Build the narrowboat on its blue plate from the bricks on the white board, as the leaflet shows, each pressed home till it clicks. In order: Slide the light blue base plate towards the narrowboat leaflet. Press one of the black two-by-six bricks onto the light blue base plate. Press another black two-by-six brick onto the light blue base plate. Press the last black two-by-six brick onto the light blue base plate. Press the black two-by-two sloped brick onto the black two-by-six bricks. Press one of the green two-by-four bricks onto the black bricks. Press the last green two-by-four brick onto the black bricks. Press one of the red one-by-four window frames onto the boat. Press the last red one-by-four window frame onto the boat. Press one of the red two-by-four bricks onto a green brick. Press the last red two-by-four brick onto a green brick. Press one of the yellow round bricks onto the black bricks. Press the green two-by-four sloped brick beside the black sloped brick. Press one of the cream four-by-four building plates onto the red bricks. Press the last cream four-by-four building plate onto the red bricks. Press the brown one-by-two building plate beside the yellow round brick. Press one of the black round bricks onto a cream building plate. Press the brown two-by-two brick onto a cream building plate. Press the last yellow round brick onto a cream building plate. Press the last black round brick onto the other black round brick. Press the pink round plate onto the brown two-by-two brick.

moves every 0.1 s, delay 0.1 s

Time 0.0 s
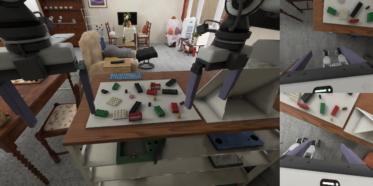C535 R556563331500600500595500532128e610490279 L454558309500600500595500533128e403499255 E481535

hold
R500497500 L500497500
R500490500e500491500 L500490500e500491500
R500484500e500482500 L500484500e500483500
R500483500e500481501 L500483500e499481500
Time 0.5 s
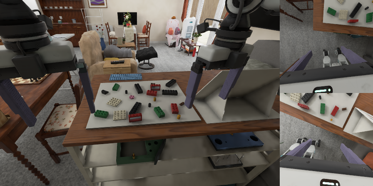C535 R556563331500600500595500532128e610490279 L454558309500600500595500533128e403499255 E481535

R500488500e500487501 L500489500e499487500
L500496500
R500500500
hold
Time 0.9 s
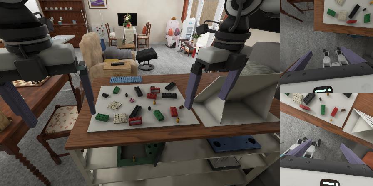C535 R556564331500600500595500532128e610490279 L454559309500600500595500533128e403499255 E481535

hold
hold
L500489500
L500479500
L500477500
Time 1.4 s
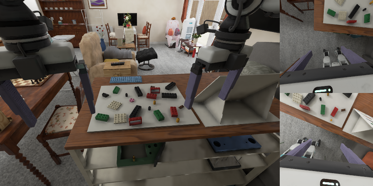C535 R556564331500600500595500532128e610490279 L454557309500600500595500533128e403499255 E481535

L500480500
L500488500
hold
hold
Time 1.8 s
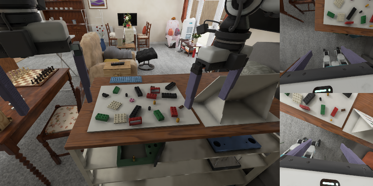C535 R556564331500600500595500532128e610490279 L454548309500600500595500533128e405496254 E481535

hold
B500500496
B500500490
B500500483
B500500475
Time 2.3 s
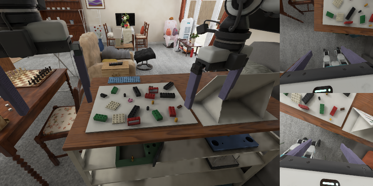C535 R556564331500600500595500532128e610490280 L454548309500600500595500533128e405496253 E481535

R501500500 L501500500 B500500468
B500500462
B500500456
B500500450
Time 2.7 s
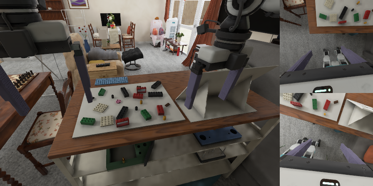C535 R556564331500600500595500532128e609490281 L454548309500600500595500533128e405496252 E481535

B500500444
R501500499 L501500501 B500500439
B500500435
B500500431
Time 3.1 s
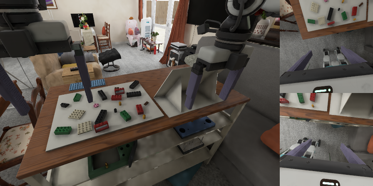C535 R557564331500600500595500532128e609490281 L455548309500600500595500533128e405496252 E481535

B500500427
B500500424
B500500421
B500500420
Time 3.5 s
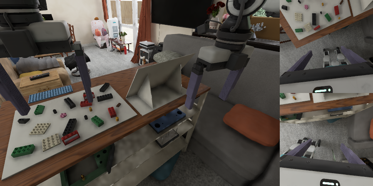C535 R557564331500600500595500532128e609490282 L455549309500600500595500533128e404496251 E481535

B500500419
B500500418
B500500418
B500500420
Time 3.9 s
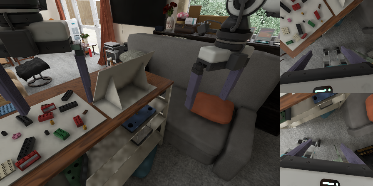C535 R557564331500600500595500532128e609490282 L455549309500600500595500533128e404496251 E481535

B500500422
B500500423
B500500426
B500500429
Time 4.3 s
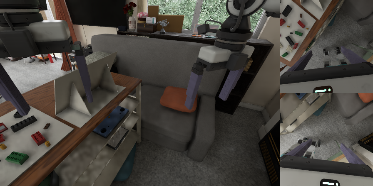C535 R557564331500600500595500532128e609490282 L455548309500600500595500533128e405496251 E481535

B500500433
B500500438
B500500443
B500500448
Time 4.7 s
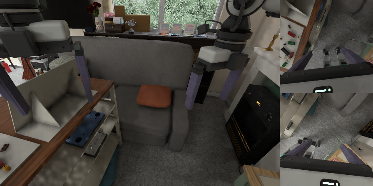C535 R557564331500600500595500532128e609490281 L455548309500600500595500533128e405496252 E481535

B500500453
B500500460
R499500500 L499500499 B500500466
B500500473
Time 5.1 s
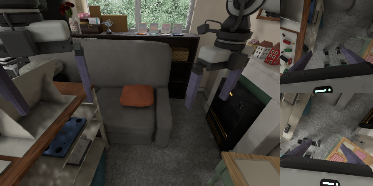C535 R557564331500600500595500532128e610490280 L454548309500600500595500533128e405496253 E481535

B500500480
B500500487
R499500501 L499500500
B505500501
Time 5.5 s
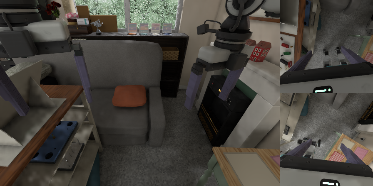C535 R556564331500600500595500532128e610490279 L454548309500600500595500533128e405496254 E481535

B516500505
B529500509
B540500512
B549501515
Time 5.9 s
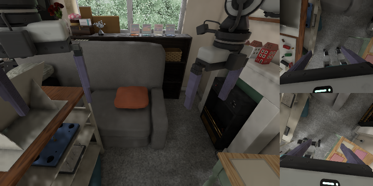C535 R556563331500600501595500532128e611490277 L454548309500600500595500533128e406496253 E481535

B556501517
B561501519
B562501519
B560501519
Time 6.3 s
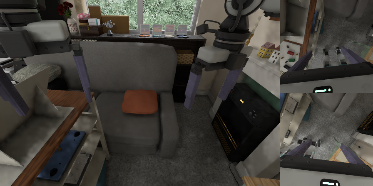C535 R556564331500600500595500532128e610490279 L454548309500600500595500533128e405496254 E481535

B556501518
B550501516
B541501512
B529500509
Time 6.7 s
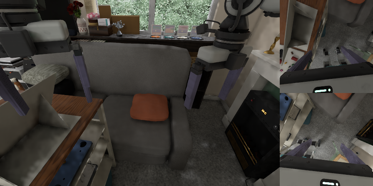C535 R556564331500600500595500532128e610490279 L454549309500600500595500533128e405496254 E481535

B517500506
hold
hold
B500500500
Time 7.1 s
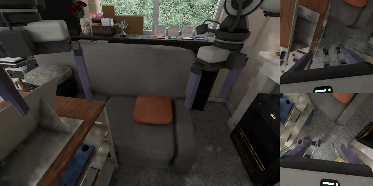C535 R556564331500600500595500532128e610490279 L454549309500600500595500533128e405496254 E481535

B503500501
B505500501
B506500501
B506500502
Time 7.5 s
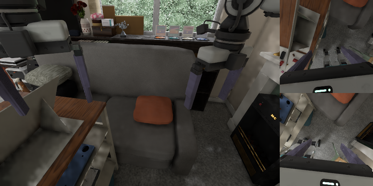C535 R556564331500600500595500532128e610490279 L454549309500600500595500533128e405496254 E481535

B506500502
B507500502
R500500500 B508500502
B509500503
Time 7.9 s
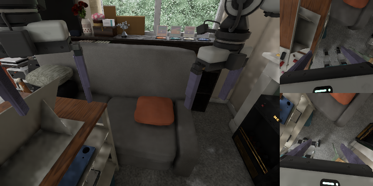C535 R556564331500600500595500532128e610490279 L454548309500600500595500533128e405496254 E481535

B509500503
B510500503
B510500503
B510500503
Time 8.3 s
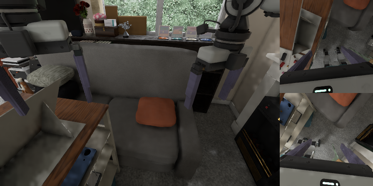C535 R556564331500600500595500532128e610490278 L454548309500600500595500533128e405496254 E481535

B510500503
B510500503
B511500503
B511500504
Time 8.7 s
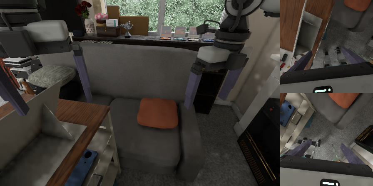C535 R556564331500600500595500532128e610490278 L454548309500600500595500533128e405496254 E481535

B510500504
B509500503
B509500502
B509500502
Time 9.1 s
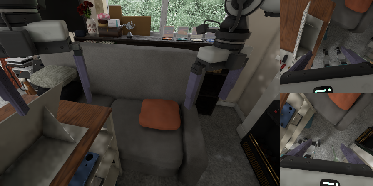C535 R556564331500600500595500532128e610490279 L454548309500600500595500533128e405496254 E481535

B508500503
B508500503
B507500502
B506500502
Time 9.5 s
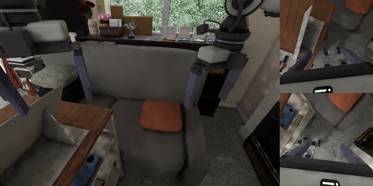C535 R556564331500600500595500532128e610490279 L454548309500600500595500533128e405496254 E481535

B505500502
B504500501
B503500501
hold
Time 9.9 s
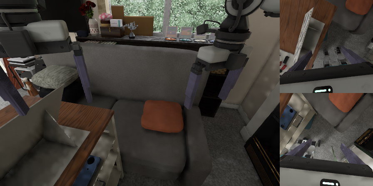C535 R556564331500600500595500532128e610490279 L454548309500600500595500533128e405496254 E481535

B501500500
hold
hold
B501500501
hold
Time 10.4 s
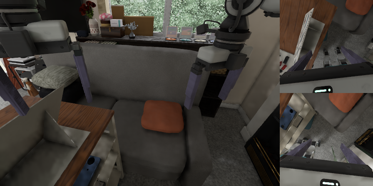C535 R556564331500600500595500532128e610490279 L454548309500600500595500533128e405496254 E481535

B502500500
B503500500
B503500501
B503500501
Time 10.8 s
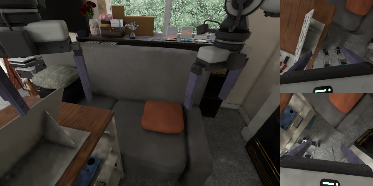C535 R556564331500600500595500532128e610490279 L454548309500600500595500533128e405496254 E481535

B504500501
B504500501
B504500502
B504500502
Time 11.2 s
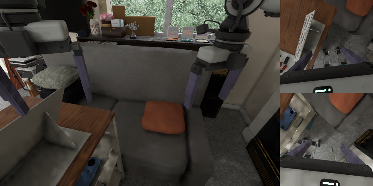C535 R556564331500600500595500532128e610490279 L454548309500600500595500533128e405496254 E481535

B505500501
B505500501
B505500502
B505500502
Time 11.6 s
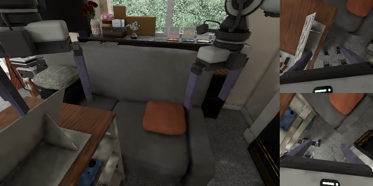C535 R556564331500600500595500532128e610490279 L454548309500600500595500533128e405496254 E481535

B505500502
B505500501
B506500501
B506500502
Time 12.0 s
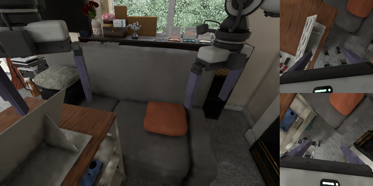C535 R556564331500600500595500532128e610490279 L454548309500600500595500533128e405496254 E481535

B505500502
B504500501
B504500501
B504500502
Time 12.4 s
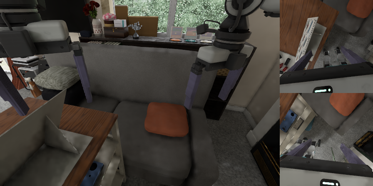C535 R556564331500600500595500532128e610490279 L454548309500600500595500533128e405496254 E481535

B504500502
L500500500 B504500501
B504500501
hold
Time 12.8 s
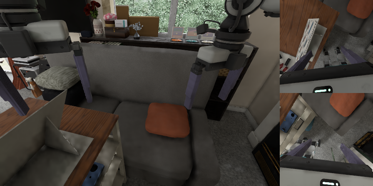C535 R556564331500600500595500532128e610490279 L454548309500600500595500533128e405496254 E481535

B502500501
B502500500
hold
B502500500
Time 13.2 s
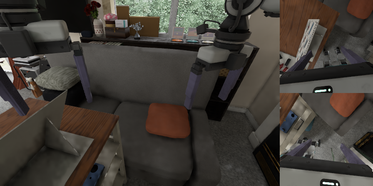C535 R556564331500600500595500532128e610490279 L454548309500600500595500533128e405496254 E481535

hold
hold
hold
hold
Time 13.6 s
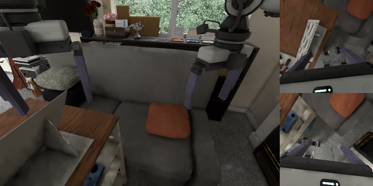C535 R556564331500600500595500532128e610490279 L454548309500600500595500533128e405496254 E481535

E504500
E522500
E550501
E582501
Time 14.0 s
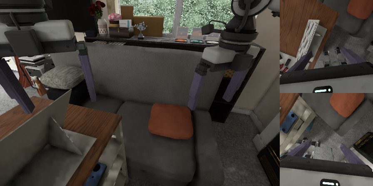C535 R559564330500600500595500530128e611490276 L456548310500600500595500530128e406496257 E483535

E611502
E633502
E646502
E647502
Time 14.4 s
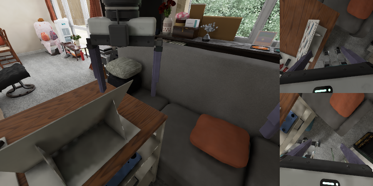C535 R601563289500600500598500479128e620490217 L502548323500600500598500479128e432496301 E512535

E638502
E618502
E590502
E556501
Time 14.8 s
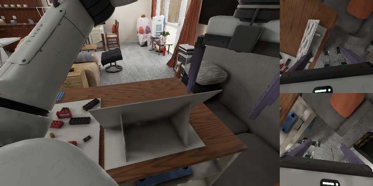C536 R617563231500600500573500432128e597490159 L550548310500600500574500432128e478496327 E543536

hold
hold
hold
hold
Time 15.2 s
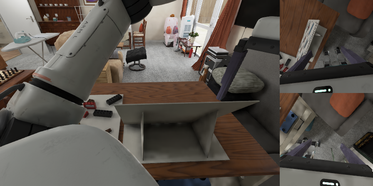C536 R615563209500600500559500419128e582489142 L564548300500600500559500419128e497496330 E554536

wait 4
L500499501500502500500
L501499504499505499500
L501498506498507499500
L501497507497509499500e495500503
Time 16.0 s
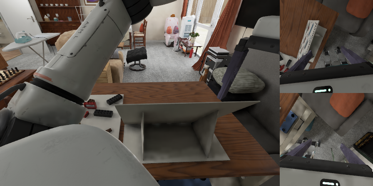C536 R615563209500600500559500419128e581489142 L565548301501600499556499417128e497496331 E554536

L501496509497512498500e493499504
L501495511497515497500e493502506
L501496513497517497500e493504506
L501496515496518496500e491504507
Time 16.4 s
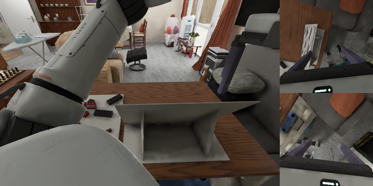C536 R615563209500600500559500419128e581490142 L565547304503600495543495410128e494497333 E554536

L501495517496520495500e490504508
L500494518497522494500e490504508
L500494519497523494500e489504507
L500494520497523493500e489506508
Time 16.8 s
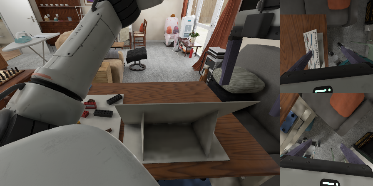C536 R615563209500600500559500419128e581489142 L565544312507599487509486401128e490499337 E554536

L499494522498524491500e487505508
L498494523499525490500e486505508
L497494523499524490500e487506508
L496495523499524490500e487506507
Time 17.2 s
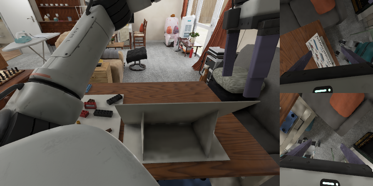C536 R615563209500600500559500419128e581489142 L565541322514597479470484406128e485501340 E554536

L496496523500524489500e487506507
L496496523501522488500e487506507
L495497522502521488500e487506506
L495497521503520489500e488506505
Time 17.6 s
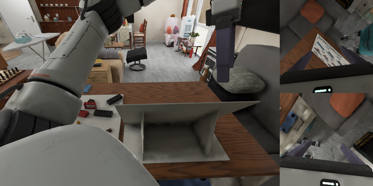C536 R615563209500600500559500419128e581489142 L563539332522594472437492423128e479504343 E554536

L495497519503518489500e489505505
L495498518503516490500e490505504
L495498517503515491500e491505503
L495498514503513492500e492504503
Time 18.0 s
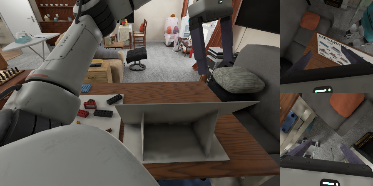C536 R615563209500600500559500419128e581489142 L561538341529591469417507444128e474507346 E554536

L496499512502510493500e492503502
L496499510502508494500
L497499508502506496500
L498500505501504497500
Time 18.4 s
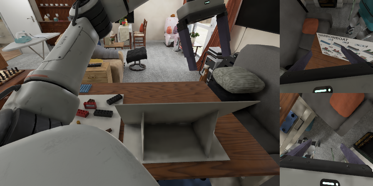C536 R615563209500600500559500419128e581489142 L559537346533588467411517458128e471508347 E554536

hold
L500500500
hold
hold
L500500501
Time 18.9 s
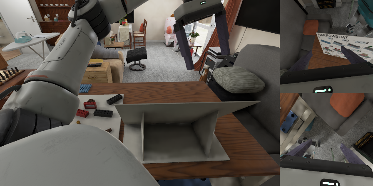C536 R615563209500600500559500419128e581489142 L558537347535588466410521463128e470509347 E554536

L499503508501499499500
L498508520502498497500
L494515535503496496500
L489522550505494494500
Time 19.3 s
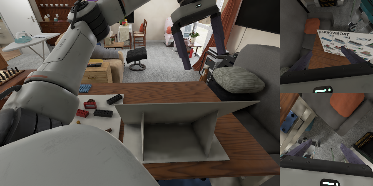C536 R615563209500600500559500419128e581489142 L557540354538587469411525461128e469510348 E554536

L482529564508492493500e473517506
L470537576510490494500
L456544585512489495500
L440552590515489498500
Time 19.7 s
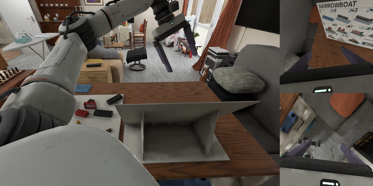C536 R615563209500600500559500419128e581489142 L549552379548586483418536455128e459518351 E554536

L422558591518489502500
L402561586520489506500
L383561577521490510500
L369558565520491515500
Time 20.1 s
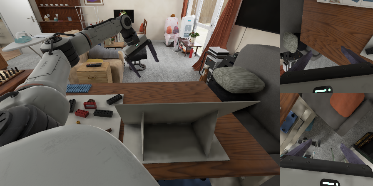C536 R615563209500600500559500419128e581490142 L508580422545588517425547454128e441532350 E554536

L359553549518492519500
L355545532516494522500
L356536517514496524500
L364526503511498525500e465509472
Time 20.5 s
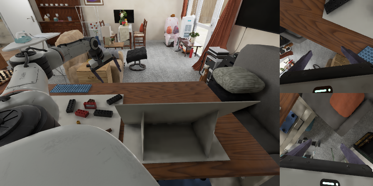C536 R615563209500600500559500419128e581490142 L446602441516589543417535457128e421539341 E554536

L378517493507499524500e471508474
L396510487505499521500e476506478
L416505485503500518500
L438502486502500514500
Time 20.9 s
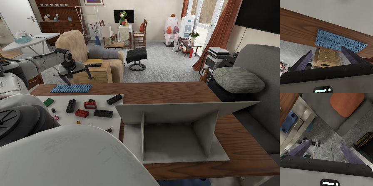C536 R615563209500600500559500419128e581490142 L395610437486585551409510459128e407543329 E554536

L460500490501500509500
L481499495
hold
hold
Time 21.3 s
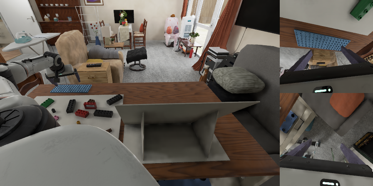C536 R615564209500600500559500419128e581490142 L381610434477582553409501460128e403543324 E554536

hold
hold
L500508500500500501460
L501515500500500501460
L501517501500500500460
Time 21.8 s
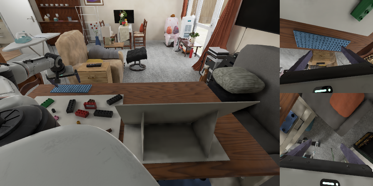C536 R615564209500600500559500419128e581490142 L380611434476582552409500459128e403543325 E554536

L501516501
L501513500500500500460
L500509499500500500460
L500506500500500500466
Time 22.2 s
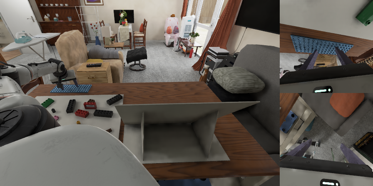C536 R615563209500600500559500419128e581490142 L381618434476582553409500459067e404544326 E554536

L501505500
L506505500
L513505500
L520505501
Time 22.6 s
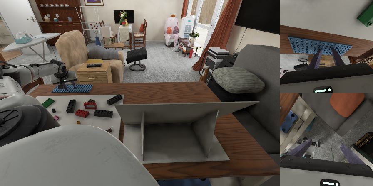C536 R615564209500600500559500419128e581490142 L382619434475581553409499459044e405544327 E554536

L525505501
L529505501499499499500
L533505501
L537505501
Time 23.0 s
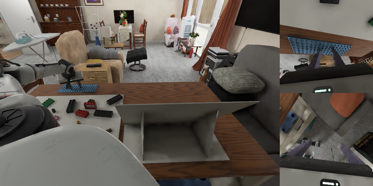C536 R615564209500600500559500419128e581490142 L393619435474581553409498458044e405542328 E554536

L539505501499500498500
L540505501
L541505501e509502509
L542505502e511503511
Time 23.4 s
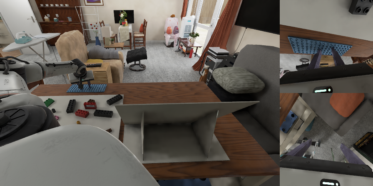C536 R615564209500600500559500419128e581490142 L409619435474581552409498458044e408541330 E554536

L542505502
L541506501499499499500
L541506501
L542506501
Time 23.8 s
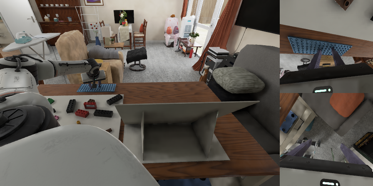C536 R615563209500600500559500419128e581490142 L426619436474581552410498457044e413541335 E554536

L542506501499500498500
L542506501
L542506502
L542506502
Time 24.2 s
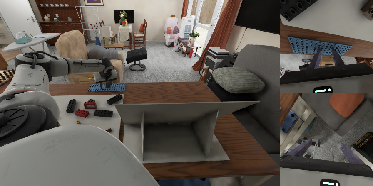C536 R615563209500600500559500419128e581490142 L444619437474581552410498457044e421541342 E554536

L541506501500499498500
L541506501
L542506501
L542507501499500499500
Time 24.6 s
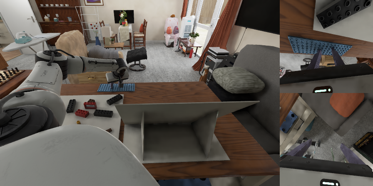C536 R615563209500600500559500419128e581489142 L461619437473581552410499456044e432541347 E554536

L542507502e532499511
L542507501499500498500e533498510
L542507501
L542507501
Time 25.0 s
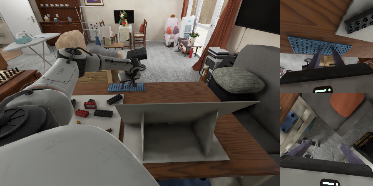C536 R615563209500600500559500419128e581489142 L478619438473581551411498455044e446540352 E554536

L542507501
L540507501
L538507501
L536507500
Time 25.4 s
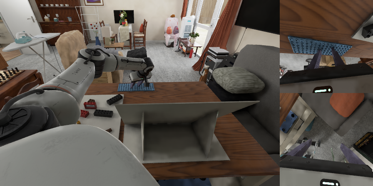C536 R615563209500600500559500419128e581489142 L495619439473581551411498455044e461542354 E554536

L534507499
L530507496
L526507493
L519507486
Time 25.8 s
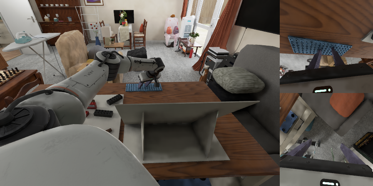C536 R615563209500600500559500419128e581489142 L507619438473581551411499455044e474544353 E554536

L513507480
L507507475e487492502
L503507470e485492503
L499507466
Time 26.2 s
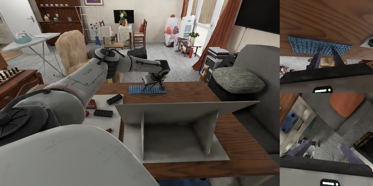C536 R615563209500600500559500419128e581489142 L513618429474581552410499456043e473541353 E554536

L498507464
L498507462
L498507461
L498507461
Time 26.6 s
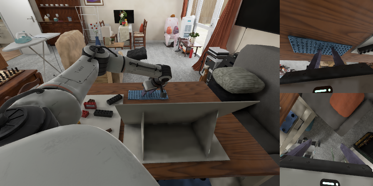C536 R615563209500600500559500419128e581489142 L513619415474581553410500456043e465539354 E554536

L498507463
L499507465
L498507468
L498507471
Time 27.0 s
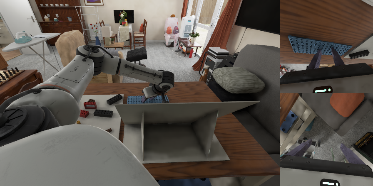C536 R615563209500600500559500419128e581489142 L513619400474581553410500456043e460539354 E554536

L498507473
L499507476
L498507478e500499501
L498507482
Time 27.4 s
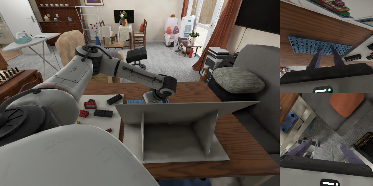C536 R615563209500600500559500419128e581489142 L513619389474581553410500456043e459539354 E554536

L498507486
L499507491
L499507495
hold
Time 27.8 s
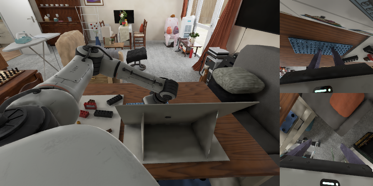C536 R615564209500600500559500419128e582490142 L512619383474581552410500456043e460539354 E554536

hold
L499505498
L499501498498499499540
L498492498497498499540
L495480501496498498540
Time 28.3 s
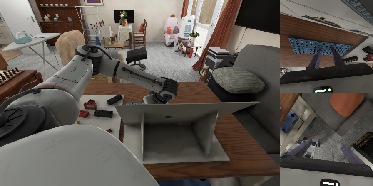C536 R615564209500600500559500419128e581490142 L512619382474582551411499455043e459539353 E554536

L486472504493496496540
L477470507490494494540
L468474511488493493540
L462479514488492493530
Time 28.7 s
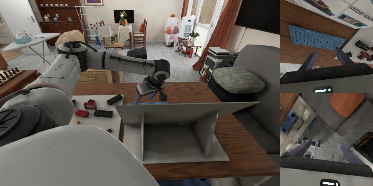C536 R615564209500600500559500419128e581490142 L504607385477589539414500449083e449536352 E554536

L459485515488492492500
L458489516489492492500
L457494516489492492500
L458497516489493492500
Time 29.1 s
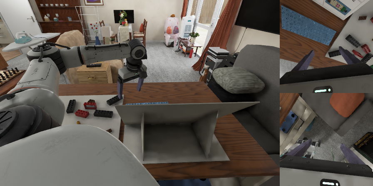C536 R615564209500600500559500419128e582490142 L486600391485597519421500439110e430537346 E554536

L460500516490493492500
L464502514492493493500
L470504511494495494500
L478504509495496495500
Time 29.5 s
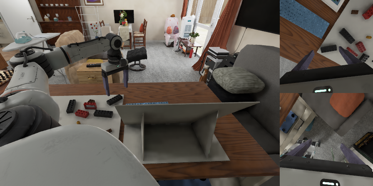C536 R615564209500600500559500419128e582490142 L469601398496600503428500431110e421539341 E554536

L488503505
hold
hold
L499512500
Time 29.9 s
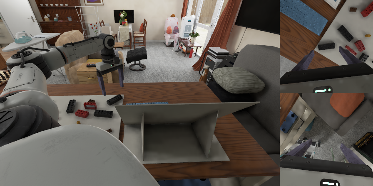C536 R615564209500600500559500419128e581490142 L464602400500600500429500429110e419539340 E554536

L498522501
L499516501e499504499
Le500503500
hold
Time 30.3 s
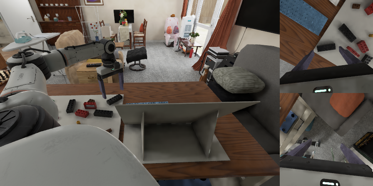C536 R615563209500600500559500419128e581489142 L464607400499600500429499429110e419539340 E554536

hold
L500514500500499500500
L500527499
L500526499500500499500
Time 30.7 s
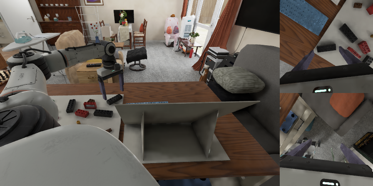C536 R615563209500600500559500419128e581489142 L464611400499600500430499429110e419540340 E554536

L500519500
L500512500
L500507500
hold
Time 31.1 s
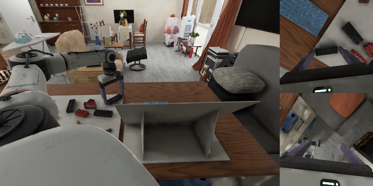C536 R615563209500600500559500419128e581489142 L464619400500600500430500429110e420540340 E554536

hold
L500500500500500500460
L500500500500500500460
L500500500500500500460
hold
L500500500500500500460
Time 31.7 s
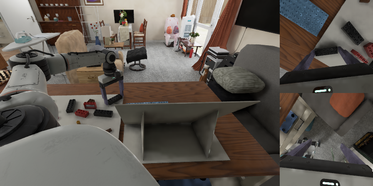C536 R615563209500600500559500419128e581489142 L464619400500600500430500429095e420540340 E554536

L500500500500500500490
L500500500500500500490
L500500500500500500490
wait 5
L503489499500502500500
L509479498500504500500
L521477495500507500500
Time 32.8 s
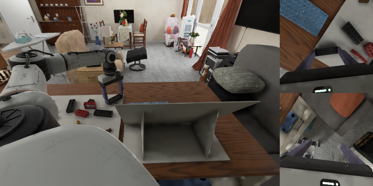C536 R615563209500600500559500419128e581489142 L464619399500600500429500429094e419540340 E554536

L534481491500511501500
L542486489500513501500
L546491488499514500500
L547495488499514499500
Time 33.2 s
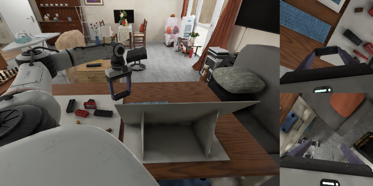C536 R615563209500600500559500419128e581489142 L478609396499600500419500441094e425539343 E554536

L547497488500514499500
L548500488500514500500
L548501488500514500500
L548503489500514499500e534494509
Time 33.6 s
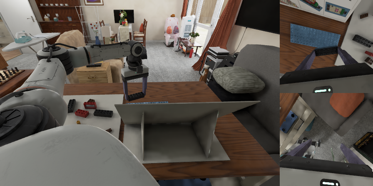C536 R615563209500600500559500419128e581489142 L499607391500600500408499460094e437538349 E554536

L547504489500514499500
L544504489500513500500
L540506489500512500500
L533506492500510499500
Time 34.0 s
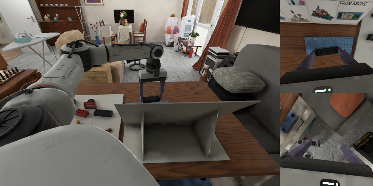C536 R615563209500600500559500419128e581489142 L520609386499600499402499481094e453536353 E554536

L524505494500507499500
L513502497500504499500
L504501499
hold
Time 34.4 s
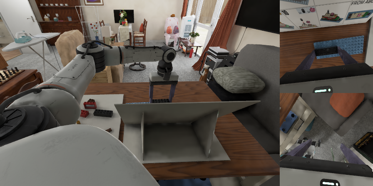C536 R615563209500600500559500419128e581489142 L531611383500600499400500492094e462537353 E554536

hold
L499513499
L498525497501499500500
L498523498
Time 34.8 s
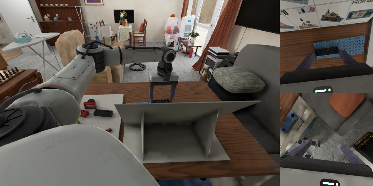C536 R615563209500600500559500419128e581489142 L531613383500600499400500492094e462538354 E554536

L499514500
L500507500
hold
hold
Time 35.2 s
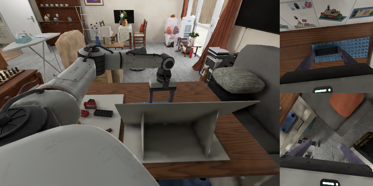C536 R615563209500600500559500419128e581489142 L531619382500600500400500491094e462540354 E554536

L500502500
L500498500
L500497500
L501498499
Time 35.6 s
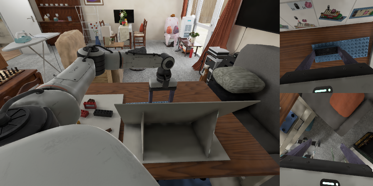C536 R615563209500600500559500419128e581489142 L531618382500600500400500492094e462540353 E554536

L501502499
L500505500
L500505500
L500506500500501500500
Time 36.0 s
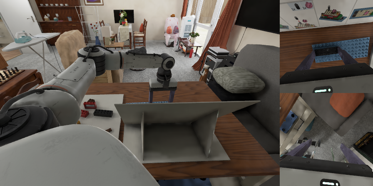C536 R615563209500600500559500419128e581489142 L531618382500600500400500491094e462540354 E554536

hold
hold
L499502500
L499498500
L499497500
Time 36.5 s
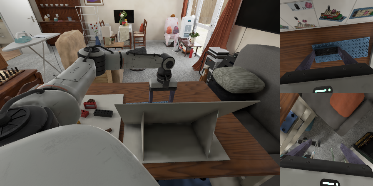C536 R615563209500600500559500419128e581489142 L531618382500600500400500492094e462540354 E554536

L499498500
L499502500
L500505500
L500506500
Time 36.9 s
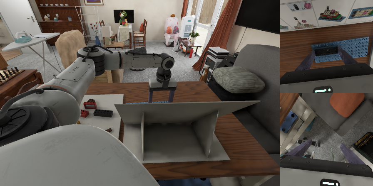C536 R615563209500600500559500419128e581489142 L530618382500600500400500492094e462540354 E554536

L500506500
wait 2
L500508500
L500510500
L499514500499500501500e503501500
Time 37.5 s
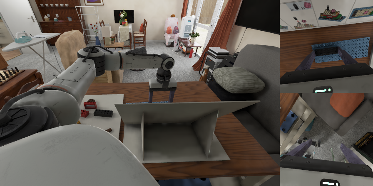C536 R615563209500600500559500419128e581489142 L531619382500600500400500492094e462540354 E554536

L499518500
L499519500
hold
hold
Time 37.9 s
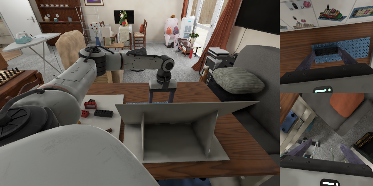C536 R615563209500600500559500419128e582490143 L531620383500600500400500492094e463540354 E554536

L499508500
L499502500500500500513
L500500500
hold
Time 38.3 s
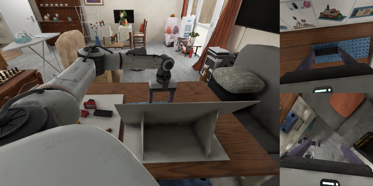C536 R615563209500600500559500419128e581489142 L530620382500600500400500492094e462540353 E554536

hold
L500500500
hold
L500498500
L500487500
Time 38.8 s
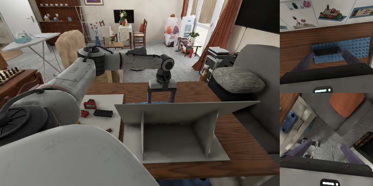C536 R615563209500600500559500419128e581489142 L530620382500600500400500492107e462540353 E554536

L498476500500498500460
L489474498500492500460
L479477496500486500460
L470482496500482500500
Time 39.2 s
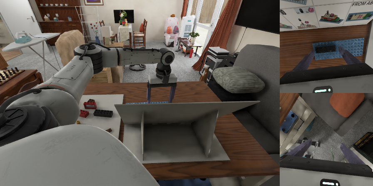C536 R615563209500600500559500419128e581489142 L529613382500600500401500490107e459538353 E554536

L465487495499481500500
L463491494499481500500
L463494494499482501500
L463496494500482501460
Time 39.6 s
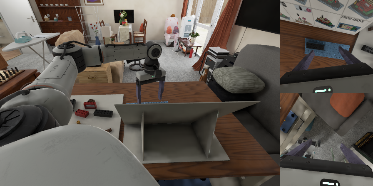C536 R615563209500600500559500419128e581489142 L514605379501600501409501459101e443537351 E554536

L462497494500481501466
L462498494499481500500
L462499494499481500500
L462500494499481501500
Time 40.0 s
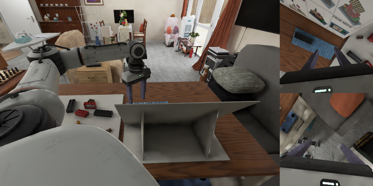C536 R615563209500600500559500419128e581489142 L499603377500600501422501438067e428538345 E554536

L462501494500481501500
L462502494500482500500
L462503494499482500500e473508477
L462504494499481500500e476510477
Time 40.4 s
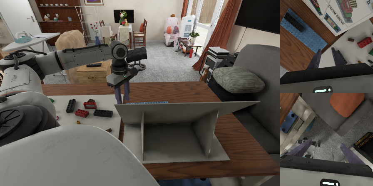C536 R615563209500600500559500419128e581489142 L482603374500600501444501417045e414540336 E554536

L463504494500481501500e478510477
L465504495500483501500e479505477
L468505495499484500500e483504479
L474504496499487500500
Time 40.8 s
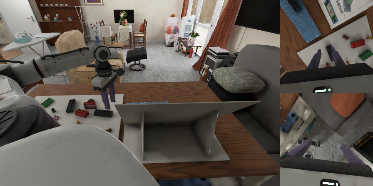C536 R615563209500600500559500419128e581489142 L463605371500600501472501404045e404543325 E554536

L481503497500490501500
L489503498
L497501500500499500500
L500500500
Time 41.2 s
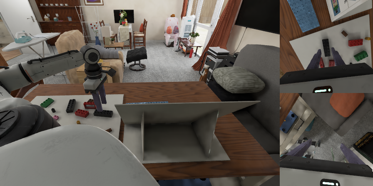C536 R615563209500600500559500419128e581489142 L454607370500600500488500401045e399545319 E554536

hold
L500502500
L499513500500499500500
L499525500
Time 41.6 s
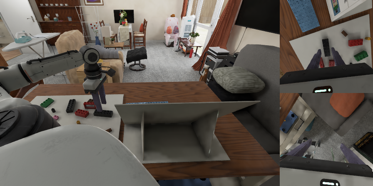C536 R615563209500600500559500419128e581489142 L454607370500600500488500401045e399545319 E554536

L499526499
L499519499
L500512500e500502500
L500507500e501502501
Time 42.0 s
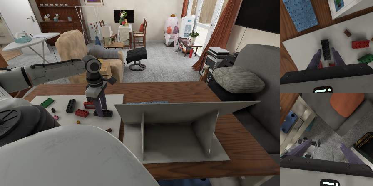C536 R615563209500600500559500419128e581489142 L454617370500600500488500401045e399544319 E554536

L500503500e501501501
Le500502499
hold
L500500500500500500460
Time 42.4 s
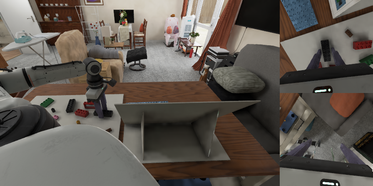C536 R615563209500600500559500419128e581489142 L454619370500600500488500401045e399545319 E554536

L500500500500500501460
L500500500500500500460
L500500500500500500500
L500500500500500500465
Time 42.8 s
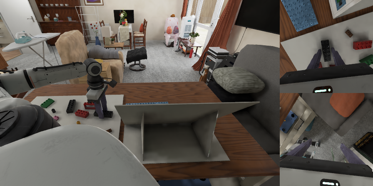C536 R615564209500600500559500419128e581490142 L454620370500600500488500401035e399546319 E554536

L500500500
hold
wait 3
L500487500
L501474500
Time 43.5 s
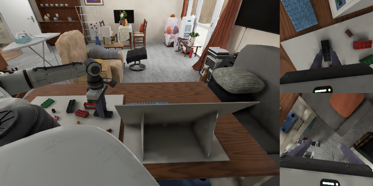C536 R615564209500600500559500419128e581490142 L454620370500600500488500401030e399546319 E554536

L507467501500499500500
L515466503500498500500
L531477506500497501500
L545490509499495501500e527494534
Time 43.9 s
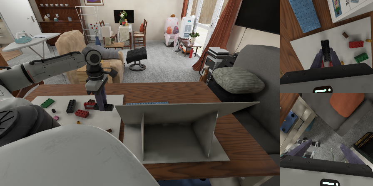C536 R615564209500600500559500419128e582490142 L457606370500600501490501401030e400545321 E554536

L551499511500494500500
L551504510500495499500
L550507510500495499500
L550508510501495500500
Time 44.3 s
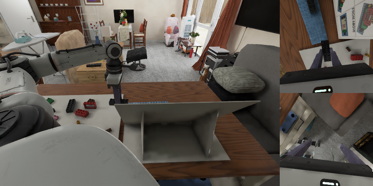C536 R615563209500600500559500419128e581489142 L478604375499600500498500400030e414540336 E554536

L547509509501495500500
L542510508501495499500
L534509507501496499500e529496512
L526508505500498499500e524496509
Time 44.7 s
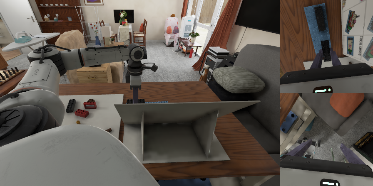C536 R615563209500600500559500419128e581489142 L497607378499600500505500400030e432538347 E554536

L514504503500499499500
L504501501
hold
hold
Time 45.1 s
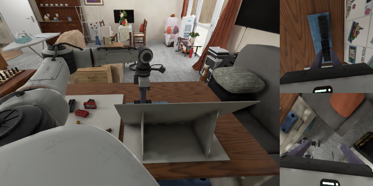C536 R615563209500600500559500419128e581489142 L506610380499600500508500400030e438537349 E554536

L498505500
L497510500
L497515500
L498517500
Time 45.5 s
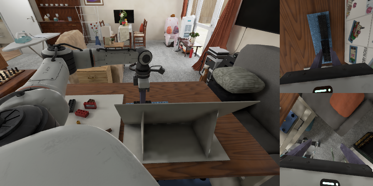C536 R615563209500600500559500419128e581489142 L506612380500600500508500400030e438538349 E554536

L500513500
L501508500
L502503500
L504501500
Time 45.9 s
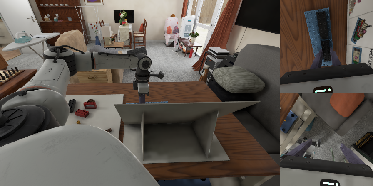C536 R615563209500600500559500419128e581489142 L506618380500600500508500400030e438539349 E554536

L503504500
L501507500
L500506501
hold
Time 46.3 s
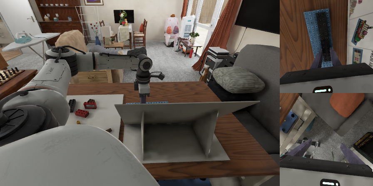C536 R615563209500600500559500419128e581489142 L507619380500600500508500400030e439539350 E554536

hold
L500508501
L500510500
L499514500
L499518500499500501500
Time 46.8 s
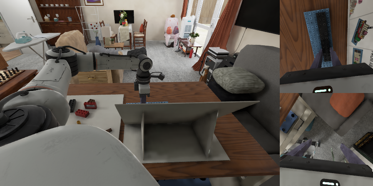C536 R615563209500600500559500419128e582490142 L507619381500600500508500400030e440539350 E554536

L499518500
hold
hold
L499508500
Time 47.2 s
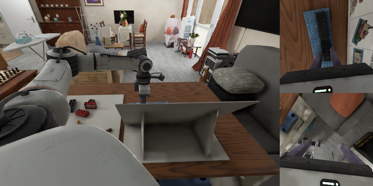C536 R615563209500600500559500419128e582490143 L507620381500600500508500400030e440540351 E554536

L499502501500500500513
L500500501
hold
hold
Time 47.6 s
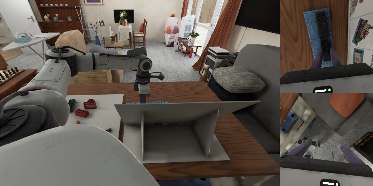C536 R615563209500600500559500419128e581489142 L507620380500600500508500400030e439540350 E554536

hold
hold
L500498500
L500488499
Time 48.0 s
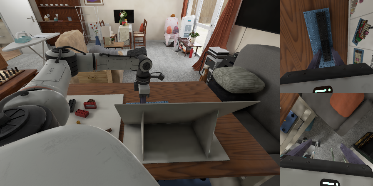C536 R615563209500600500559500419128e581489142 L507620380500600500508500400043e439540350 E554536

L497477500500500500540
L484474501500499500540
L469476501500498500540
L458482501500497500526
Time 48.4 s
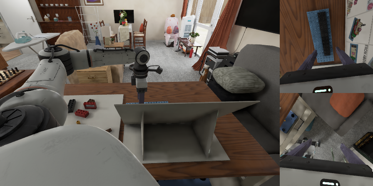C536 R615563209500600500559500419128e581489142 L502610380500600501509501400094e435538348 E554536

L453487502
L451491502499498501500
L450494502499497501500
L450496503500497500500e470507476
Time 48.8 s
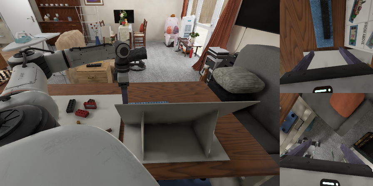C536 R615563209500600500559500419128e581489142 L481605381500600500513500401109e420539340 E554536

L450497502500498500500e472509475
L449498502500498501500e475508476
L449500503500498501500e478508476
L449501502500497501500
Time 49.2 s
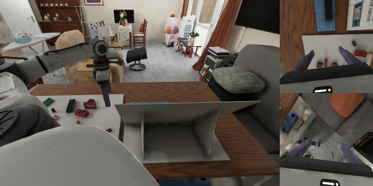C536 R615563209500600500559500419128e581489142 L458603382500600501516501401109e407542329 E554536

L450501502500497500500
L450502502
L450502502500498501500
L450503503500497501500
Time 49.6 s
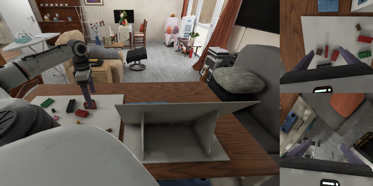C536 R615563209500600500559500419128e581490142 L436604383501600500519500402109e399545319 E554536

L450504502500497501500e492504486
L453504502500498501500e494504489
L458505502500498500500e495502490
L465504502e497502494
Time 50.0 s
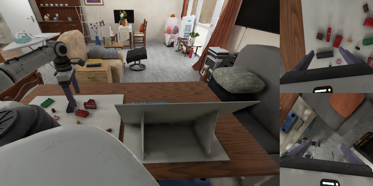C536 R615563209500600500559500419128e581489142 L414606384500600500523500403109e395546312 E554536

L474503502500498501500e498500495
L486502501
L496501500
hold
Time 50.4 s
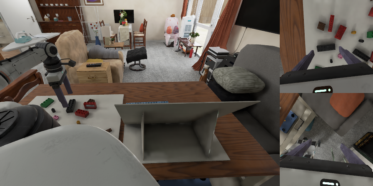C536 R615563209500600500559500419128e581489142 L405607384500600500525500403109e394546311 E554536

hold
L499514500501501500500
L499526501
L500526501500501500500
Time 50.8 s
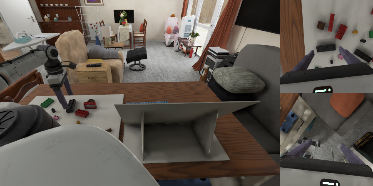C536 R615563209500600500559500419128e581489142 L404611384500600500524500403109e394547310 E554536

L501519501
L500512500
L500507500
hold
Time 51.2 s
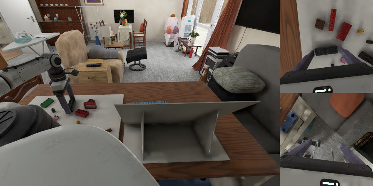C536 R615563209500600500559500419128e581489142 L404619385500600500524500403109e394548310 E554536

hold
L500500500500500500460
L500500500500500500460
L500500500500500500460
hold
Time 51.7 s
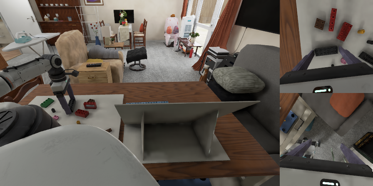C536 R615563209500600500559500419128e581489142 L405619385500600500524500403108e394548310 E554536

L500500500500500500460
L500500500500500500490
L500500500500500500490
L500500500500500500490
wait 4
L500488499
L502476500500499500500
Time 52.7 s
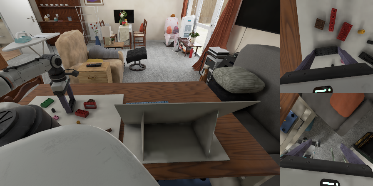C536 R615563209500600500559500419128e581489142 L405618385500600500524500403094e394548310 E554536

L515474500500494500500e502499505
L531478501500489500500
L542485502500486500500
L548491502499485500500
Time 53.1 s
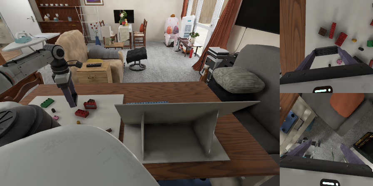C536 R615563209500600500559500419128e581489142 L411609385500600501533501405094e395547311 E554536

L551494502499484499500
L551497502500484499500
L551498502500484500500e515499522
L551499502500484499500
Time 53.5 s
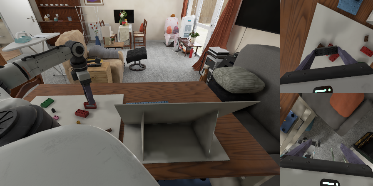C536 R615563209500600500559500419128e581489142 L436606386499600501557501418094e399545319 E554536

L551499502500484499500
L550500501500484499500
L550501501500484500500
L551501502500483500500
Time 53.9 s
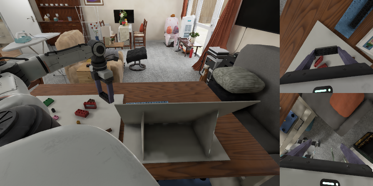C536 R615563209500600500559500419128e581489142 L459605387499600500575501434094e407543330 E554536

L551501503500483499500
L550502502500484499500
L550502502500484499500
L551502502500484499500
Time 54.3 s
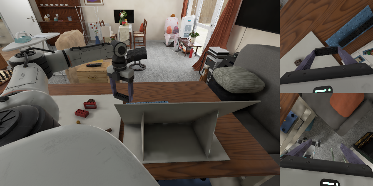C536 R615563209500600500559500419128e581489142 L482606388499600500590501456094e421539341 E554536

L551503502501484500500e539491517
L551503502501484500500
L551503503501484499500
L549505502500484499500
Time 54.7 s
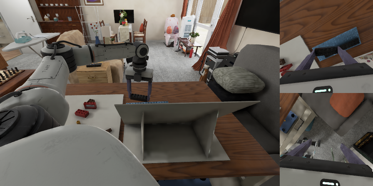C536 R615563209500600500559500419128e581489142 L504608389499600500598501479094e438536349 E554536

L547504502500485499500
L543504501501486499500
L535504501501489500500
L526503501501492500500
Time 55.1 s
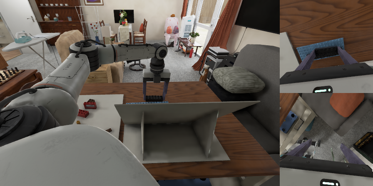C536 R615563209500600500559500419128e581489142 L524610389499600500600501502094e457536353 E554536

L514502501500496499500
L504500501500499499500
hold
hold
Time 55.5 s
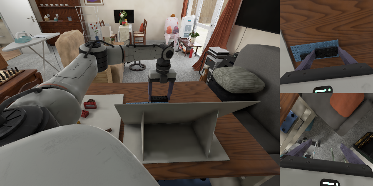C536 R615563209500600500559500419128e581489142 L530610389499600500600501508094e465536353 E554536

L500505502
L501510503e504501500
L501515502e504502500
L500516501e502504500
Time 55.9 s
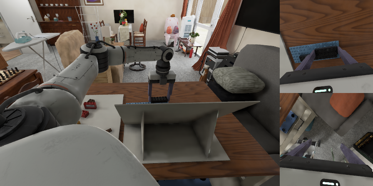C536 R615563209500600500559500419128e581489142 L530613390499600500600501508094e465537353 E554536

L499513500
L500507499
L500503498
L500502497
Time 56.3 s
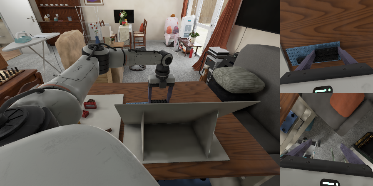C536 R615563209500600500559500419128e581489142 L530618390500600500600500508094e466538353 E554536

L500505497
L500507499
L500507499
hold
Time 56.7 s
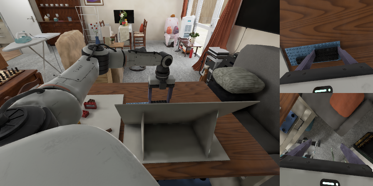C536 R615563209500600500559500419128e581490142 L530619390500600500600500508094e466538354 E554536

hold
L500502499
L500498499
L500497500
L501498500
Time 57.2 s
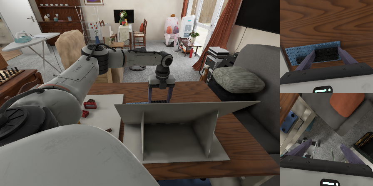C536 R615563209500600500559500419128e581489142 L530618389500600500600500507094e465538353 E554536

L501502499
L501505500
L500506500
L500505500
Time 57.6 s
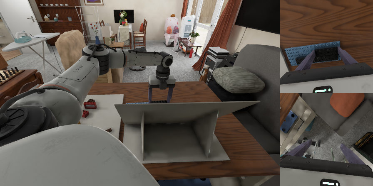C536 R615563209500600500559500419128e581489142 L530619389500600500600500508094e466539354 E554536

L500506500
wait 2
L500508500
L499510500
L499514500499500501500
L499518500
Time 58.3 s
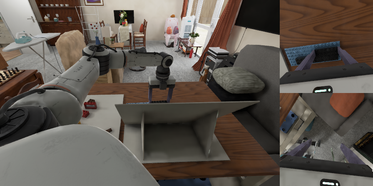C536 R615563209500600500559500419128e582490142 L531619390500600501600500508094e466539354 E554536

L499519500
hold
hold
L499509500
L499502500500500500513
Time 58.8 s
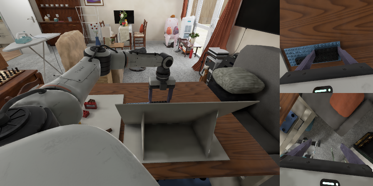C536 R615563209500600500559500419128e582490143 L531620390499600500600501507094e467540354 E554536

L500501500
L500500500
hold
hold
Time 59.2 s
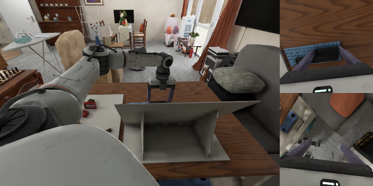C536 R615563209500600500559500419128e581489142 L530620389499600500600501508107e466539354 E554536

hold
L500498500
L500488500
L497478499500500500460
L485474494500503500460e479487499
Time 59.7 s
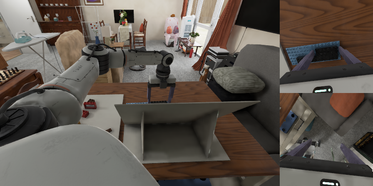C536 R615563209500600500559500419128e581489142 L530616389499600500600501507107e466538353 E554536

L471476490500507500460
L461482486500508500460
L456487484500509500465
L454491483499509500500
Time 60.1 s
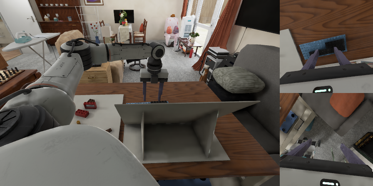C536 R615563209500600500559500419128e581489142 L517607384500600501600500497067e452535352 E554536

L453494483499509500500
L452496482499509501500
L452497482499509501500
L453498483499509501500
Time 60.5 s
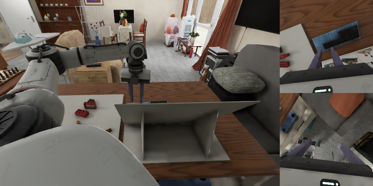C536 R615563209500600500559500419128e581489142 L496604376500600501599500483038e430537346 E554536

L453499483499509501500
L452500482499509501500e462513469
L452500482499509500500e464516466
L453501483499509500500
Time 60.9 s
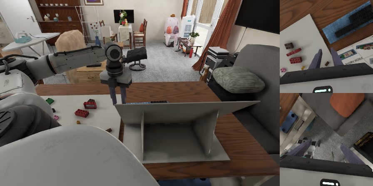C536 R615563209500600500559500419128e581489142 L474603369500600501595500470038e411542333 E554536

L453502483500509501500
L453503483500509501500
L453503482499509501500
L453503482499509501500
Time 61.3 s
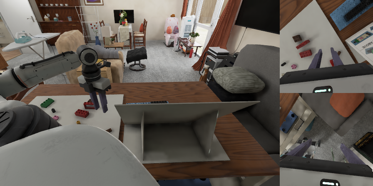C536 R615563209500600500559500419128e581490142 L456604362501600501591500458038e397548316 E554536

L454503483500509501500e482498457
L456504484500508501500
L460504486499508500500
L467504489499507500500
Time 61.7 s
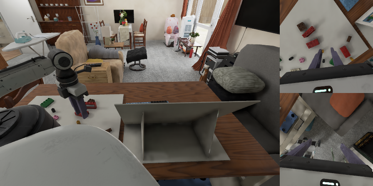C536 R615563209500600500559500419128e581489142 L436605354500600501584500446038e389548296 E554536

L475504491500505501500e497502479
L487502495
hold
L500501500
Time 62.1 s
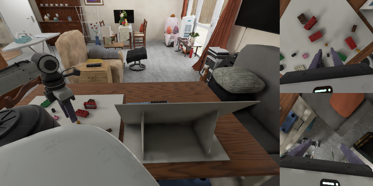C536 R615563209500600500559500419128e581489142 L425607350500600501580500440038e387549286 E554536

hold
L500500500 B500500501
B500500511
B500500528
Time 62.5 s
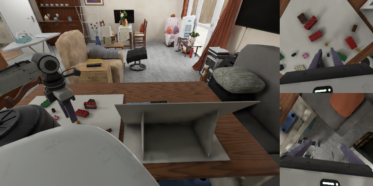C536 R615563209500600500559500419128e581489142 L425607350500600500580501440038e387549286 E554536

R500500501 L499500500 B500500544
B500500553
R500500501 L499500500 B500500552
B500500543
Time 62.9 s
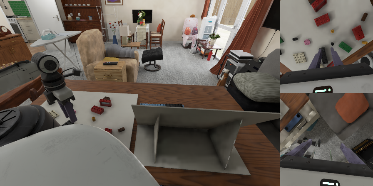C536 R615563209500600500559500419128e580489140 L424607350500600500580500440038e388548288 E554536

B500500527
R500500499 L501500500
hold
R500500499 L501500500
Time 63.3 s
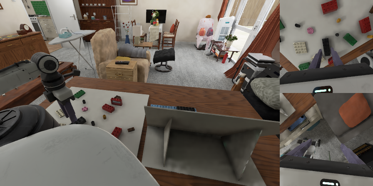C536 R615563209500600500559500419128e582489142 L425607350500600500580500440038e387549285 E554536

hold
hold
hold
hold
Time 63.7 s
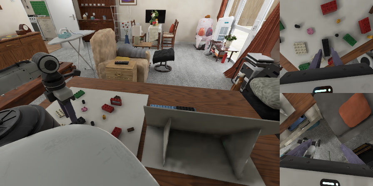C536 R615563209500600500559500419128e581489142 L425607350500600500580500440038e387548286 E554536

hold
hold
hold
hold
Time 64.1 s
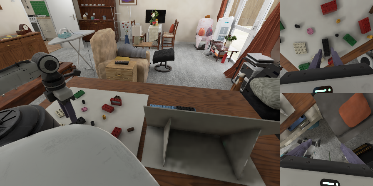C536 R615563209500600500559500419128e581489142 L425607350500600500580500440038e387548286 E554536

hold
hold
hold
hold
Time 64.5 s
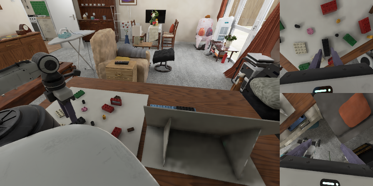C536 R615563209500600500559500419128e581489142 L425607350500600500580500440038e387548286 E554536

hold
hold
hold
hold
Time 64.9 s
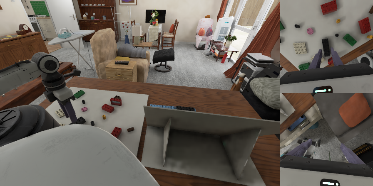C536 R615563209500600500559500419128e581489142 L425607350500600500580500440038e387548286 E554536

hold
hold
hold
hold
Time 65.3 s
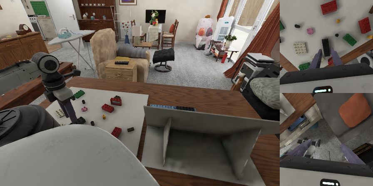C536 R615563209500600500559500419128e581489142 L425607350500600500580500440038e387548286 E554536

hold
hold
hold
hold
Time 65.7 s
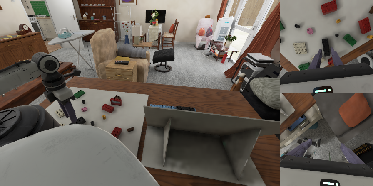C536 R615563209500600500559500419128e581489142 L425607350500600500580500440038e387548286 E554536

hold
hold
hold
hold
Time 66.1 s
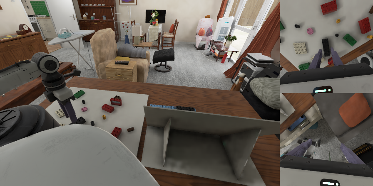C536 R615563209500600500559500419128e581489142 L425607350500600500580500440038e387548286 E554536

hold
L499513500
L499525500
L499521499
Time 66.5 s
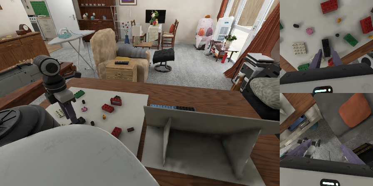C536 R615563209500600500559500419128e581489142 L424611350500600500580500440038e387549285 E554536

L499512499
L500505500
hold
hold
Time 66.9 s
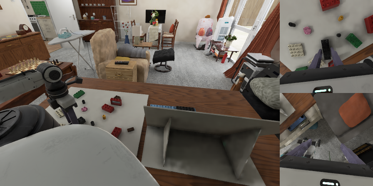C536 R615563209500600500559500419128e581489142 L424616350500600500580500440038e387549285 E554536

L500500500500500500462
hold
hold
hold
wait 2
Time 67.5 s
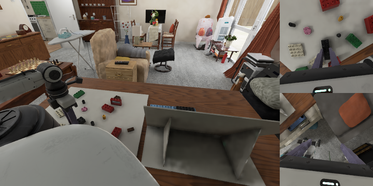C536 R615563209500600500559500419128e581489142 L424616350500600500580500440024e387549285 E554536

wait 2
L500488500e500501500
L501475500e500498502
L507468501499502500500e499488508
L515467503499504500500e500478516
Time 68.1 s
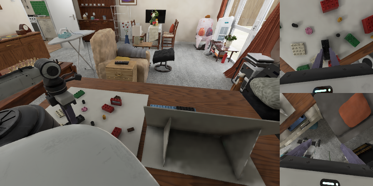C536 R615563209500600500559500419128e581489142 L424612350500600501580501440024e387549285 E554536

L530476508500508500500
L543488511500511500500
L548495513500513500500
L549497513500513499500
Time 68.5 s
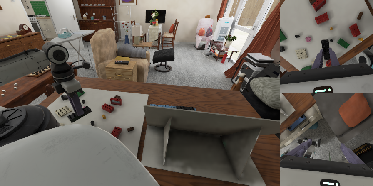C536 R615563209500600500559500419128e581489142 L434599353500600500574501433024e389542297 E554536

L549498513500513499500e520499544
L549500513500513499500e525500545
L549501513500512499500e528498543
L549502513501512499500
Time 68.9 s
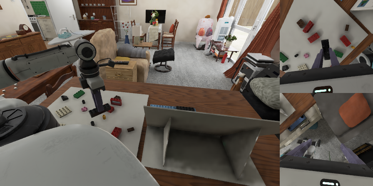C536 R615563209500600500559500419128e581489142 L459599359500600500557500418024e398541317 E554536

L549502513501513500500
L549502512500513500500
L549503513500513499500
L549504513501513499500
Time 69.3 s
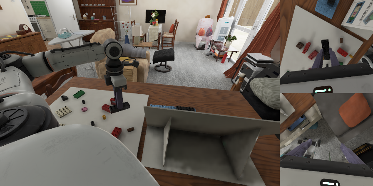C536 R615563209500600500559500419128e581489142 L481600365499600500540500408024e413539335 E554536

L549504513501512499500
L549504513501512499500
L549505513501513499500
L549505513501513500500e545499517
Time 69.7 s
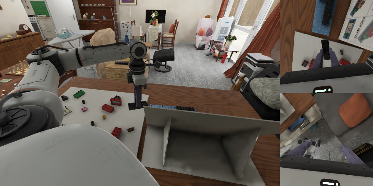C536 R615563209500600500559500419128e581489142 L500601370500600499524500403024e432539347 E554536

Re500498500 L548505513501513500500e547497513
L548505513501512499500
L546506512501511499500
L541506511501511499500
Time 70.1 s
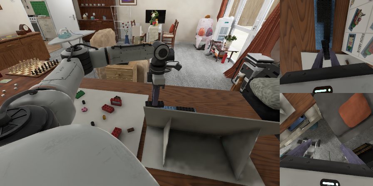C536 R615564209500600500559500419128e581489142 L524605376500600500502500400024e453539353 E554536

L533505509501509499500
L525504507501507499500
L514502505
hold
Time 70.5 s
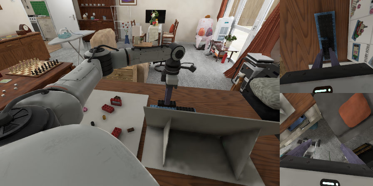C536 R615564209500600500559500419128e581489142 L539607379500600500489500401024e469541353 E554536

hold
L499500500500500500500
hold
L498505501
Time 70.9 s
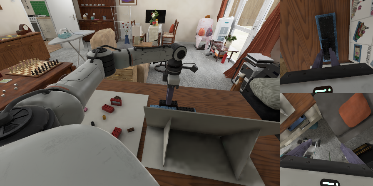C536 R615564209500600500559500419128e581489142 L541607380501600501487501401024e470541353 E554536

L497510503
L498514503
L499516501
L500513500
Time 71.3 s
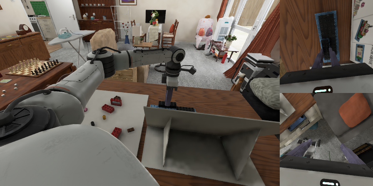C536 R615564209500600500559500419128e581489142 L540611381500600500487500401024e470542353 E554536

L501508500e500498500
L501504498e500498500
L502501497
L502500497
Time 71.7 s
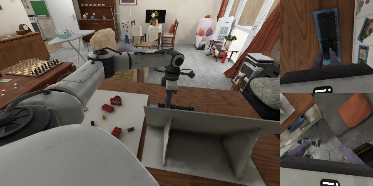C536 R615563209500600500559500419128e581489142 L540615381500600501487501401024e470542353 E554536

L502501498
L501502499
L500503499
L500503500
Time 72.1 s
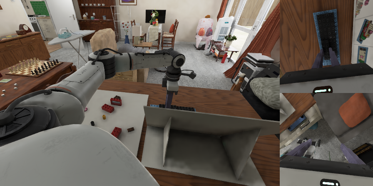C536 R615563209500600500559500419128e581489142 L541615380500600501487501401024e471543353 E554536

hold
hold
L500500500
L500497500
hold
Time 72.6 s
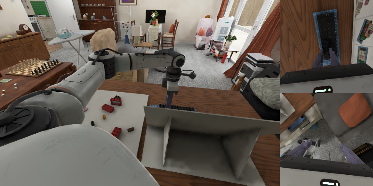C536 R615563209500600500559500419128e581489142 L541615380500600500487500401024e471543353 E554536

hold
L500502500
L500505500
L500504500
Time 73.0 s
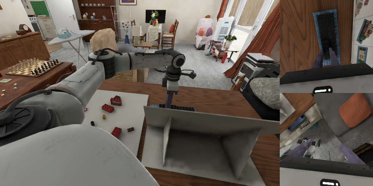C536 R615563209500600500559500419128e581489142 L541615380500600500487501401024e471543353 E554536

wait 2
L500500500
L500497500
hold
L501499499
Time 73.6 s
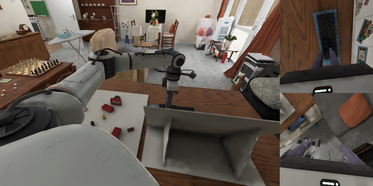C536 R615563209500600500559500419128e581489142 L541615380500600500487501401024e471543353 E554536

L501503499
L500505500
L500503500
hold
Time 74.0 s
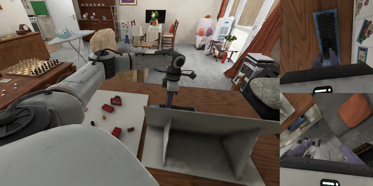C536 R615563209500600500559500419128e581489142 L541615380501600500487500401024e471543353 E554536

hold
L500501500
L500500500500500500510
L500500500500500500508
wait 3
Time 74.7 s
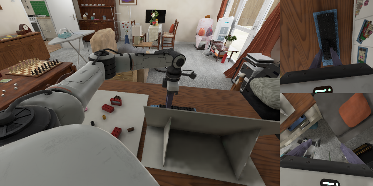C536 R615563209500600500559500419128e581489142 L541615380500600500487500401034e471543353 E554536

L500497500
L500494500500500500475
L500495500
hold
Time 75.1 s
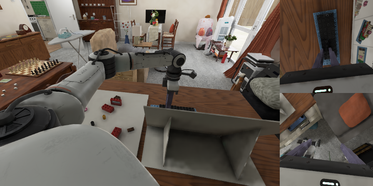C536 R615563209500600500559500419128e581489142 L541614380500600500487500401022e471543353 E554536

hold
hold
L500503500
L500505500
L500508500499500501500
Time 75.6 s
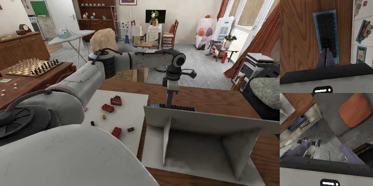C536 R615563209500600500559500419128e581489142 L541614380500600500487500401005e471543353 E554536

L500511501
L500516501
L500520500
L499520501
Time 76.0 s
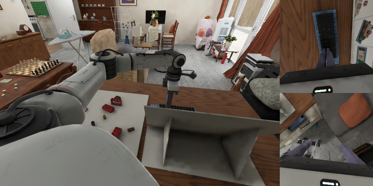C536 R615563209500600500559500419128e582489143 L542615381500600500487500401005e472543354 E554536

L499520501
hold
hold
L500509501
L499500501500500500540
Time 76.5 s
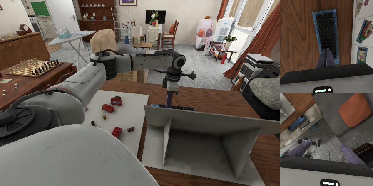C536 R615563209500600500559500419128e582489143 L541616381500600500487500401005e472544354 E554536

L494491502500499500500
L486482502500497499500
L473480503500495499500e472489502
L460484506500493499500
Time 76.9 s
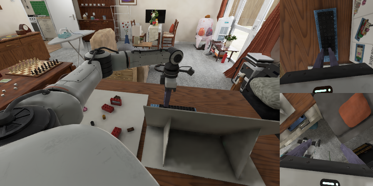C536 R615563209500600500559500419128e581489142 L538611380500600500489500401020e468542353 E554536

L453489508499492499500
L450491508499492500500
L449493507500492500500
L449495507500492499500
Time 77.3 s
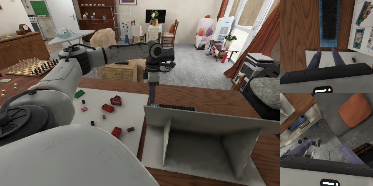C536 R615563209500600500559500419128e581489142 L516605384502600500502500400045e449539352 E554536

L449496508499492500500
L449497508499492500500
L449498508500492500500
L448498508500492500500
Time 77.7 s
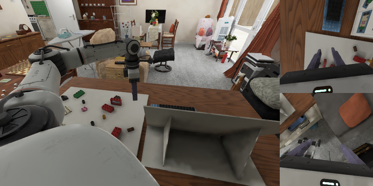C536 R615563209500600500559500419128e581489142 L495603387503600500513500401045e430539346 E554536

L448499508500491500500
L448500508500491499500
L448500508500492499500
L449499508500492500500
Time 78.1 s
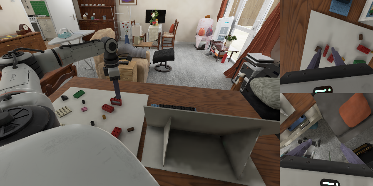C536 R615563209500600500559500419128e581489142 L469603391505600501528500404045e416539337 E554536

L449500508500492500500e480502482
L448501508500492500500e482503483
L449501508500492500500e484502484
L449501508501492500500e486500485
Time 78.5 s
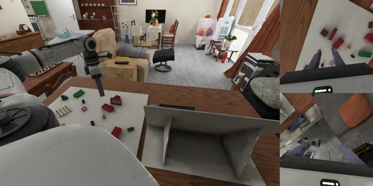C536 R615562209500600500559500419128e581489142 L449602394505600502538500407045e406539329 E554536

L448502508501492500500e489500487
L448502508500491500500e492500490
L449502508500491500500e496501493
L449503508501492500500e498503496
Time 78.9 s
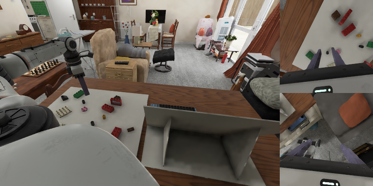C536 R615563209500600500559500419128e581489142 L426603397506600503550499413045e402539323 E554536

L448503508501492500500e499502499
L449503509501492500500
L452504508501492500500
L456504508501493500500
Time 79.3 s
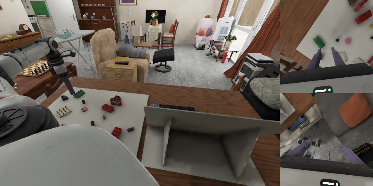C536 R615563209500600500559500419128e581489142 L400605401507600504561499421045e402540323 E554536

L464503507501494501500
L474502505501496501500
L486501503501498501500
L495501501
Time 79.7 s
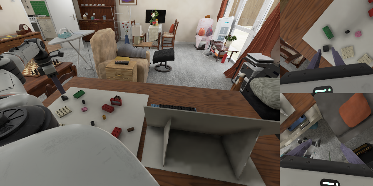C536 R615563209500600500559500419128e581489142 L386606403507600506567499426045e406540328 E554536

hold
L500500501
hold
hold
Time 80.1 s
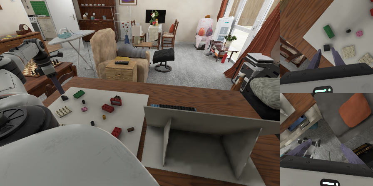C536 R615563209500600500559500419128e581489142 L385606404507600506568500426045e406540329 E554536

hold
hold
L501514499
L502526499499499500500
L502526500
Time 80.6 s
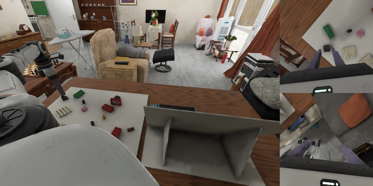C536 R615563209500600500559500419128e581489142 L386611403506600506568500426045e406540329 E554536

L501519500
L500511500
L499506500
L500503500
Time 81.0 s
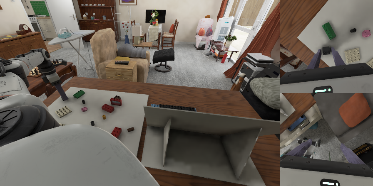C536 R615563209500600500559500419128e581489142 L386618404506600505568500427045e407543330 E554536

hold
hold
L499500500500500500460
L500500500500500500460
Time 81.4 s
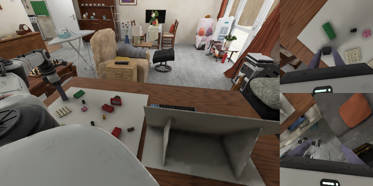C536 R615563209500600500559500419128e581489142 L386619404506600505568500427045e408543330 E554536

L500500500500500500460
hold
L500500500500500500460
hold
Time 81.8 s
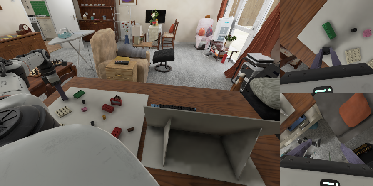C536 R615563209500600500559500419128e581489142 L386619403506600505568500427030e408543330 E554536

hold
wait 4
L500488500
L502476499500499500500
L512476497500494500500
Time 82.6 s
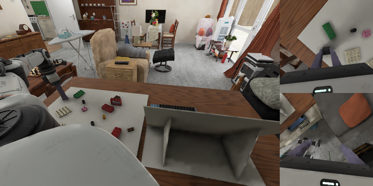C536 R615563209500600500559500419128e581489142 L386616404506600506568500427030e407542329 E554536

L524481496500488500500
L532486494500484500500
L537491493500483499500
L538494493499482499500
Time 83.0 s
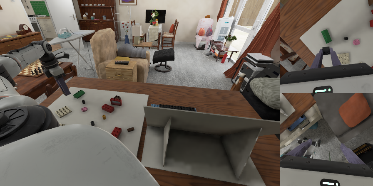C536 R615563209500600500559500419128e581489142 L393608402505600507577501436030e401540323 E554536

L539496493499482499500
L539498493499482499500
L539498493500482499500
L539498493500482499500
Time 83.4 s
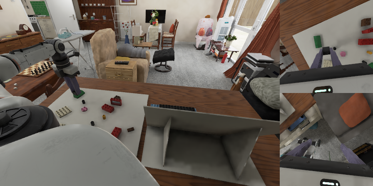C536 R615563209500600500559500419128e581489142 L412606399503600508593501463030e399539319 E554536

L539498493499482499500
L539499493499482499500e504502507
L539500493500482500500e506503508
L538500493500482500500
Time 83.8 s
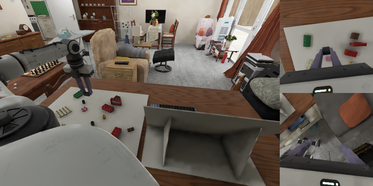C536 R615563209500600500559500419128e581489142 L430605396501600508599500490030e400539321 E554536

L538500493499482499500
L539501493499482499500
L539501492500482500500
L538501492500482500500
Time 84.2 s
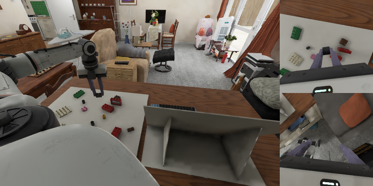C536 R615563209500600500559500419128e581489142 L447605393498600508598500518030e404538326 E554536

L539501493500482499500
L539501493500482499500
L538501493500482499500
L538501493500482499500
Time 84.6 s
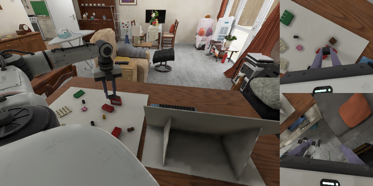C536 R615563209500600500559500419128e581489142 L464605389496600508590500544030e411538334 E554536

L539502493500482500500
L539502493500482500500
L538502493500482499500
L538502493500482499500
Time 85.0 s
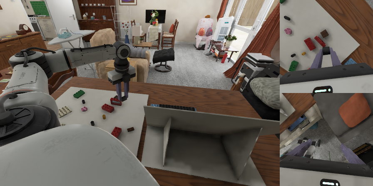C536 R615563209500600500559500419128e581489142 L482606386494600506574500567030e422539342 E554536

L539502493500482500500
L539503492500482500500e532499515
L539503492500482499500e532498513
L539503493500482499500e533499511
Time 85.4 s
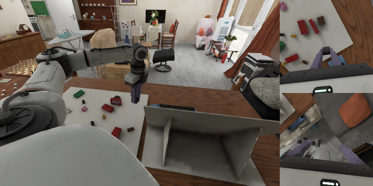C536 R615563209500600500559500419128e581489142 L499607383492600504552500585030e436540348 E554536

L538503493500482500500
L536503493501483500500
L533504494501485499500
L527503495500487499500
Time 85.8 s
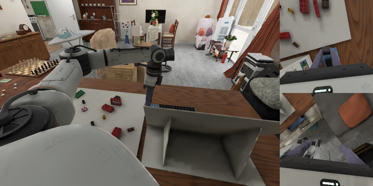C536 R615563209500600500559500419128e581489142 L516609380491600502527500596030e451540352 E554536

L520502496500490499500
L511501498
L503500499500499500500
L500500500
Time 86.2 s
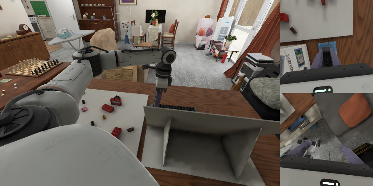C536 R615563209500600500559500419128e581489142 L525610378492600501513500599030e459541353 E554536

hold
L500501501
L501505503500501500500
L502510505500502500500
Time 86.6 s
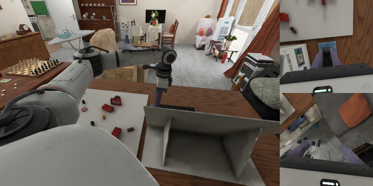C536 R615563209500600500559500419128e581489142 L525610378492600501512500599030e459541353 E554536

L501515504
L500517501
L501513500
L501508500
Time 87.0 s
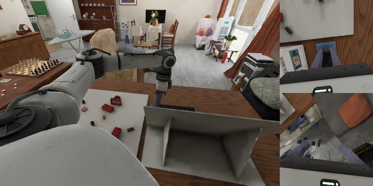C536 R615563209500600500559500419128e581489142 L525616380492600501514500599030e461543353 E554536

L502503500
L503501499
L503503499
L501505500
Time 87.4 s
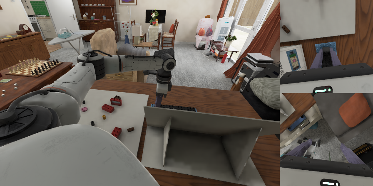C536 R615563209500600500559500419128e581489142 L526618379492600501514500599030e461544353 E554536

L500507500
L500510500
hold
L499511500
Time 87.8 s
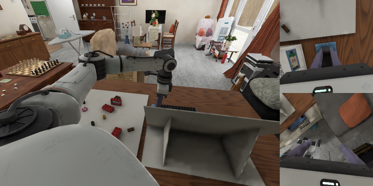C536 R615563209500600500559500419128e581489142 L527618380492600501514500599030e462545354 E554536

hold
hold
L500504500
L500499500
L499497500
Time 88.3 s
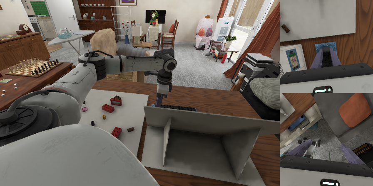C536 R615563209500600500559500419128e581489142 L527618380492600501514500599030e462544354 E554536

L499498500
L500502499
L500506500
L500507500
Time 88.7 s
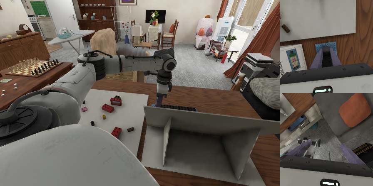C536 R615563209500600500559500419128e581489142 L527618379492600501514500599030e461544353 E554536

L499509500
Le500500500
hold
hold
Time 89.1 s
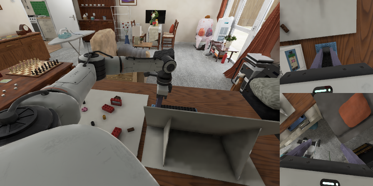C536 R615563209500600500559500419128e581489142 L527620379492600502514499599030e462545354 E554536

hold
L499503500
L499501500500500500513
L499500500
hold
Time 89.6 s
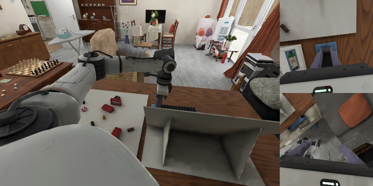C536 R615563209500600500559500419128e581489142 L527620379492600502514499599030e461544353 E554536

L500500500
hold
hold
L500498500
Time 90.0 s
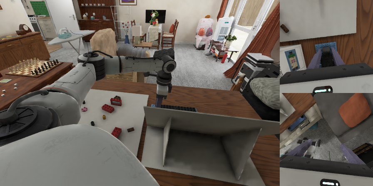C536 R615563209500600500559500419128e581489142 L526620379492600502514499599043e461544353 E554536

L500488500
L498476499500501500500
L489473494500507499503
L479477488499514499500
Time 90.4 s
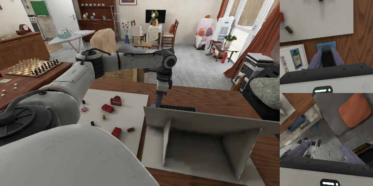C536 R615563209500600500559500419128e581489142 L526613379493600502517499599043e460543353 E554536

L470483484499517498500
L466487481499518498500
L465491479498518498500
L465494479498518499500
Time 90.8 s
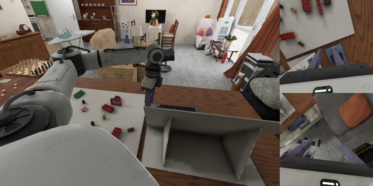C536 R615563209500600500559500419128e581489142 L512605371497600503542499591043e444540351 E554536

L463496479498518499500
L463497478497518499500
L463498478497518499500
L463500479498518499500
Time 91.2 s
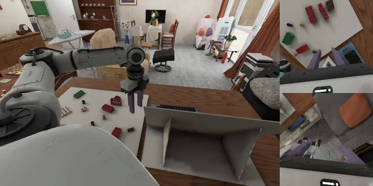C536 R615563209500600500559500419128e581489142 L498603363499600502562499578046e426539344 E554536

Re499500500 L464501479498518499500e464502473
L464501478497518499500
L464501478497518499500
L463502478497518500500
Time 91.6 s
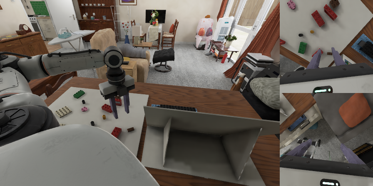C536 R615563209500600500559500419128e581489142 L480603352502600498584499555046e409539331 E554536

L463503479497518500500
L463504479497518500500e475501463
L465505480497517500500e478502463
L469504482498516500500e483501466
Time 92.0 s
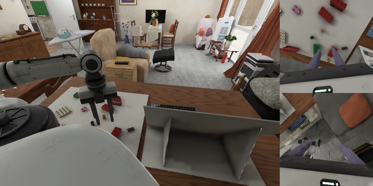C536 R615563209500600500559500419128e581489142 L465604343502600495595500533046e396539315 E554536

L474504485498513500500e486500471
L481504489498510500500e492501477
L490502494
L497501498
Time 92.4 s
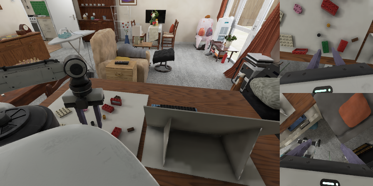C536 R615563209500600500559500419128e581489142 L453606336502600492599499512046e390540301 E554536

hold
hold
L499513500
L499526500500501501500
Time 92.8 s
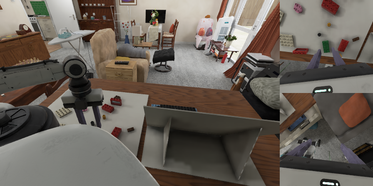C536 R615563209500600500559500419128e581489142 L453607336501600491599500512046e390540300 E554536

L500526500
L501519500
L500512500e499503501
L500506500
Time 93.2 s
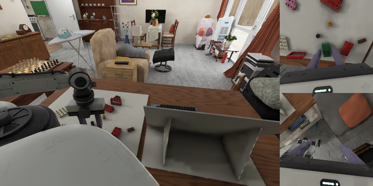C536 R615563209500600500559500419128e581489142 L453617336500600491599501511046e390538302 E554536

L500503500
L500501500
hold
L500500500500500500460
L500500500500500500460
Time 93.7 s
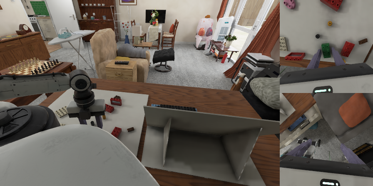C536 R615563209500600500559500419128e581489142 L453619336500600491599501511046e390539302 E554536

L500500500500500500460
L500500500500500500464
hold
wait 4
L500487500
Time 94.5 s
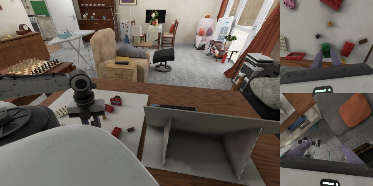C536 R615563209500600500559500419128e581489142 L453619336500600491599501511030e390539302 E554536

L502474501
L512472508500501500500
L525475516500502500500e514504533
L538483520499503500500e523504548
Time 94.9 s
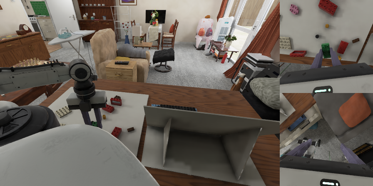C536 R615563209500600500559500419128e581489142 L455610338500600492599500510030e391539304 E554536

L546490521500503500500e531500553
L549494519500503500500e536499550
L551496518500503499500e539499545
L551498518501503499500e542499540
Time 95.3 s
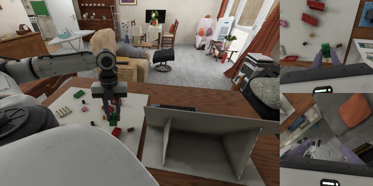C536 R615563209500600500559500419128e581489142 L477604347499600490600501505030e404540326 E554536

L551499518501504499500
L551500517501504499500
L551501516501503499500
L551502516501503499500
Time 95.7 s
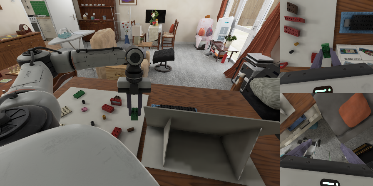C536 R615563209500600500559500419128e581489142 L497604354499600491600501500030e424539343 E554536

L551502516500503500500
L551502516501503500500
L551503516501503499500
L551503515501503499500e550499507
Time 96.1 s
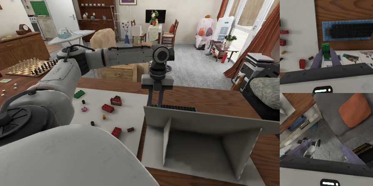C536 R615563209500600500559500419128e581489142 L523605362498600490600502495030e448540352 E554536

L551504515501503499500e552498503
L551504515501503499500e554500498
L551504515501503499500e555500494
L548504514502503499500
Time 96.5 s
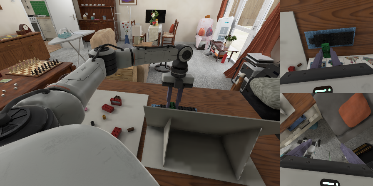C536 R615563209500600500559500419128e581489142 L546606368498599490600501491030e472539353 E554536

L543504513502503500500
L536504510501503500500
L527503508501502499500
L514502506
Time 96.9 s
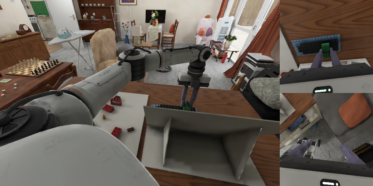C536 R615563209500600500559500419128e581489142 L564608372497599490599502486030e496540346 E554536

hold
hold
hold
L499508499
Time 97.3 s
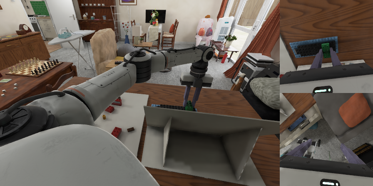C536 R615563209500600500559500419128e581489142 L566608373498600491599501486030e501540344 E554536

L498516498
L498517499
L500512501
L500507500
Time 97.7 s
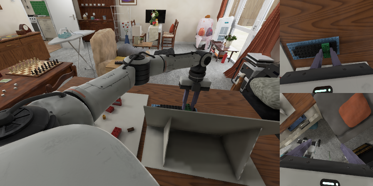C536 R615563209500600500559500419128e581489142 L565614373498600491599501486030e500543344 E554536

hold
hold
hold
L500502500
L500499500
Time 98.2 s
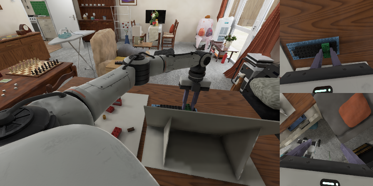C536 R615563209500600500559500419128e581489142 L566614373499600491599500486030e500543344 E554536

L501498500500501501500
hold
L500501500
L500505500
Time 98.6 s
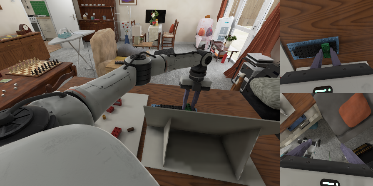C536 R615563209500600500559500419128e581489142 L566613373497600491599501485030e501543344 E554536

L500506500
L500506500
hold
hold
L500507500
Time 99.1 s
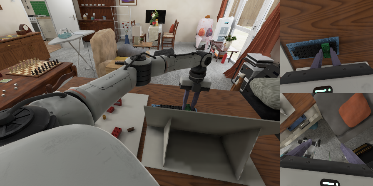C536 R615563209500600500559500419128e581489142 L566614373498600491599501485030e501543344 E554536

L500509500
L500512500
L500515500
L500516500
hold
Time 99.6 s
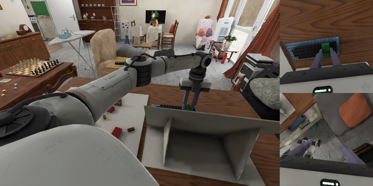C536 R615563209500600500559500419128e582489143 L566615374498600492599501485030e502544344 E554536

hold
L500507500
L500502500500500500513
L500501500
hold
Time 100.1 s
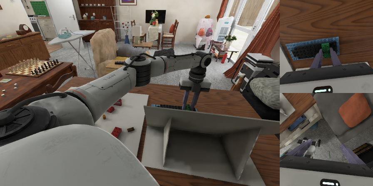C536 R615563209500600500559500419128e581489142 L566614373498600492599501485030e501544344 E554536

hold
hold
hold
L500497500
L499487500
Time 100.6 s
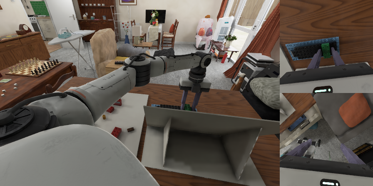C536 R615563209500600500559500419128e581489142 L566615373498600492599501485043e501544344 E554536

L495477500500501500534e494485505
L479477498
L461483496499502500500
L449489495498503500500
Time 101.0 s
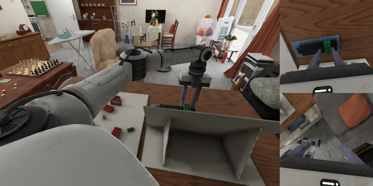C536 R615563209500600500559500419128e581489142 L561607373498600492599501484043e494539347 E554536

L445493494498503500500
L445495493499503501500
L445496493499503501500
L445497493498503501500
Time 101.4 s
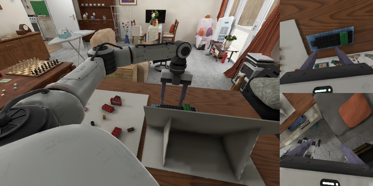C536 R615563209500600500559500419128e581489142 L539603370498600491598501480077e469539353 E554536

L444498493498503501500
L444499494498503501500
L444499494498503501500
L444499494498502501500
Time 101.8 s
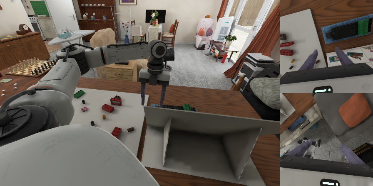C536 R615563209500600500559500419128e581489142 L517602367497599490597500476077e445539351 E554536

L445500494498502501500
L445500493499503501500
L445500493499503501500
L445500494499503501500e460500472
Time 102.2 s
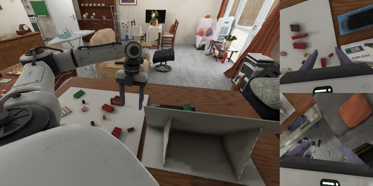C536 R615563209500600500559500419128e581489142 L490602364496599489596500471077e423539342 E554536

Re500502500 L445501494499503501500e463503469
L445501494499503501500e466503468
L446501494499503501500e468501466
L446501494498503501500e474502464
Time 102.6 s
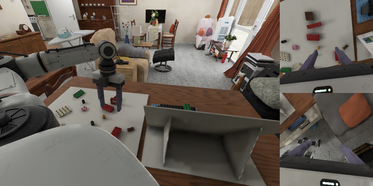C536 R615563209500600500559500419128e581489142 L468601362495599488595500468077e406539328 E554536

L445501494498503501500e475501464
L445502494499503501500e478496465
L446502494499503501500e482489465
L446502494499503501500
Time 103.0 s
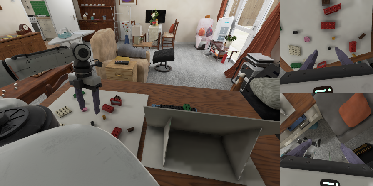C536 R615563209500600500559500419128e581489142 L440603359494599486593500462077e394540312 E554536

L445502494
L445503494500502501500
L446503494500503501500e493499475
L446503494499503501500e495500479
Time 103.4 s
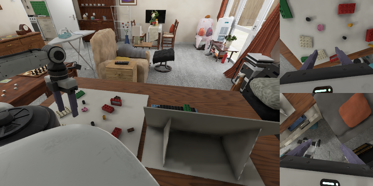C536 R615564209500600500559500419128e581489142 L416604356494599486591500459077e389537297 E554536

L446503494499503501500e496501482
L449503494500503501500
L453503495500503501500
L462503496
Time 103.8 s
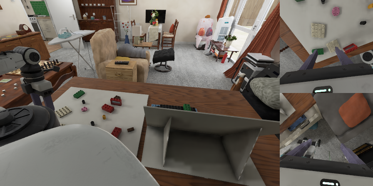C536 R615563209500600500559500419128e581489142 L392605353493599485589500455077e387536289 E554536

L472502497500502501500
L484501498
hold
hold
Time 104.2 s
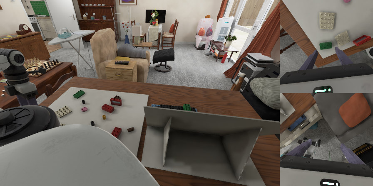C536 R615563209500600500559500419128e581489142 L379606352492599485588500452077e387536287 E554536

hold
hold
hold
L500500501
L501500501
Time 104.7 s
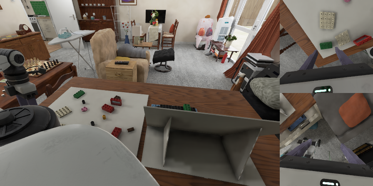C536 R615563209500600500559500419128e581489142 L379606352491599485588500452077e386536287 E554536

L501500501
hold
hold
L500514500
L500527500499499500500
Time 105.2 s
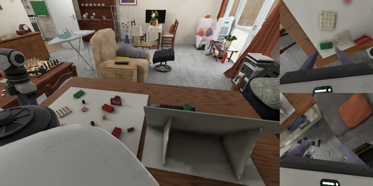C536 R615563209500600500559500419128e581489142 L380606352491599485588500452077e387536287 E554536

L500527500
L500520500
L500512500
L500506500
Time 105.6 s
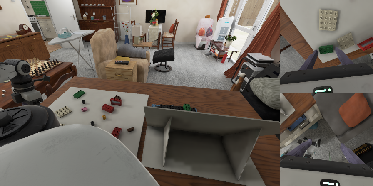C536 R615563209500600500559500419128e581489142 L380617352492598484588500453077e387539288 E554536

L500503500
hold
hold
L500500500500500500460
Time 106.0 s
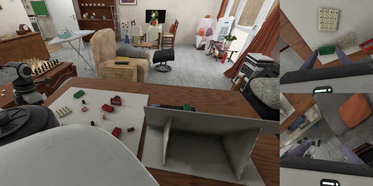C536 R615563209500600500559500419128e581489142 L380618352492598484588500453077e387540288 E554536

L500500500500500500460
L500500500500500500460
L500500500500500500460
L500500500500500500490
L500500500500500500490
L500500500500500500490
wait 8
L502488500500501500500
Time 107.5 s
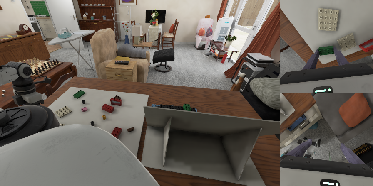C536 R615563209500600500559500419128e581489142 L380618352492598484588500453062e387540288 E554536

L507477501500503500500e499496497
L522477503500505500500e501496499
L536481505500508500500
L544485507499510500500
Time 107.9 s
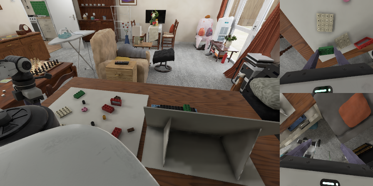C536 R615564209500600500559500419128e581489142 L384611353491598485586500449062e387538288 E554536

L548488507499511499500
L550491507500511499500
L550493507500511499500e506501523
L551494508500511500500e507502525
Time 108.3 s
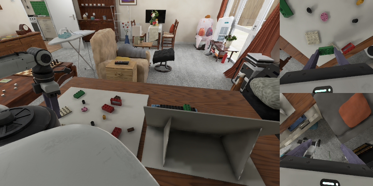C536 R615563209500600500559500419128e581489142 L405605355488598487577501436062e388535294 E554536

L551495508500511500500e510503530
L550496508499510499500
L550497508500510499500
L551498507500511499500
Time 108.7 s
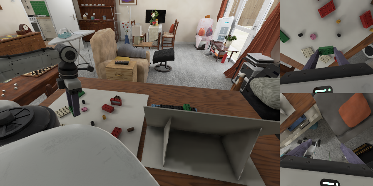C536 R615563209500600500559500419128e581489142 L428603359486598489565500424062e392536307 E554536

L551498508500511499500
L550498508500511500500
L550499508500511500500
L551499508500511499500
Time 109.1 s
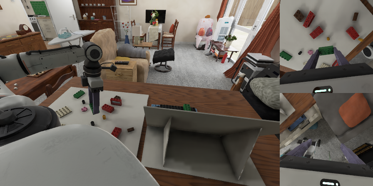C536 R615563209500600500559500419128e581489142 L450602363484598491551500414062e402536323 E554536

L551500508500511499500
L551500508500511499500
L551500508500511500500
L551500508500511500500
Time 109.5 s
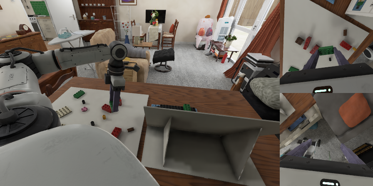C536 R615563209500600500559500419128e581489142 L473602366483598493535500406062e417538338 E554536

L551501508501511499500
Re500500501 L551501508501510499500e544502519
L551501508501510499500e546501516
L551502508501511500500e547501513
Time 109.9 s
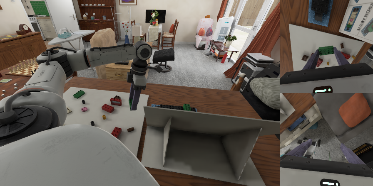C536 R615563209500600500559500419128e581489142 L496602370482598496520499402062e437540349 E554536

L550503508500511500500e547502509
L551502508500511499500e549501506
L550503508501511499500e547501502
L547504508501511499500e545501499
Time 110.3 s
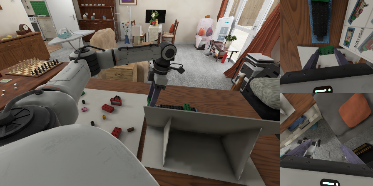C536 R615563209500600500559500419128e581489142 L519603373481598498503499400062e459541353 E554536

L543504507501509499500e544500497
L536503506501507499500
L527502505501506499500
L514502503
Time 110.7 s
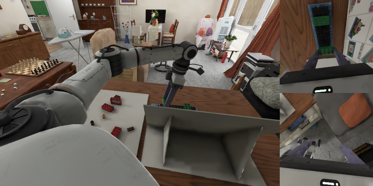C536 R615562209500600500559500419128e581489142 L538603376482598501489499401062e479540352 E554536

L504501501500501500500
hold
hold
L499507500
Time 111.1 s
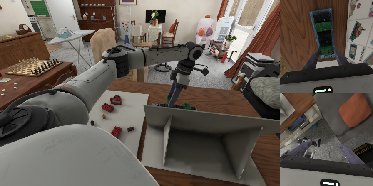C536 R615562209500600500559500419128e581489142 L542604377482598502485500401062e483540351 E554536

L499515500
L499518501
L500516501
L500515500
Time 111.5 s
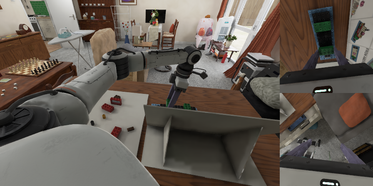C536 R615562209500600500559500419128e581489142 L541609377482598502486500401062e483542351 E554536

L500512500501500499500
L500507500
hold
hold
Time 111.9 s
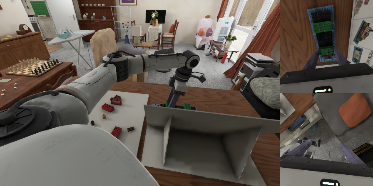C536 R615562209500600500559500419128e581489142 L542612377483598503486500401062e483544351 E554536

L500502500
L500498500
L500497499
L500498499
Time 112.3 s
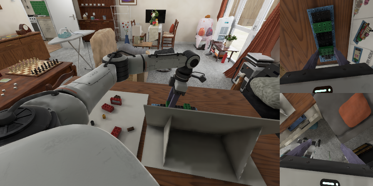C536 R615562209500600500559500419128e581489142 L541612377482598503486500401062e482544351 E554536

L500502499
L501505500
L501505500
L500505500
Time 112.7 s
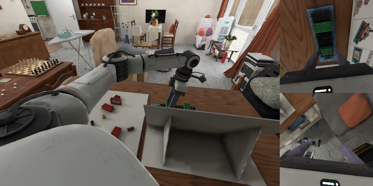C536 R615562209500600500559500419128e581489142 L542612377483598503486500401062e482544351 E554536

hold
hold
L500507500
L500509500499501500500
L500512500
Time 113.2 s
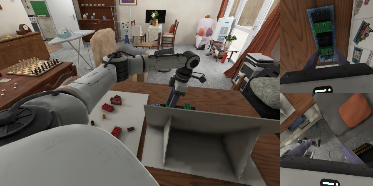C536 R615562209500600500559500419128e581489142 L542613377483598503486501401062e482545351 E554536

L500515500499500500500
L500514500
hold
hold
L500507500
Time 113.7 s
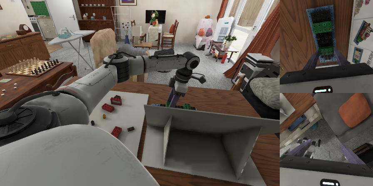C536 R615562209500600500559500419128e581489143 L542613377482598503485500401062e483545351 E554536

L500502500500500500513
L500501500
L500500500
hold
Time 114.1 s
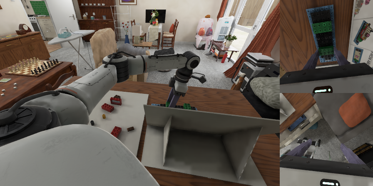C536 R615562209500600500559500419128e581489142 L542613377482598503486500401062e483545351 E554536

hold
hold
L500498500
L500489500e499493500
L498479501500500500460e497487501
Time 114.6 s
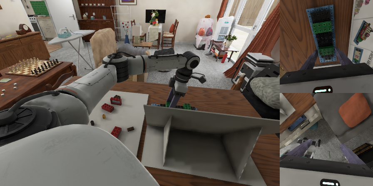C536 R615562209500600500559500419128e581489142 L542613377482598503485500401075e482545351 E554536

L485477503500501499460
L470480505499502498460
L460485508499502497500
L455491509499501497460
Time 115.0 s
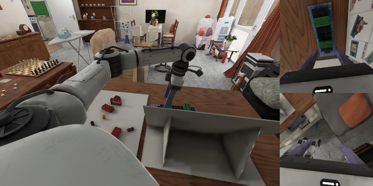C536 R615563209500600500559500419128e581489142 L535605378484599503484500401069e474541353 E554536

L453496508499501497475
L454498508499501497500
L454500508499502498500
L453501509499502498500
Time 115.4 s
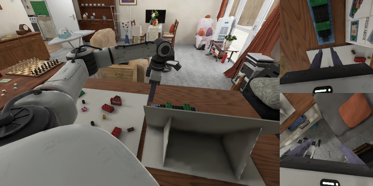C536 R615563209500600500559500419128e581489142 L515602382490599503482501402035e452541353 E554536

L453502509499502497500
L454504509499501497500
L454505508499501497500
L454505508499502497500
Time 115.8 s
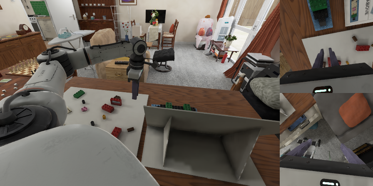C536 R615563209500600500559500419128e581489142 L494603386494600502479501402022e433540347 E554536

L457505508499502498500
L461506507499501498500
L468506506499501498500
L475505505
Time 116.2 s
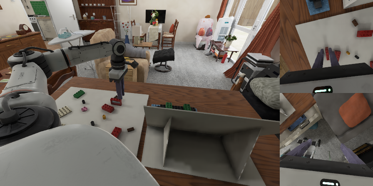C536 R615563209500600500559500419128e581489142 L477605389498600501477500403022e419539340 E554536

L487503502500500499500
hold
L500500500
hold
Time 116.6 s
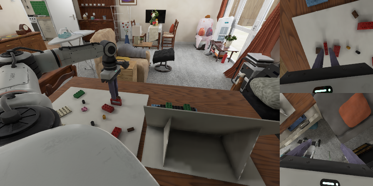C536 R615563209500600500559500419128e581489142 L468607390501600500476500403022e415538337 E554536

hold
L500504501
L501509501500500501500
L501516500
L500519500
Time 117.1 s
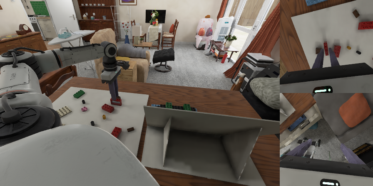C536 R615563209500600500559500419128e581489142 L468608391500600500476500403022e416538337 E554536

L500515500
L500508500
hold
hold
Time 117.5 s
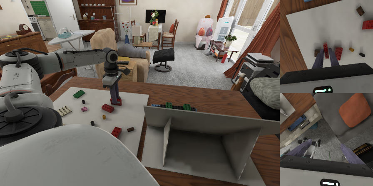C536 R615563209500600500559500419128e581489142 L468615390499600500476500403022e416538337 E554536

L500500500500500500477
hold
hold
hold
hold
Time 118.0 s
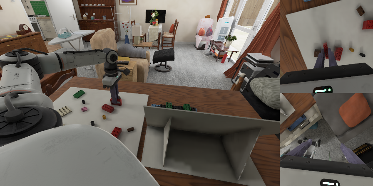C536 R615563209500600500559500419128e581489142 L468615390499600500476500403014e416538337 E554536

hold
L500488500
L502476500
L512471497
L525472494500499500500
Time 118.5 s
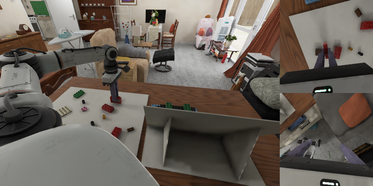C536 R615563209500600500559500419128e581489142 L468610390500600500476500403014e416538337 E554536

L536478491
L543486489500498500500
L547491488
Re500500499 L548494488499499500500e531500517
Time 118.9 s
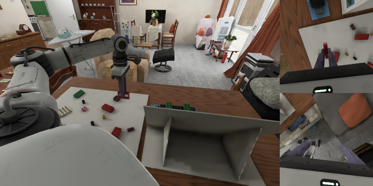C536 R615563209500600500559500419128e581489142 L483600387500600501478500402014e423539342 E554536

L548496488499499500500
L548497488500498500500
L548500487
L548500488500499499500
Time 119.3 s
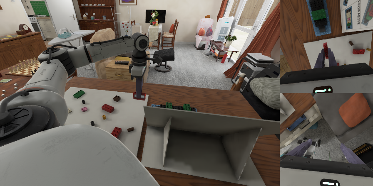C536 R615563209500600500559500419128e581489142 L504598381499600500480499402014e438539349 E554536

L548501488500498499500
L548502488
L548504488500499500500
L547504488500499500500
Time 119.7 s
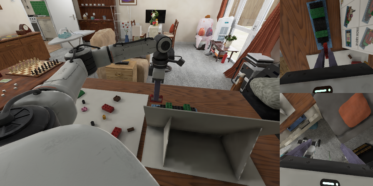C536 R615563209500600500559500419128e581489142 L526598376499600499483499402014e456540353 E554536

Re500500500 L544505489501499499500e539498499
L540505490501498499500
L533504492
L525504494
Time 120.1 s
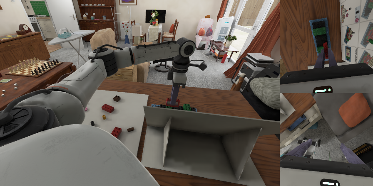C536 R615563209500600500559500419128e581489142 L546601371499600500485499401014e474540353 E554536

L514503497
hold
hold
hold
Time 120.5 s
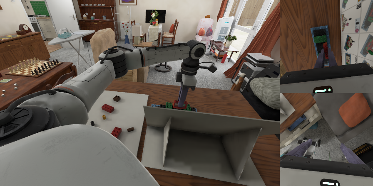C536 R615563209500600500559500419128e581489142 L553602369499600500485500401014e481541352 E554536

L500500500499500496500
L500502500499500493500
L499505500499500495500
L500508499
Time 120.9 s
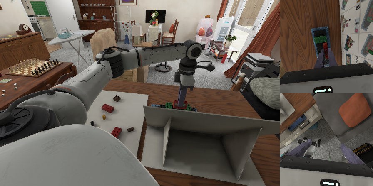C536 R615563209500600500559500419128e581489142 L553602369503600499485500401014e477542352 E554536

L501509500
L500508500
L499505500
L498503500
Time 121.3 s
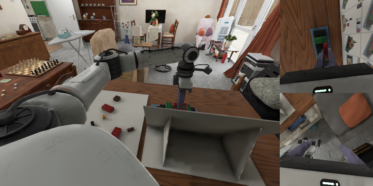C536 R615563209500600500559500419128e581489142 L553606369506600499485499401014e476543352 E554536

L498501500
L498500501
L498501501
L499503500500499501500
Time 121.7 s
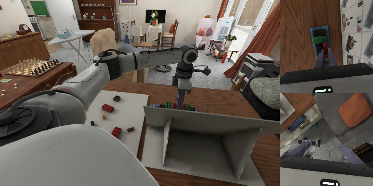C536 R615563209500600500559500419128e581489142 L552606369506600499485500401014e475544353 E554536

L500505500501500504500
L501505500501500505500
L501505500501500504500
L501506500501500503500
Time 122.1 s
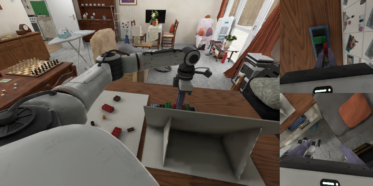C536 R615563209500600500559500419128e581489142 L552608369502600499486499401014e478544352 E554536

L500506500
L500505500
L500504500
hold
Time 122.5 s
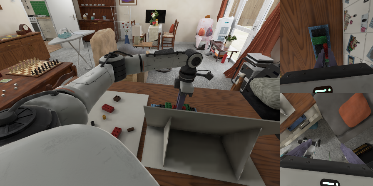C536 R615563209500600500559500419128e581489142 L552610369499600500486500401014e480545352 E554536

hold
L500500500
L500498500
L500497500
L499498499
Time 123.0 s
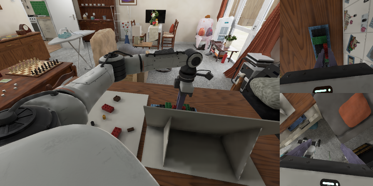C536 R615563209500600500559500419128e581489142 L552610369499600500486500401014e480544351 E554536

L499502499
L500506500
L500508500
L500509500499500500500
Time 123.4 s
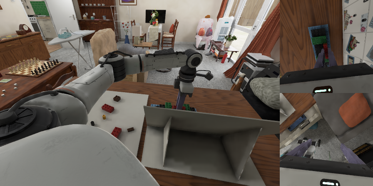C536 R615563209500600500559500419128e581489142 L552610369499600500485500401014e479545352 E554536

hold
L500507500
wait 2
L500503500
L500501500500500500513
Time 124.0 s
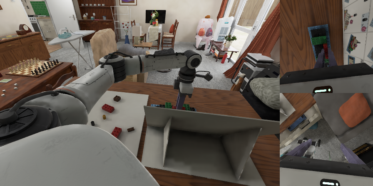C536 R615563209500600500559500419128e581489142 L552611370499600500485499401014e480545352 E554536

L500500500
hold
hold
hold
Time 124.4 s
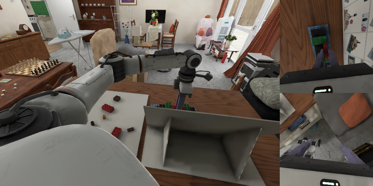C536 R615563209500600500559500419128e581489142 L552611369499600500485500401027e479545352 E554536

hold
L500498500
L500487500
L497476499500500500503e499487502
L483475496500501500500
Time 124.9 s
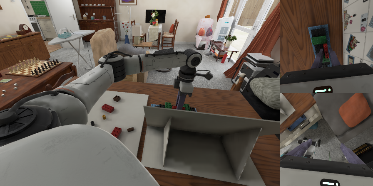C536 R615563209500600500559500419128e581489142 L552610369499600500485499401027e479544352 E554536

L467479493500502499500
L455486491500503499500
L449494489499504499500
L447499488499504499500
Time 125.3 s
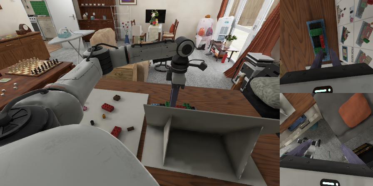C536 R615562209500600500559500419128e581489142 L539598366501600500482501402030e465539353 E554536

L447500488499503499500e444497491
L447502488499503499500
L448503488499504499500
L447504488498504500500
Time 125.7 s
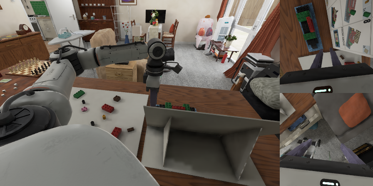C536 R615563209500600500559500419128e581489142 L516599361504600500477501403030e440540350 E554536

L448504488498504500500
L448505488499503499500
L448506488499503499500
L448506488499504499500e455495459
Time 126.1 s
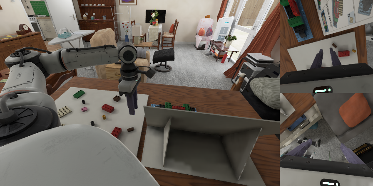C536 R615563209500600500559500419128e581489142 L493601356505600499472500404030e416538338 E554536

L449507489499504499500e460497456
L452507490499503499500e465497455
L456507490499503500500e472497458
L464506491500502500500
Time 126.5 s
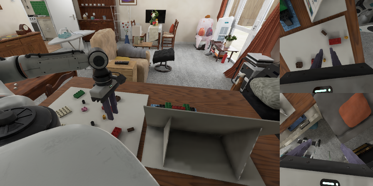C536 R615563209500600500559500419128e581489142 L470604351508600498467500406030e398536318 E554536

L473505494500501500500
L485503497499501500500
hold
hold
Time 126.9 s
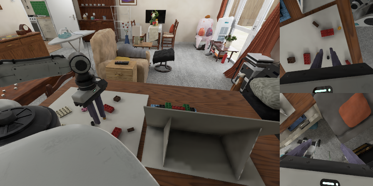C536 R615563209500600500559500419128e581489142 L458606348509600497464500407030e392535306 E554536

hold
L500500500 B500500501
B500500509
B500500525
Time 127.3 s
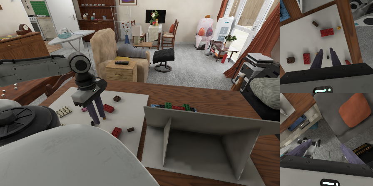C536 R615563209500600500559500419128e581489142 L458606348508600497464500407030e392535306 E554536

R500500501 L499500500 B500500542
B500500555
L499500500 B500500561
R500500501 B500500562
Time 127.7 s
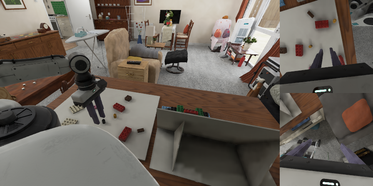C536 R615563209500600500559500419128e583489144 L458606348508600497464500407030e390535303 E554536

B500500557
B500500546
R500500499 B500500530
L501500500 B500500513
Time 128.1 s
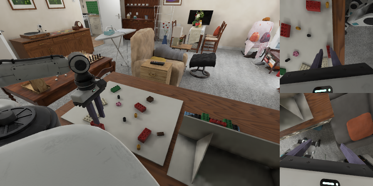C536 R615563209500600500559500419128e581489142 L458606348508600497464500407030e392535305 E554536

R500500498
L501500500
hold
hold
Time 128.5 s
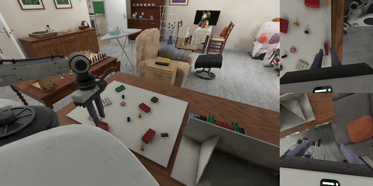C536 R615563209500600500559500419128e581489142 L458606348508600497464500407030e392535306 E554536

L500505500
L500511500
L500516500
L500519500
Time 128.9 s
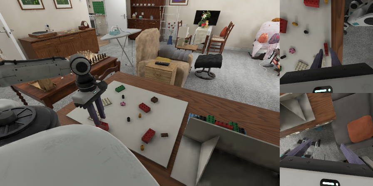C536 R615563209500600500559500419128e581489142 L458609348508600496464500407030e392535306 E554536

L500515500
L500508500
hold
hold
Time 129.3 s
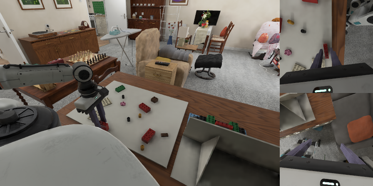C536 R615563209500600500559500419128e581489142 L458615348508600496464500407030e392535307 E554536

L500500500501500500470
hold
hold
hold
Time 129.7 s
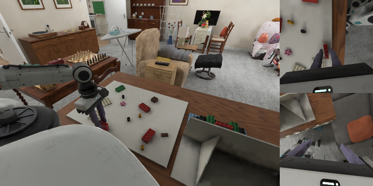C536 R615563209500600500559500419128e581489142 L458615348508600497464500407030e392535307 E554536

hold
hold
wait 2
L501488501
L505476502e501502502
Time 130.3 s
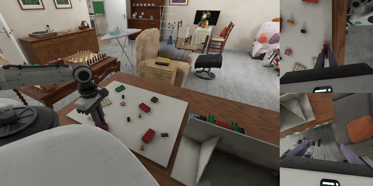C536 R615563209500600500559500419128e581489142 L458615348508600497464500407014e392535307 E554536

L517472505499499500500e507506516
L529474510499498500500
L538478514500497500500
L543482515500497500500
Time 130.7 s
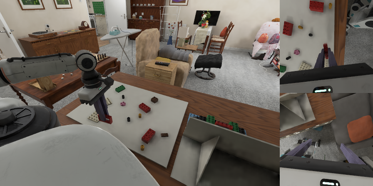C536 R615563209500600500559500419128e581489142 L465604351508600497465500406014e395536313 E554536

L545486515500497500500
L547490515500497500500
L547492516501497500500
L547493517501497499500
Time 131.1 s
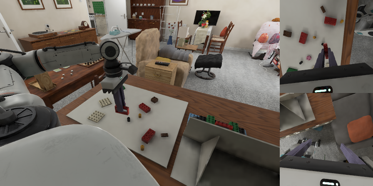C536 R615563209500600500559500419128e581489142 L482598356508600497470499405014e410537332 E554536

L548494517501497499500
L547496516500497500500
L547498516501497500500
L548499517501497499500e544501518
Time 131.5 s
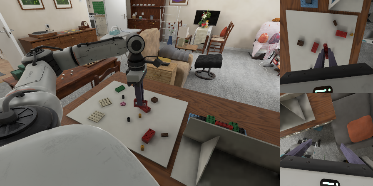C536 R615563209500600500559500419128e581489142 L506595365508600497474499403014e430539346 E554536

L548499517501497499500e546499515
L548500517501497499500e547500511
L548501517501497499500e547501507
L547502517501497499500e548500504
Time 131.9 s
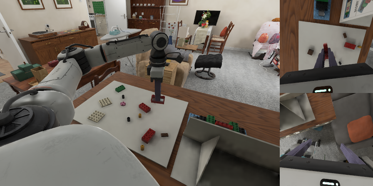C536 R615563209500600500559500419128e581489142 L527594372508600497479499402014e451540353 E554536

L544503516501497499500e546499501
L540504515
L533503513502498499500
L524503509
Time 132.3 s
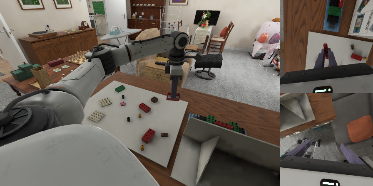C536 R615563209500600500559500419128e581489142 L547596379508600497483499401014e472540353 E554536

L513502506501499500500
hold
hold
L499500500
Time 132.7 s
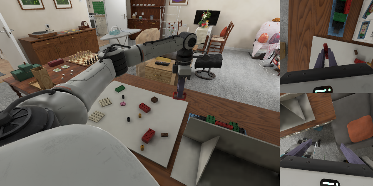C536 R615563209500600500559500419128e581489142 L554597381508600499485500401014e481540352 E554536

B500500499
B500500490
B500500474
R500500499 L501500499 B500500458
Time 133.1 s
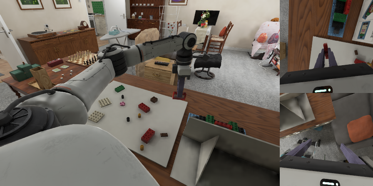C536 R615563209500600500559500419128e581489142 L554597381508600499485500401014e480540351 E554536

R500500498 L502500498 B500500446
B500500439
R500500499 B500500438
B500500444
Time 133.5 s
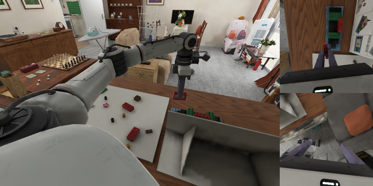C536 R615563208500600500559500419128e581489142 L554597381508600499485500401014e481540352 E554536

L500499501 B500500455
R500500501 B500500470
L499500501500500499500 B500500486
R500500502 L498501501
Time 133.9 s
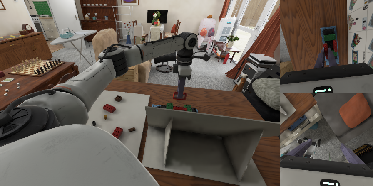C536 R615563208500600500559500419128e580490141 L554597381508600499485500401014e482540352 E554536

hold
L500500500
hold
hold
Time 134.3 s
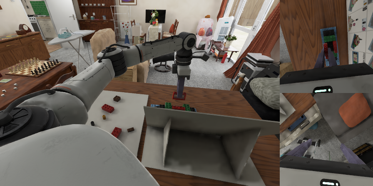C536 R615563209500600500559500419128e581489142 L554597381509600499485500401014e480540352 E554536

hold
hold
L500511500499500496500
L500520500499500493500
L499518501
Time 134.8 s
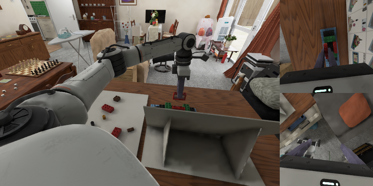C536 R615563209500600500559500419128e581489142 L554597381510600499485500401014e478541352 E554536

L500512501
L500509500
L500508500
L499505500
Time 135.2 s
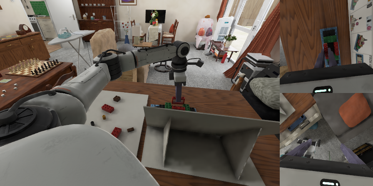C536 R615563209500600500559500419128e581489142 L554605381515599498485500401014e475544352 E554536

L499502500
L498501500
L498501500
L498501501
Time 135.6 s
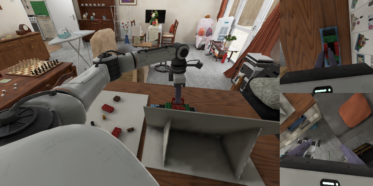C536 R615563209500600500559500419128e581489142 L553606381515599498485500401014e475545353 E554536

L499503501500500501500
L500505500500500503500
L501505499501500505500
L501505500501500504500
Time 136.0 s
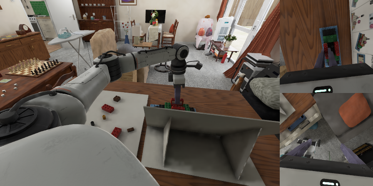C536 R615563209500600500559500419128e581489142 L553608381513599498485500401014e476545352 E554536

L501505501501500503500
L500506500
L500505500
L500503500
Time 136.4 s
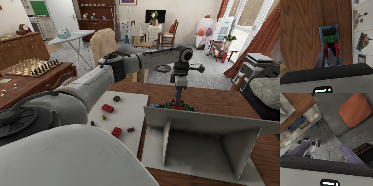C536 R615563209500600500559500419128e581489142 L553610381508600499485500401014e479546352 E554536

hold
hold
L500506500
L500509500
L500509500
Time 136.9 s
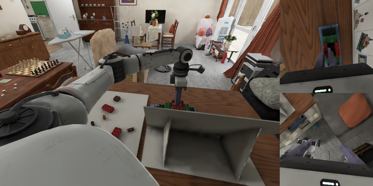C536 R615563209500600500559500419128e581489142 L553611382508600500485501401014e479546352 E554536

hold
hold
L500503500
L500499500499500500513
hold
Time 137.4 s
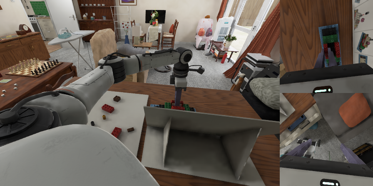C536 R615563209500600500559500419128e581489142 L553611381508600499485501401014e479546352 E554536

hold
hold
hold
L500499500
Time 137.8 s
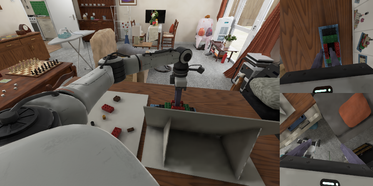C536 R615563209500600500559500419128e581489142 L553611381508600499485500401027e479546352 E554536

L500498500
L500492500
L500485500500500500480
L500483500501500502500
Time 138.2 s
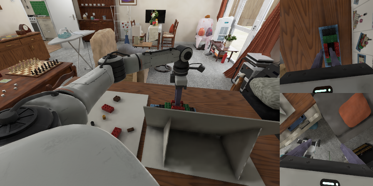C536 R615563209500600500559500419128e581489142 L553609381508600499485500401027e479546352 E554536

L499486500501499505500
L500492500500499506500
L500497500500500505500
L500499499501500503500
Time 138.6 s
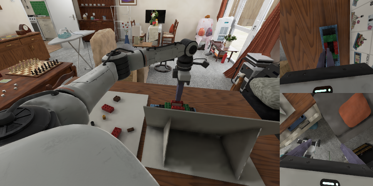C536 R615563209500600500559500419128e581489142 L553603381503600499486500401004e483543351 E554536

hold
L500500500
hold
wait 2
L500502500
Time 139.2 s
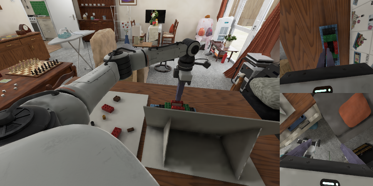C536 R615563209500600500559500419128e581489142 L553603381500600500486500401005e485542350 E554536

L500504500
L500506500
L500506500
L500507500499500501500
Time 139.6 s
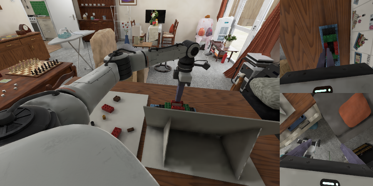C536 R615563209500600500559500419128e581489142 L553605381500600500486500401005e485543350 E554536

L500507500
L500507500
L499509500
L499510500
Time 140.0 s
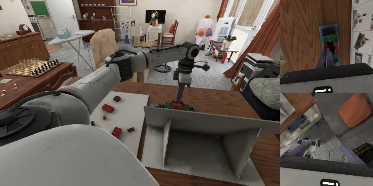C536 R615563209500600500559500419128e581489142 L553606382500600500486500401005e486544350 E554536

hold
hold
L500505500e500497500
L499500500500500500540
L494492500500501500540
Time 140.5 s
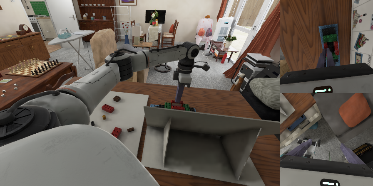C536 R615563209500600500559500419128e581489142 L553606382500600500486500401005e486543351 E554536

L486484499500501500540
L473484499500503500540
L460490500500505500540
L453495500499505500520
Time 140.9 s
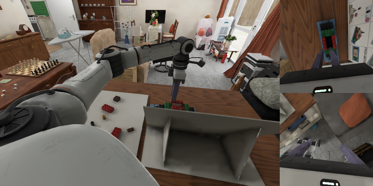C536 R615564209500600500559500419128e581489142 L546601381500600500483500401026e478541352 E554536

L450499499499505500500
L449502499499505500500
L450503499499505500500
L450504499500506501500
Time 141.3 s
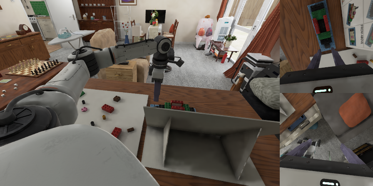C536 R615563209500600500559500419128e581489142 L522600381501600500474500403046e455542353 E554536

L449505499500506501500
L450506499499505501500
L450507499499505500500
L450507499499505500500
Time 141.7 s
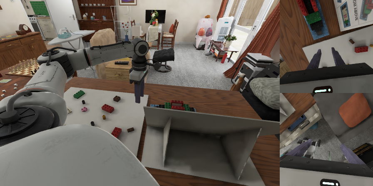C536 R615563209500600500559500419128e581489142 L500603380500600500466500406046e435541348 E554536

L450507499500505501500
L451509499500506501500
L452510499499506500500e468494477
L454510499499505500500e472497478
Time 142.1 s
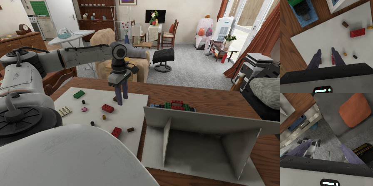C536 R615563209500600500559500419128e581489142 L477606380500600500458500409046e417538338 E554536

L458509500500504500500
L466508499500503500500
L474506499500503501500
L486503500
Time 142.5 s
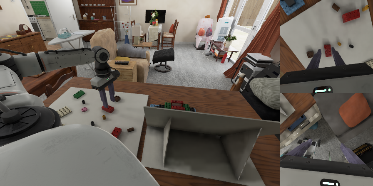C536 R615563209500600500559500419128e581489142 L460610379500600500453500412046e407536329 E554536

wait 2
L500500500
L500501500
L500507500
L500513500
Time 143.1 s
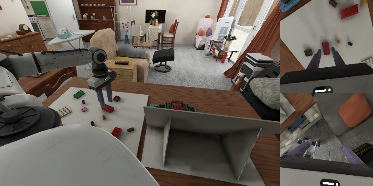C536 R615563209500600500559500419128e581489142 L458611379499600500452500412046e405536327 E554536

L499516501
L500516500
L500512500
L500507500
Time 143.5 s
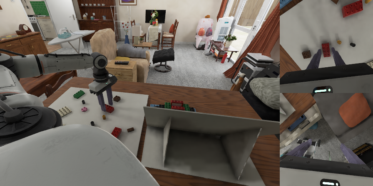C536 R615563209500600500559500419128e581489142 L458616380499600500452499412046e406536328 E554536

hold
hold
L500500500500500499460
L500500500500500499460
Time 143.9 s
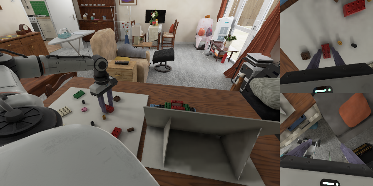C536 R615563209500600500559500419128e581489142 L458619380499600500452499412046e406536328 E554536

L500500500500500500460
hold
L500500500500500500460
L500500500500500500490
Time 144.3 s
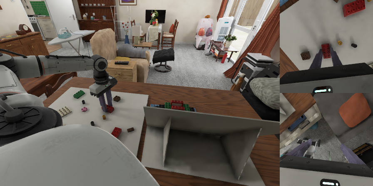C536 R615563209500600500559500419128e581489142 L458619380500600500452500412031e406536328 E554536

L500500500500500500490
L500500500500500500490
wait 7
L500487500
L502474500500501500500
L514469499500506500500
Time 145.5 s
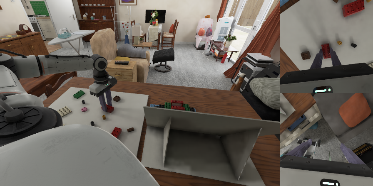C536 R615563209500600500559500419128e581489142 L458619379500600500452500412030e405535328 E554536

L529470498500511500500
L541475498500515501500
L548482498500517500500
L551487497499517500500
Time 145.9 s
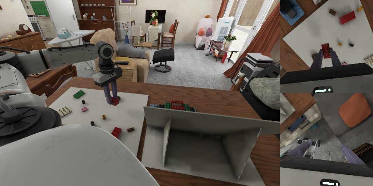C536 R615563209500600500559500419128e581489142 L469604379500600500439500421030e410536332 E554536

L552490497499517500500
L553493497500517500500
L554495497501517500500
L554496497501517499500e542503520
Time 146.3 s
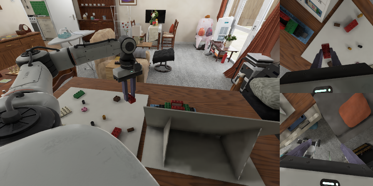C536 R615563209500600500559500419128e581489142 L492599378499600499420499440030e426540344 E554536

L553497497500517499500e543501516
L553498497500517500500e546501513
L553500497500516500500e548502510
L554501497501516499500e549501507
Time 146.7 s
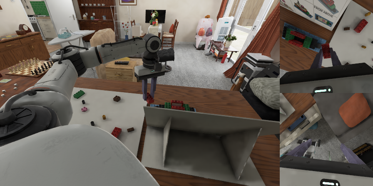C536 R615563209500600500559500419128e581489142 L516598376499600499407499463030e447541352 E554536

L554501497501517499500
L553501498501517499500
L553503498500517499500
L550504497500516499500
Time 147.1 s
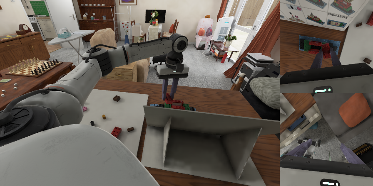C536 R615563209500600500559500419128e581489142 L540598375499600499401499488030e470541353 E554536

L545504498501514499500
L537504499501512499500
L528504499501509499500
L515503500
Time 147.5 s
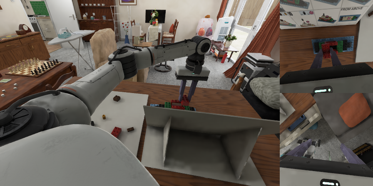C536 R615563209500600500559500419128e581489142 L560599374499600499401499511030e491540348 E554536

L504501500501501500500
hold
hold
hold
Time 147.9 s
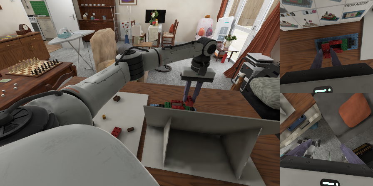C536 R615563209500600500559500419128e581489142 L564600374499600500401499515030e495540347 E554536

hold
L501505501
L503510501499500499500
L503515500
L501517500500500500500
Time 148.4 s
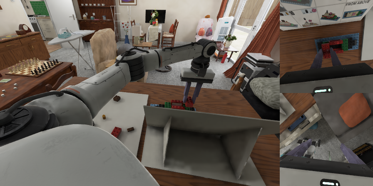C536 R615563209500600500559500419128e581489142 L565602374500600500401500515030e495542347 E554536

L500513500
L499507500
L498503500
L497502501
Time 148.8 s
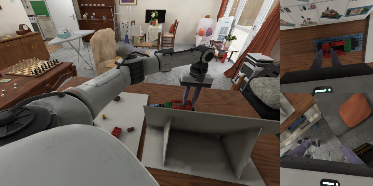C536 R615563209500600500559500419128e581489142 L565608374500600499401500515030e495544346 E554536

L498505501e497498501
L499507500
L499506500
hold
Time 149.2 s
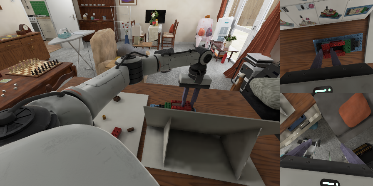C536 R615563209500600500559500419128e581489142 L564609374500600500401500515030e495544347 E554536

hold
L499502500
L499498500
L499497500
L500498499
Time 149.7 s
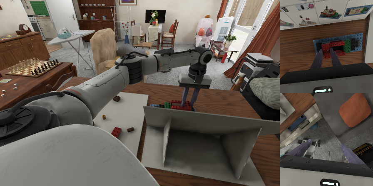C536 R615563209500600500559500419128e581489142 L564609374500600500401500515030e494544347 E554536

L500502499
L500505500
L500506500
L500505500
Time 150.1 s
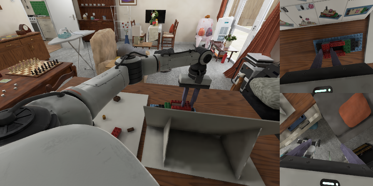C536 R615563209500600500559500419128e581489142 L564609374500600500401500515030e494544347 E554536

hold
L500506500
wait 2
L500507500
L500509500
L500512500
L500515500499500501500
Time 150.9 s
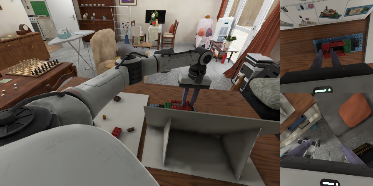C536 R615563209500600500559500419128e582489142 L564609374500600500401500515030e494545347 E554536

hold
L500514500
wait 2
L500506500
L500501500500500500513
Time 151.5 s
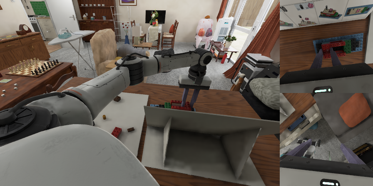C536 R615563209500600500559500419128e582489143 L564610374500600500401500515030e495545347 E554536

L500500500
hold
hold
L500498500
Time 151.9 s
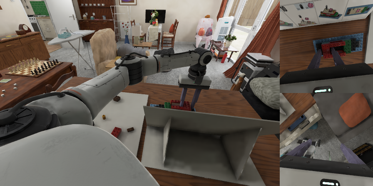C536 R615563209500600500559500419128e581489142 L564610374500600500401500515043e494545347 E554536

L500488500
L498478501
L484479507499501500503
L468485512498502500500
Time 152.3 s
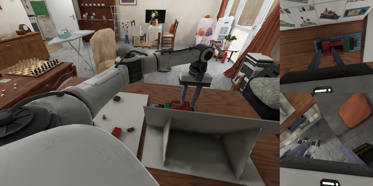C536 R615563209500600500559500419128e581489142 L564605374500600500401500515043e494543347 E554536

L456491510498503500500
L451494503497503501500
L450497497497502501500e450499508
L451500492497502501500e451499505
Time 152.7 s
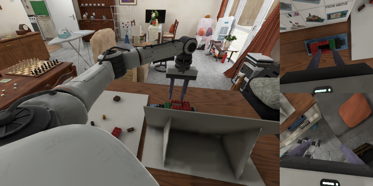C536 R615563209500600500559500419128e581489142 L546600378500600497402500518046e477542352 E554536

L451502488497503501500e450499501
L451503486497503501500
L453503483497502501500
L454505480496502501500
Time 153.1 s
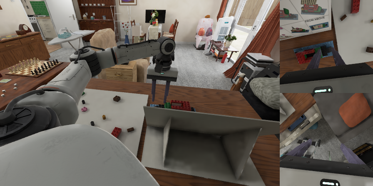C536 R615563209500600500559500419128e581489142 L524600373499600494403500522046e454542353 E554536

L454506478496503501500
L455507476497503501500
L457508475497502501500
L458508473496502502500
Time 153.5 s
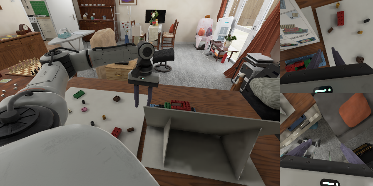C536 R615563209500600500559500419128e581489142 L504603363498600490403501526046e434541348 E554536

L460509470496503502500
L463509468497503501500
L466509468497502501500
L471509469497502501500
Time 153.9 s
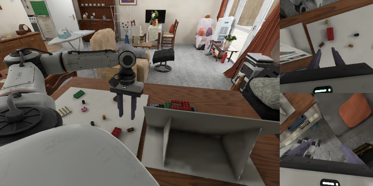C536 R615563209500600500559500419128e581489142 L486607350496599486405500530046e417538338 E554536

L478508473e481496482
L485506479498501500500
L493503489
L498501496
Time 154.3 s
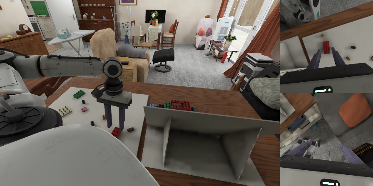C536 R615563209500600500559500419128e581489142 L476610339495599484405501532046e407535329 E554536

hold
hold
L500506500500500501500
L500513500
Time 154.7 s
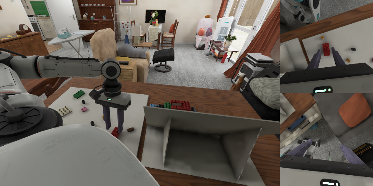C536 R615563209500600500559500419128e581489142 L475611337495598483405501532046e407535329 E554536

L500516500
L500516500
L499512499
L500507500
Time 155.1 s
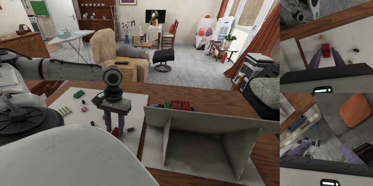C536 R615563209500600500559500419128e581489142 L475617337494598483405500532046e408535330 E554536

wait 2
L500500500500500500460
L500500500500500500460
L500500500500500500460
hold
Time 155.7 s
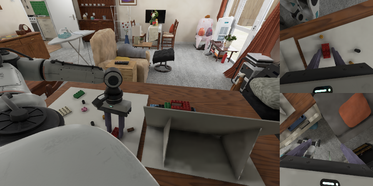C536 R615563209500600500559500419128e581489142 L475619337494598483405500532046e408535330 E554536

L500500500500500500469
hold
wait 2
L500487500
L500474501
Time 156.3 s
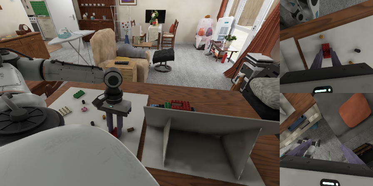C536 R615563209500600500559500419128e581489142 L475619337494598483405500532030e408535330 E554536

L503467509500499500500
L508466518500497500500
L521471525500497501500
L533479529500497501500
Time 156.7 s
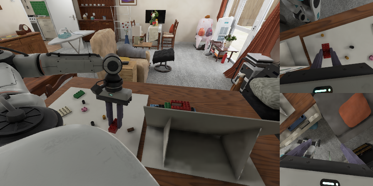C536 R615563209500600500559500419128e581489142 L477605341495598483405500530030e408535331 E554536

L540487530500497500500
L543492529500497500500
L545495527501497500500
L546497526501496500500e545505521
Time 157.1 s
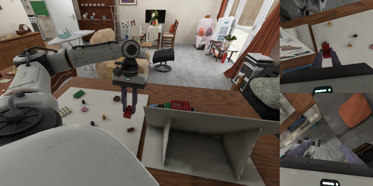C536 R615563209500600500559500419128e581489142 L491598353495598482403500526030e425540344 E554536

L546500526501496500500e546503517
L546501525501497499500e548502514
L547503524501497499500e548501510
L547503523502497499500e550500507
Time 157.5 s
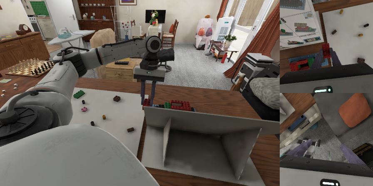C536 R615563209500600500559500419128e581489142 L514597365495598481402499520030e447542352 E554536

L544505521502497500500
L541506518501497500500
L534505515501497499500
L526504511502498499500
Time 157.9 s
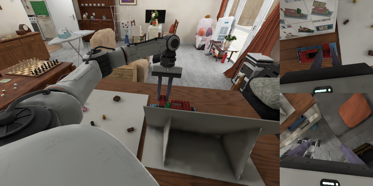C536 R615563209500600500559500419128e581489142 L533599374496598481401499516030e470542353 E554536

L514503507
hold
hold
hold
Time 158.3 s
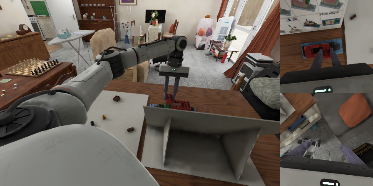C536 R615563209500600500559500419128e581489142 L540600377497598482401499514030e478542352 E554536

L498504501
L497510501
L498515501
L499517500
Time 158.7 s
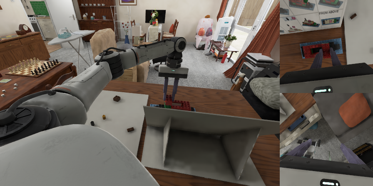C536 R615563209500600500559500419128e581489142 L540602378497598482401500514030e477543352 E554536

L500513500
L501507500
L502503500
L503502499
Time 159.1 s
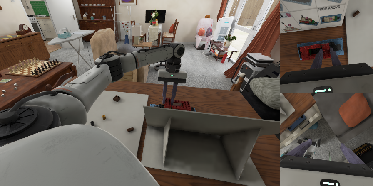C536 R615563209500600500559500419128e581489142 L539608378497598482401500514030e477545352 E554536

L503504499
L501507500
L500506500
hold
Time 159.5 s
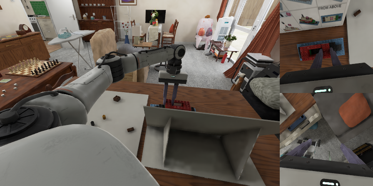C536 R615563209500600500559500419128e581489142 L541609378497598482401500514030e478546352 E554536

hold
L500507500
L500509500
L500512500
L500515500
L500514500
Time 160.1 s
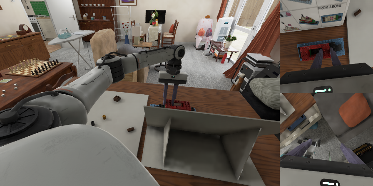C536 R615563209500600500559500419128e581489142 L541609378497598483401500514030e478546352 E554536

hold
hold
L500507500
L500502500500500500513
L500500500
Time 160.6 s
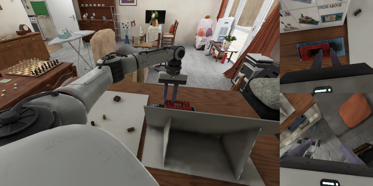C536 R615563209500600500559500419128e582489143 L541610378497598483401500514030e478546352 E554536

hold
hold
hold
hold
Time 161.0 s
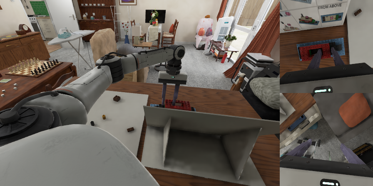C536 R615563209500600500559500419128e581489142 L540609377497598483401500514043e477546352 E554536

L500498500
L500489500
L497479500499500500486
L481479497e481490504
L464486493498501501500e462494504
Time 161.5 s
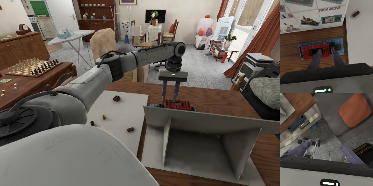C536 R615563209500600500559500419128e581489142 L540606377497598482401500514043e477545352 E554536

L455492488497501501500e453498502
L453494483497501500500e451499500
L454497478497501500500e449498496
L454499475496500501500
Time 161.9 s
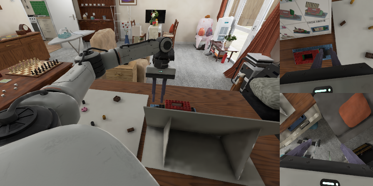C536 R615563209500600500559500419128e581489142 L522600372497598480401500516029e457543353 E554536

L456501472496501501500
L457503471496501501500
L459504469496501501500
L460505467496501501500
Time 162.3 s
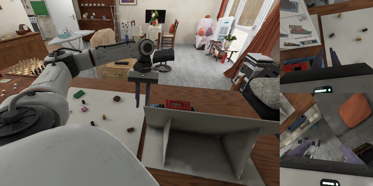C536 R615563209500600500559500419128e581489142 L503600361496597476401500517029e436542349 E554536

L462506465497501501500
L464507463497501501500
L466509461496501501500
L469510461496501501500
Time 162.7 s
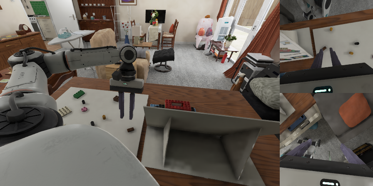C536 R615563209500600500559500419128e581489142 L486603345495596472402500518029e418538339 E554536

L475511461496501501500
L480511463e481495481
L487510469498500500500
L494508476498500500500
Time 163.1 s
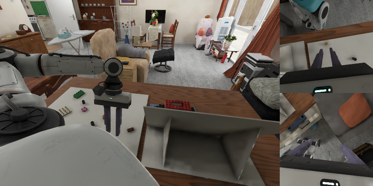C536 R615563209500600500559500419128e581489142 L474608328493595468402500519029e407534329 E554536

L497504486
hold
L500500500
hold
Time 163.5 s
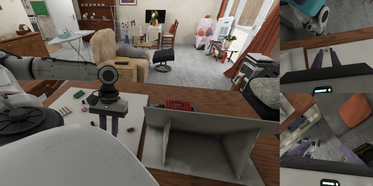C536 R615564209500600500559500419128e581489142 L473610321493594467402500519029e405534327 E554536

L500501500
L500507500
L500513500
L500516500
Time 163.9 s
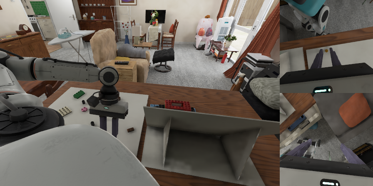C536 R615564209500600500559500419128e581489142 L473612321493594467402500519029e405534327 E554536

L499516500
L500512501500500500500
L500507500
hold
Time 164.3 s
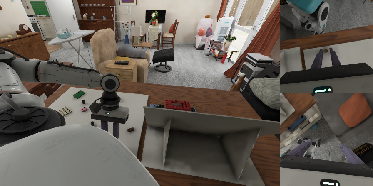C536 R615564209500600500559500419128e581489142 L473618321493594466402500519029e407534329 E554536

hold
L500500500500500500471
hold
hold
hold
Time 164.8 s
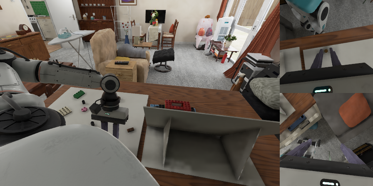C536 R615564209500600500559500419128e581489142 L472619321493594466402500519023e407534329 E554536

hold
hold
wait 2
L500490504500498500500
L501480511500495500500
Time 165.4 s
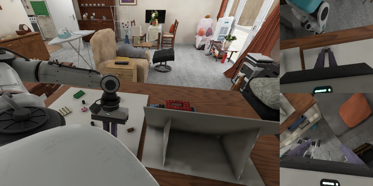C536 R615564209500600500559500419128e581489142 L472618321493594466402500519014e407534329 E554536

L505477521500490500500
L511478529500486500500
L520480532499483500500
L527482533500482500500
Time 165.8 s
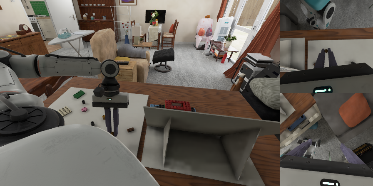C536 R615564209500600500559500419128e581489142 L476608332500594466400500502014e406534328 E554536

L533485532500482500500
L537488529500482500500
L539491527501482500500
L541493526501482500500
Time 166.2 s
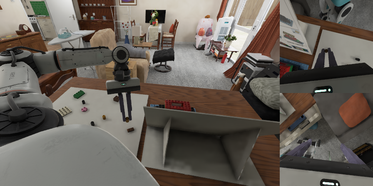C536 R615564209500600500559500419128e581489142 L491602346509594466404499474014e415537337 E554536

L542494525501482500500
L543495524501482500500
L543496522501482500500
L544497520501482500500e530503514
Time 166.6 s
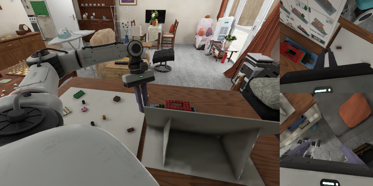C536 R615564209500600500559500419128e581489142 L510599356517594470415499448014e428541345 E554536

L545498519501482499500
L546498519501482499500
L545500517500481500500
L546500516501481500500
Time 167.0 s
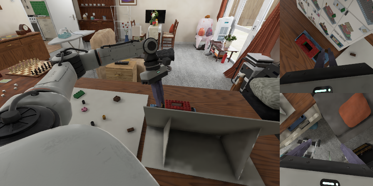C536 R615563209500600500559500419128e581489142 L530598365525594476432499426014e443543351 E554536

L547501515501482499500
L547501514501482499500
L546502512501482500500e537497502
L546503510501482500500
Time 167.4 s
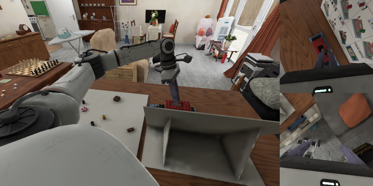C536 R615563209500600500559500419128e581489142 L551598371530594484456499410014e460544353 E554536

L544503508501483499500
L540504505501485499500
L533504504501487499500
L525503502501490500500
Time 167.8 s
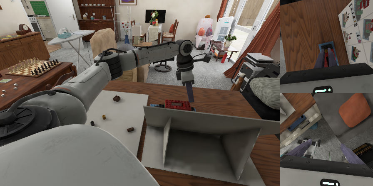C536 R615563209500600500559500419128e581489142 L570599374533594492479499402014e476543352 E554536

L513502501500495500500
L504501500
hold
hold
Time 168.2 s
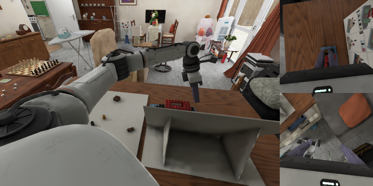C536 R615563209500600500559500419128e581489142 L575600375534594494486499401014e482543351 E554536

L500504499
L500510498
L499516499
L499520500
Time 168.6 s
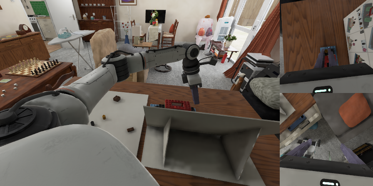C536 R615563209500600500559500419128e581489142 L575602374534594494486499401014e482544351 E554536

L500522500
L501521500
L500516500501499500500
L500510500
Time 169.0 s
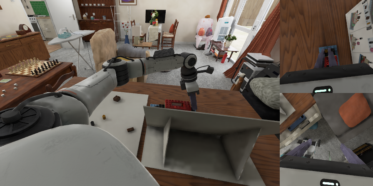C536 R615563209500600500559500419128e581489142 L575611374534594494486499401014e482549351 E554536

L499507500500500500500
L499509500
hold
hold
L499504500
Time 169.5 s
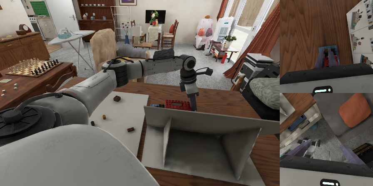C536 R615563209500600500559500419128e581489142 L575613375535594495486500401014e482550351 E554536

L499499500
L499498500e499495500
hold
L500501500
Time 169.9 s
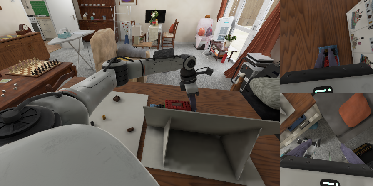C536 R615563209500600500559500419128e581489142 L575613374534594495486500401014e481549351 E554536

L500506501
L500507501
L499507500
hold
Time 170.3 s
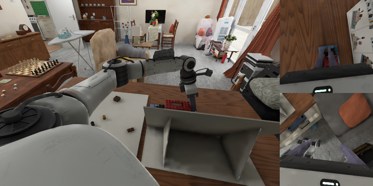C536 R615564209500600500559500419128e581489142 L575615374534594495486500401014e482550351 E554536

L499505500
hold
hold
L499503500
L500501500500500501513
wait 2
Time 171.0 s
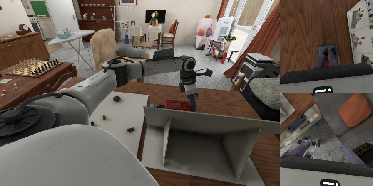C536 R615564209500600500559500419128e581489142 L575614374534594495486500401016e481550351 E554536

L500500500
L500497500
L500486500
L498475501500500500540
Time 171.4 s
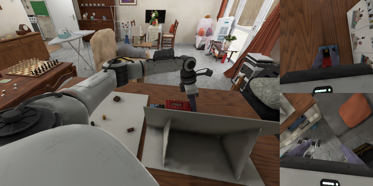C536 R615564209500600500559500419128e581489142 L575614374534594495486500401027e482550351 E554536

L486471503500501501540
L473474506500501502529
L459483509500502503500
L450491511500503504500
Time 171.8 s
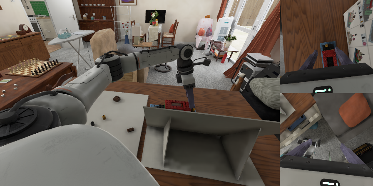C536 R615564209500600500559500419128e581489142 L568603376532594495485500401077e476545352 E554536

L446497512500503504500e458494502
L445499512500503504500
L445500512501502504500
L445501512501502505500
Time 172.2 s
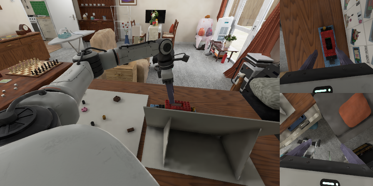C536 R615564209500600500559500419128e581489142 L542600382527596495481500402077e459543353 E554536

L445501512500503505500
L445502512500503504500
L445502512501502504500
L445502512501502505500
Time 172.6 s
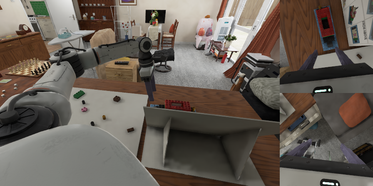C536 R615564209500600500559500419128e581489142 L520601386521598495477500403077e442542351 E554536

L446503512500503505500
L446504512500503504500
L446504513501502504500
L445504512501502505500
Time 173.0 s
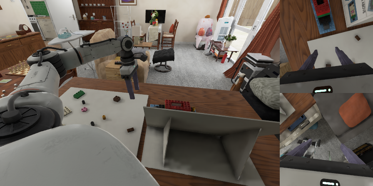C536 R615564209500600500559500419128e581489142 L493602392514599496473500404077e429540346 E554536

L445504512501503505500
L445504513502503504500
L446504513502502504500
L446505512501502504500e485499489
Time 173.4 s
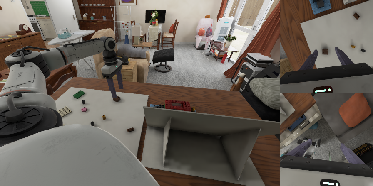C536 R615564209500600500559500419128e581489142 L468604398508600498469500405077e419538340 E554536

L446505512501502504500e487500490
L445505513502502505500e488499491
L445505513502502505500e491498493
L446506512501503504500e494499495
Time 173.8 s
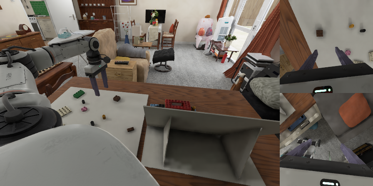C536 R615563209500600500559500419128e581489142 L444606403502600499466500406077e413537335 E554536

L446506513502503504500
L447506513502502504500
L449506512502502504500
L454506511502502504500
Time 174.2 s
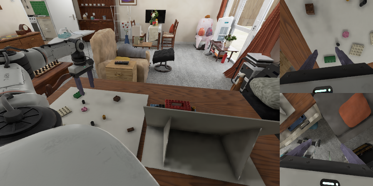C536 R615563209500600500559500419128e581489142 L423608408497600501463500407077e412537334 E554536

L462505509502502504500
L472503507
L485502504
hold
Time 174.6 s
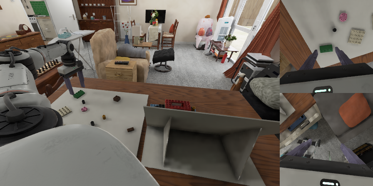C536 R615563209500600500559500419128e581489142 L405610412493600503460500408077e413537335 E554536

hold
L500500500500500501500
hold
hold
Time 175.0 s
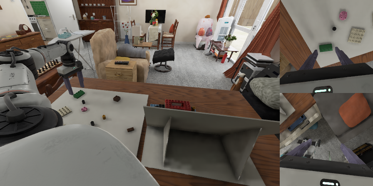C536 R615563209500600500559500419128e581489142 L404611412492600503460500408077e414537335 E554536

L500506501
L500512501
L501515501
L501516500
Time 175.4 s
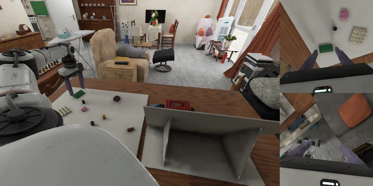C536 R615563209500600500559500419128e581489142 L404613413492600503460500408077e414538336 E554536

L500512500
L499506500
L500503500
hold
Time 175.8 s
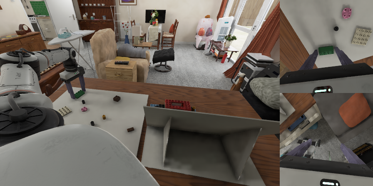C536 R615563209500600500559500419128e581489142 L404618413492600503460500408077e415538337 E554536

hold
L500499500500501500460
L500499500500501500460
L500500500500500500460
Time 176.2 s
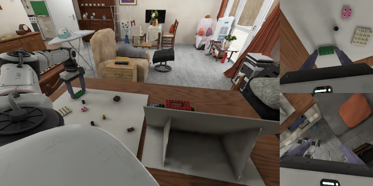C536 R615563209500600500559500419128e581489142 L404619413492600503459500409077e415538337 E554536

hold
hold
L500500500500500500460
L500500500500500500490
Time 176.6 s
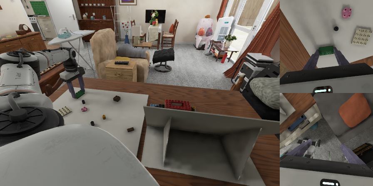C536 R615563209500600500559500419128e581489142 L404619413492600503460500409062e415538337 E554536

L500500500500500500490
L500500500500500500490
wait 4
L500487500
L501475500500499500500
L506474498500493500500
L512480496500487500500
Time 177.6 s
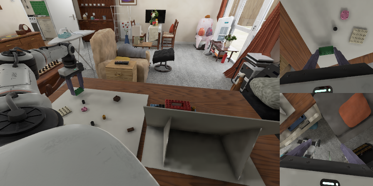C536 R615563209500600500559500419128e581489142 L405612413492600503462500408062e414538336 E554536

L518485495500483500500
L521488494500481500500
L523490493500481500500
L524491492499481500500
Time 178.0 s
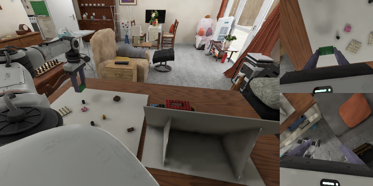C536 R615563209500600500559500419128e581489142 L412606411491600502484500401062e412536334 E554536

L525493492499481500500
L525495493500482500500
L524495493500482499500
L524495493499481499500
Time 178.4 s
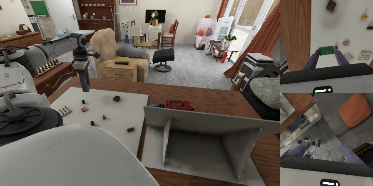C536 R615563209500600500559500419128e581489142 L424602407491600499516501401062e412536335 E554536

L525496493500481500500
L525497493500481500500
L525497492500481499500
L525497492499481499500
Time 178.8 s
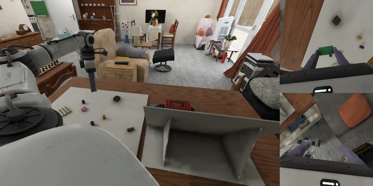C536 R615563209500600500559500419128e581489142 L435600404492600497544501410062e414537336 E554536

L525497493499481500500
L526497493500481500500
L525498493500481500500
L525498493500481499500
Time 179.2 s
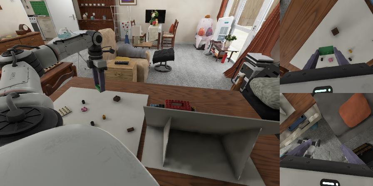C536 R615563209500600500559500419128e581489142 L446599401493600494568501427062e416537338 E554536

L526498493500481499500
L526499493500481500500
L525499493499482500500
L525499493499482500500
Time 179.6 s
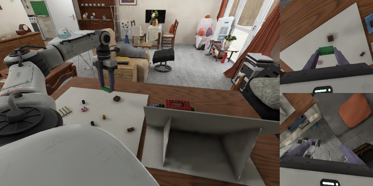C536 R615563209500600500559500419128e581489142 L458598397495600493587501450062e419538340 E554536

L525499493500481499500
L525499493500481499500
L526499493500481500500
L526500493500481500500
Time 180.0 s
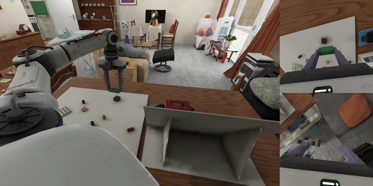C536 R615563209500600500559500419128e581489142 L469598394498600492597500477062e423539342 E554536

L525500493500481500500
L525500493500481500500
L526500493500481499500e509499506
L525500494500481499500e508498505
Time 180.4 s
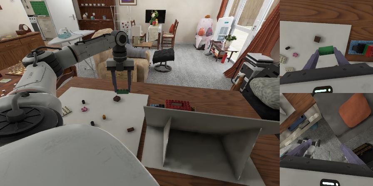C536 R615563209500600500559500419128e581489142 L479598392500600492600500503062e427540344 E554536

L525500493500482500500e509500505
L526501493500482500500e511502506
L526500494500481499500e511502506
L525500494500481499500e511501506
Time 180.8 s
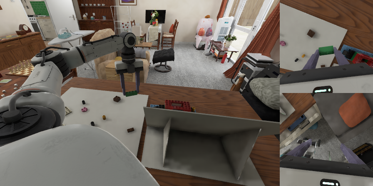C536 R615564209500600500559500419128e581489142 L492598388503600492594500535062e431541347 E554536

L525501493500481500500e512500505
L525501493500481500500
L526501493500481499500
L525501494500481499500
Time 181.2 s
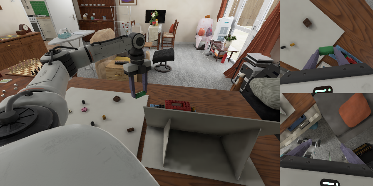C536 R615563209500600500559500419128e581489142 L502598386505600493582500558062e437541349 E554536

L525501494500481500500
L525502493500481500500
L525502494500482500500
L525502494500482500500
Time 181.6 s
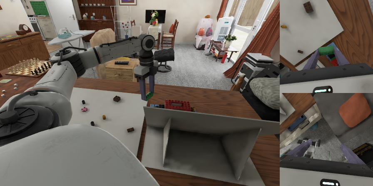C536 R615564209500600500559500419128e581489142 L515599382507600495558500581062e443542351 E554536

L525502494500481500500
L525502494500481499500
L523502494500482499500
L521502494500484500500
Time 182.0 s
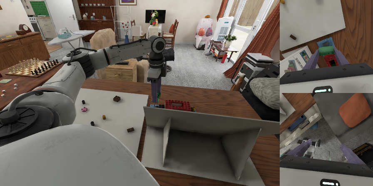C536 R615564209500600500559500419128e581489142 L526600380508600497533500595062e451543352 E554536

L518502495500487500500
L513502497501490500500e509498501
L507501499e506497501
hold
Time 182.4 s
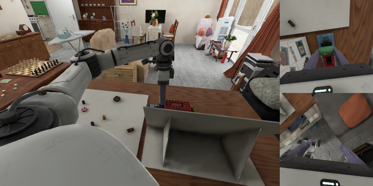C536 R615564209500600500559500419128e581489142 L533601378508600499515499599062e457543353 E554536

hold
hold
L499500500500499500500
L499501500
L499505501
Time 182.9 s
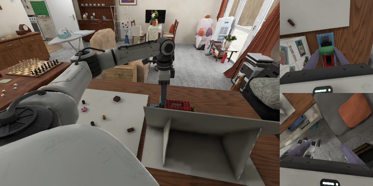C536 R615563209500600500559500419128e581489142 L533601378508600499515499599062e457543353 E554536

L498509501
L498515501499500500500
L499519501
L500520500
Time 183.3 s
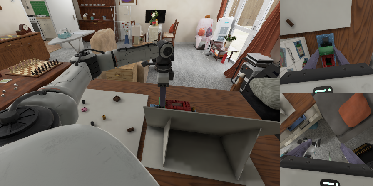C536 R615563209500600500559500419128e581489142 L532605378508600499514500599062e456544353 E554536

L500519500
L500514500
L501507500
L502503499
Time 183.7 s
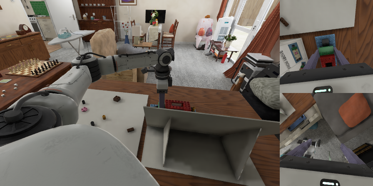C536 R615563209500600500559500419128e581489142 L532613378508600499514500599062e456547353 E554536

L503502500
L503504500
L501507500
hold
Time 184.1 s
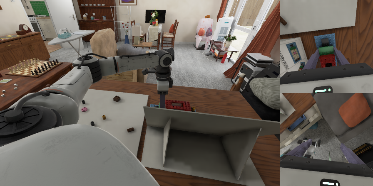C536 R615564209500600500559500419128e581489142 L533614378508600499514500599062e457547353 E554536

L500506500500500500500
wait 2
L501507499
L501509499
L500512499499500501500
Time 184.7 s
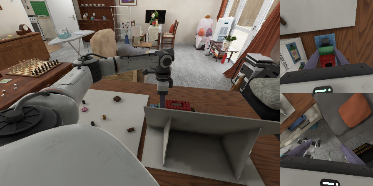C536 R615564209500600500559500419128e581489142 L533614379509600499514499599062e457547353 E554536

L500515499
L500516499
hold
hold
L500507499
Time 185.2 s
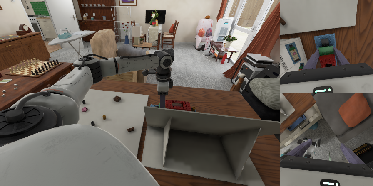C536 R615564209500600500559500419128e582489143 L533615379508600499514500599062e458548354 E554536

L500502500500500500513
L501501499
hold
hold
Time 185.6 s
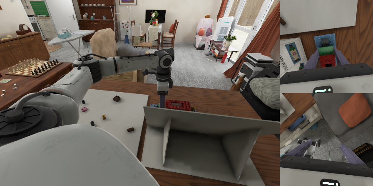C536 R615563209500600500559500419128e581489142 L533615378508600499514500599062e457548353 E554536

L500501500
hold
L500497500
L500487500
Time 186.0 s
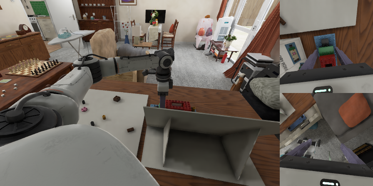C536 R615563209500600500559500419128e581489142 L533615378508600499514500599075e457548353 E554536

L499476500
L490471500500501500503e490487500
L479472500500503501500
L465480499500504501500
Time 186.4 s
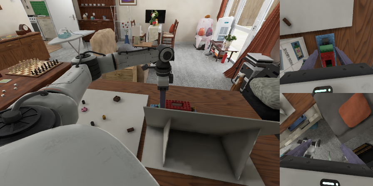C536 R615564209500600500559500419128e581489142 L531606378508600499515499599075e455544353 E554536

L453490498500505501500
L448496498499506501500
L448499499499506501500
L449500499499506501500
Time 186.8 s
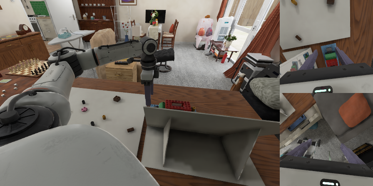C536 R615563209500600500559500419128e581489142 L513600378507600499522499597078e439542350 E554536

L448501498500506502500
L448502498500506502500
L449503499500506501500
L449503499500506501500
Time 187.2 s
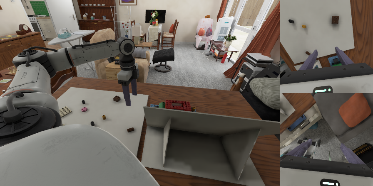C536 R615564209500600500559500419128e581489142 L489601377506600499532499595078e420539341 E554536

L448504498500506502500e469496474
L448504498500506502500
L449504499499506501500
L449505499500506501500
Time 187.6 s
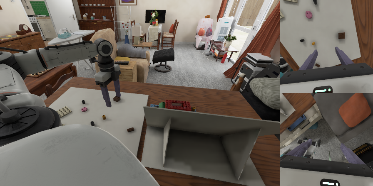C536 R615563209500600500559500419128e581489142 L469602376504600499539499592078e406536328 E554536

L449505499500506501500
L448505498500506501500
L448506498500506502500
L449506499501506502500e487499476
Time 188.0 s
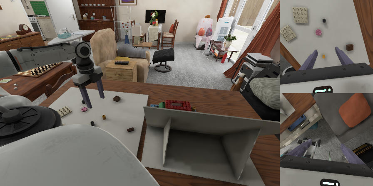C536 R615563209500600500559500419128e581489142 L443604376503600498549500587078e397533316 E554536

L449506499501506501500e489501478
L449507499500506501500e491502481
L450507499500506501500
L453507499501505501500
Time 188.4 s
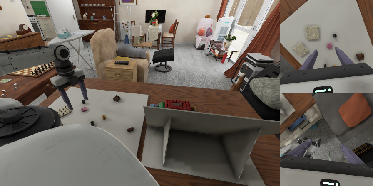C536 R615563209500600500559500419128e581489142 L423606375502600499556500583078e392532306 E554536

L456507499501505502500
L464506499501504502500
L474505500500503501500
L485502499
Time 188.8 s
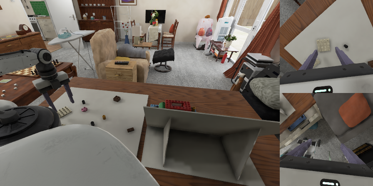C536 R615564209500600500559500419128e581489142 L401610374500600500563500578078e390533301 E554536

hold
L500500500
hold
L501502500
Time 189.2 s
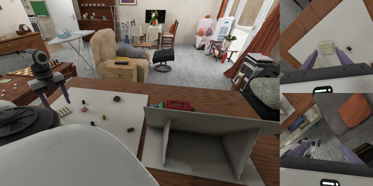C536 R615564209500600500559500419128e581489142 L397611374500600500564500577078e390533301 E554536

L501512500
L502522501501500500500
L502521501
L501513500
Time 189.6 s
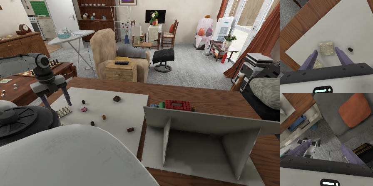C536 R615564209500600500559500419128e581489142 L398616374500600500564500577078e390534301 E554536

L500508500
L499505500
hold
L500501500
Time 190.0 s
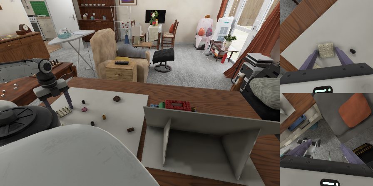C536 R615564209500600500559500419128e581489142 L398621374500600500564500577078e390535302 E554536

L500500500500500500460
L500500500500500500460
L500500500500500500460
hold
hold
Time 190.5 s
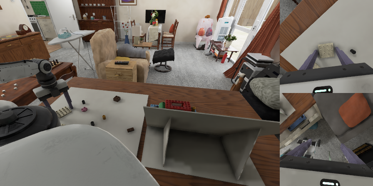C536 R615563209500600500559500419128e581489142 L398621374500600500564500577070e390535302 E554536

L500500500500500500460
L500500500500500500490
L500500500500500500490
L500500500500500500490
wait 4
L503488500
L509476500500499500500
L522473500500497500500e500496499
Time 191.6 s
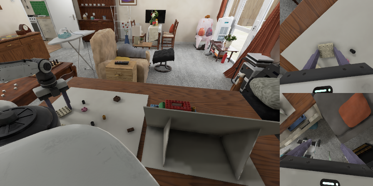C536 R615563209500600500559500419128e581489142 L399619374500600500564500577063e390535301 E554536

L537475500500496500500
L547480500499495500500
L551484500499495500500
L554487500500495499500
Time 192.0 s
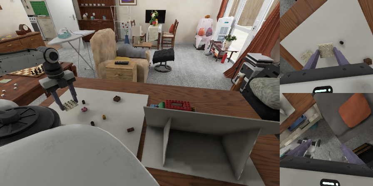C536 R615563209500600500559500419128e581489142 L413608374499600500559500580063e391532303 E554536

L554489500500495499500
L554491500500494499500e512505525
L555493500499494500500
L555494500500495500500
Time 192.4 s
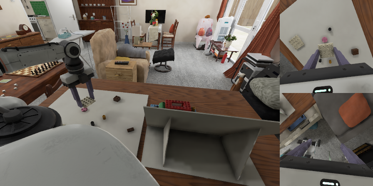C536 R615563209500600500559500419128e581489142 L437603374499600500552500585063e395532312 E554536

L555495500500495499500
L555495500500495499500
L555496500500495499500
L555497500500495500500
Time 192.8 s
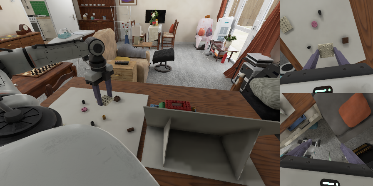C536 R615563209500600500559500419128e581489142 L462600375499600500545500589063e405534327 E554536

L555498500500495500500
L555498500500494499500
L555498500500494499500
L555499500501495500500
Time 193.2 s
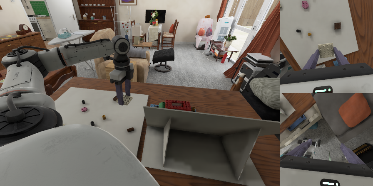C536 R615563209500600500559500419128e581489142 L487599374499600500537501593063e420538341 E554536

L555500500501495500500
L555500500501495499500e546506517
L555500500500495499500e549501514
L555500501500495500500
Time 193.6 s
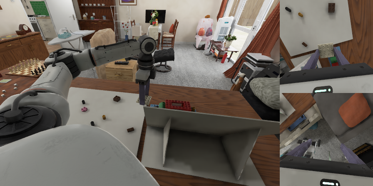C536 R615563209500600500559500419128e581489142 L511599374499600500530500595063e441543350 E554536

L555501501501495500500
L555502500501495499500
L554503500501495499500
L551504500501495499500
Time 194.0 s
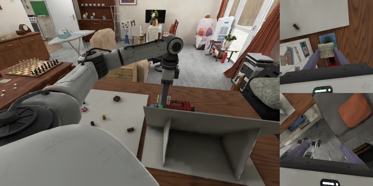C536 R615563209500600500559500419128e581489142 L536599374499600499522501598063e466543353 E554536

L547504501501495499500
L538503501501496499500
L528502500
L515502501501499500500
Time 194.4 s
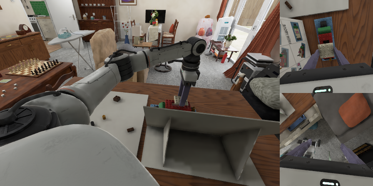C536 R615563209500600500559500419128e581489142 L556600374499600499514501599063e487544350 E554536

hold
hold
hold
hold
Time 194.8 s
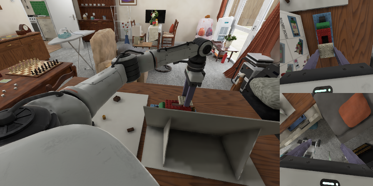C536 R615563209500600500559500419128e581489142 L560601375499600500514500599063e491543348 E554536

hold
L501508499
L502516499500500499500
L501517499
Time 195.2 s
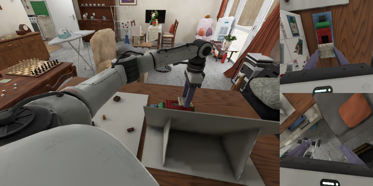C536 R615563209500600500559500419128e581489142 L561603374499600500514500599063e491544348 E554536

L500512500
L500507500
hold
hold
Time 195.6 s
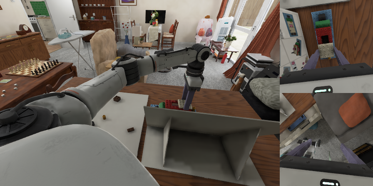C536 R615563209500600500559500419128e581489142 L561606374500600500514500599063e491546348 E554536

L500502500
L500499500
L499498500
hold
L500501501
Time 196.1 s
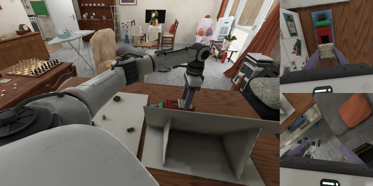C536 R615563209500600500559500419128e581489142 L561606374500600500514500599063e491546348 E554536

L500505501e499499500
L500506500e500497501
L500506500e499502500
Le500502500
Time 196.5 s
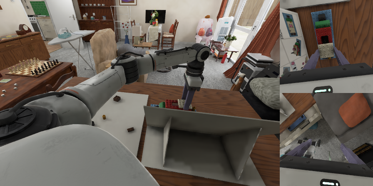C536 R615563209500600500559500419128e581489142 L561606375500600500514500599063e491545349 E554536

hold
hold
hold
L500503500
L500501500499500501513
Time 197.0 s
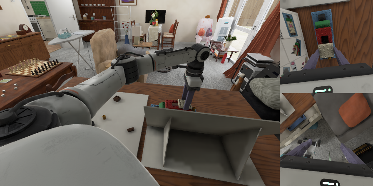C536 R615563209500600500559500419128e581489142 L561606375500600500514500599063e491545349 E554536

hold
L500501500500500500500
hold
L500498500
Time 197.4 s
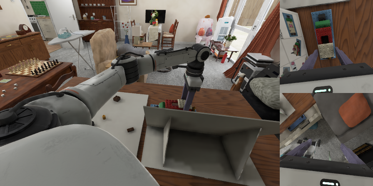C536 R615563209500600500559500419128e581489142 L561606374500600500514500599076e491545348 E554536

L500492500
L500488500
L502491500
L504497500
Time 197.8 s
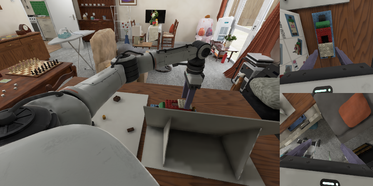C536 R615563209500600500559500419128e581489142 L561603374500600500513500599076e491544348 E554536

L504500500
hold
hold
L500500500500500500460
L500500500500500500460
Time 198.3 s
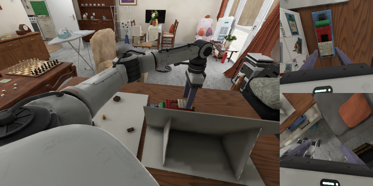C536 R615563209500600500559500419128e581489142 L562603374500600500514500599076e492543348 E554536

L500500500500500500460
L500500500500500500471
hold
hold
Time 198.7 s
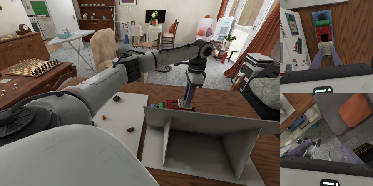C536 R615563209500600500559500419128e581489142 L562603374500600500514500599036e493543348 E554536

L500501500
L500503500
L500505500
L500508500
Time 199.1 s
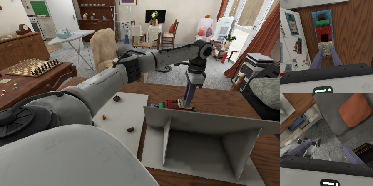C536 R615563209500600500559500419128e581489142 L562603374500600500514500599034e493544348 E554536

L500511500
L499516500
L499520500499500501500
L499520500
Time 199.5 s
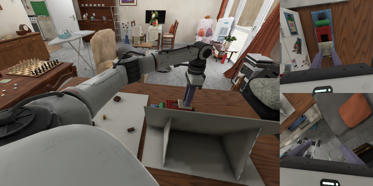C536 R615563209500600500559500419128e582489143 L563604375501600501514499599034e493544348 E554536

hold
L499518500
hold
L499516500
L499509500
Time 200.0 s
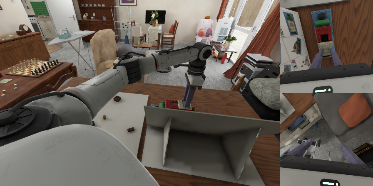C536 R615563209500600500559500419128e582489143 L563605375500600500514500599034e493545348 E554536

L499501500500500500540
L493492499500501500540
L484485499500501500540
L471485497500502499535
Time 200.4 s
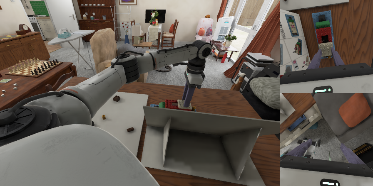C536 R615563209500600500559500419128e581489142 L561603374499600500514500599042e491544348 E554536

L458491496499502500500
L450496496499503500500
L447499496499503500500e445500506
L446501495499503501500e447496502
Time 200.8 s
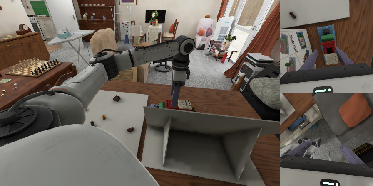C536 R615563209500600500559500419128e581489142 L541598373501600501518499598077e472544353 E554536

L447502495499503501500
L447503495499503500500
L447504495499503501500
L447505495499503501500
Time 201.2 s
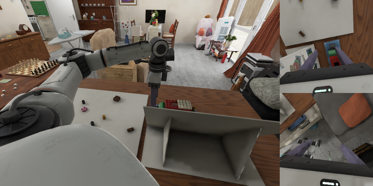C536 R615563209500600500559500419128e581489142 L520599371501600501522499598077e448543352 E554536

L447506495499503501500
L447506495499503500500
L447506496499503500500
L447506496499503501500
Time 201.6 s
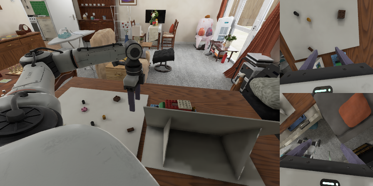C536 R615563209500600500559500419128e581489142 L494602368501600500527499596077e425540344 E554536

L448507496500503501500
L448508495500503501500e464489467
L447508495499503500500
L448508495499503500500
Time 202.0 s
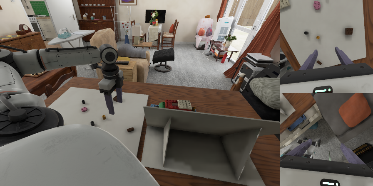C536 R615563209500600500559500419128e581489142 L473605367500600501531499595077e408534330 E554536

L448509496500503501500
L452509496500503501500e480494468
L456508496500503500500
L464507497
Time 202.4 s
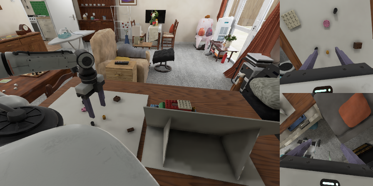C536 R615563209500600500559500419128e581489142 L450609365500600500536500593077e396530314 E554536

L472506497500501501500
L485503499
hold
hold
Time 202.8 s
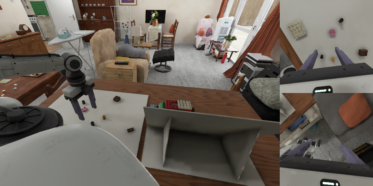C536 R615564209500600500559500419128e581489142 L438611363500600500538500592077e392528306 E554536

hold
L500500500 B500500505
B500500518
R500500501 B500500535
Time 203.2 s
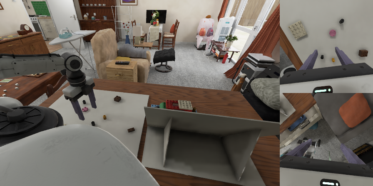C536 R615564209500600500559500419128e581489141 L438611364500600500538500593077e393528307 E554536

L499501500 B500500550
B500500558
R500500501 L499500500 B500500558
B500500550
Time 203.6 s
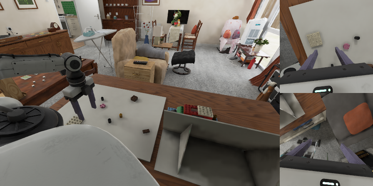C536 R615564209500600500559500419128e580489140 L438612363500600500538500593077e394528308 E554536

R500500500 B500500537
R500500499 B500500520
L501500500
R500500498 L502500500
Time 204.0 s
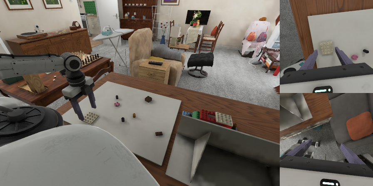C536 R615564209500600500559500419128e581489142 L438611363500600500538500593077e393528305 E554536

hold
R500500500
hold
hold
L500502500
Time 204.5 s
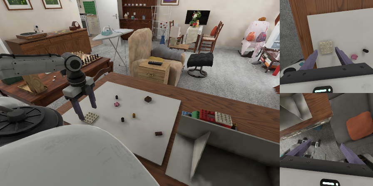C536 R615564209500600500559500419128e581489142 L438611364500600500538500593077e393528306 E554536

L499512500
L499521501
L499519501
L499513500
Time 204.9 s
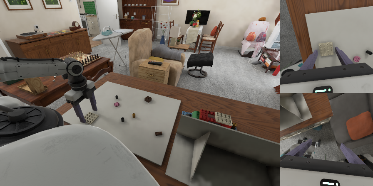C536 R615564209500600500559500419128e581489142 L438618364500600500538500593077e393529307 E554536

L500508499
L500505500
hold
L500501500
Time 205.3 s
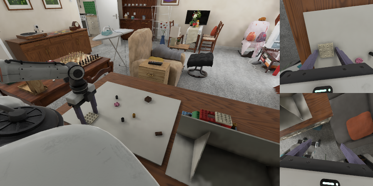C536 R615564209500600500559500419128e581489142 L438621364500600500538500593077e393529308 E554536

L500500500500500500460
L500500500500500500460
L500500500500500500460
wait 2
L500500500500500500460
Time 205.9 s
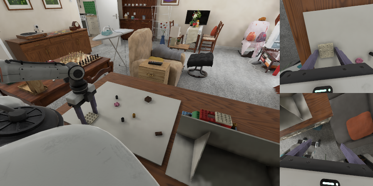C536 R615564209500600500559500419128e581489142 L438621364500600500538500593063e394529308 E554536

L500500500500500500490
L500500500500500500490
L500500500500500500490
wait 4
L503488501
L509476501500499500500
L521472502499498500500e503503508
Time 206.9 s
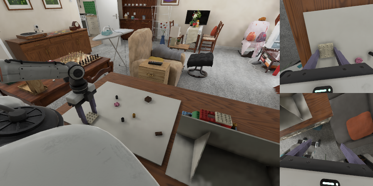C536 R615564209500600500559500419128e581489142 L438620364500600500538500592063e393529308 E554536

L533473504499498500500
L542477505500497500500
L548482505500496500500
L551485506500496500500
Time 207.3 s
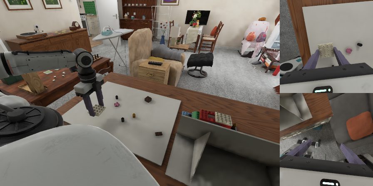C536 R615564209500600500559500419128e581489142 L449608365500600500535500594063e397530315 E554536

L551488506500497500500
L551491506500497500500
L552492506500497500500
L553494506501496499500
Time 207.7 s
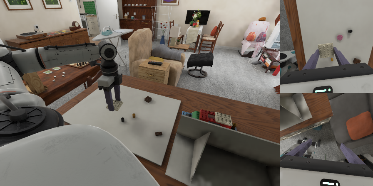C536 R615564209500600500559500419128e581489142 L475602368499600500529501596063e410534332 E554536

L553495507501496499500
L552496507500497500500
L552498506500497500500
L553499506501497499500e547507519
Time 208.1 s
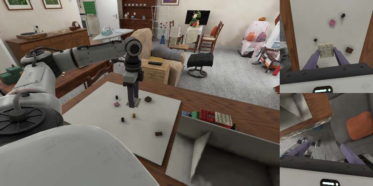C536 R615564209500600500559500419128e581489142 L495599371500600500524501597063e429541345 E554536

L553500506501497499500
L553500506501496499500
L552502506501496500500
L549503506501497500500
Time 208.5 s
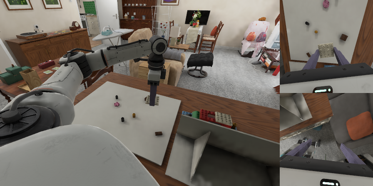C536 R615563209500600500559500419128e581489142 L519599373499600499519501598063e451544352 E554536

L544504506501498499500
L536504505501498499500
L527504503501498499500
L515502502
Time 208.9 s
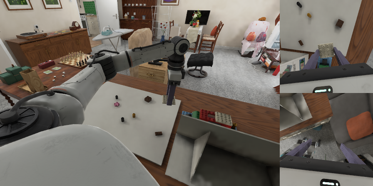C536 R615563209500600500559500419128e581489142 L540600375499600499515501599063e472545353 E554536

hold
hold
hold
B500500499
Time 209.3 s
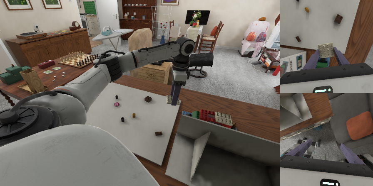C536 R615563209500600500559500419128e581489142 L545601376500600500513500599063e475545352 E554536

B500500490
B500500473
R500500499 L501500499 B500500456
L502500499 B500500445
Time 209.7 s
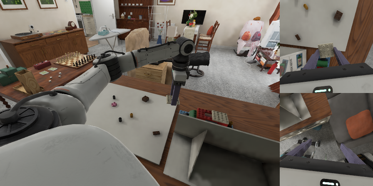C536 R615563209500600500559500419128e581489142 L545601376500600500513500599063e475545352 E554536

R500500498 B500500442
R500500499 B500500445
B500500455
B500500471
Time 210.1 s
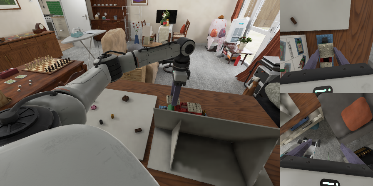C536 R615564208500600500559500419128e581490141 L545601376499600500513500599063e475545352 E554536

R500500501
R500500502 L498500501
hold
hold
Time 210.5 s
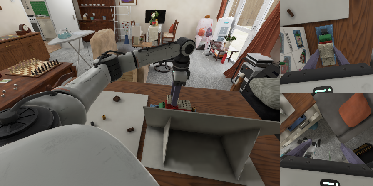C536 R615564209500600500559500419128e581489142 L545601376500600500513500599063e475545352 E554536

hold
L500505500
L499509501
L499509501
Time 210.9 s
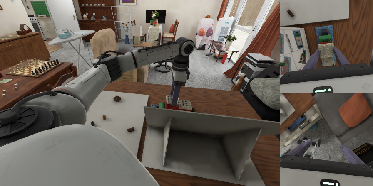C536 R616564209500600500559500419128e581489142 L545601376500600500513500599063e475546352 E554536

L500507500
L500506500
L500505500
L502503500
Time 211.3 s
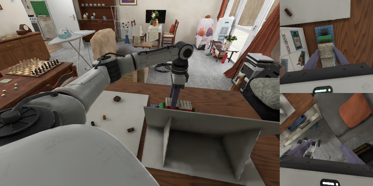C536 R615564209500600500559500419128e581489142 L545605376500600500513500599063e474547352 E554536

L503502499
L502504499
L501506500
L500506500
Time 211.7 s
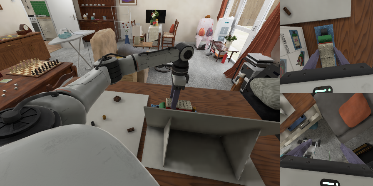C536 R615564209500600500559500419128e581489142 L546606376500600500513500599063e475548352 E554536

hold
hold
L500503500
L500500500500500500513
hold
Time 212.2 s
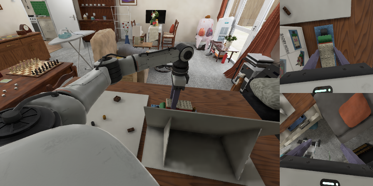C536 R615564209500600500559500419128e581489142 L546606376500600501513499599063e475548352 E554536

hold
hold
L500499500
L500493500
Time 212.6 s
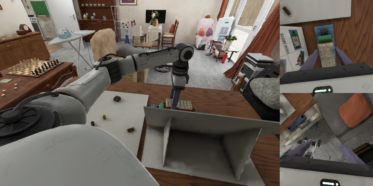C536 R615564209500600500559500419128e581489142 L546606376500600501513499599076e475548352 E554536

L500487500
L497490500
L495497501
hold
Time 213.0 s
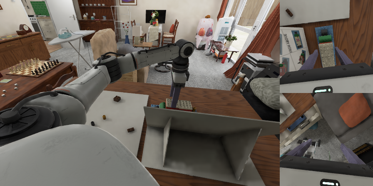C536 R615564209500600500559500419128e581489142 L545603376500600501513499599076e475546352 E554536

hold
L500500500499500500460
L500500500500500500460
L500500500500500500460
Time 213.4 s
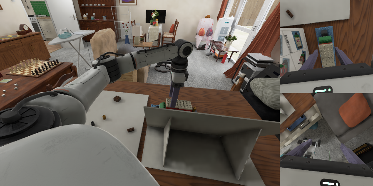C536 R615564209500600500559500419128e581489142 L544603377500600500513500599076e474547352 E554536

hold
L500500500500500500465
hold
hold
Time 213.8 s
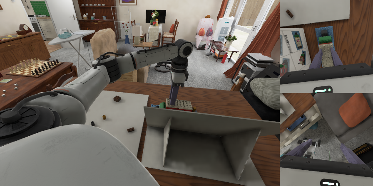C536 R615564209500600500559500419128e581489142 L544603376500600500513500599036e474547352 E554536

L500502500
L500505500
L500508500
L500510500
L500515500499500501500
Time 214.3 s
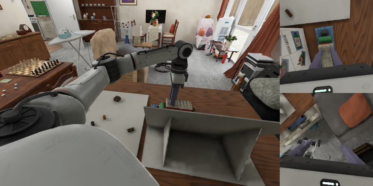C536 R615564209500600500559500419128e581489142 L544604377500600500513500599034e474547352 E554536

L499519500
L499519500
L499519500
hold
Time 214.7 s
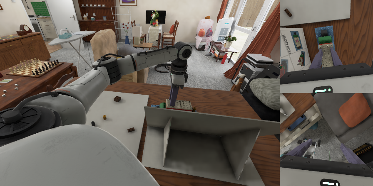C536 R616564209500600500559500419128e582490143 L545605377500600500513500599034e475548353 E554536

hold
L500508500
L499500500500501500500
L498494501500503500500
L496488502500505500495
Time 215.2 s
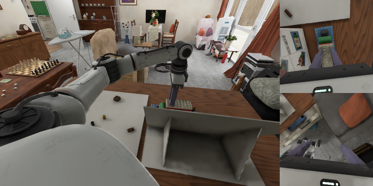C536 R615564209500600500559500419128e581489142 L544604377500600500514500599034e474547352 E554536

L493487502500510500500
L489491502500515501500e489493501
L486495501500517501500
L484496500500518501500
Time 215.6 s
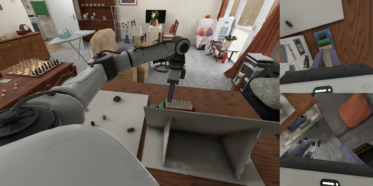C536 R616564209500600500559500419128e581489142 L540600378499600501532499595029e471545353 E554536

L484497498500518501500
L484498497500518501500
L485500496500518501500
L485500495500518500500
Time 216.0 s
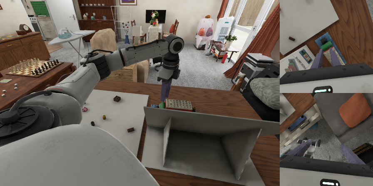C536 R615564209500600500559500419128e581489142 L534599377499600501554500584029e464545353 E554536

L485500494500518500500
L485501494500518501500
L485502494500518501500
L485502493500518501500
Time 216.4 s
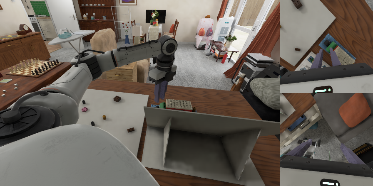C536 R615564209500600500559500419128e581489142 L526599374499600503578499563029e457545353 E554536

L486502493500518501500
L486502493500518500500
L486502493500518500500
L486503492500518501500
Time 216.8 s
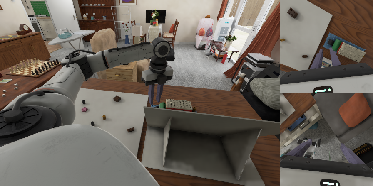C536 R615564209500600500559500419128e581489142 L520600371499600504592499538029e449545352 E554536

L487503491500518501500
L487503492500518500500
L487503492500518500500
L487504491501518500500
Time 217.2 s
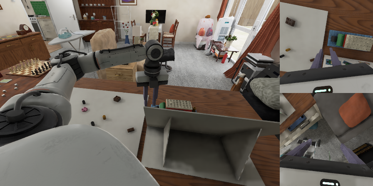C536 R615564209500600500559500419128e581489142 L515601368500600504599500514029e442544350 E554536

L488504491501518500500
L487504491500518501500
L487504491500518501500
L488504491500517500500
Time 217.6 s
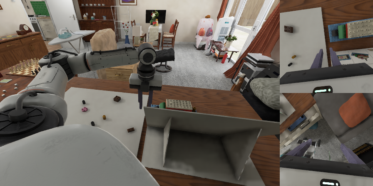C536 R615564209500600500559500419128e581489142 L508603363501600506598500482029e435543348 E554536

L489504490500517500500
L489504490500518500500
L488505489500518500500
L489505489500518499500
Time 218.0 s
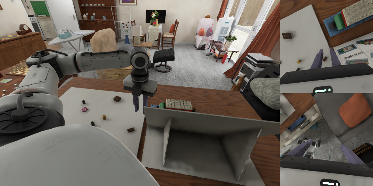C536 R615564209500600500559500419128e581489142 L503605359503600506590500456029e428541345 E554536

L489505489500518500500
L489505489501518500500
L490505489501518499500
L490505489500518500500
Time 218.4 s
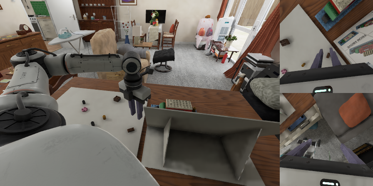C536 R615564209500600500559500419128e581489142 L498607354505600506574500433029e421539341 E554536

L491505488500518500500
L491505488500518500500
L491505489500517500500e488499493
L493505489500515499500
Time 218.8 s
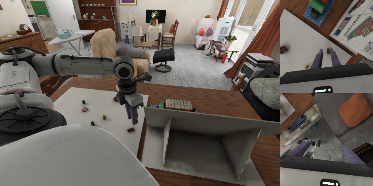C536 R615564209500600500559500419128e581489142 L494609348507600505552500415029e416536337 E554536

L495504491500512499500
L496504493500510500500
L498502497
hold
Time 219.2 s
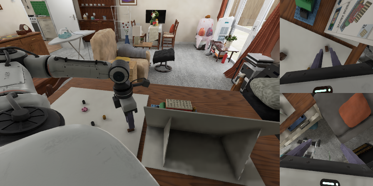C536 R616564209500600500559500419128e581489142 L492611345508600504536500407029e412536334 E554536

hold
L500512499498500505500
L500524499496500508500
L500522500497499506500
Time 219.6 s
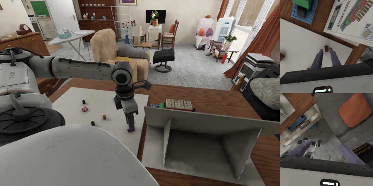C536 R616563209500600500559500419128e581489142 L492614345504600501536500407029e414537336 E554536

L499513500
L499507499
L500505500
hold
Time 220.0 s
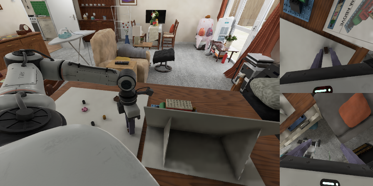C536 R616564209500600500559500419128e581489142 L492620345500600500537500407029e418538339 E554536

L500501500
L500500500500500500471
hold
hold
hold
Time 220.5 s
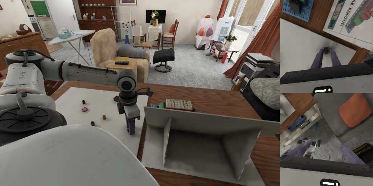C536 R615564209500600500559500419128e581489142 L492621345500600500537500407029e418539339 E554536

hold
hold
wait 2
L499488501500501500500
L500476503500503500500
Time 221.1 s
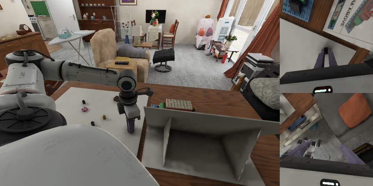C536 R615564209500600500559500419128e581489142 L492620345500600500537500407015e418539339 E554536

L509470509500505500500
L519469515500506501500
L531473518500507501500
L539479519500507500500
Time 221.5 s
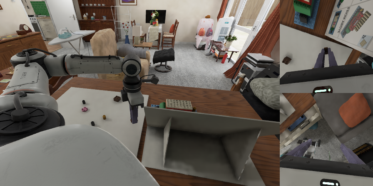C536 R616564209500600500559500419128e581489142 L496608349500600500531500405015e421539341 E554536

L543485518500507500500
L546489518501508500500e548506518
L547492518501508500500
L547493517501508499500
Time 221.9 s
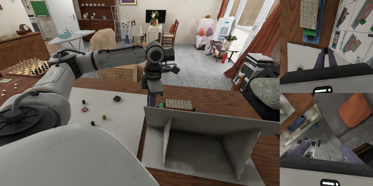C536 R615563209500600500559500419128e581489142 L517600358499600499518499402015e441543350 E554536

L547496516501508499500
L547497516501507499500
L548499516501507499500
L548501516501508499500
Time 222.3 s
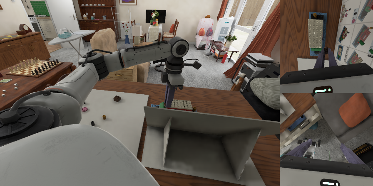C536 R616563209500600500559500419128e581489142 L538598365499600499506499400015e463545353 E554536

L548502515501508499500e550494493
L548502515502507499500
L546503513502507499500
L542505511501507499500
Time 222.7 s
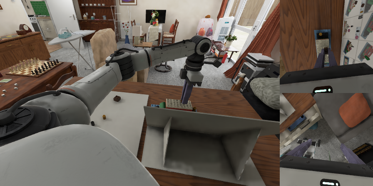C536 R615563209500600500559500419128e581489142 L557598370499600498495498400015e487543350 E554536

L535504510501505499500
L526504508502504499500
L514503506
hold
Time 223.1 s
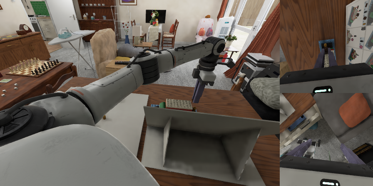C536 R615563209500600500559500419128e581489142 L573600374500600499486499401015e506540341 E554536

hold
hold
L500500500
hold
L500502499
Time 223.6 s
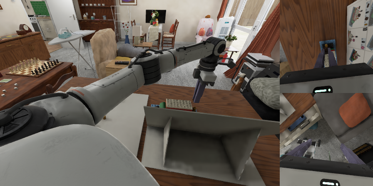C536 R615563209500600500559500419128e581489142 L574600375500600500486500401015e507540340 E554536

L501507499
L501515499
L501522499
L500520500
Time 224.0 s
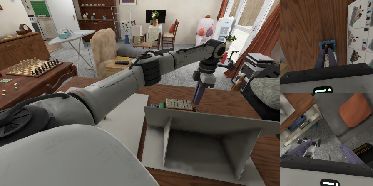C536 R616563209500600500559500419128e581489142 L574604374500600500486500401015e508542340 E554536

L500512501
L499505501
L497502500
L497502500
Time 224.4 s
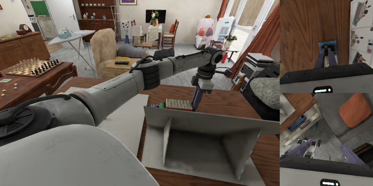C536 R615563209500600500559500419128e581489142 L574610374500600500486500401015e507545340 E554536

L499504500
L500506500
L499507500
L499506500
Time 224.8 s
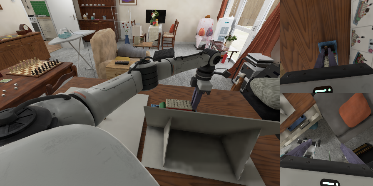C536 R615563209500600500559500419128e581489142 L573611374500600500486500401015e506546340 E554536

hold
hold
L500502500
L500500500500500501513
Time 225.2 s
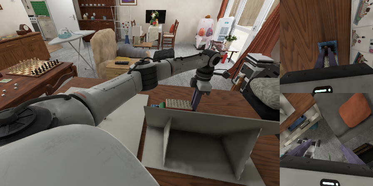C536 R616563209500600500559500419128e581489142 L573612375500600500486500401015e506546341 E554536

hold
hold
hold
hold
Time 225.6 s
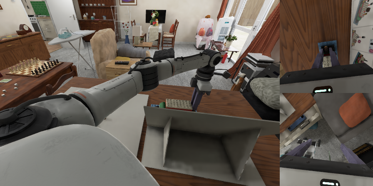C536 R615563209500600500559500419128e581489142 L573611374500600500486500401028e506546340 E554536

hold
L500498500
L500487500
L498476500
L486472498500500500503e479487513
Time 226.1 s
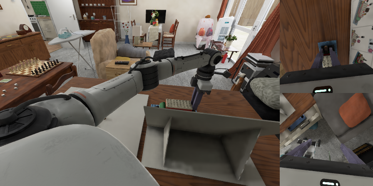C536 R615563209500600500559500419128e581489142 L573609374500600500486500401028e506545340 E554536

L472475495
L458484494499501500500
L450494491
L447499491
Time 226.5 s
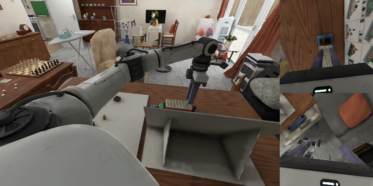C536 R615564209500600500559500419128e581489142 L562599373500600500486500401031e492542348 E554536

L447500490499501500500
L446501490
L446503490
L446504491
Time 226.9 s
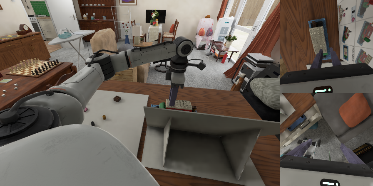C536 R615564209500600500559500419128e581489142 L539599368501600501485501401031e466545353 E554536

L447504491499501501500
L447505491
L447505490499501501500
L447505490
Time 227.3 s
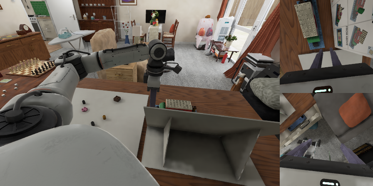C536 R615564209500600500559500419128e581489142 L515601364501600501484501401031e442544350 E554536

L447506491
L447507491499501500500
L448507491e455485469
L448507491499501501500e458487465
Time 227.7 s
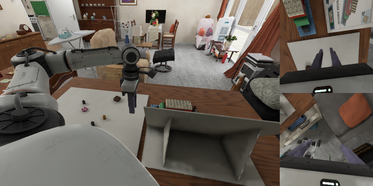C536 R615564209500600500559500419128e581489142 L491603360500600500483500402031e419538339 E554536

L448507491e462487462
L448508491e465487459
L449508491500501500500
L452508492
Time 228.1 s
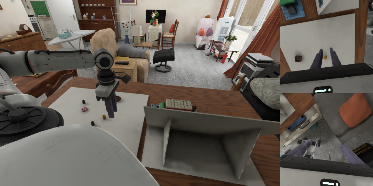C536 R615564209500600500559500419128e581489142 L468607356500600500482500402031e402532322 E554536

L456508492
L464507494
L473505496
L485503498500500501500
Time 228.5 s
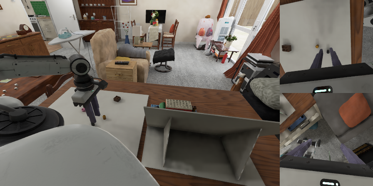C536 R616564209500600500559500419128e581489142 L449610353501600500481500402031e393527305 E554536

hold
hold
hold
L500506500
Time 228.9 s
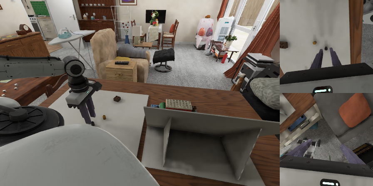C536 R615564209500600500559500419128e581489142 L445611352500600500481500402031e392526303 E554536

L499513501e501504504
L499516501e501505504
L500516500
L500512500
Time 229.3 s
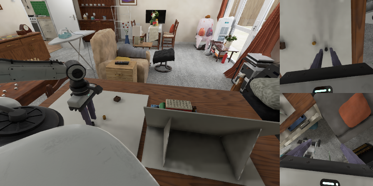C536 R615564209500600500559500419128e581490142 L445615352500600500481500402031e392527304 E554536

L501506500
L500503500
L500501500
hold
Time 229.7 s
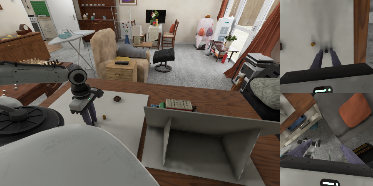C536 R615563209500600500559500419128e581489142 L445619352500600500481500402031e392527305 E554536

L500500500500500500469
hold
hold
hold
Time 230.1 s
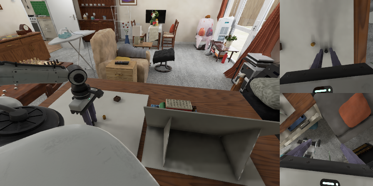C536 R615563209500600500559500419128e581489142 L445619352500600500481500402018e392527305 E554536

hold
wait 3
L500487500
L502474500
L514468501
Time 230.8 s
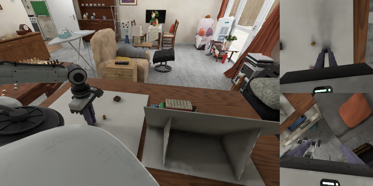C536 R615563209500600500559500419128e581489142 L445618352500600500481500402014e392527304 E554536

L527468503e507505518
L539474506e514508532
L548480507e520510541
L552485506499499500500
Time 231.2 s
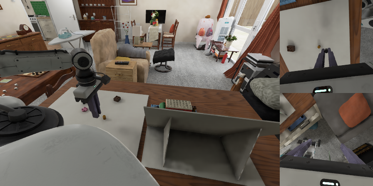C536 R616564209500600500559500419128e581489142 L456603354500600500481500402014e395528311 E554536

L553488507
L553491507500499500500
L553493507
L553495507501499499500
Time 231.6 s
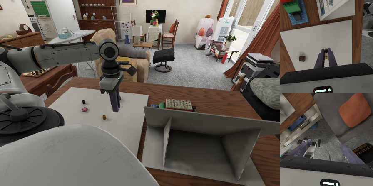C536 R616564209500600500559500419128e581489142 L479597357499600499482499402014e409534331 E554536

L553496506
L553496507500499500500
L553497507
L553499507e550508518
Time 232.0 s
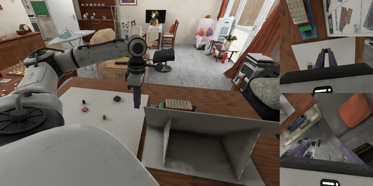C536 R616563209500600500559500419128e581489142 L503595360499600499484499401014e431542346 E554536

L553499507501499499500
L553499507
L553501507
L554502507501499499500
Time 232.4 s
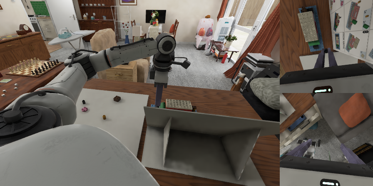C536 R615564209500600500559500419128e581489142 L524595363499600499485499401014e455545353 E554536

L553503507
L550504507
L545504507
L537504506
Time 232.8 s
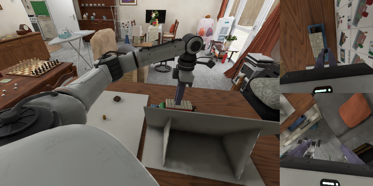C536 R615564209500600500559500419128e581489142 L550596366499600499486498401014e479546352 E554536

L528503505501499499500
L515502504
hold
hold
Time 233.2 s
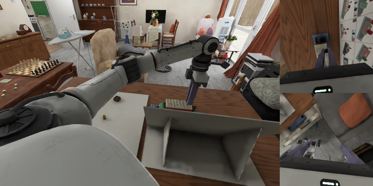C536 R615564209500600500559500419128e581489142 L562597367499600499487499401014e492545348 E554536

hold
hold
hold
L500509500
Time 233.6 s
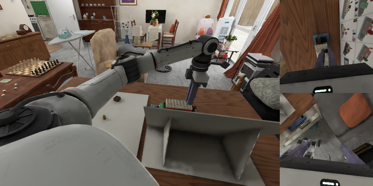C536 R615564209500600500559500419128e581489142 L562597368500600499487499401014e492545348 E554536

L500517500
L499516501
L500510501
L500507500
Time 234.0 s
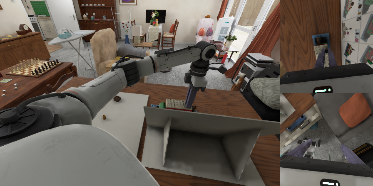C536 R615564209500600500559500419128e581489142 L562603368500600499487499401014e491547348 E554536

L500507500
hold
L500505500
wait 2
L500503500e499496501
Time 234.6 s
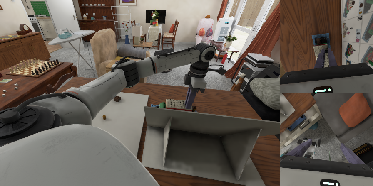C536 R616564209500600500559500419128e582489142 L562604368500600500487500401014e491548348 E554536

L500501500500501500513e499497501
hold
L500500500500500500500
hold
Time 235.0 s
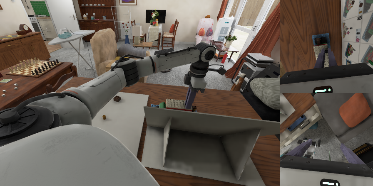C536 R615564209500600500559500419128e581489142 L562604368500600500486500401014e491547348 E554536

L500498500
L500488500
L498478501500500500518
L484478505500502500500
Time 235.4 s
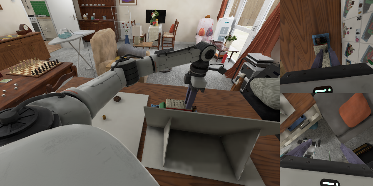C536 R615564209500600500559500419128e581489142 L562602368500600500486500401027e491546348 E554536

L467485511500504500500
L457492516500504500500
L454498517500504500500
L453503516499505501500
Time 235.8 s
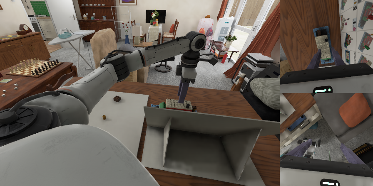C536 R616564209500600500559500419128e581489142 L550595372500600500482501402045e479544352 E554536

L453504516499505501500e458499503
L453506517500505500500e457497501
L454507517500505500500
L454507516500505501500
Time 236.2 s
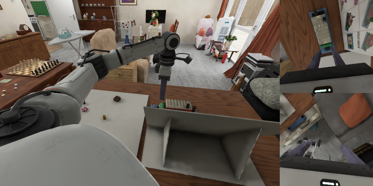C536 R615564209500600500559500419128e581489142 L529596380500600500474500403045e460544353 E554536

L454508516500504501500
L454509517499504500500
L454509517499505500500
L454510516500505500500
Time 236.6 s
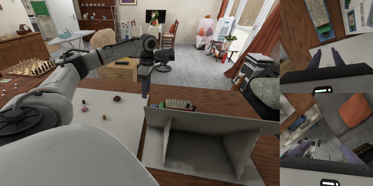C536 R616563209500600500559500419128e581489142 L508600387500600500467500405045e443544351 E554536

L454511516500505500500
L454512516500505500500
L455512516501504500500
L458512516501504501500
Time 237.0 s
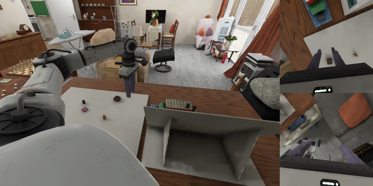C536 R616563209500600500559500419128e581489142 L490604394500600499461500408045e430542346 E554536

L462511514500504501500
L469510511500503500500
L476508509500502500500
L487504504
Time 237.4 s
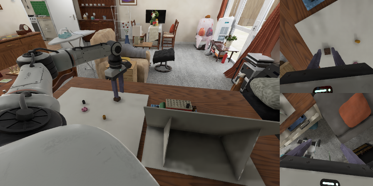C536 R615563209500600500559500419128e581489142 L471610400500600500455500411045e423540342 E554536

L496501501
hold
hold
L501506500
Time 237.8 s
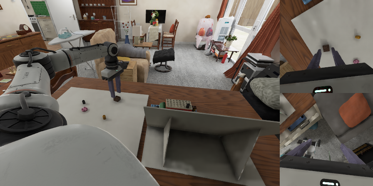C536 R615563209500600500559500419128e581489142 L467611402500600500454500411045e422540342 E554536

L502513500501499500500
L501516500
L500516500
L500512500
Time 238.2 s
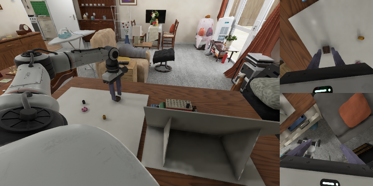C536 R615563209500600500559500419128e581489142 L467616402500600501455500411045e422540342 E554536

L500507500
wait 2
L500500500500500500460
L500500500500500500460
L500500500500500500460
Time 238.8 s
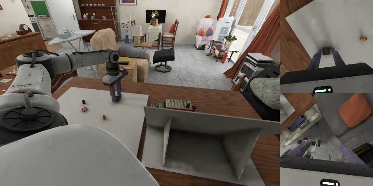C536 R615563209500600500559500419128e581489142 L468619401500600500455500411045e423541342 E554536

hold
L500500500500500500469
hold
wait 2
L502489499500499500500
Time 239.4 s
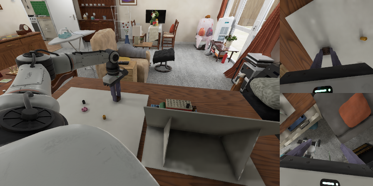C536 R615563209500600500559500419128e581489142 L468619401500600500455500411030e423541342 E554536

L505477498500498500500
L514470496500497500500
L524468492499496500500
L533471489499496500500
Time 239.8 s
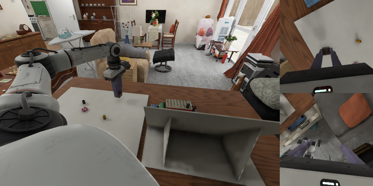C536 R616563209500600500559500419128e581489142 L472609400500600501458501409030e423540342 E554536

L539475488500496500500
L542480487500495501500e523502513
L544484486500495500500
L546487486500495500500
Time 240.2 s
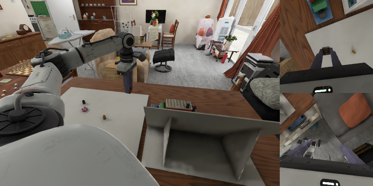C536 R616563209500600500559500419128e581489142 L487599395500600501464500407030e431541346 E554536

L545490485500495500500
L546492485500495500500
L546493485500495500500
L547495486500495499500
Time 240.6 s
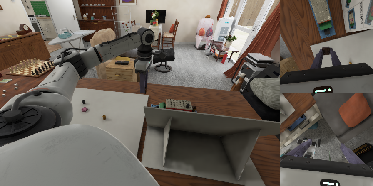C536 R615564209500600500559500419128e581489142 L510594388499600501472500404030e445543351 E554536

L547497485500496499500
L547499485500496500500
L546501486500495500500
L543502486500495500500e538497499
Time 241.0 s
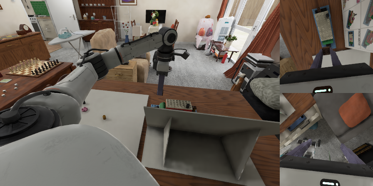C536 R615564209500600500559500419128e581489142 L529593382499600500478500402030e462544353 E554536

L540503487500496499500
L533503490501497499500
L524504493501497499500
L513502496
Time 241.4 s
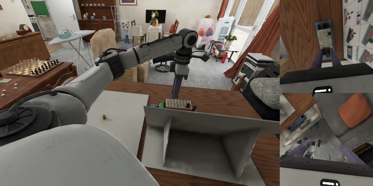C536 R615563209500600500559500419128e581489142 L547594376499600501485501401030e477543352 E554536

hold
L500500500
hold
L500502500
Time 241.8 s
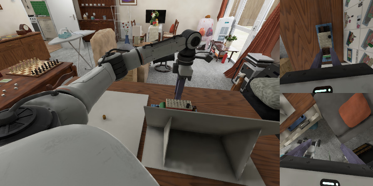C536 R616563209500600500559500419128e581489142 L549594376500600501486501401030e480544352 E554536

L500508500
L499514501
L499517501499500501500
L500516501
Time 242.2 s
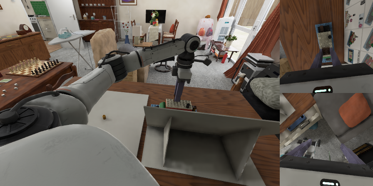C536 R615563209500600500559500419128e581489142 L549598376500600501486501401030e480545352 E554536

L500513500
L500510500
L500508500
L500509500
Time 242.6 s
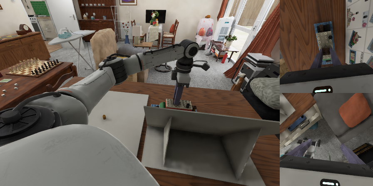C536 R616563209500600500559500419128e581489142 L549603376499600500486500401030e480548352 E554536

L500510500
hold
hold
L500504500
L500501500500500500513
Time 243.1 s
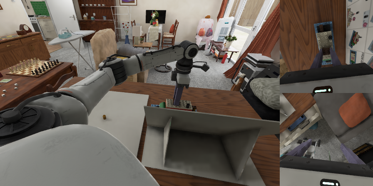C536 R616563209500600500559500419128e581489142 L549604376500600500486500401030e480548352 E554536

hold
hold
L500500500
L500497500
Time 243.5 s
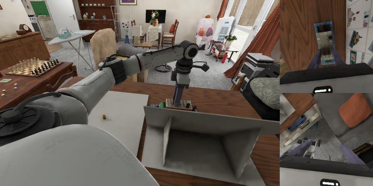C536 R615563209500600500559500419128e581489142 L549604376500600500486500401043e479548351 E554536

L500487500
L497478499500500500486
L482478497
L464484496500501500500
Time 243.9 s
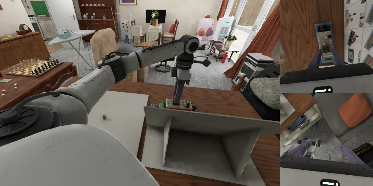C536 R615563209500600500559500419128e581489142 L548597375500600501486500401043e479546352 E554536

L453493495
L449500493499501501500e448497501
L448503493
L448506493
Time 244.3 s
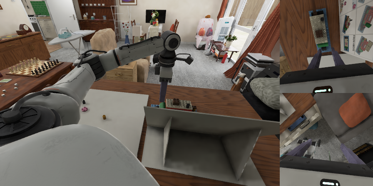C536 R616563209500600500559500419128e581489142 L527595373500600501485501401043e460545353 E554536

L448508493499501500500
L449508493
L449509493499501501500
L449510493499501501500
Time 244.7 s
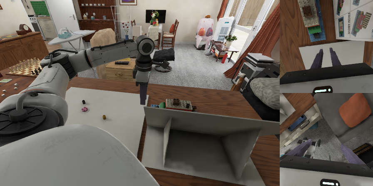C536 R616564209500600500559500419128e581489142 L504598370500600501484501401029e436543348 E554536

L450511493499501500500
L450511493499501500500
L450512494
L451513494499501500500e465483467
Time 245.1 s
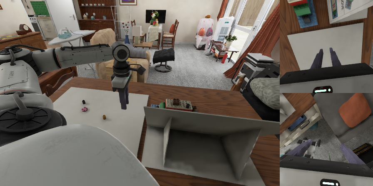C536 R616564209500600500559500419128e581489142 L484603367500600501482501402029e416536337 E554536

L454513494
L458512494500501501500
L466511495500501501500
L474509497
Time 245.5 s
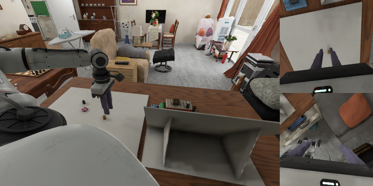C536 R616564209500600500559500419128e581489142 L462609364500600500480500402029e403529323 E554536

L486505498
hold
L500500500
hold
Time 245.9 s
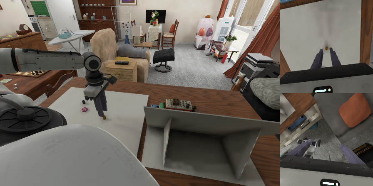C536 R615564209500600500559500419128e581489142 L457611363500600500480500402029e399526318 E554536

L500501500
L500506500
L499512499
L499516499
L500516499
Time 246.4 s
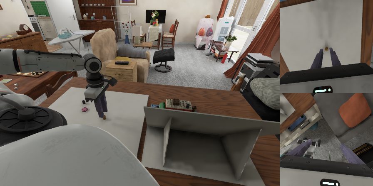C536 R615564209500600500559500419128e581489142 L457614363499600500480500402029e400526319 E554536

L500512500
L500507500
L500503500
hold
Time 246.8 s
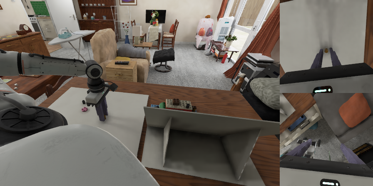C536 R615564209500600500559500419128e581489142 L457619363499600500480500402029e401527320 E554536

hold
L500500500500500500471
hold
hold
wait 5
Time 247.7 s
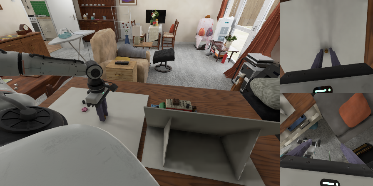C536 R615564209500600500559500419128e581489142 L457619363499600500480500402017e401527320 E554536

hold
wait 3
L503487501
L507474501e498503498
L517468503
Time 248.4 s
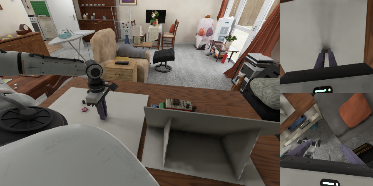C536 R616564209500600500559500419128e581489142 L457617363500600500480500402014e401527320 E554536

L529467506500499500500
L539470508
L546475509499499500500
L550480509499499500500
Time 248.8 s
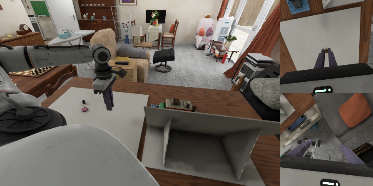C536 R616564209500600500559500419128e581489142 L469603366500600500481500402014e405530326 E554536

L552484510500499500500
L552488510501499500500
L553490510501499500500
L553493511501499500500
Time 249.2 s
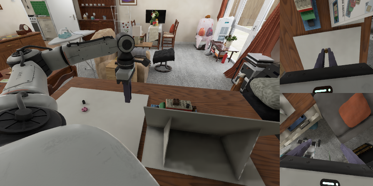C536 R615564209500600500559500419128e581489142 L491595370499600499483499401014e423539342 E554536

L554495511e553510520
L554498510501499500500
L553499510501498500500
L550502510
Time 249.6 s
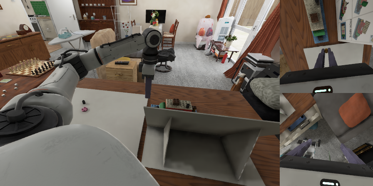C536 R615564209500600500559500419128e581489142 L515593374499600499484499401014e448545352 E554536

L545504510
L537505508501499499500
L528504506
L515503504
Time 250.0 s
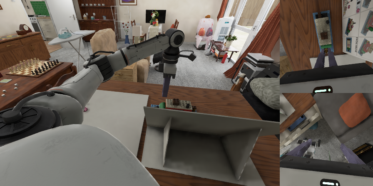C536 R615564209500600500559500419128e581489142 L535594378498600499486499401014e469546353 E554536

hold
hold
L499500500
hold
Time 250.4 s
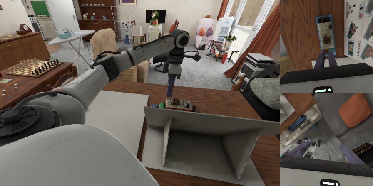C536 R616564209500600500559500419128e581489142 L539594379499600500487500401014e472546353 E554536

hold
L500507500
L500515500
L500518501
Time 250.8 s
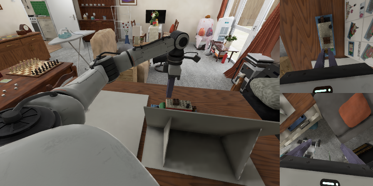C536 R616564209500600500559500419128e581489142 L539597379499600500487500401014e472547353 E554536

L500516501
L500513500
L500510500
L500507500
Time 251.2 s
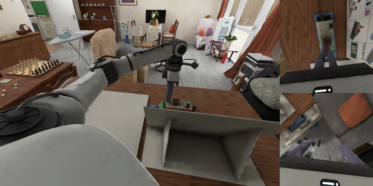C536 R615564209500600500559500419128e581489142 L539603379499600500486500401014e471550352 E554536

L499506500
L499505500
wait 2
L500503500
L500501500500500500513
L500500500
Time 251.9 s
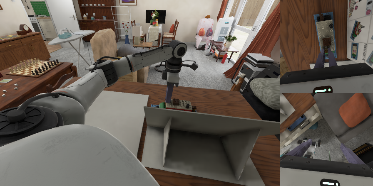C536 R616564209500600500559500419128e581489142 L539604379500600500486500401014e471550353 E554536

hold
hold
hold
hold
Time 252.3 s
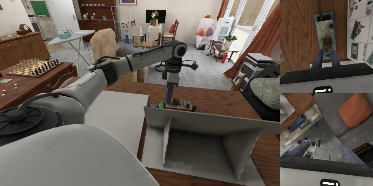C536 R615564209500600500559500419128e581489142 L539604379500600500486500401027e471550352 E554536

L499498500
L499487501
L496477501e500488502
L481478502500501500503
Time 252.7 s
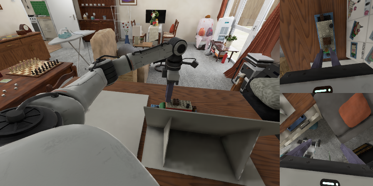C536 R615564209500600500559500419128e581489142 L539600379500600500486500401027e471549352 E554536

L462485504
L451493506
L448499506499501500500
L447502506
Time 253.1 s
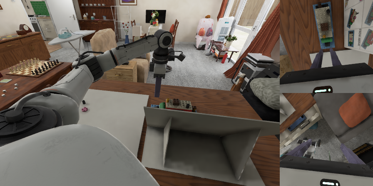C536 R616564209500600500559500419128e581489142 L525595381500600501486501401030e458546353 E554536

L447503506
L448504506
L448505506500501501500
L447506506
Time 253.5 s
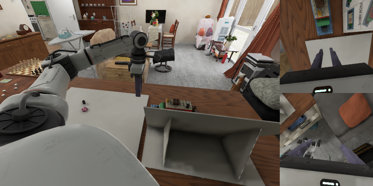C536 R616564209500600500559500419128e581489142 L498596384500600500485500401030e436544349 E554536

L447507506499501500500
L448508506
L448508506500501500500
L448508506e472488478
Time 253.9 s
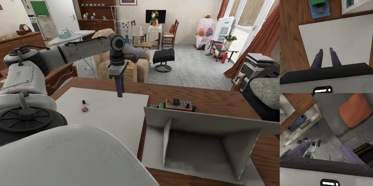C536 R616564209500600500559500419128e581489142 L475600387500600500483500401030e419537340 E554536

L447509506
L448509507
L448510507500501501500
L448511506
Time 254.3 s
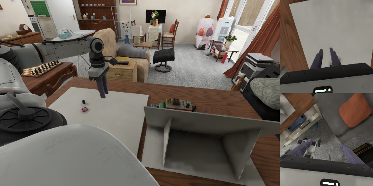C536 R616563209500600500559500419128e581489142 L451603390500600500482500402030e408532330 E554536

L449511506500501500500
L452511506
L456510505
L464509504
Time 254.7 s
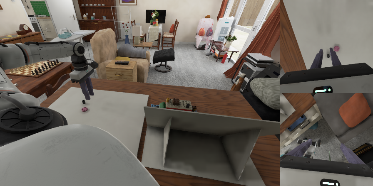C536 R616563209500600500559500419128e581489142 L429608392500600500481500402030e403528324 E554536

L473507503
L485503502
hold
L500500500
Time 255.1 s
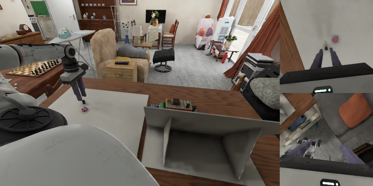C536 R616563209500600500559500419128e581489142 L419611393500600500481500402030e402528322 E554536

hold
L500501500500501500500
L500506500499501495500
L500511500499500492500
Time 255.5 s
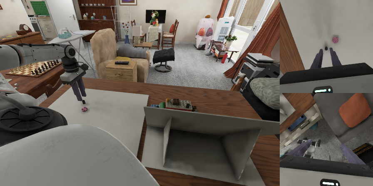C536 R615563209500600500559500419128e581489142 L419611393501600500480500402030e402528322 E554536

L500515500499500494500
L501516500
L500512500
L500507500
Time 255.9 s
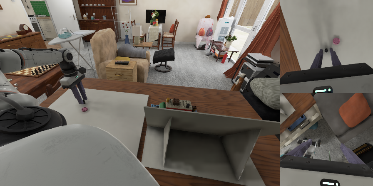C536 R616563209500600500559500419128e581489142 L419617393509600498480500402030e402530323 E554536

L500503500
hold
hold
L500500500500500500470
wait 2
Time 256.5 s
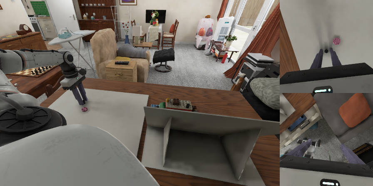C536 R615563209500600500559500419128e581489142 L419619393508600498480500402030e402530323 E554536

hold
hold
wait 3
L502488499
L506475499
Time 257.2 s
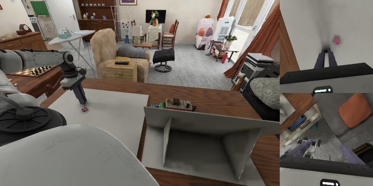C536 R615563209500600500559500419128e581489142 L419619393508600498480500402014e402530323 E554536

L518470496
L532470494500499500500
L542474493e501500502
L548478491
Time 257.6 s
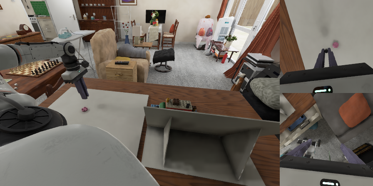C536 R616563209500600500559500419128e581489142 L425608392508600499480501402014e401528321 E554536

L551482491
L551486491499499500500
L552488491
L552490491
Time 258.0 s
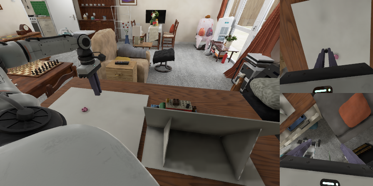C536 R615564209500600500559500419128e581489142 L449599388508600499481500402014e404529325 E554536

L553491490
L553492490500499499500
L553493491
L553494491
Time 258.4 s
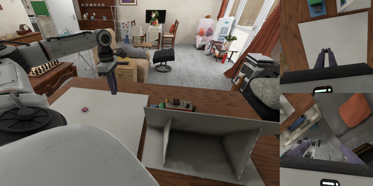C536 R615564209500600500559500419128e581489142 L473594384508600499482500402014e412533334 E554536

L553496491
L553496490500499500500
L553497490
L553498491
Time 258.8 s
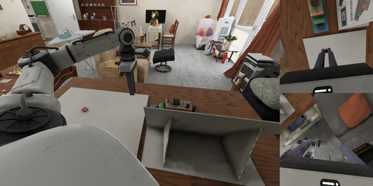C536 R615564209500600500559500419128e581489142 L497592379508600499483500401014e427541344 E554536

L553498491
L553498491500499499500e545507512
L554500491e546503509
L553500490
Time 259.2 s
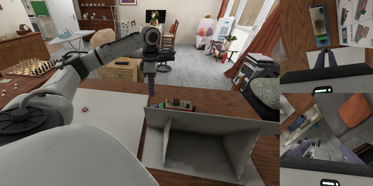C536 R615564209500600500559500419128e581489142 L517591376508600498484500401014e448546352 E554536

L553501490501499500500
L553502491
L550503491
L545503492
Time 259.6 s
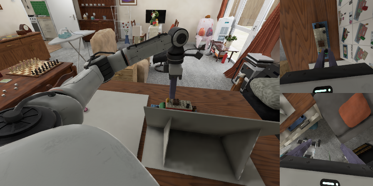C536 R616564209500600500559500419128e581489142 L544591371507600499485500401014e470547353 E554536

L537503494
L528502495500499499500
L515501497
hold
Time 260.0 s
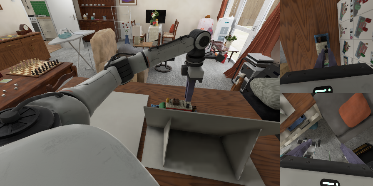C536 R615564209500600500559500419128e581489142 L561592368508600498486500401014e486546350 E554536

hold
hold
hold
hold
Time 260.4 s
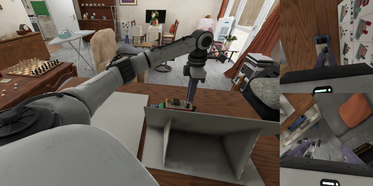C536 R615564209500600500559500419128e581489142 L562593368508600499486500401014e487547349 E554536

L500509501
L501516501
L500515501
L500510500
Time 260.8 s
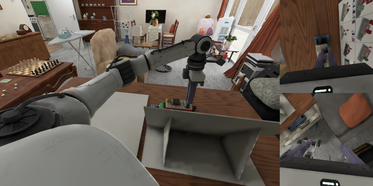C536 R615564209500600500559500419128e581489142 L562597368508600499486500401014e487548349 E554536

L500508499
L500507499
hold
L500505500
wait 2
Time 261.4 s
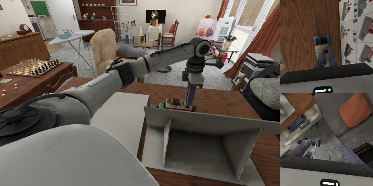C536 R616564209500600500559500419128e582489142 L562599368509600499486500401014e486550350 E554536

L500503500
L500501500500500501513
hold
hold
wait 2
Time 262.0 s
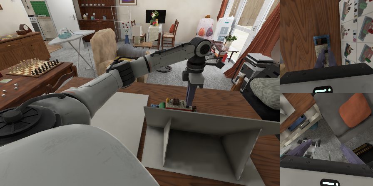C536 R615564209500600500559500419128e581489142 L562599368508600499486500401022e486549349 E554536

hold
L500497499
L499486500
L496477500500501499518
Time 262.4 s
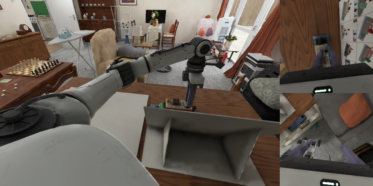C536 R616564209500600500559500419128e581489142 L562598368508600499486500401027e486549349 E554536

L479479501500503500500
L460487504500504501500e463496509
L448495505500504501500e452499509
L445500505500505501500e450500506
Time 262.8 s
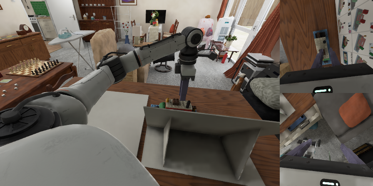C536 R615564209500600500559500419128e581489142 L553591369508600499483501401027e478547352 E554536

L445503504500505502500e449499502
L445504504499505502500
L444506505499505501500
L444507505499505501500
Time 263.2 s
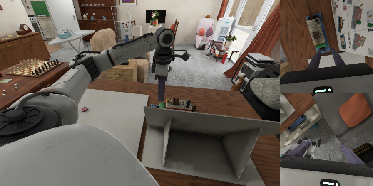C536 R615564209500600500559500419128e581489142 L526591371506600499475501403045e455546353 E554536

L445507504500505502500
L446507504500505502500
L445508504500505501500
L445509505500505501500
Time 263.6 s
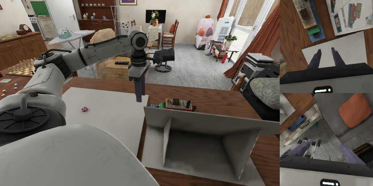C536 R615564209500600500559500419128e581489142 L501595373505600499467501406045e432543347 E554536

L445509505500505502500
L446510505500505502500
L447510505500505501500
L446510504500505501500e472485472
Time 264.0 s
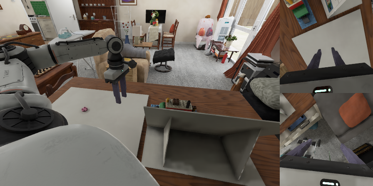C536 R615564209500600500559500419128e581489142 L476599375503600499460500409045e414534335 E554536

L446511505500505501500e476488473
L447511505500505501500e480487474
L446512505500505501500
L447512505501505501500
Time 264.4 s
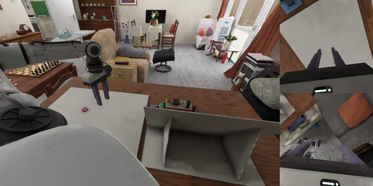C536 R615564209500600500559500419128e581489142 L452604377502600499453500412045e403527323 E554536

L450512504501504501500
L455511504501504502500
L463510504501504501500
L472508503
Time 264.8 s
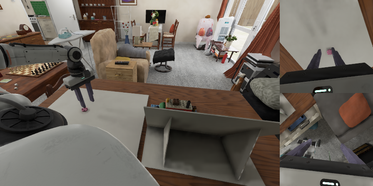C536 R616564209500600500559500419128e581489142 L431609379500600500447500415045e398524315 E554536

L484504501500501501500
hold
hold
hold
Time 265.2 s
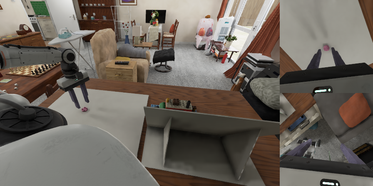C536 R615564209500600500559500419128e581489142 L425611379500600500445500416045e397524313 E554536

L500512500500499500500
L500523500500498500500
L500521500
L499513500
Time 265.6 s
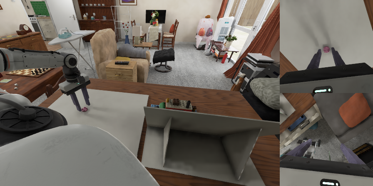C536 R615564209500600500559500419128e581489142 L425617379500600500447500415045e397524314 E554536

L500508500
L500506500
L500503500
hold
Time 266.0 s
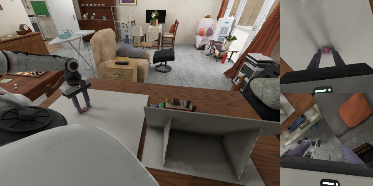C536 R615564209500600500559500419128e581489142 L425621379500600500447500415045e398525315 E554536

L500500500500500500460
L500500500500500500460
L500500500500500500460
hold
L500500500500500500467
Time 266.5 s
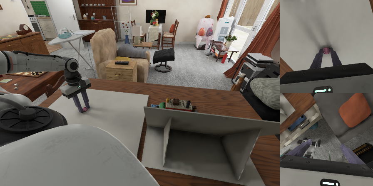C536 R615564209500600500559500419128e581489142 L425621379500600500447500415031e398525315 E554536

hold
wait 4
L503488500500502500500
L507476499500504500500
L517470499500506500500
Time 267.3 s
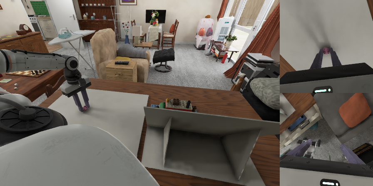C536 R616564209500600500559500419128e581489142 L426619379500600500446500416030e398525315 E554536

L528469499500509500500e502502504
L537471499500511500500
L543475499500512500500
L547480498499513500500
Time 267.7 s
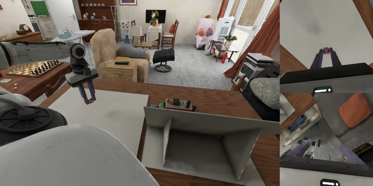C536 R615564209500600500559500419128e581489142 L440604379500600501433500425030e398525316 E554536

L548483499499512500500
L549485499500512500500
L549487499500512500500
L550489499500512499500
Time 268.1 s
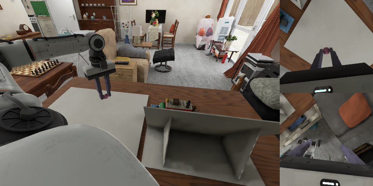C536 R616564209500600500559500419128e581489142 L461596378499600500420500440030e405528326 E554536

L550491499500512499500
L550492498500512500500
L551493498500512500500
L551495499500513500500
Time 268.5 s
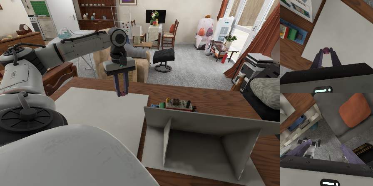C536 R616564209500600500559500419128e581489142 L484592378499600500410500456030e418536339 E554536

L551496499500513500500
L551496499500512500500e546513519
L551497499500512499500
L551498498501512499500
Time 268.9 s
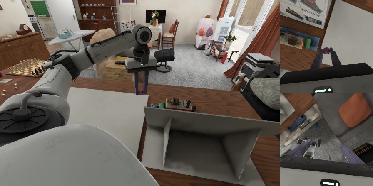C536 R615564209500600500559500419128e581489142 L504590377499600500404499472030e438544349 E554536

L551499498501512500500
L551500499500512500500e548496506
L551501499500512499500e544494502
L548501499501511499500e543496499
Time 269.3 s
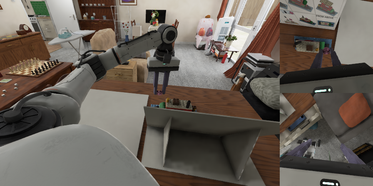C536 R615564209500600500559500419128e581489142 L526590376499600499400499490030e460546353 E554536

L543504499501510499500
L535504499501509499500
L527503500501507499500
L515501500
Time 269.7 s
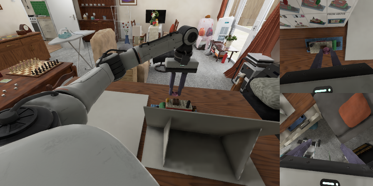C536 R615564209500600500559500419128e581489142 L545591376499600500400499506030e478544352 E554536

hold
hold
hold
hold
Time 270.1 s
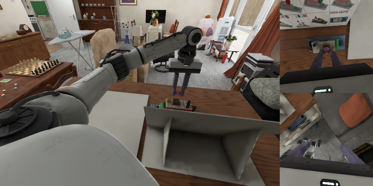C536 R616563209500600500559500419128e581489142 L549591376500600500400500509030e481544351 E554536

hold
L500507501500501500500
L500515501
L500518501500501500500
L500516501
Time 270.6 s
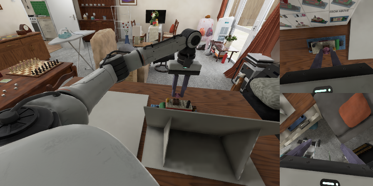C536 R616563209500600500559500419128e581489142 L549594376500600500400500510030e481546351 E554536

L500513500
L500509500
L500508500
L500509500499500501500
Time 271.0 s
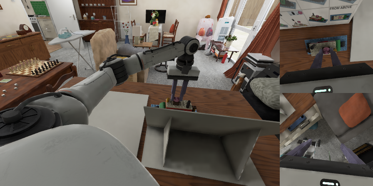C536 R616563209500600500559500419128e581489142 L549600376500600500401500511030e480548351 E554536

L500509500
L500507500
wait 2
L500504500500500500500
L500501500500500500513
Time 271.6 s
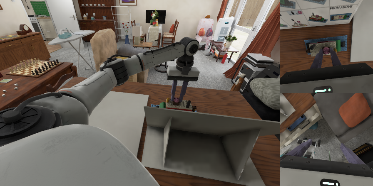C536 R616564209500600500559500419128e582489142 L550601377500600500401500511030e481548351 E554536

hold
hold
L500500500
L500498500
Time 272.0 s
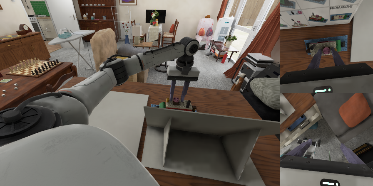C536 R615563209500600500559500419128e581489142 L549601376500600500401500511043e480548351 E554536

L500489500
L500478500500500500540
L498468497500500500540
L495463494500500500538e496479502
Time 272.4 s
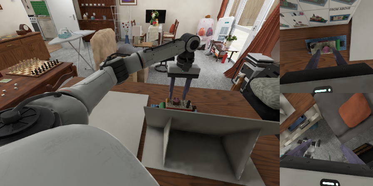C536 R616563209500600500559500419128e581489142 L549596376500600500401500511065e481546351 E554536

Re500500499 L488463486e485474504
L481467478e476474504
L475475472e468477503
L473483469e467483502
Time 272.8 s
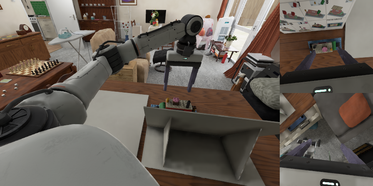C536 R615564209500600500559500419128e581489142 L544580370500600501401500511103e475537353 E554536

L473490469e470492501
L475495470e473493500
L479500475e478495499
L484502481e483499499
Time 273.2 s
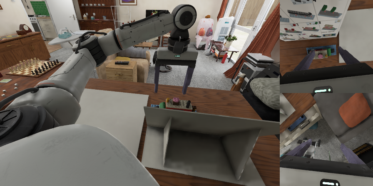C536 R615564209500600500559500419128e581489142 L533575357500600501401500511103e461531353 E554536

L491502490e493503500
L497501497e499501500
hold
hold
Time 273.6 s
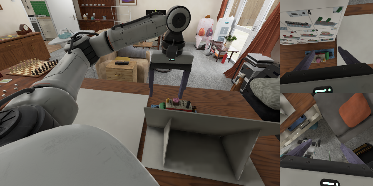C536 R616564209500600500559500419128e582490142 L528576352500600500401500511103e457531353 E554536

hold
hold
hold
hold
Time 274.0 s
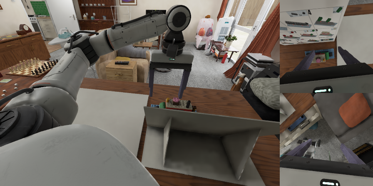C536 R616564209500600500559500419128e581489142 L528575352500600500401500511103e457531353 E554536

hold
hold
hold
hold
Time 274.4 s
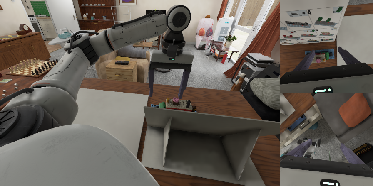C536 R615564209500600500559500419128e581489142 L528575352500600500401500511103e457531353 E554536

done
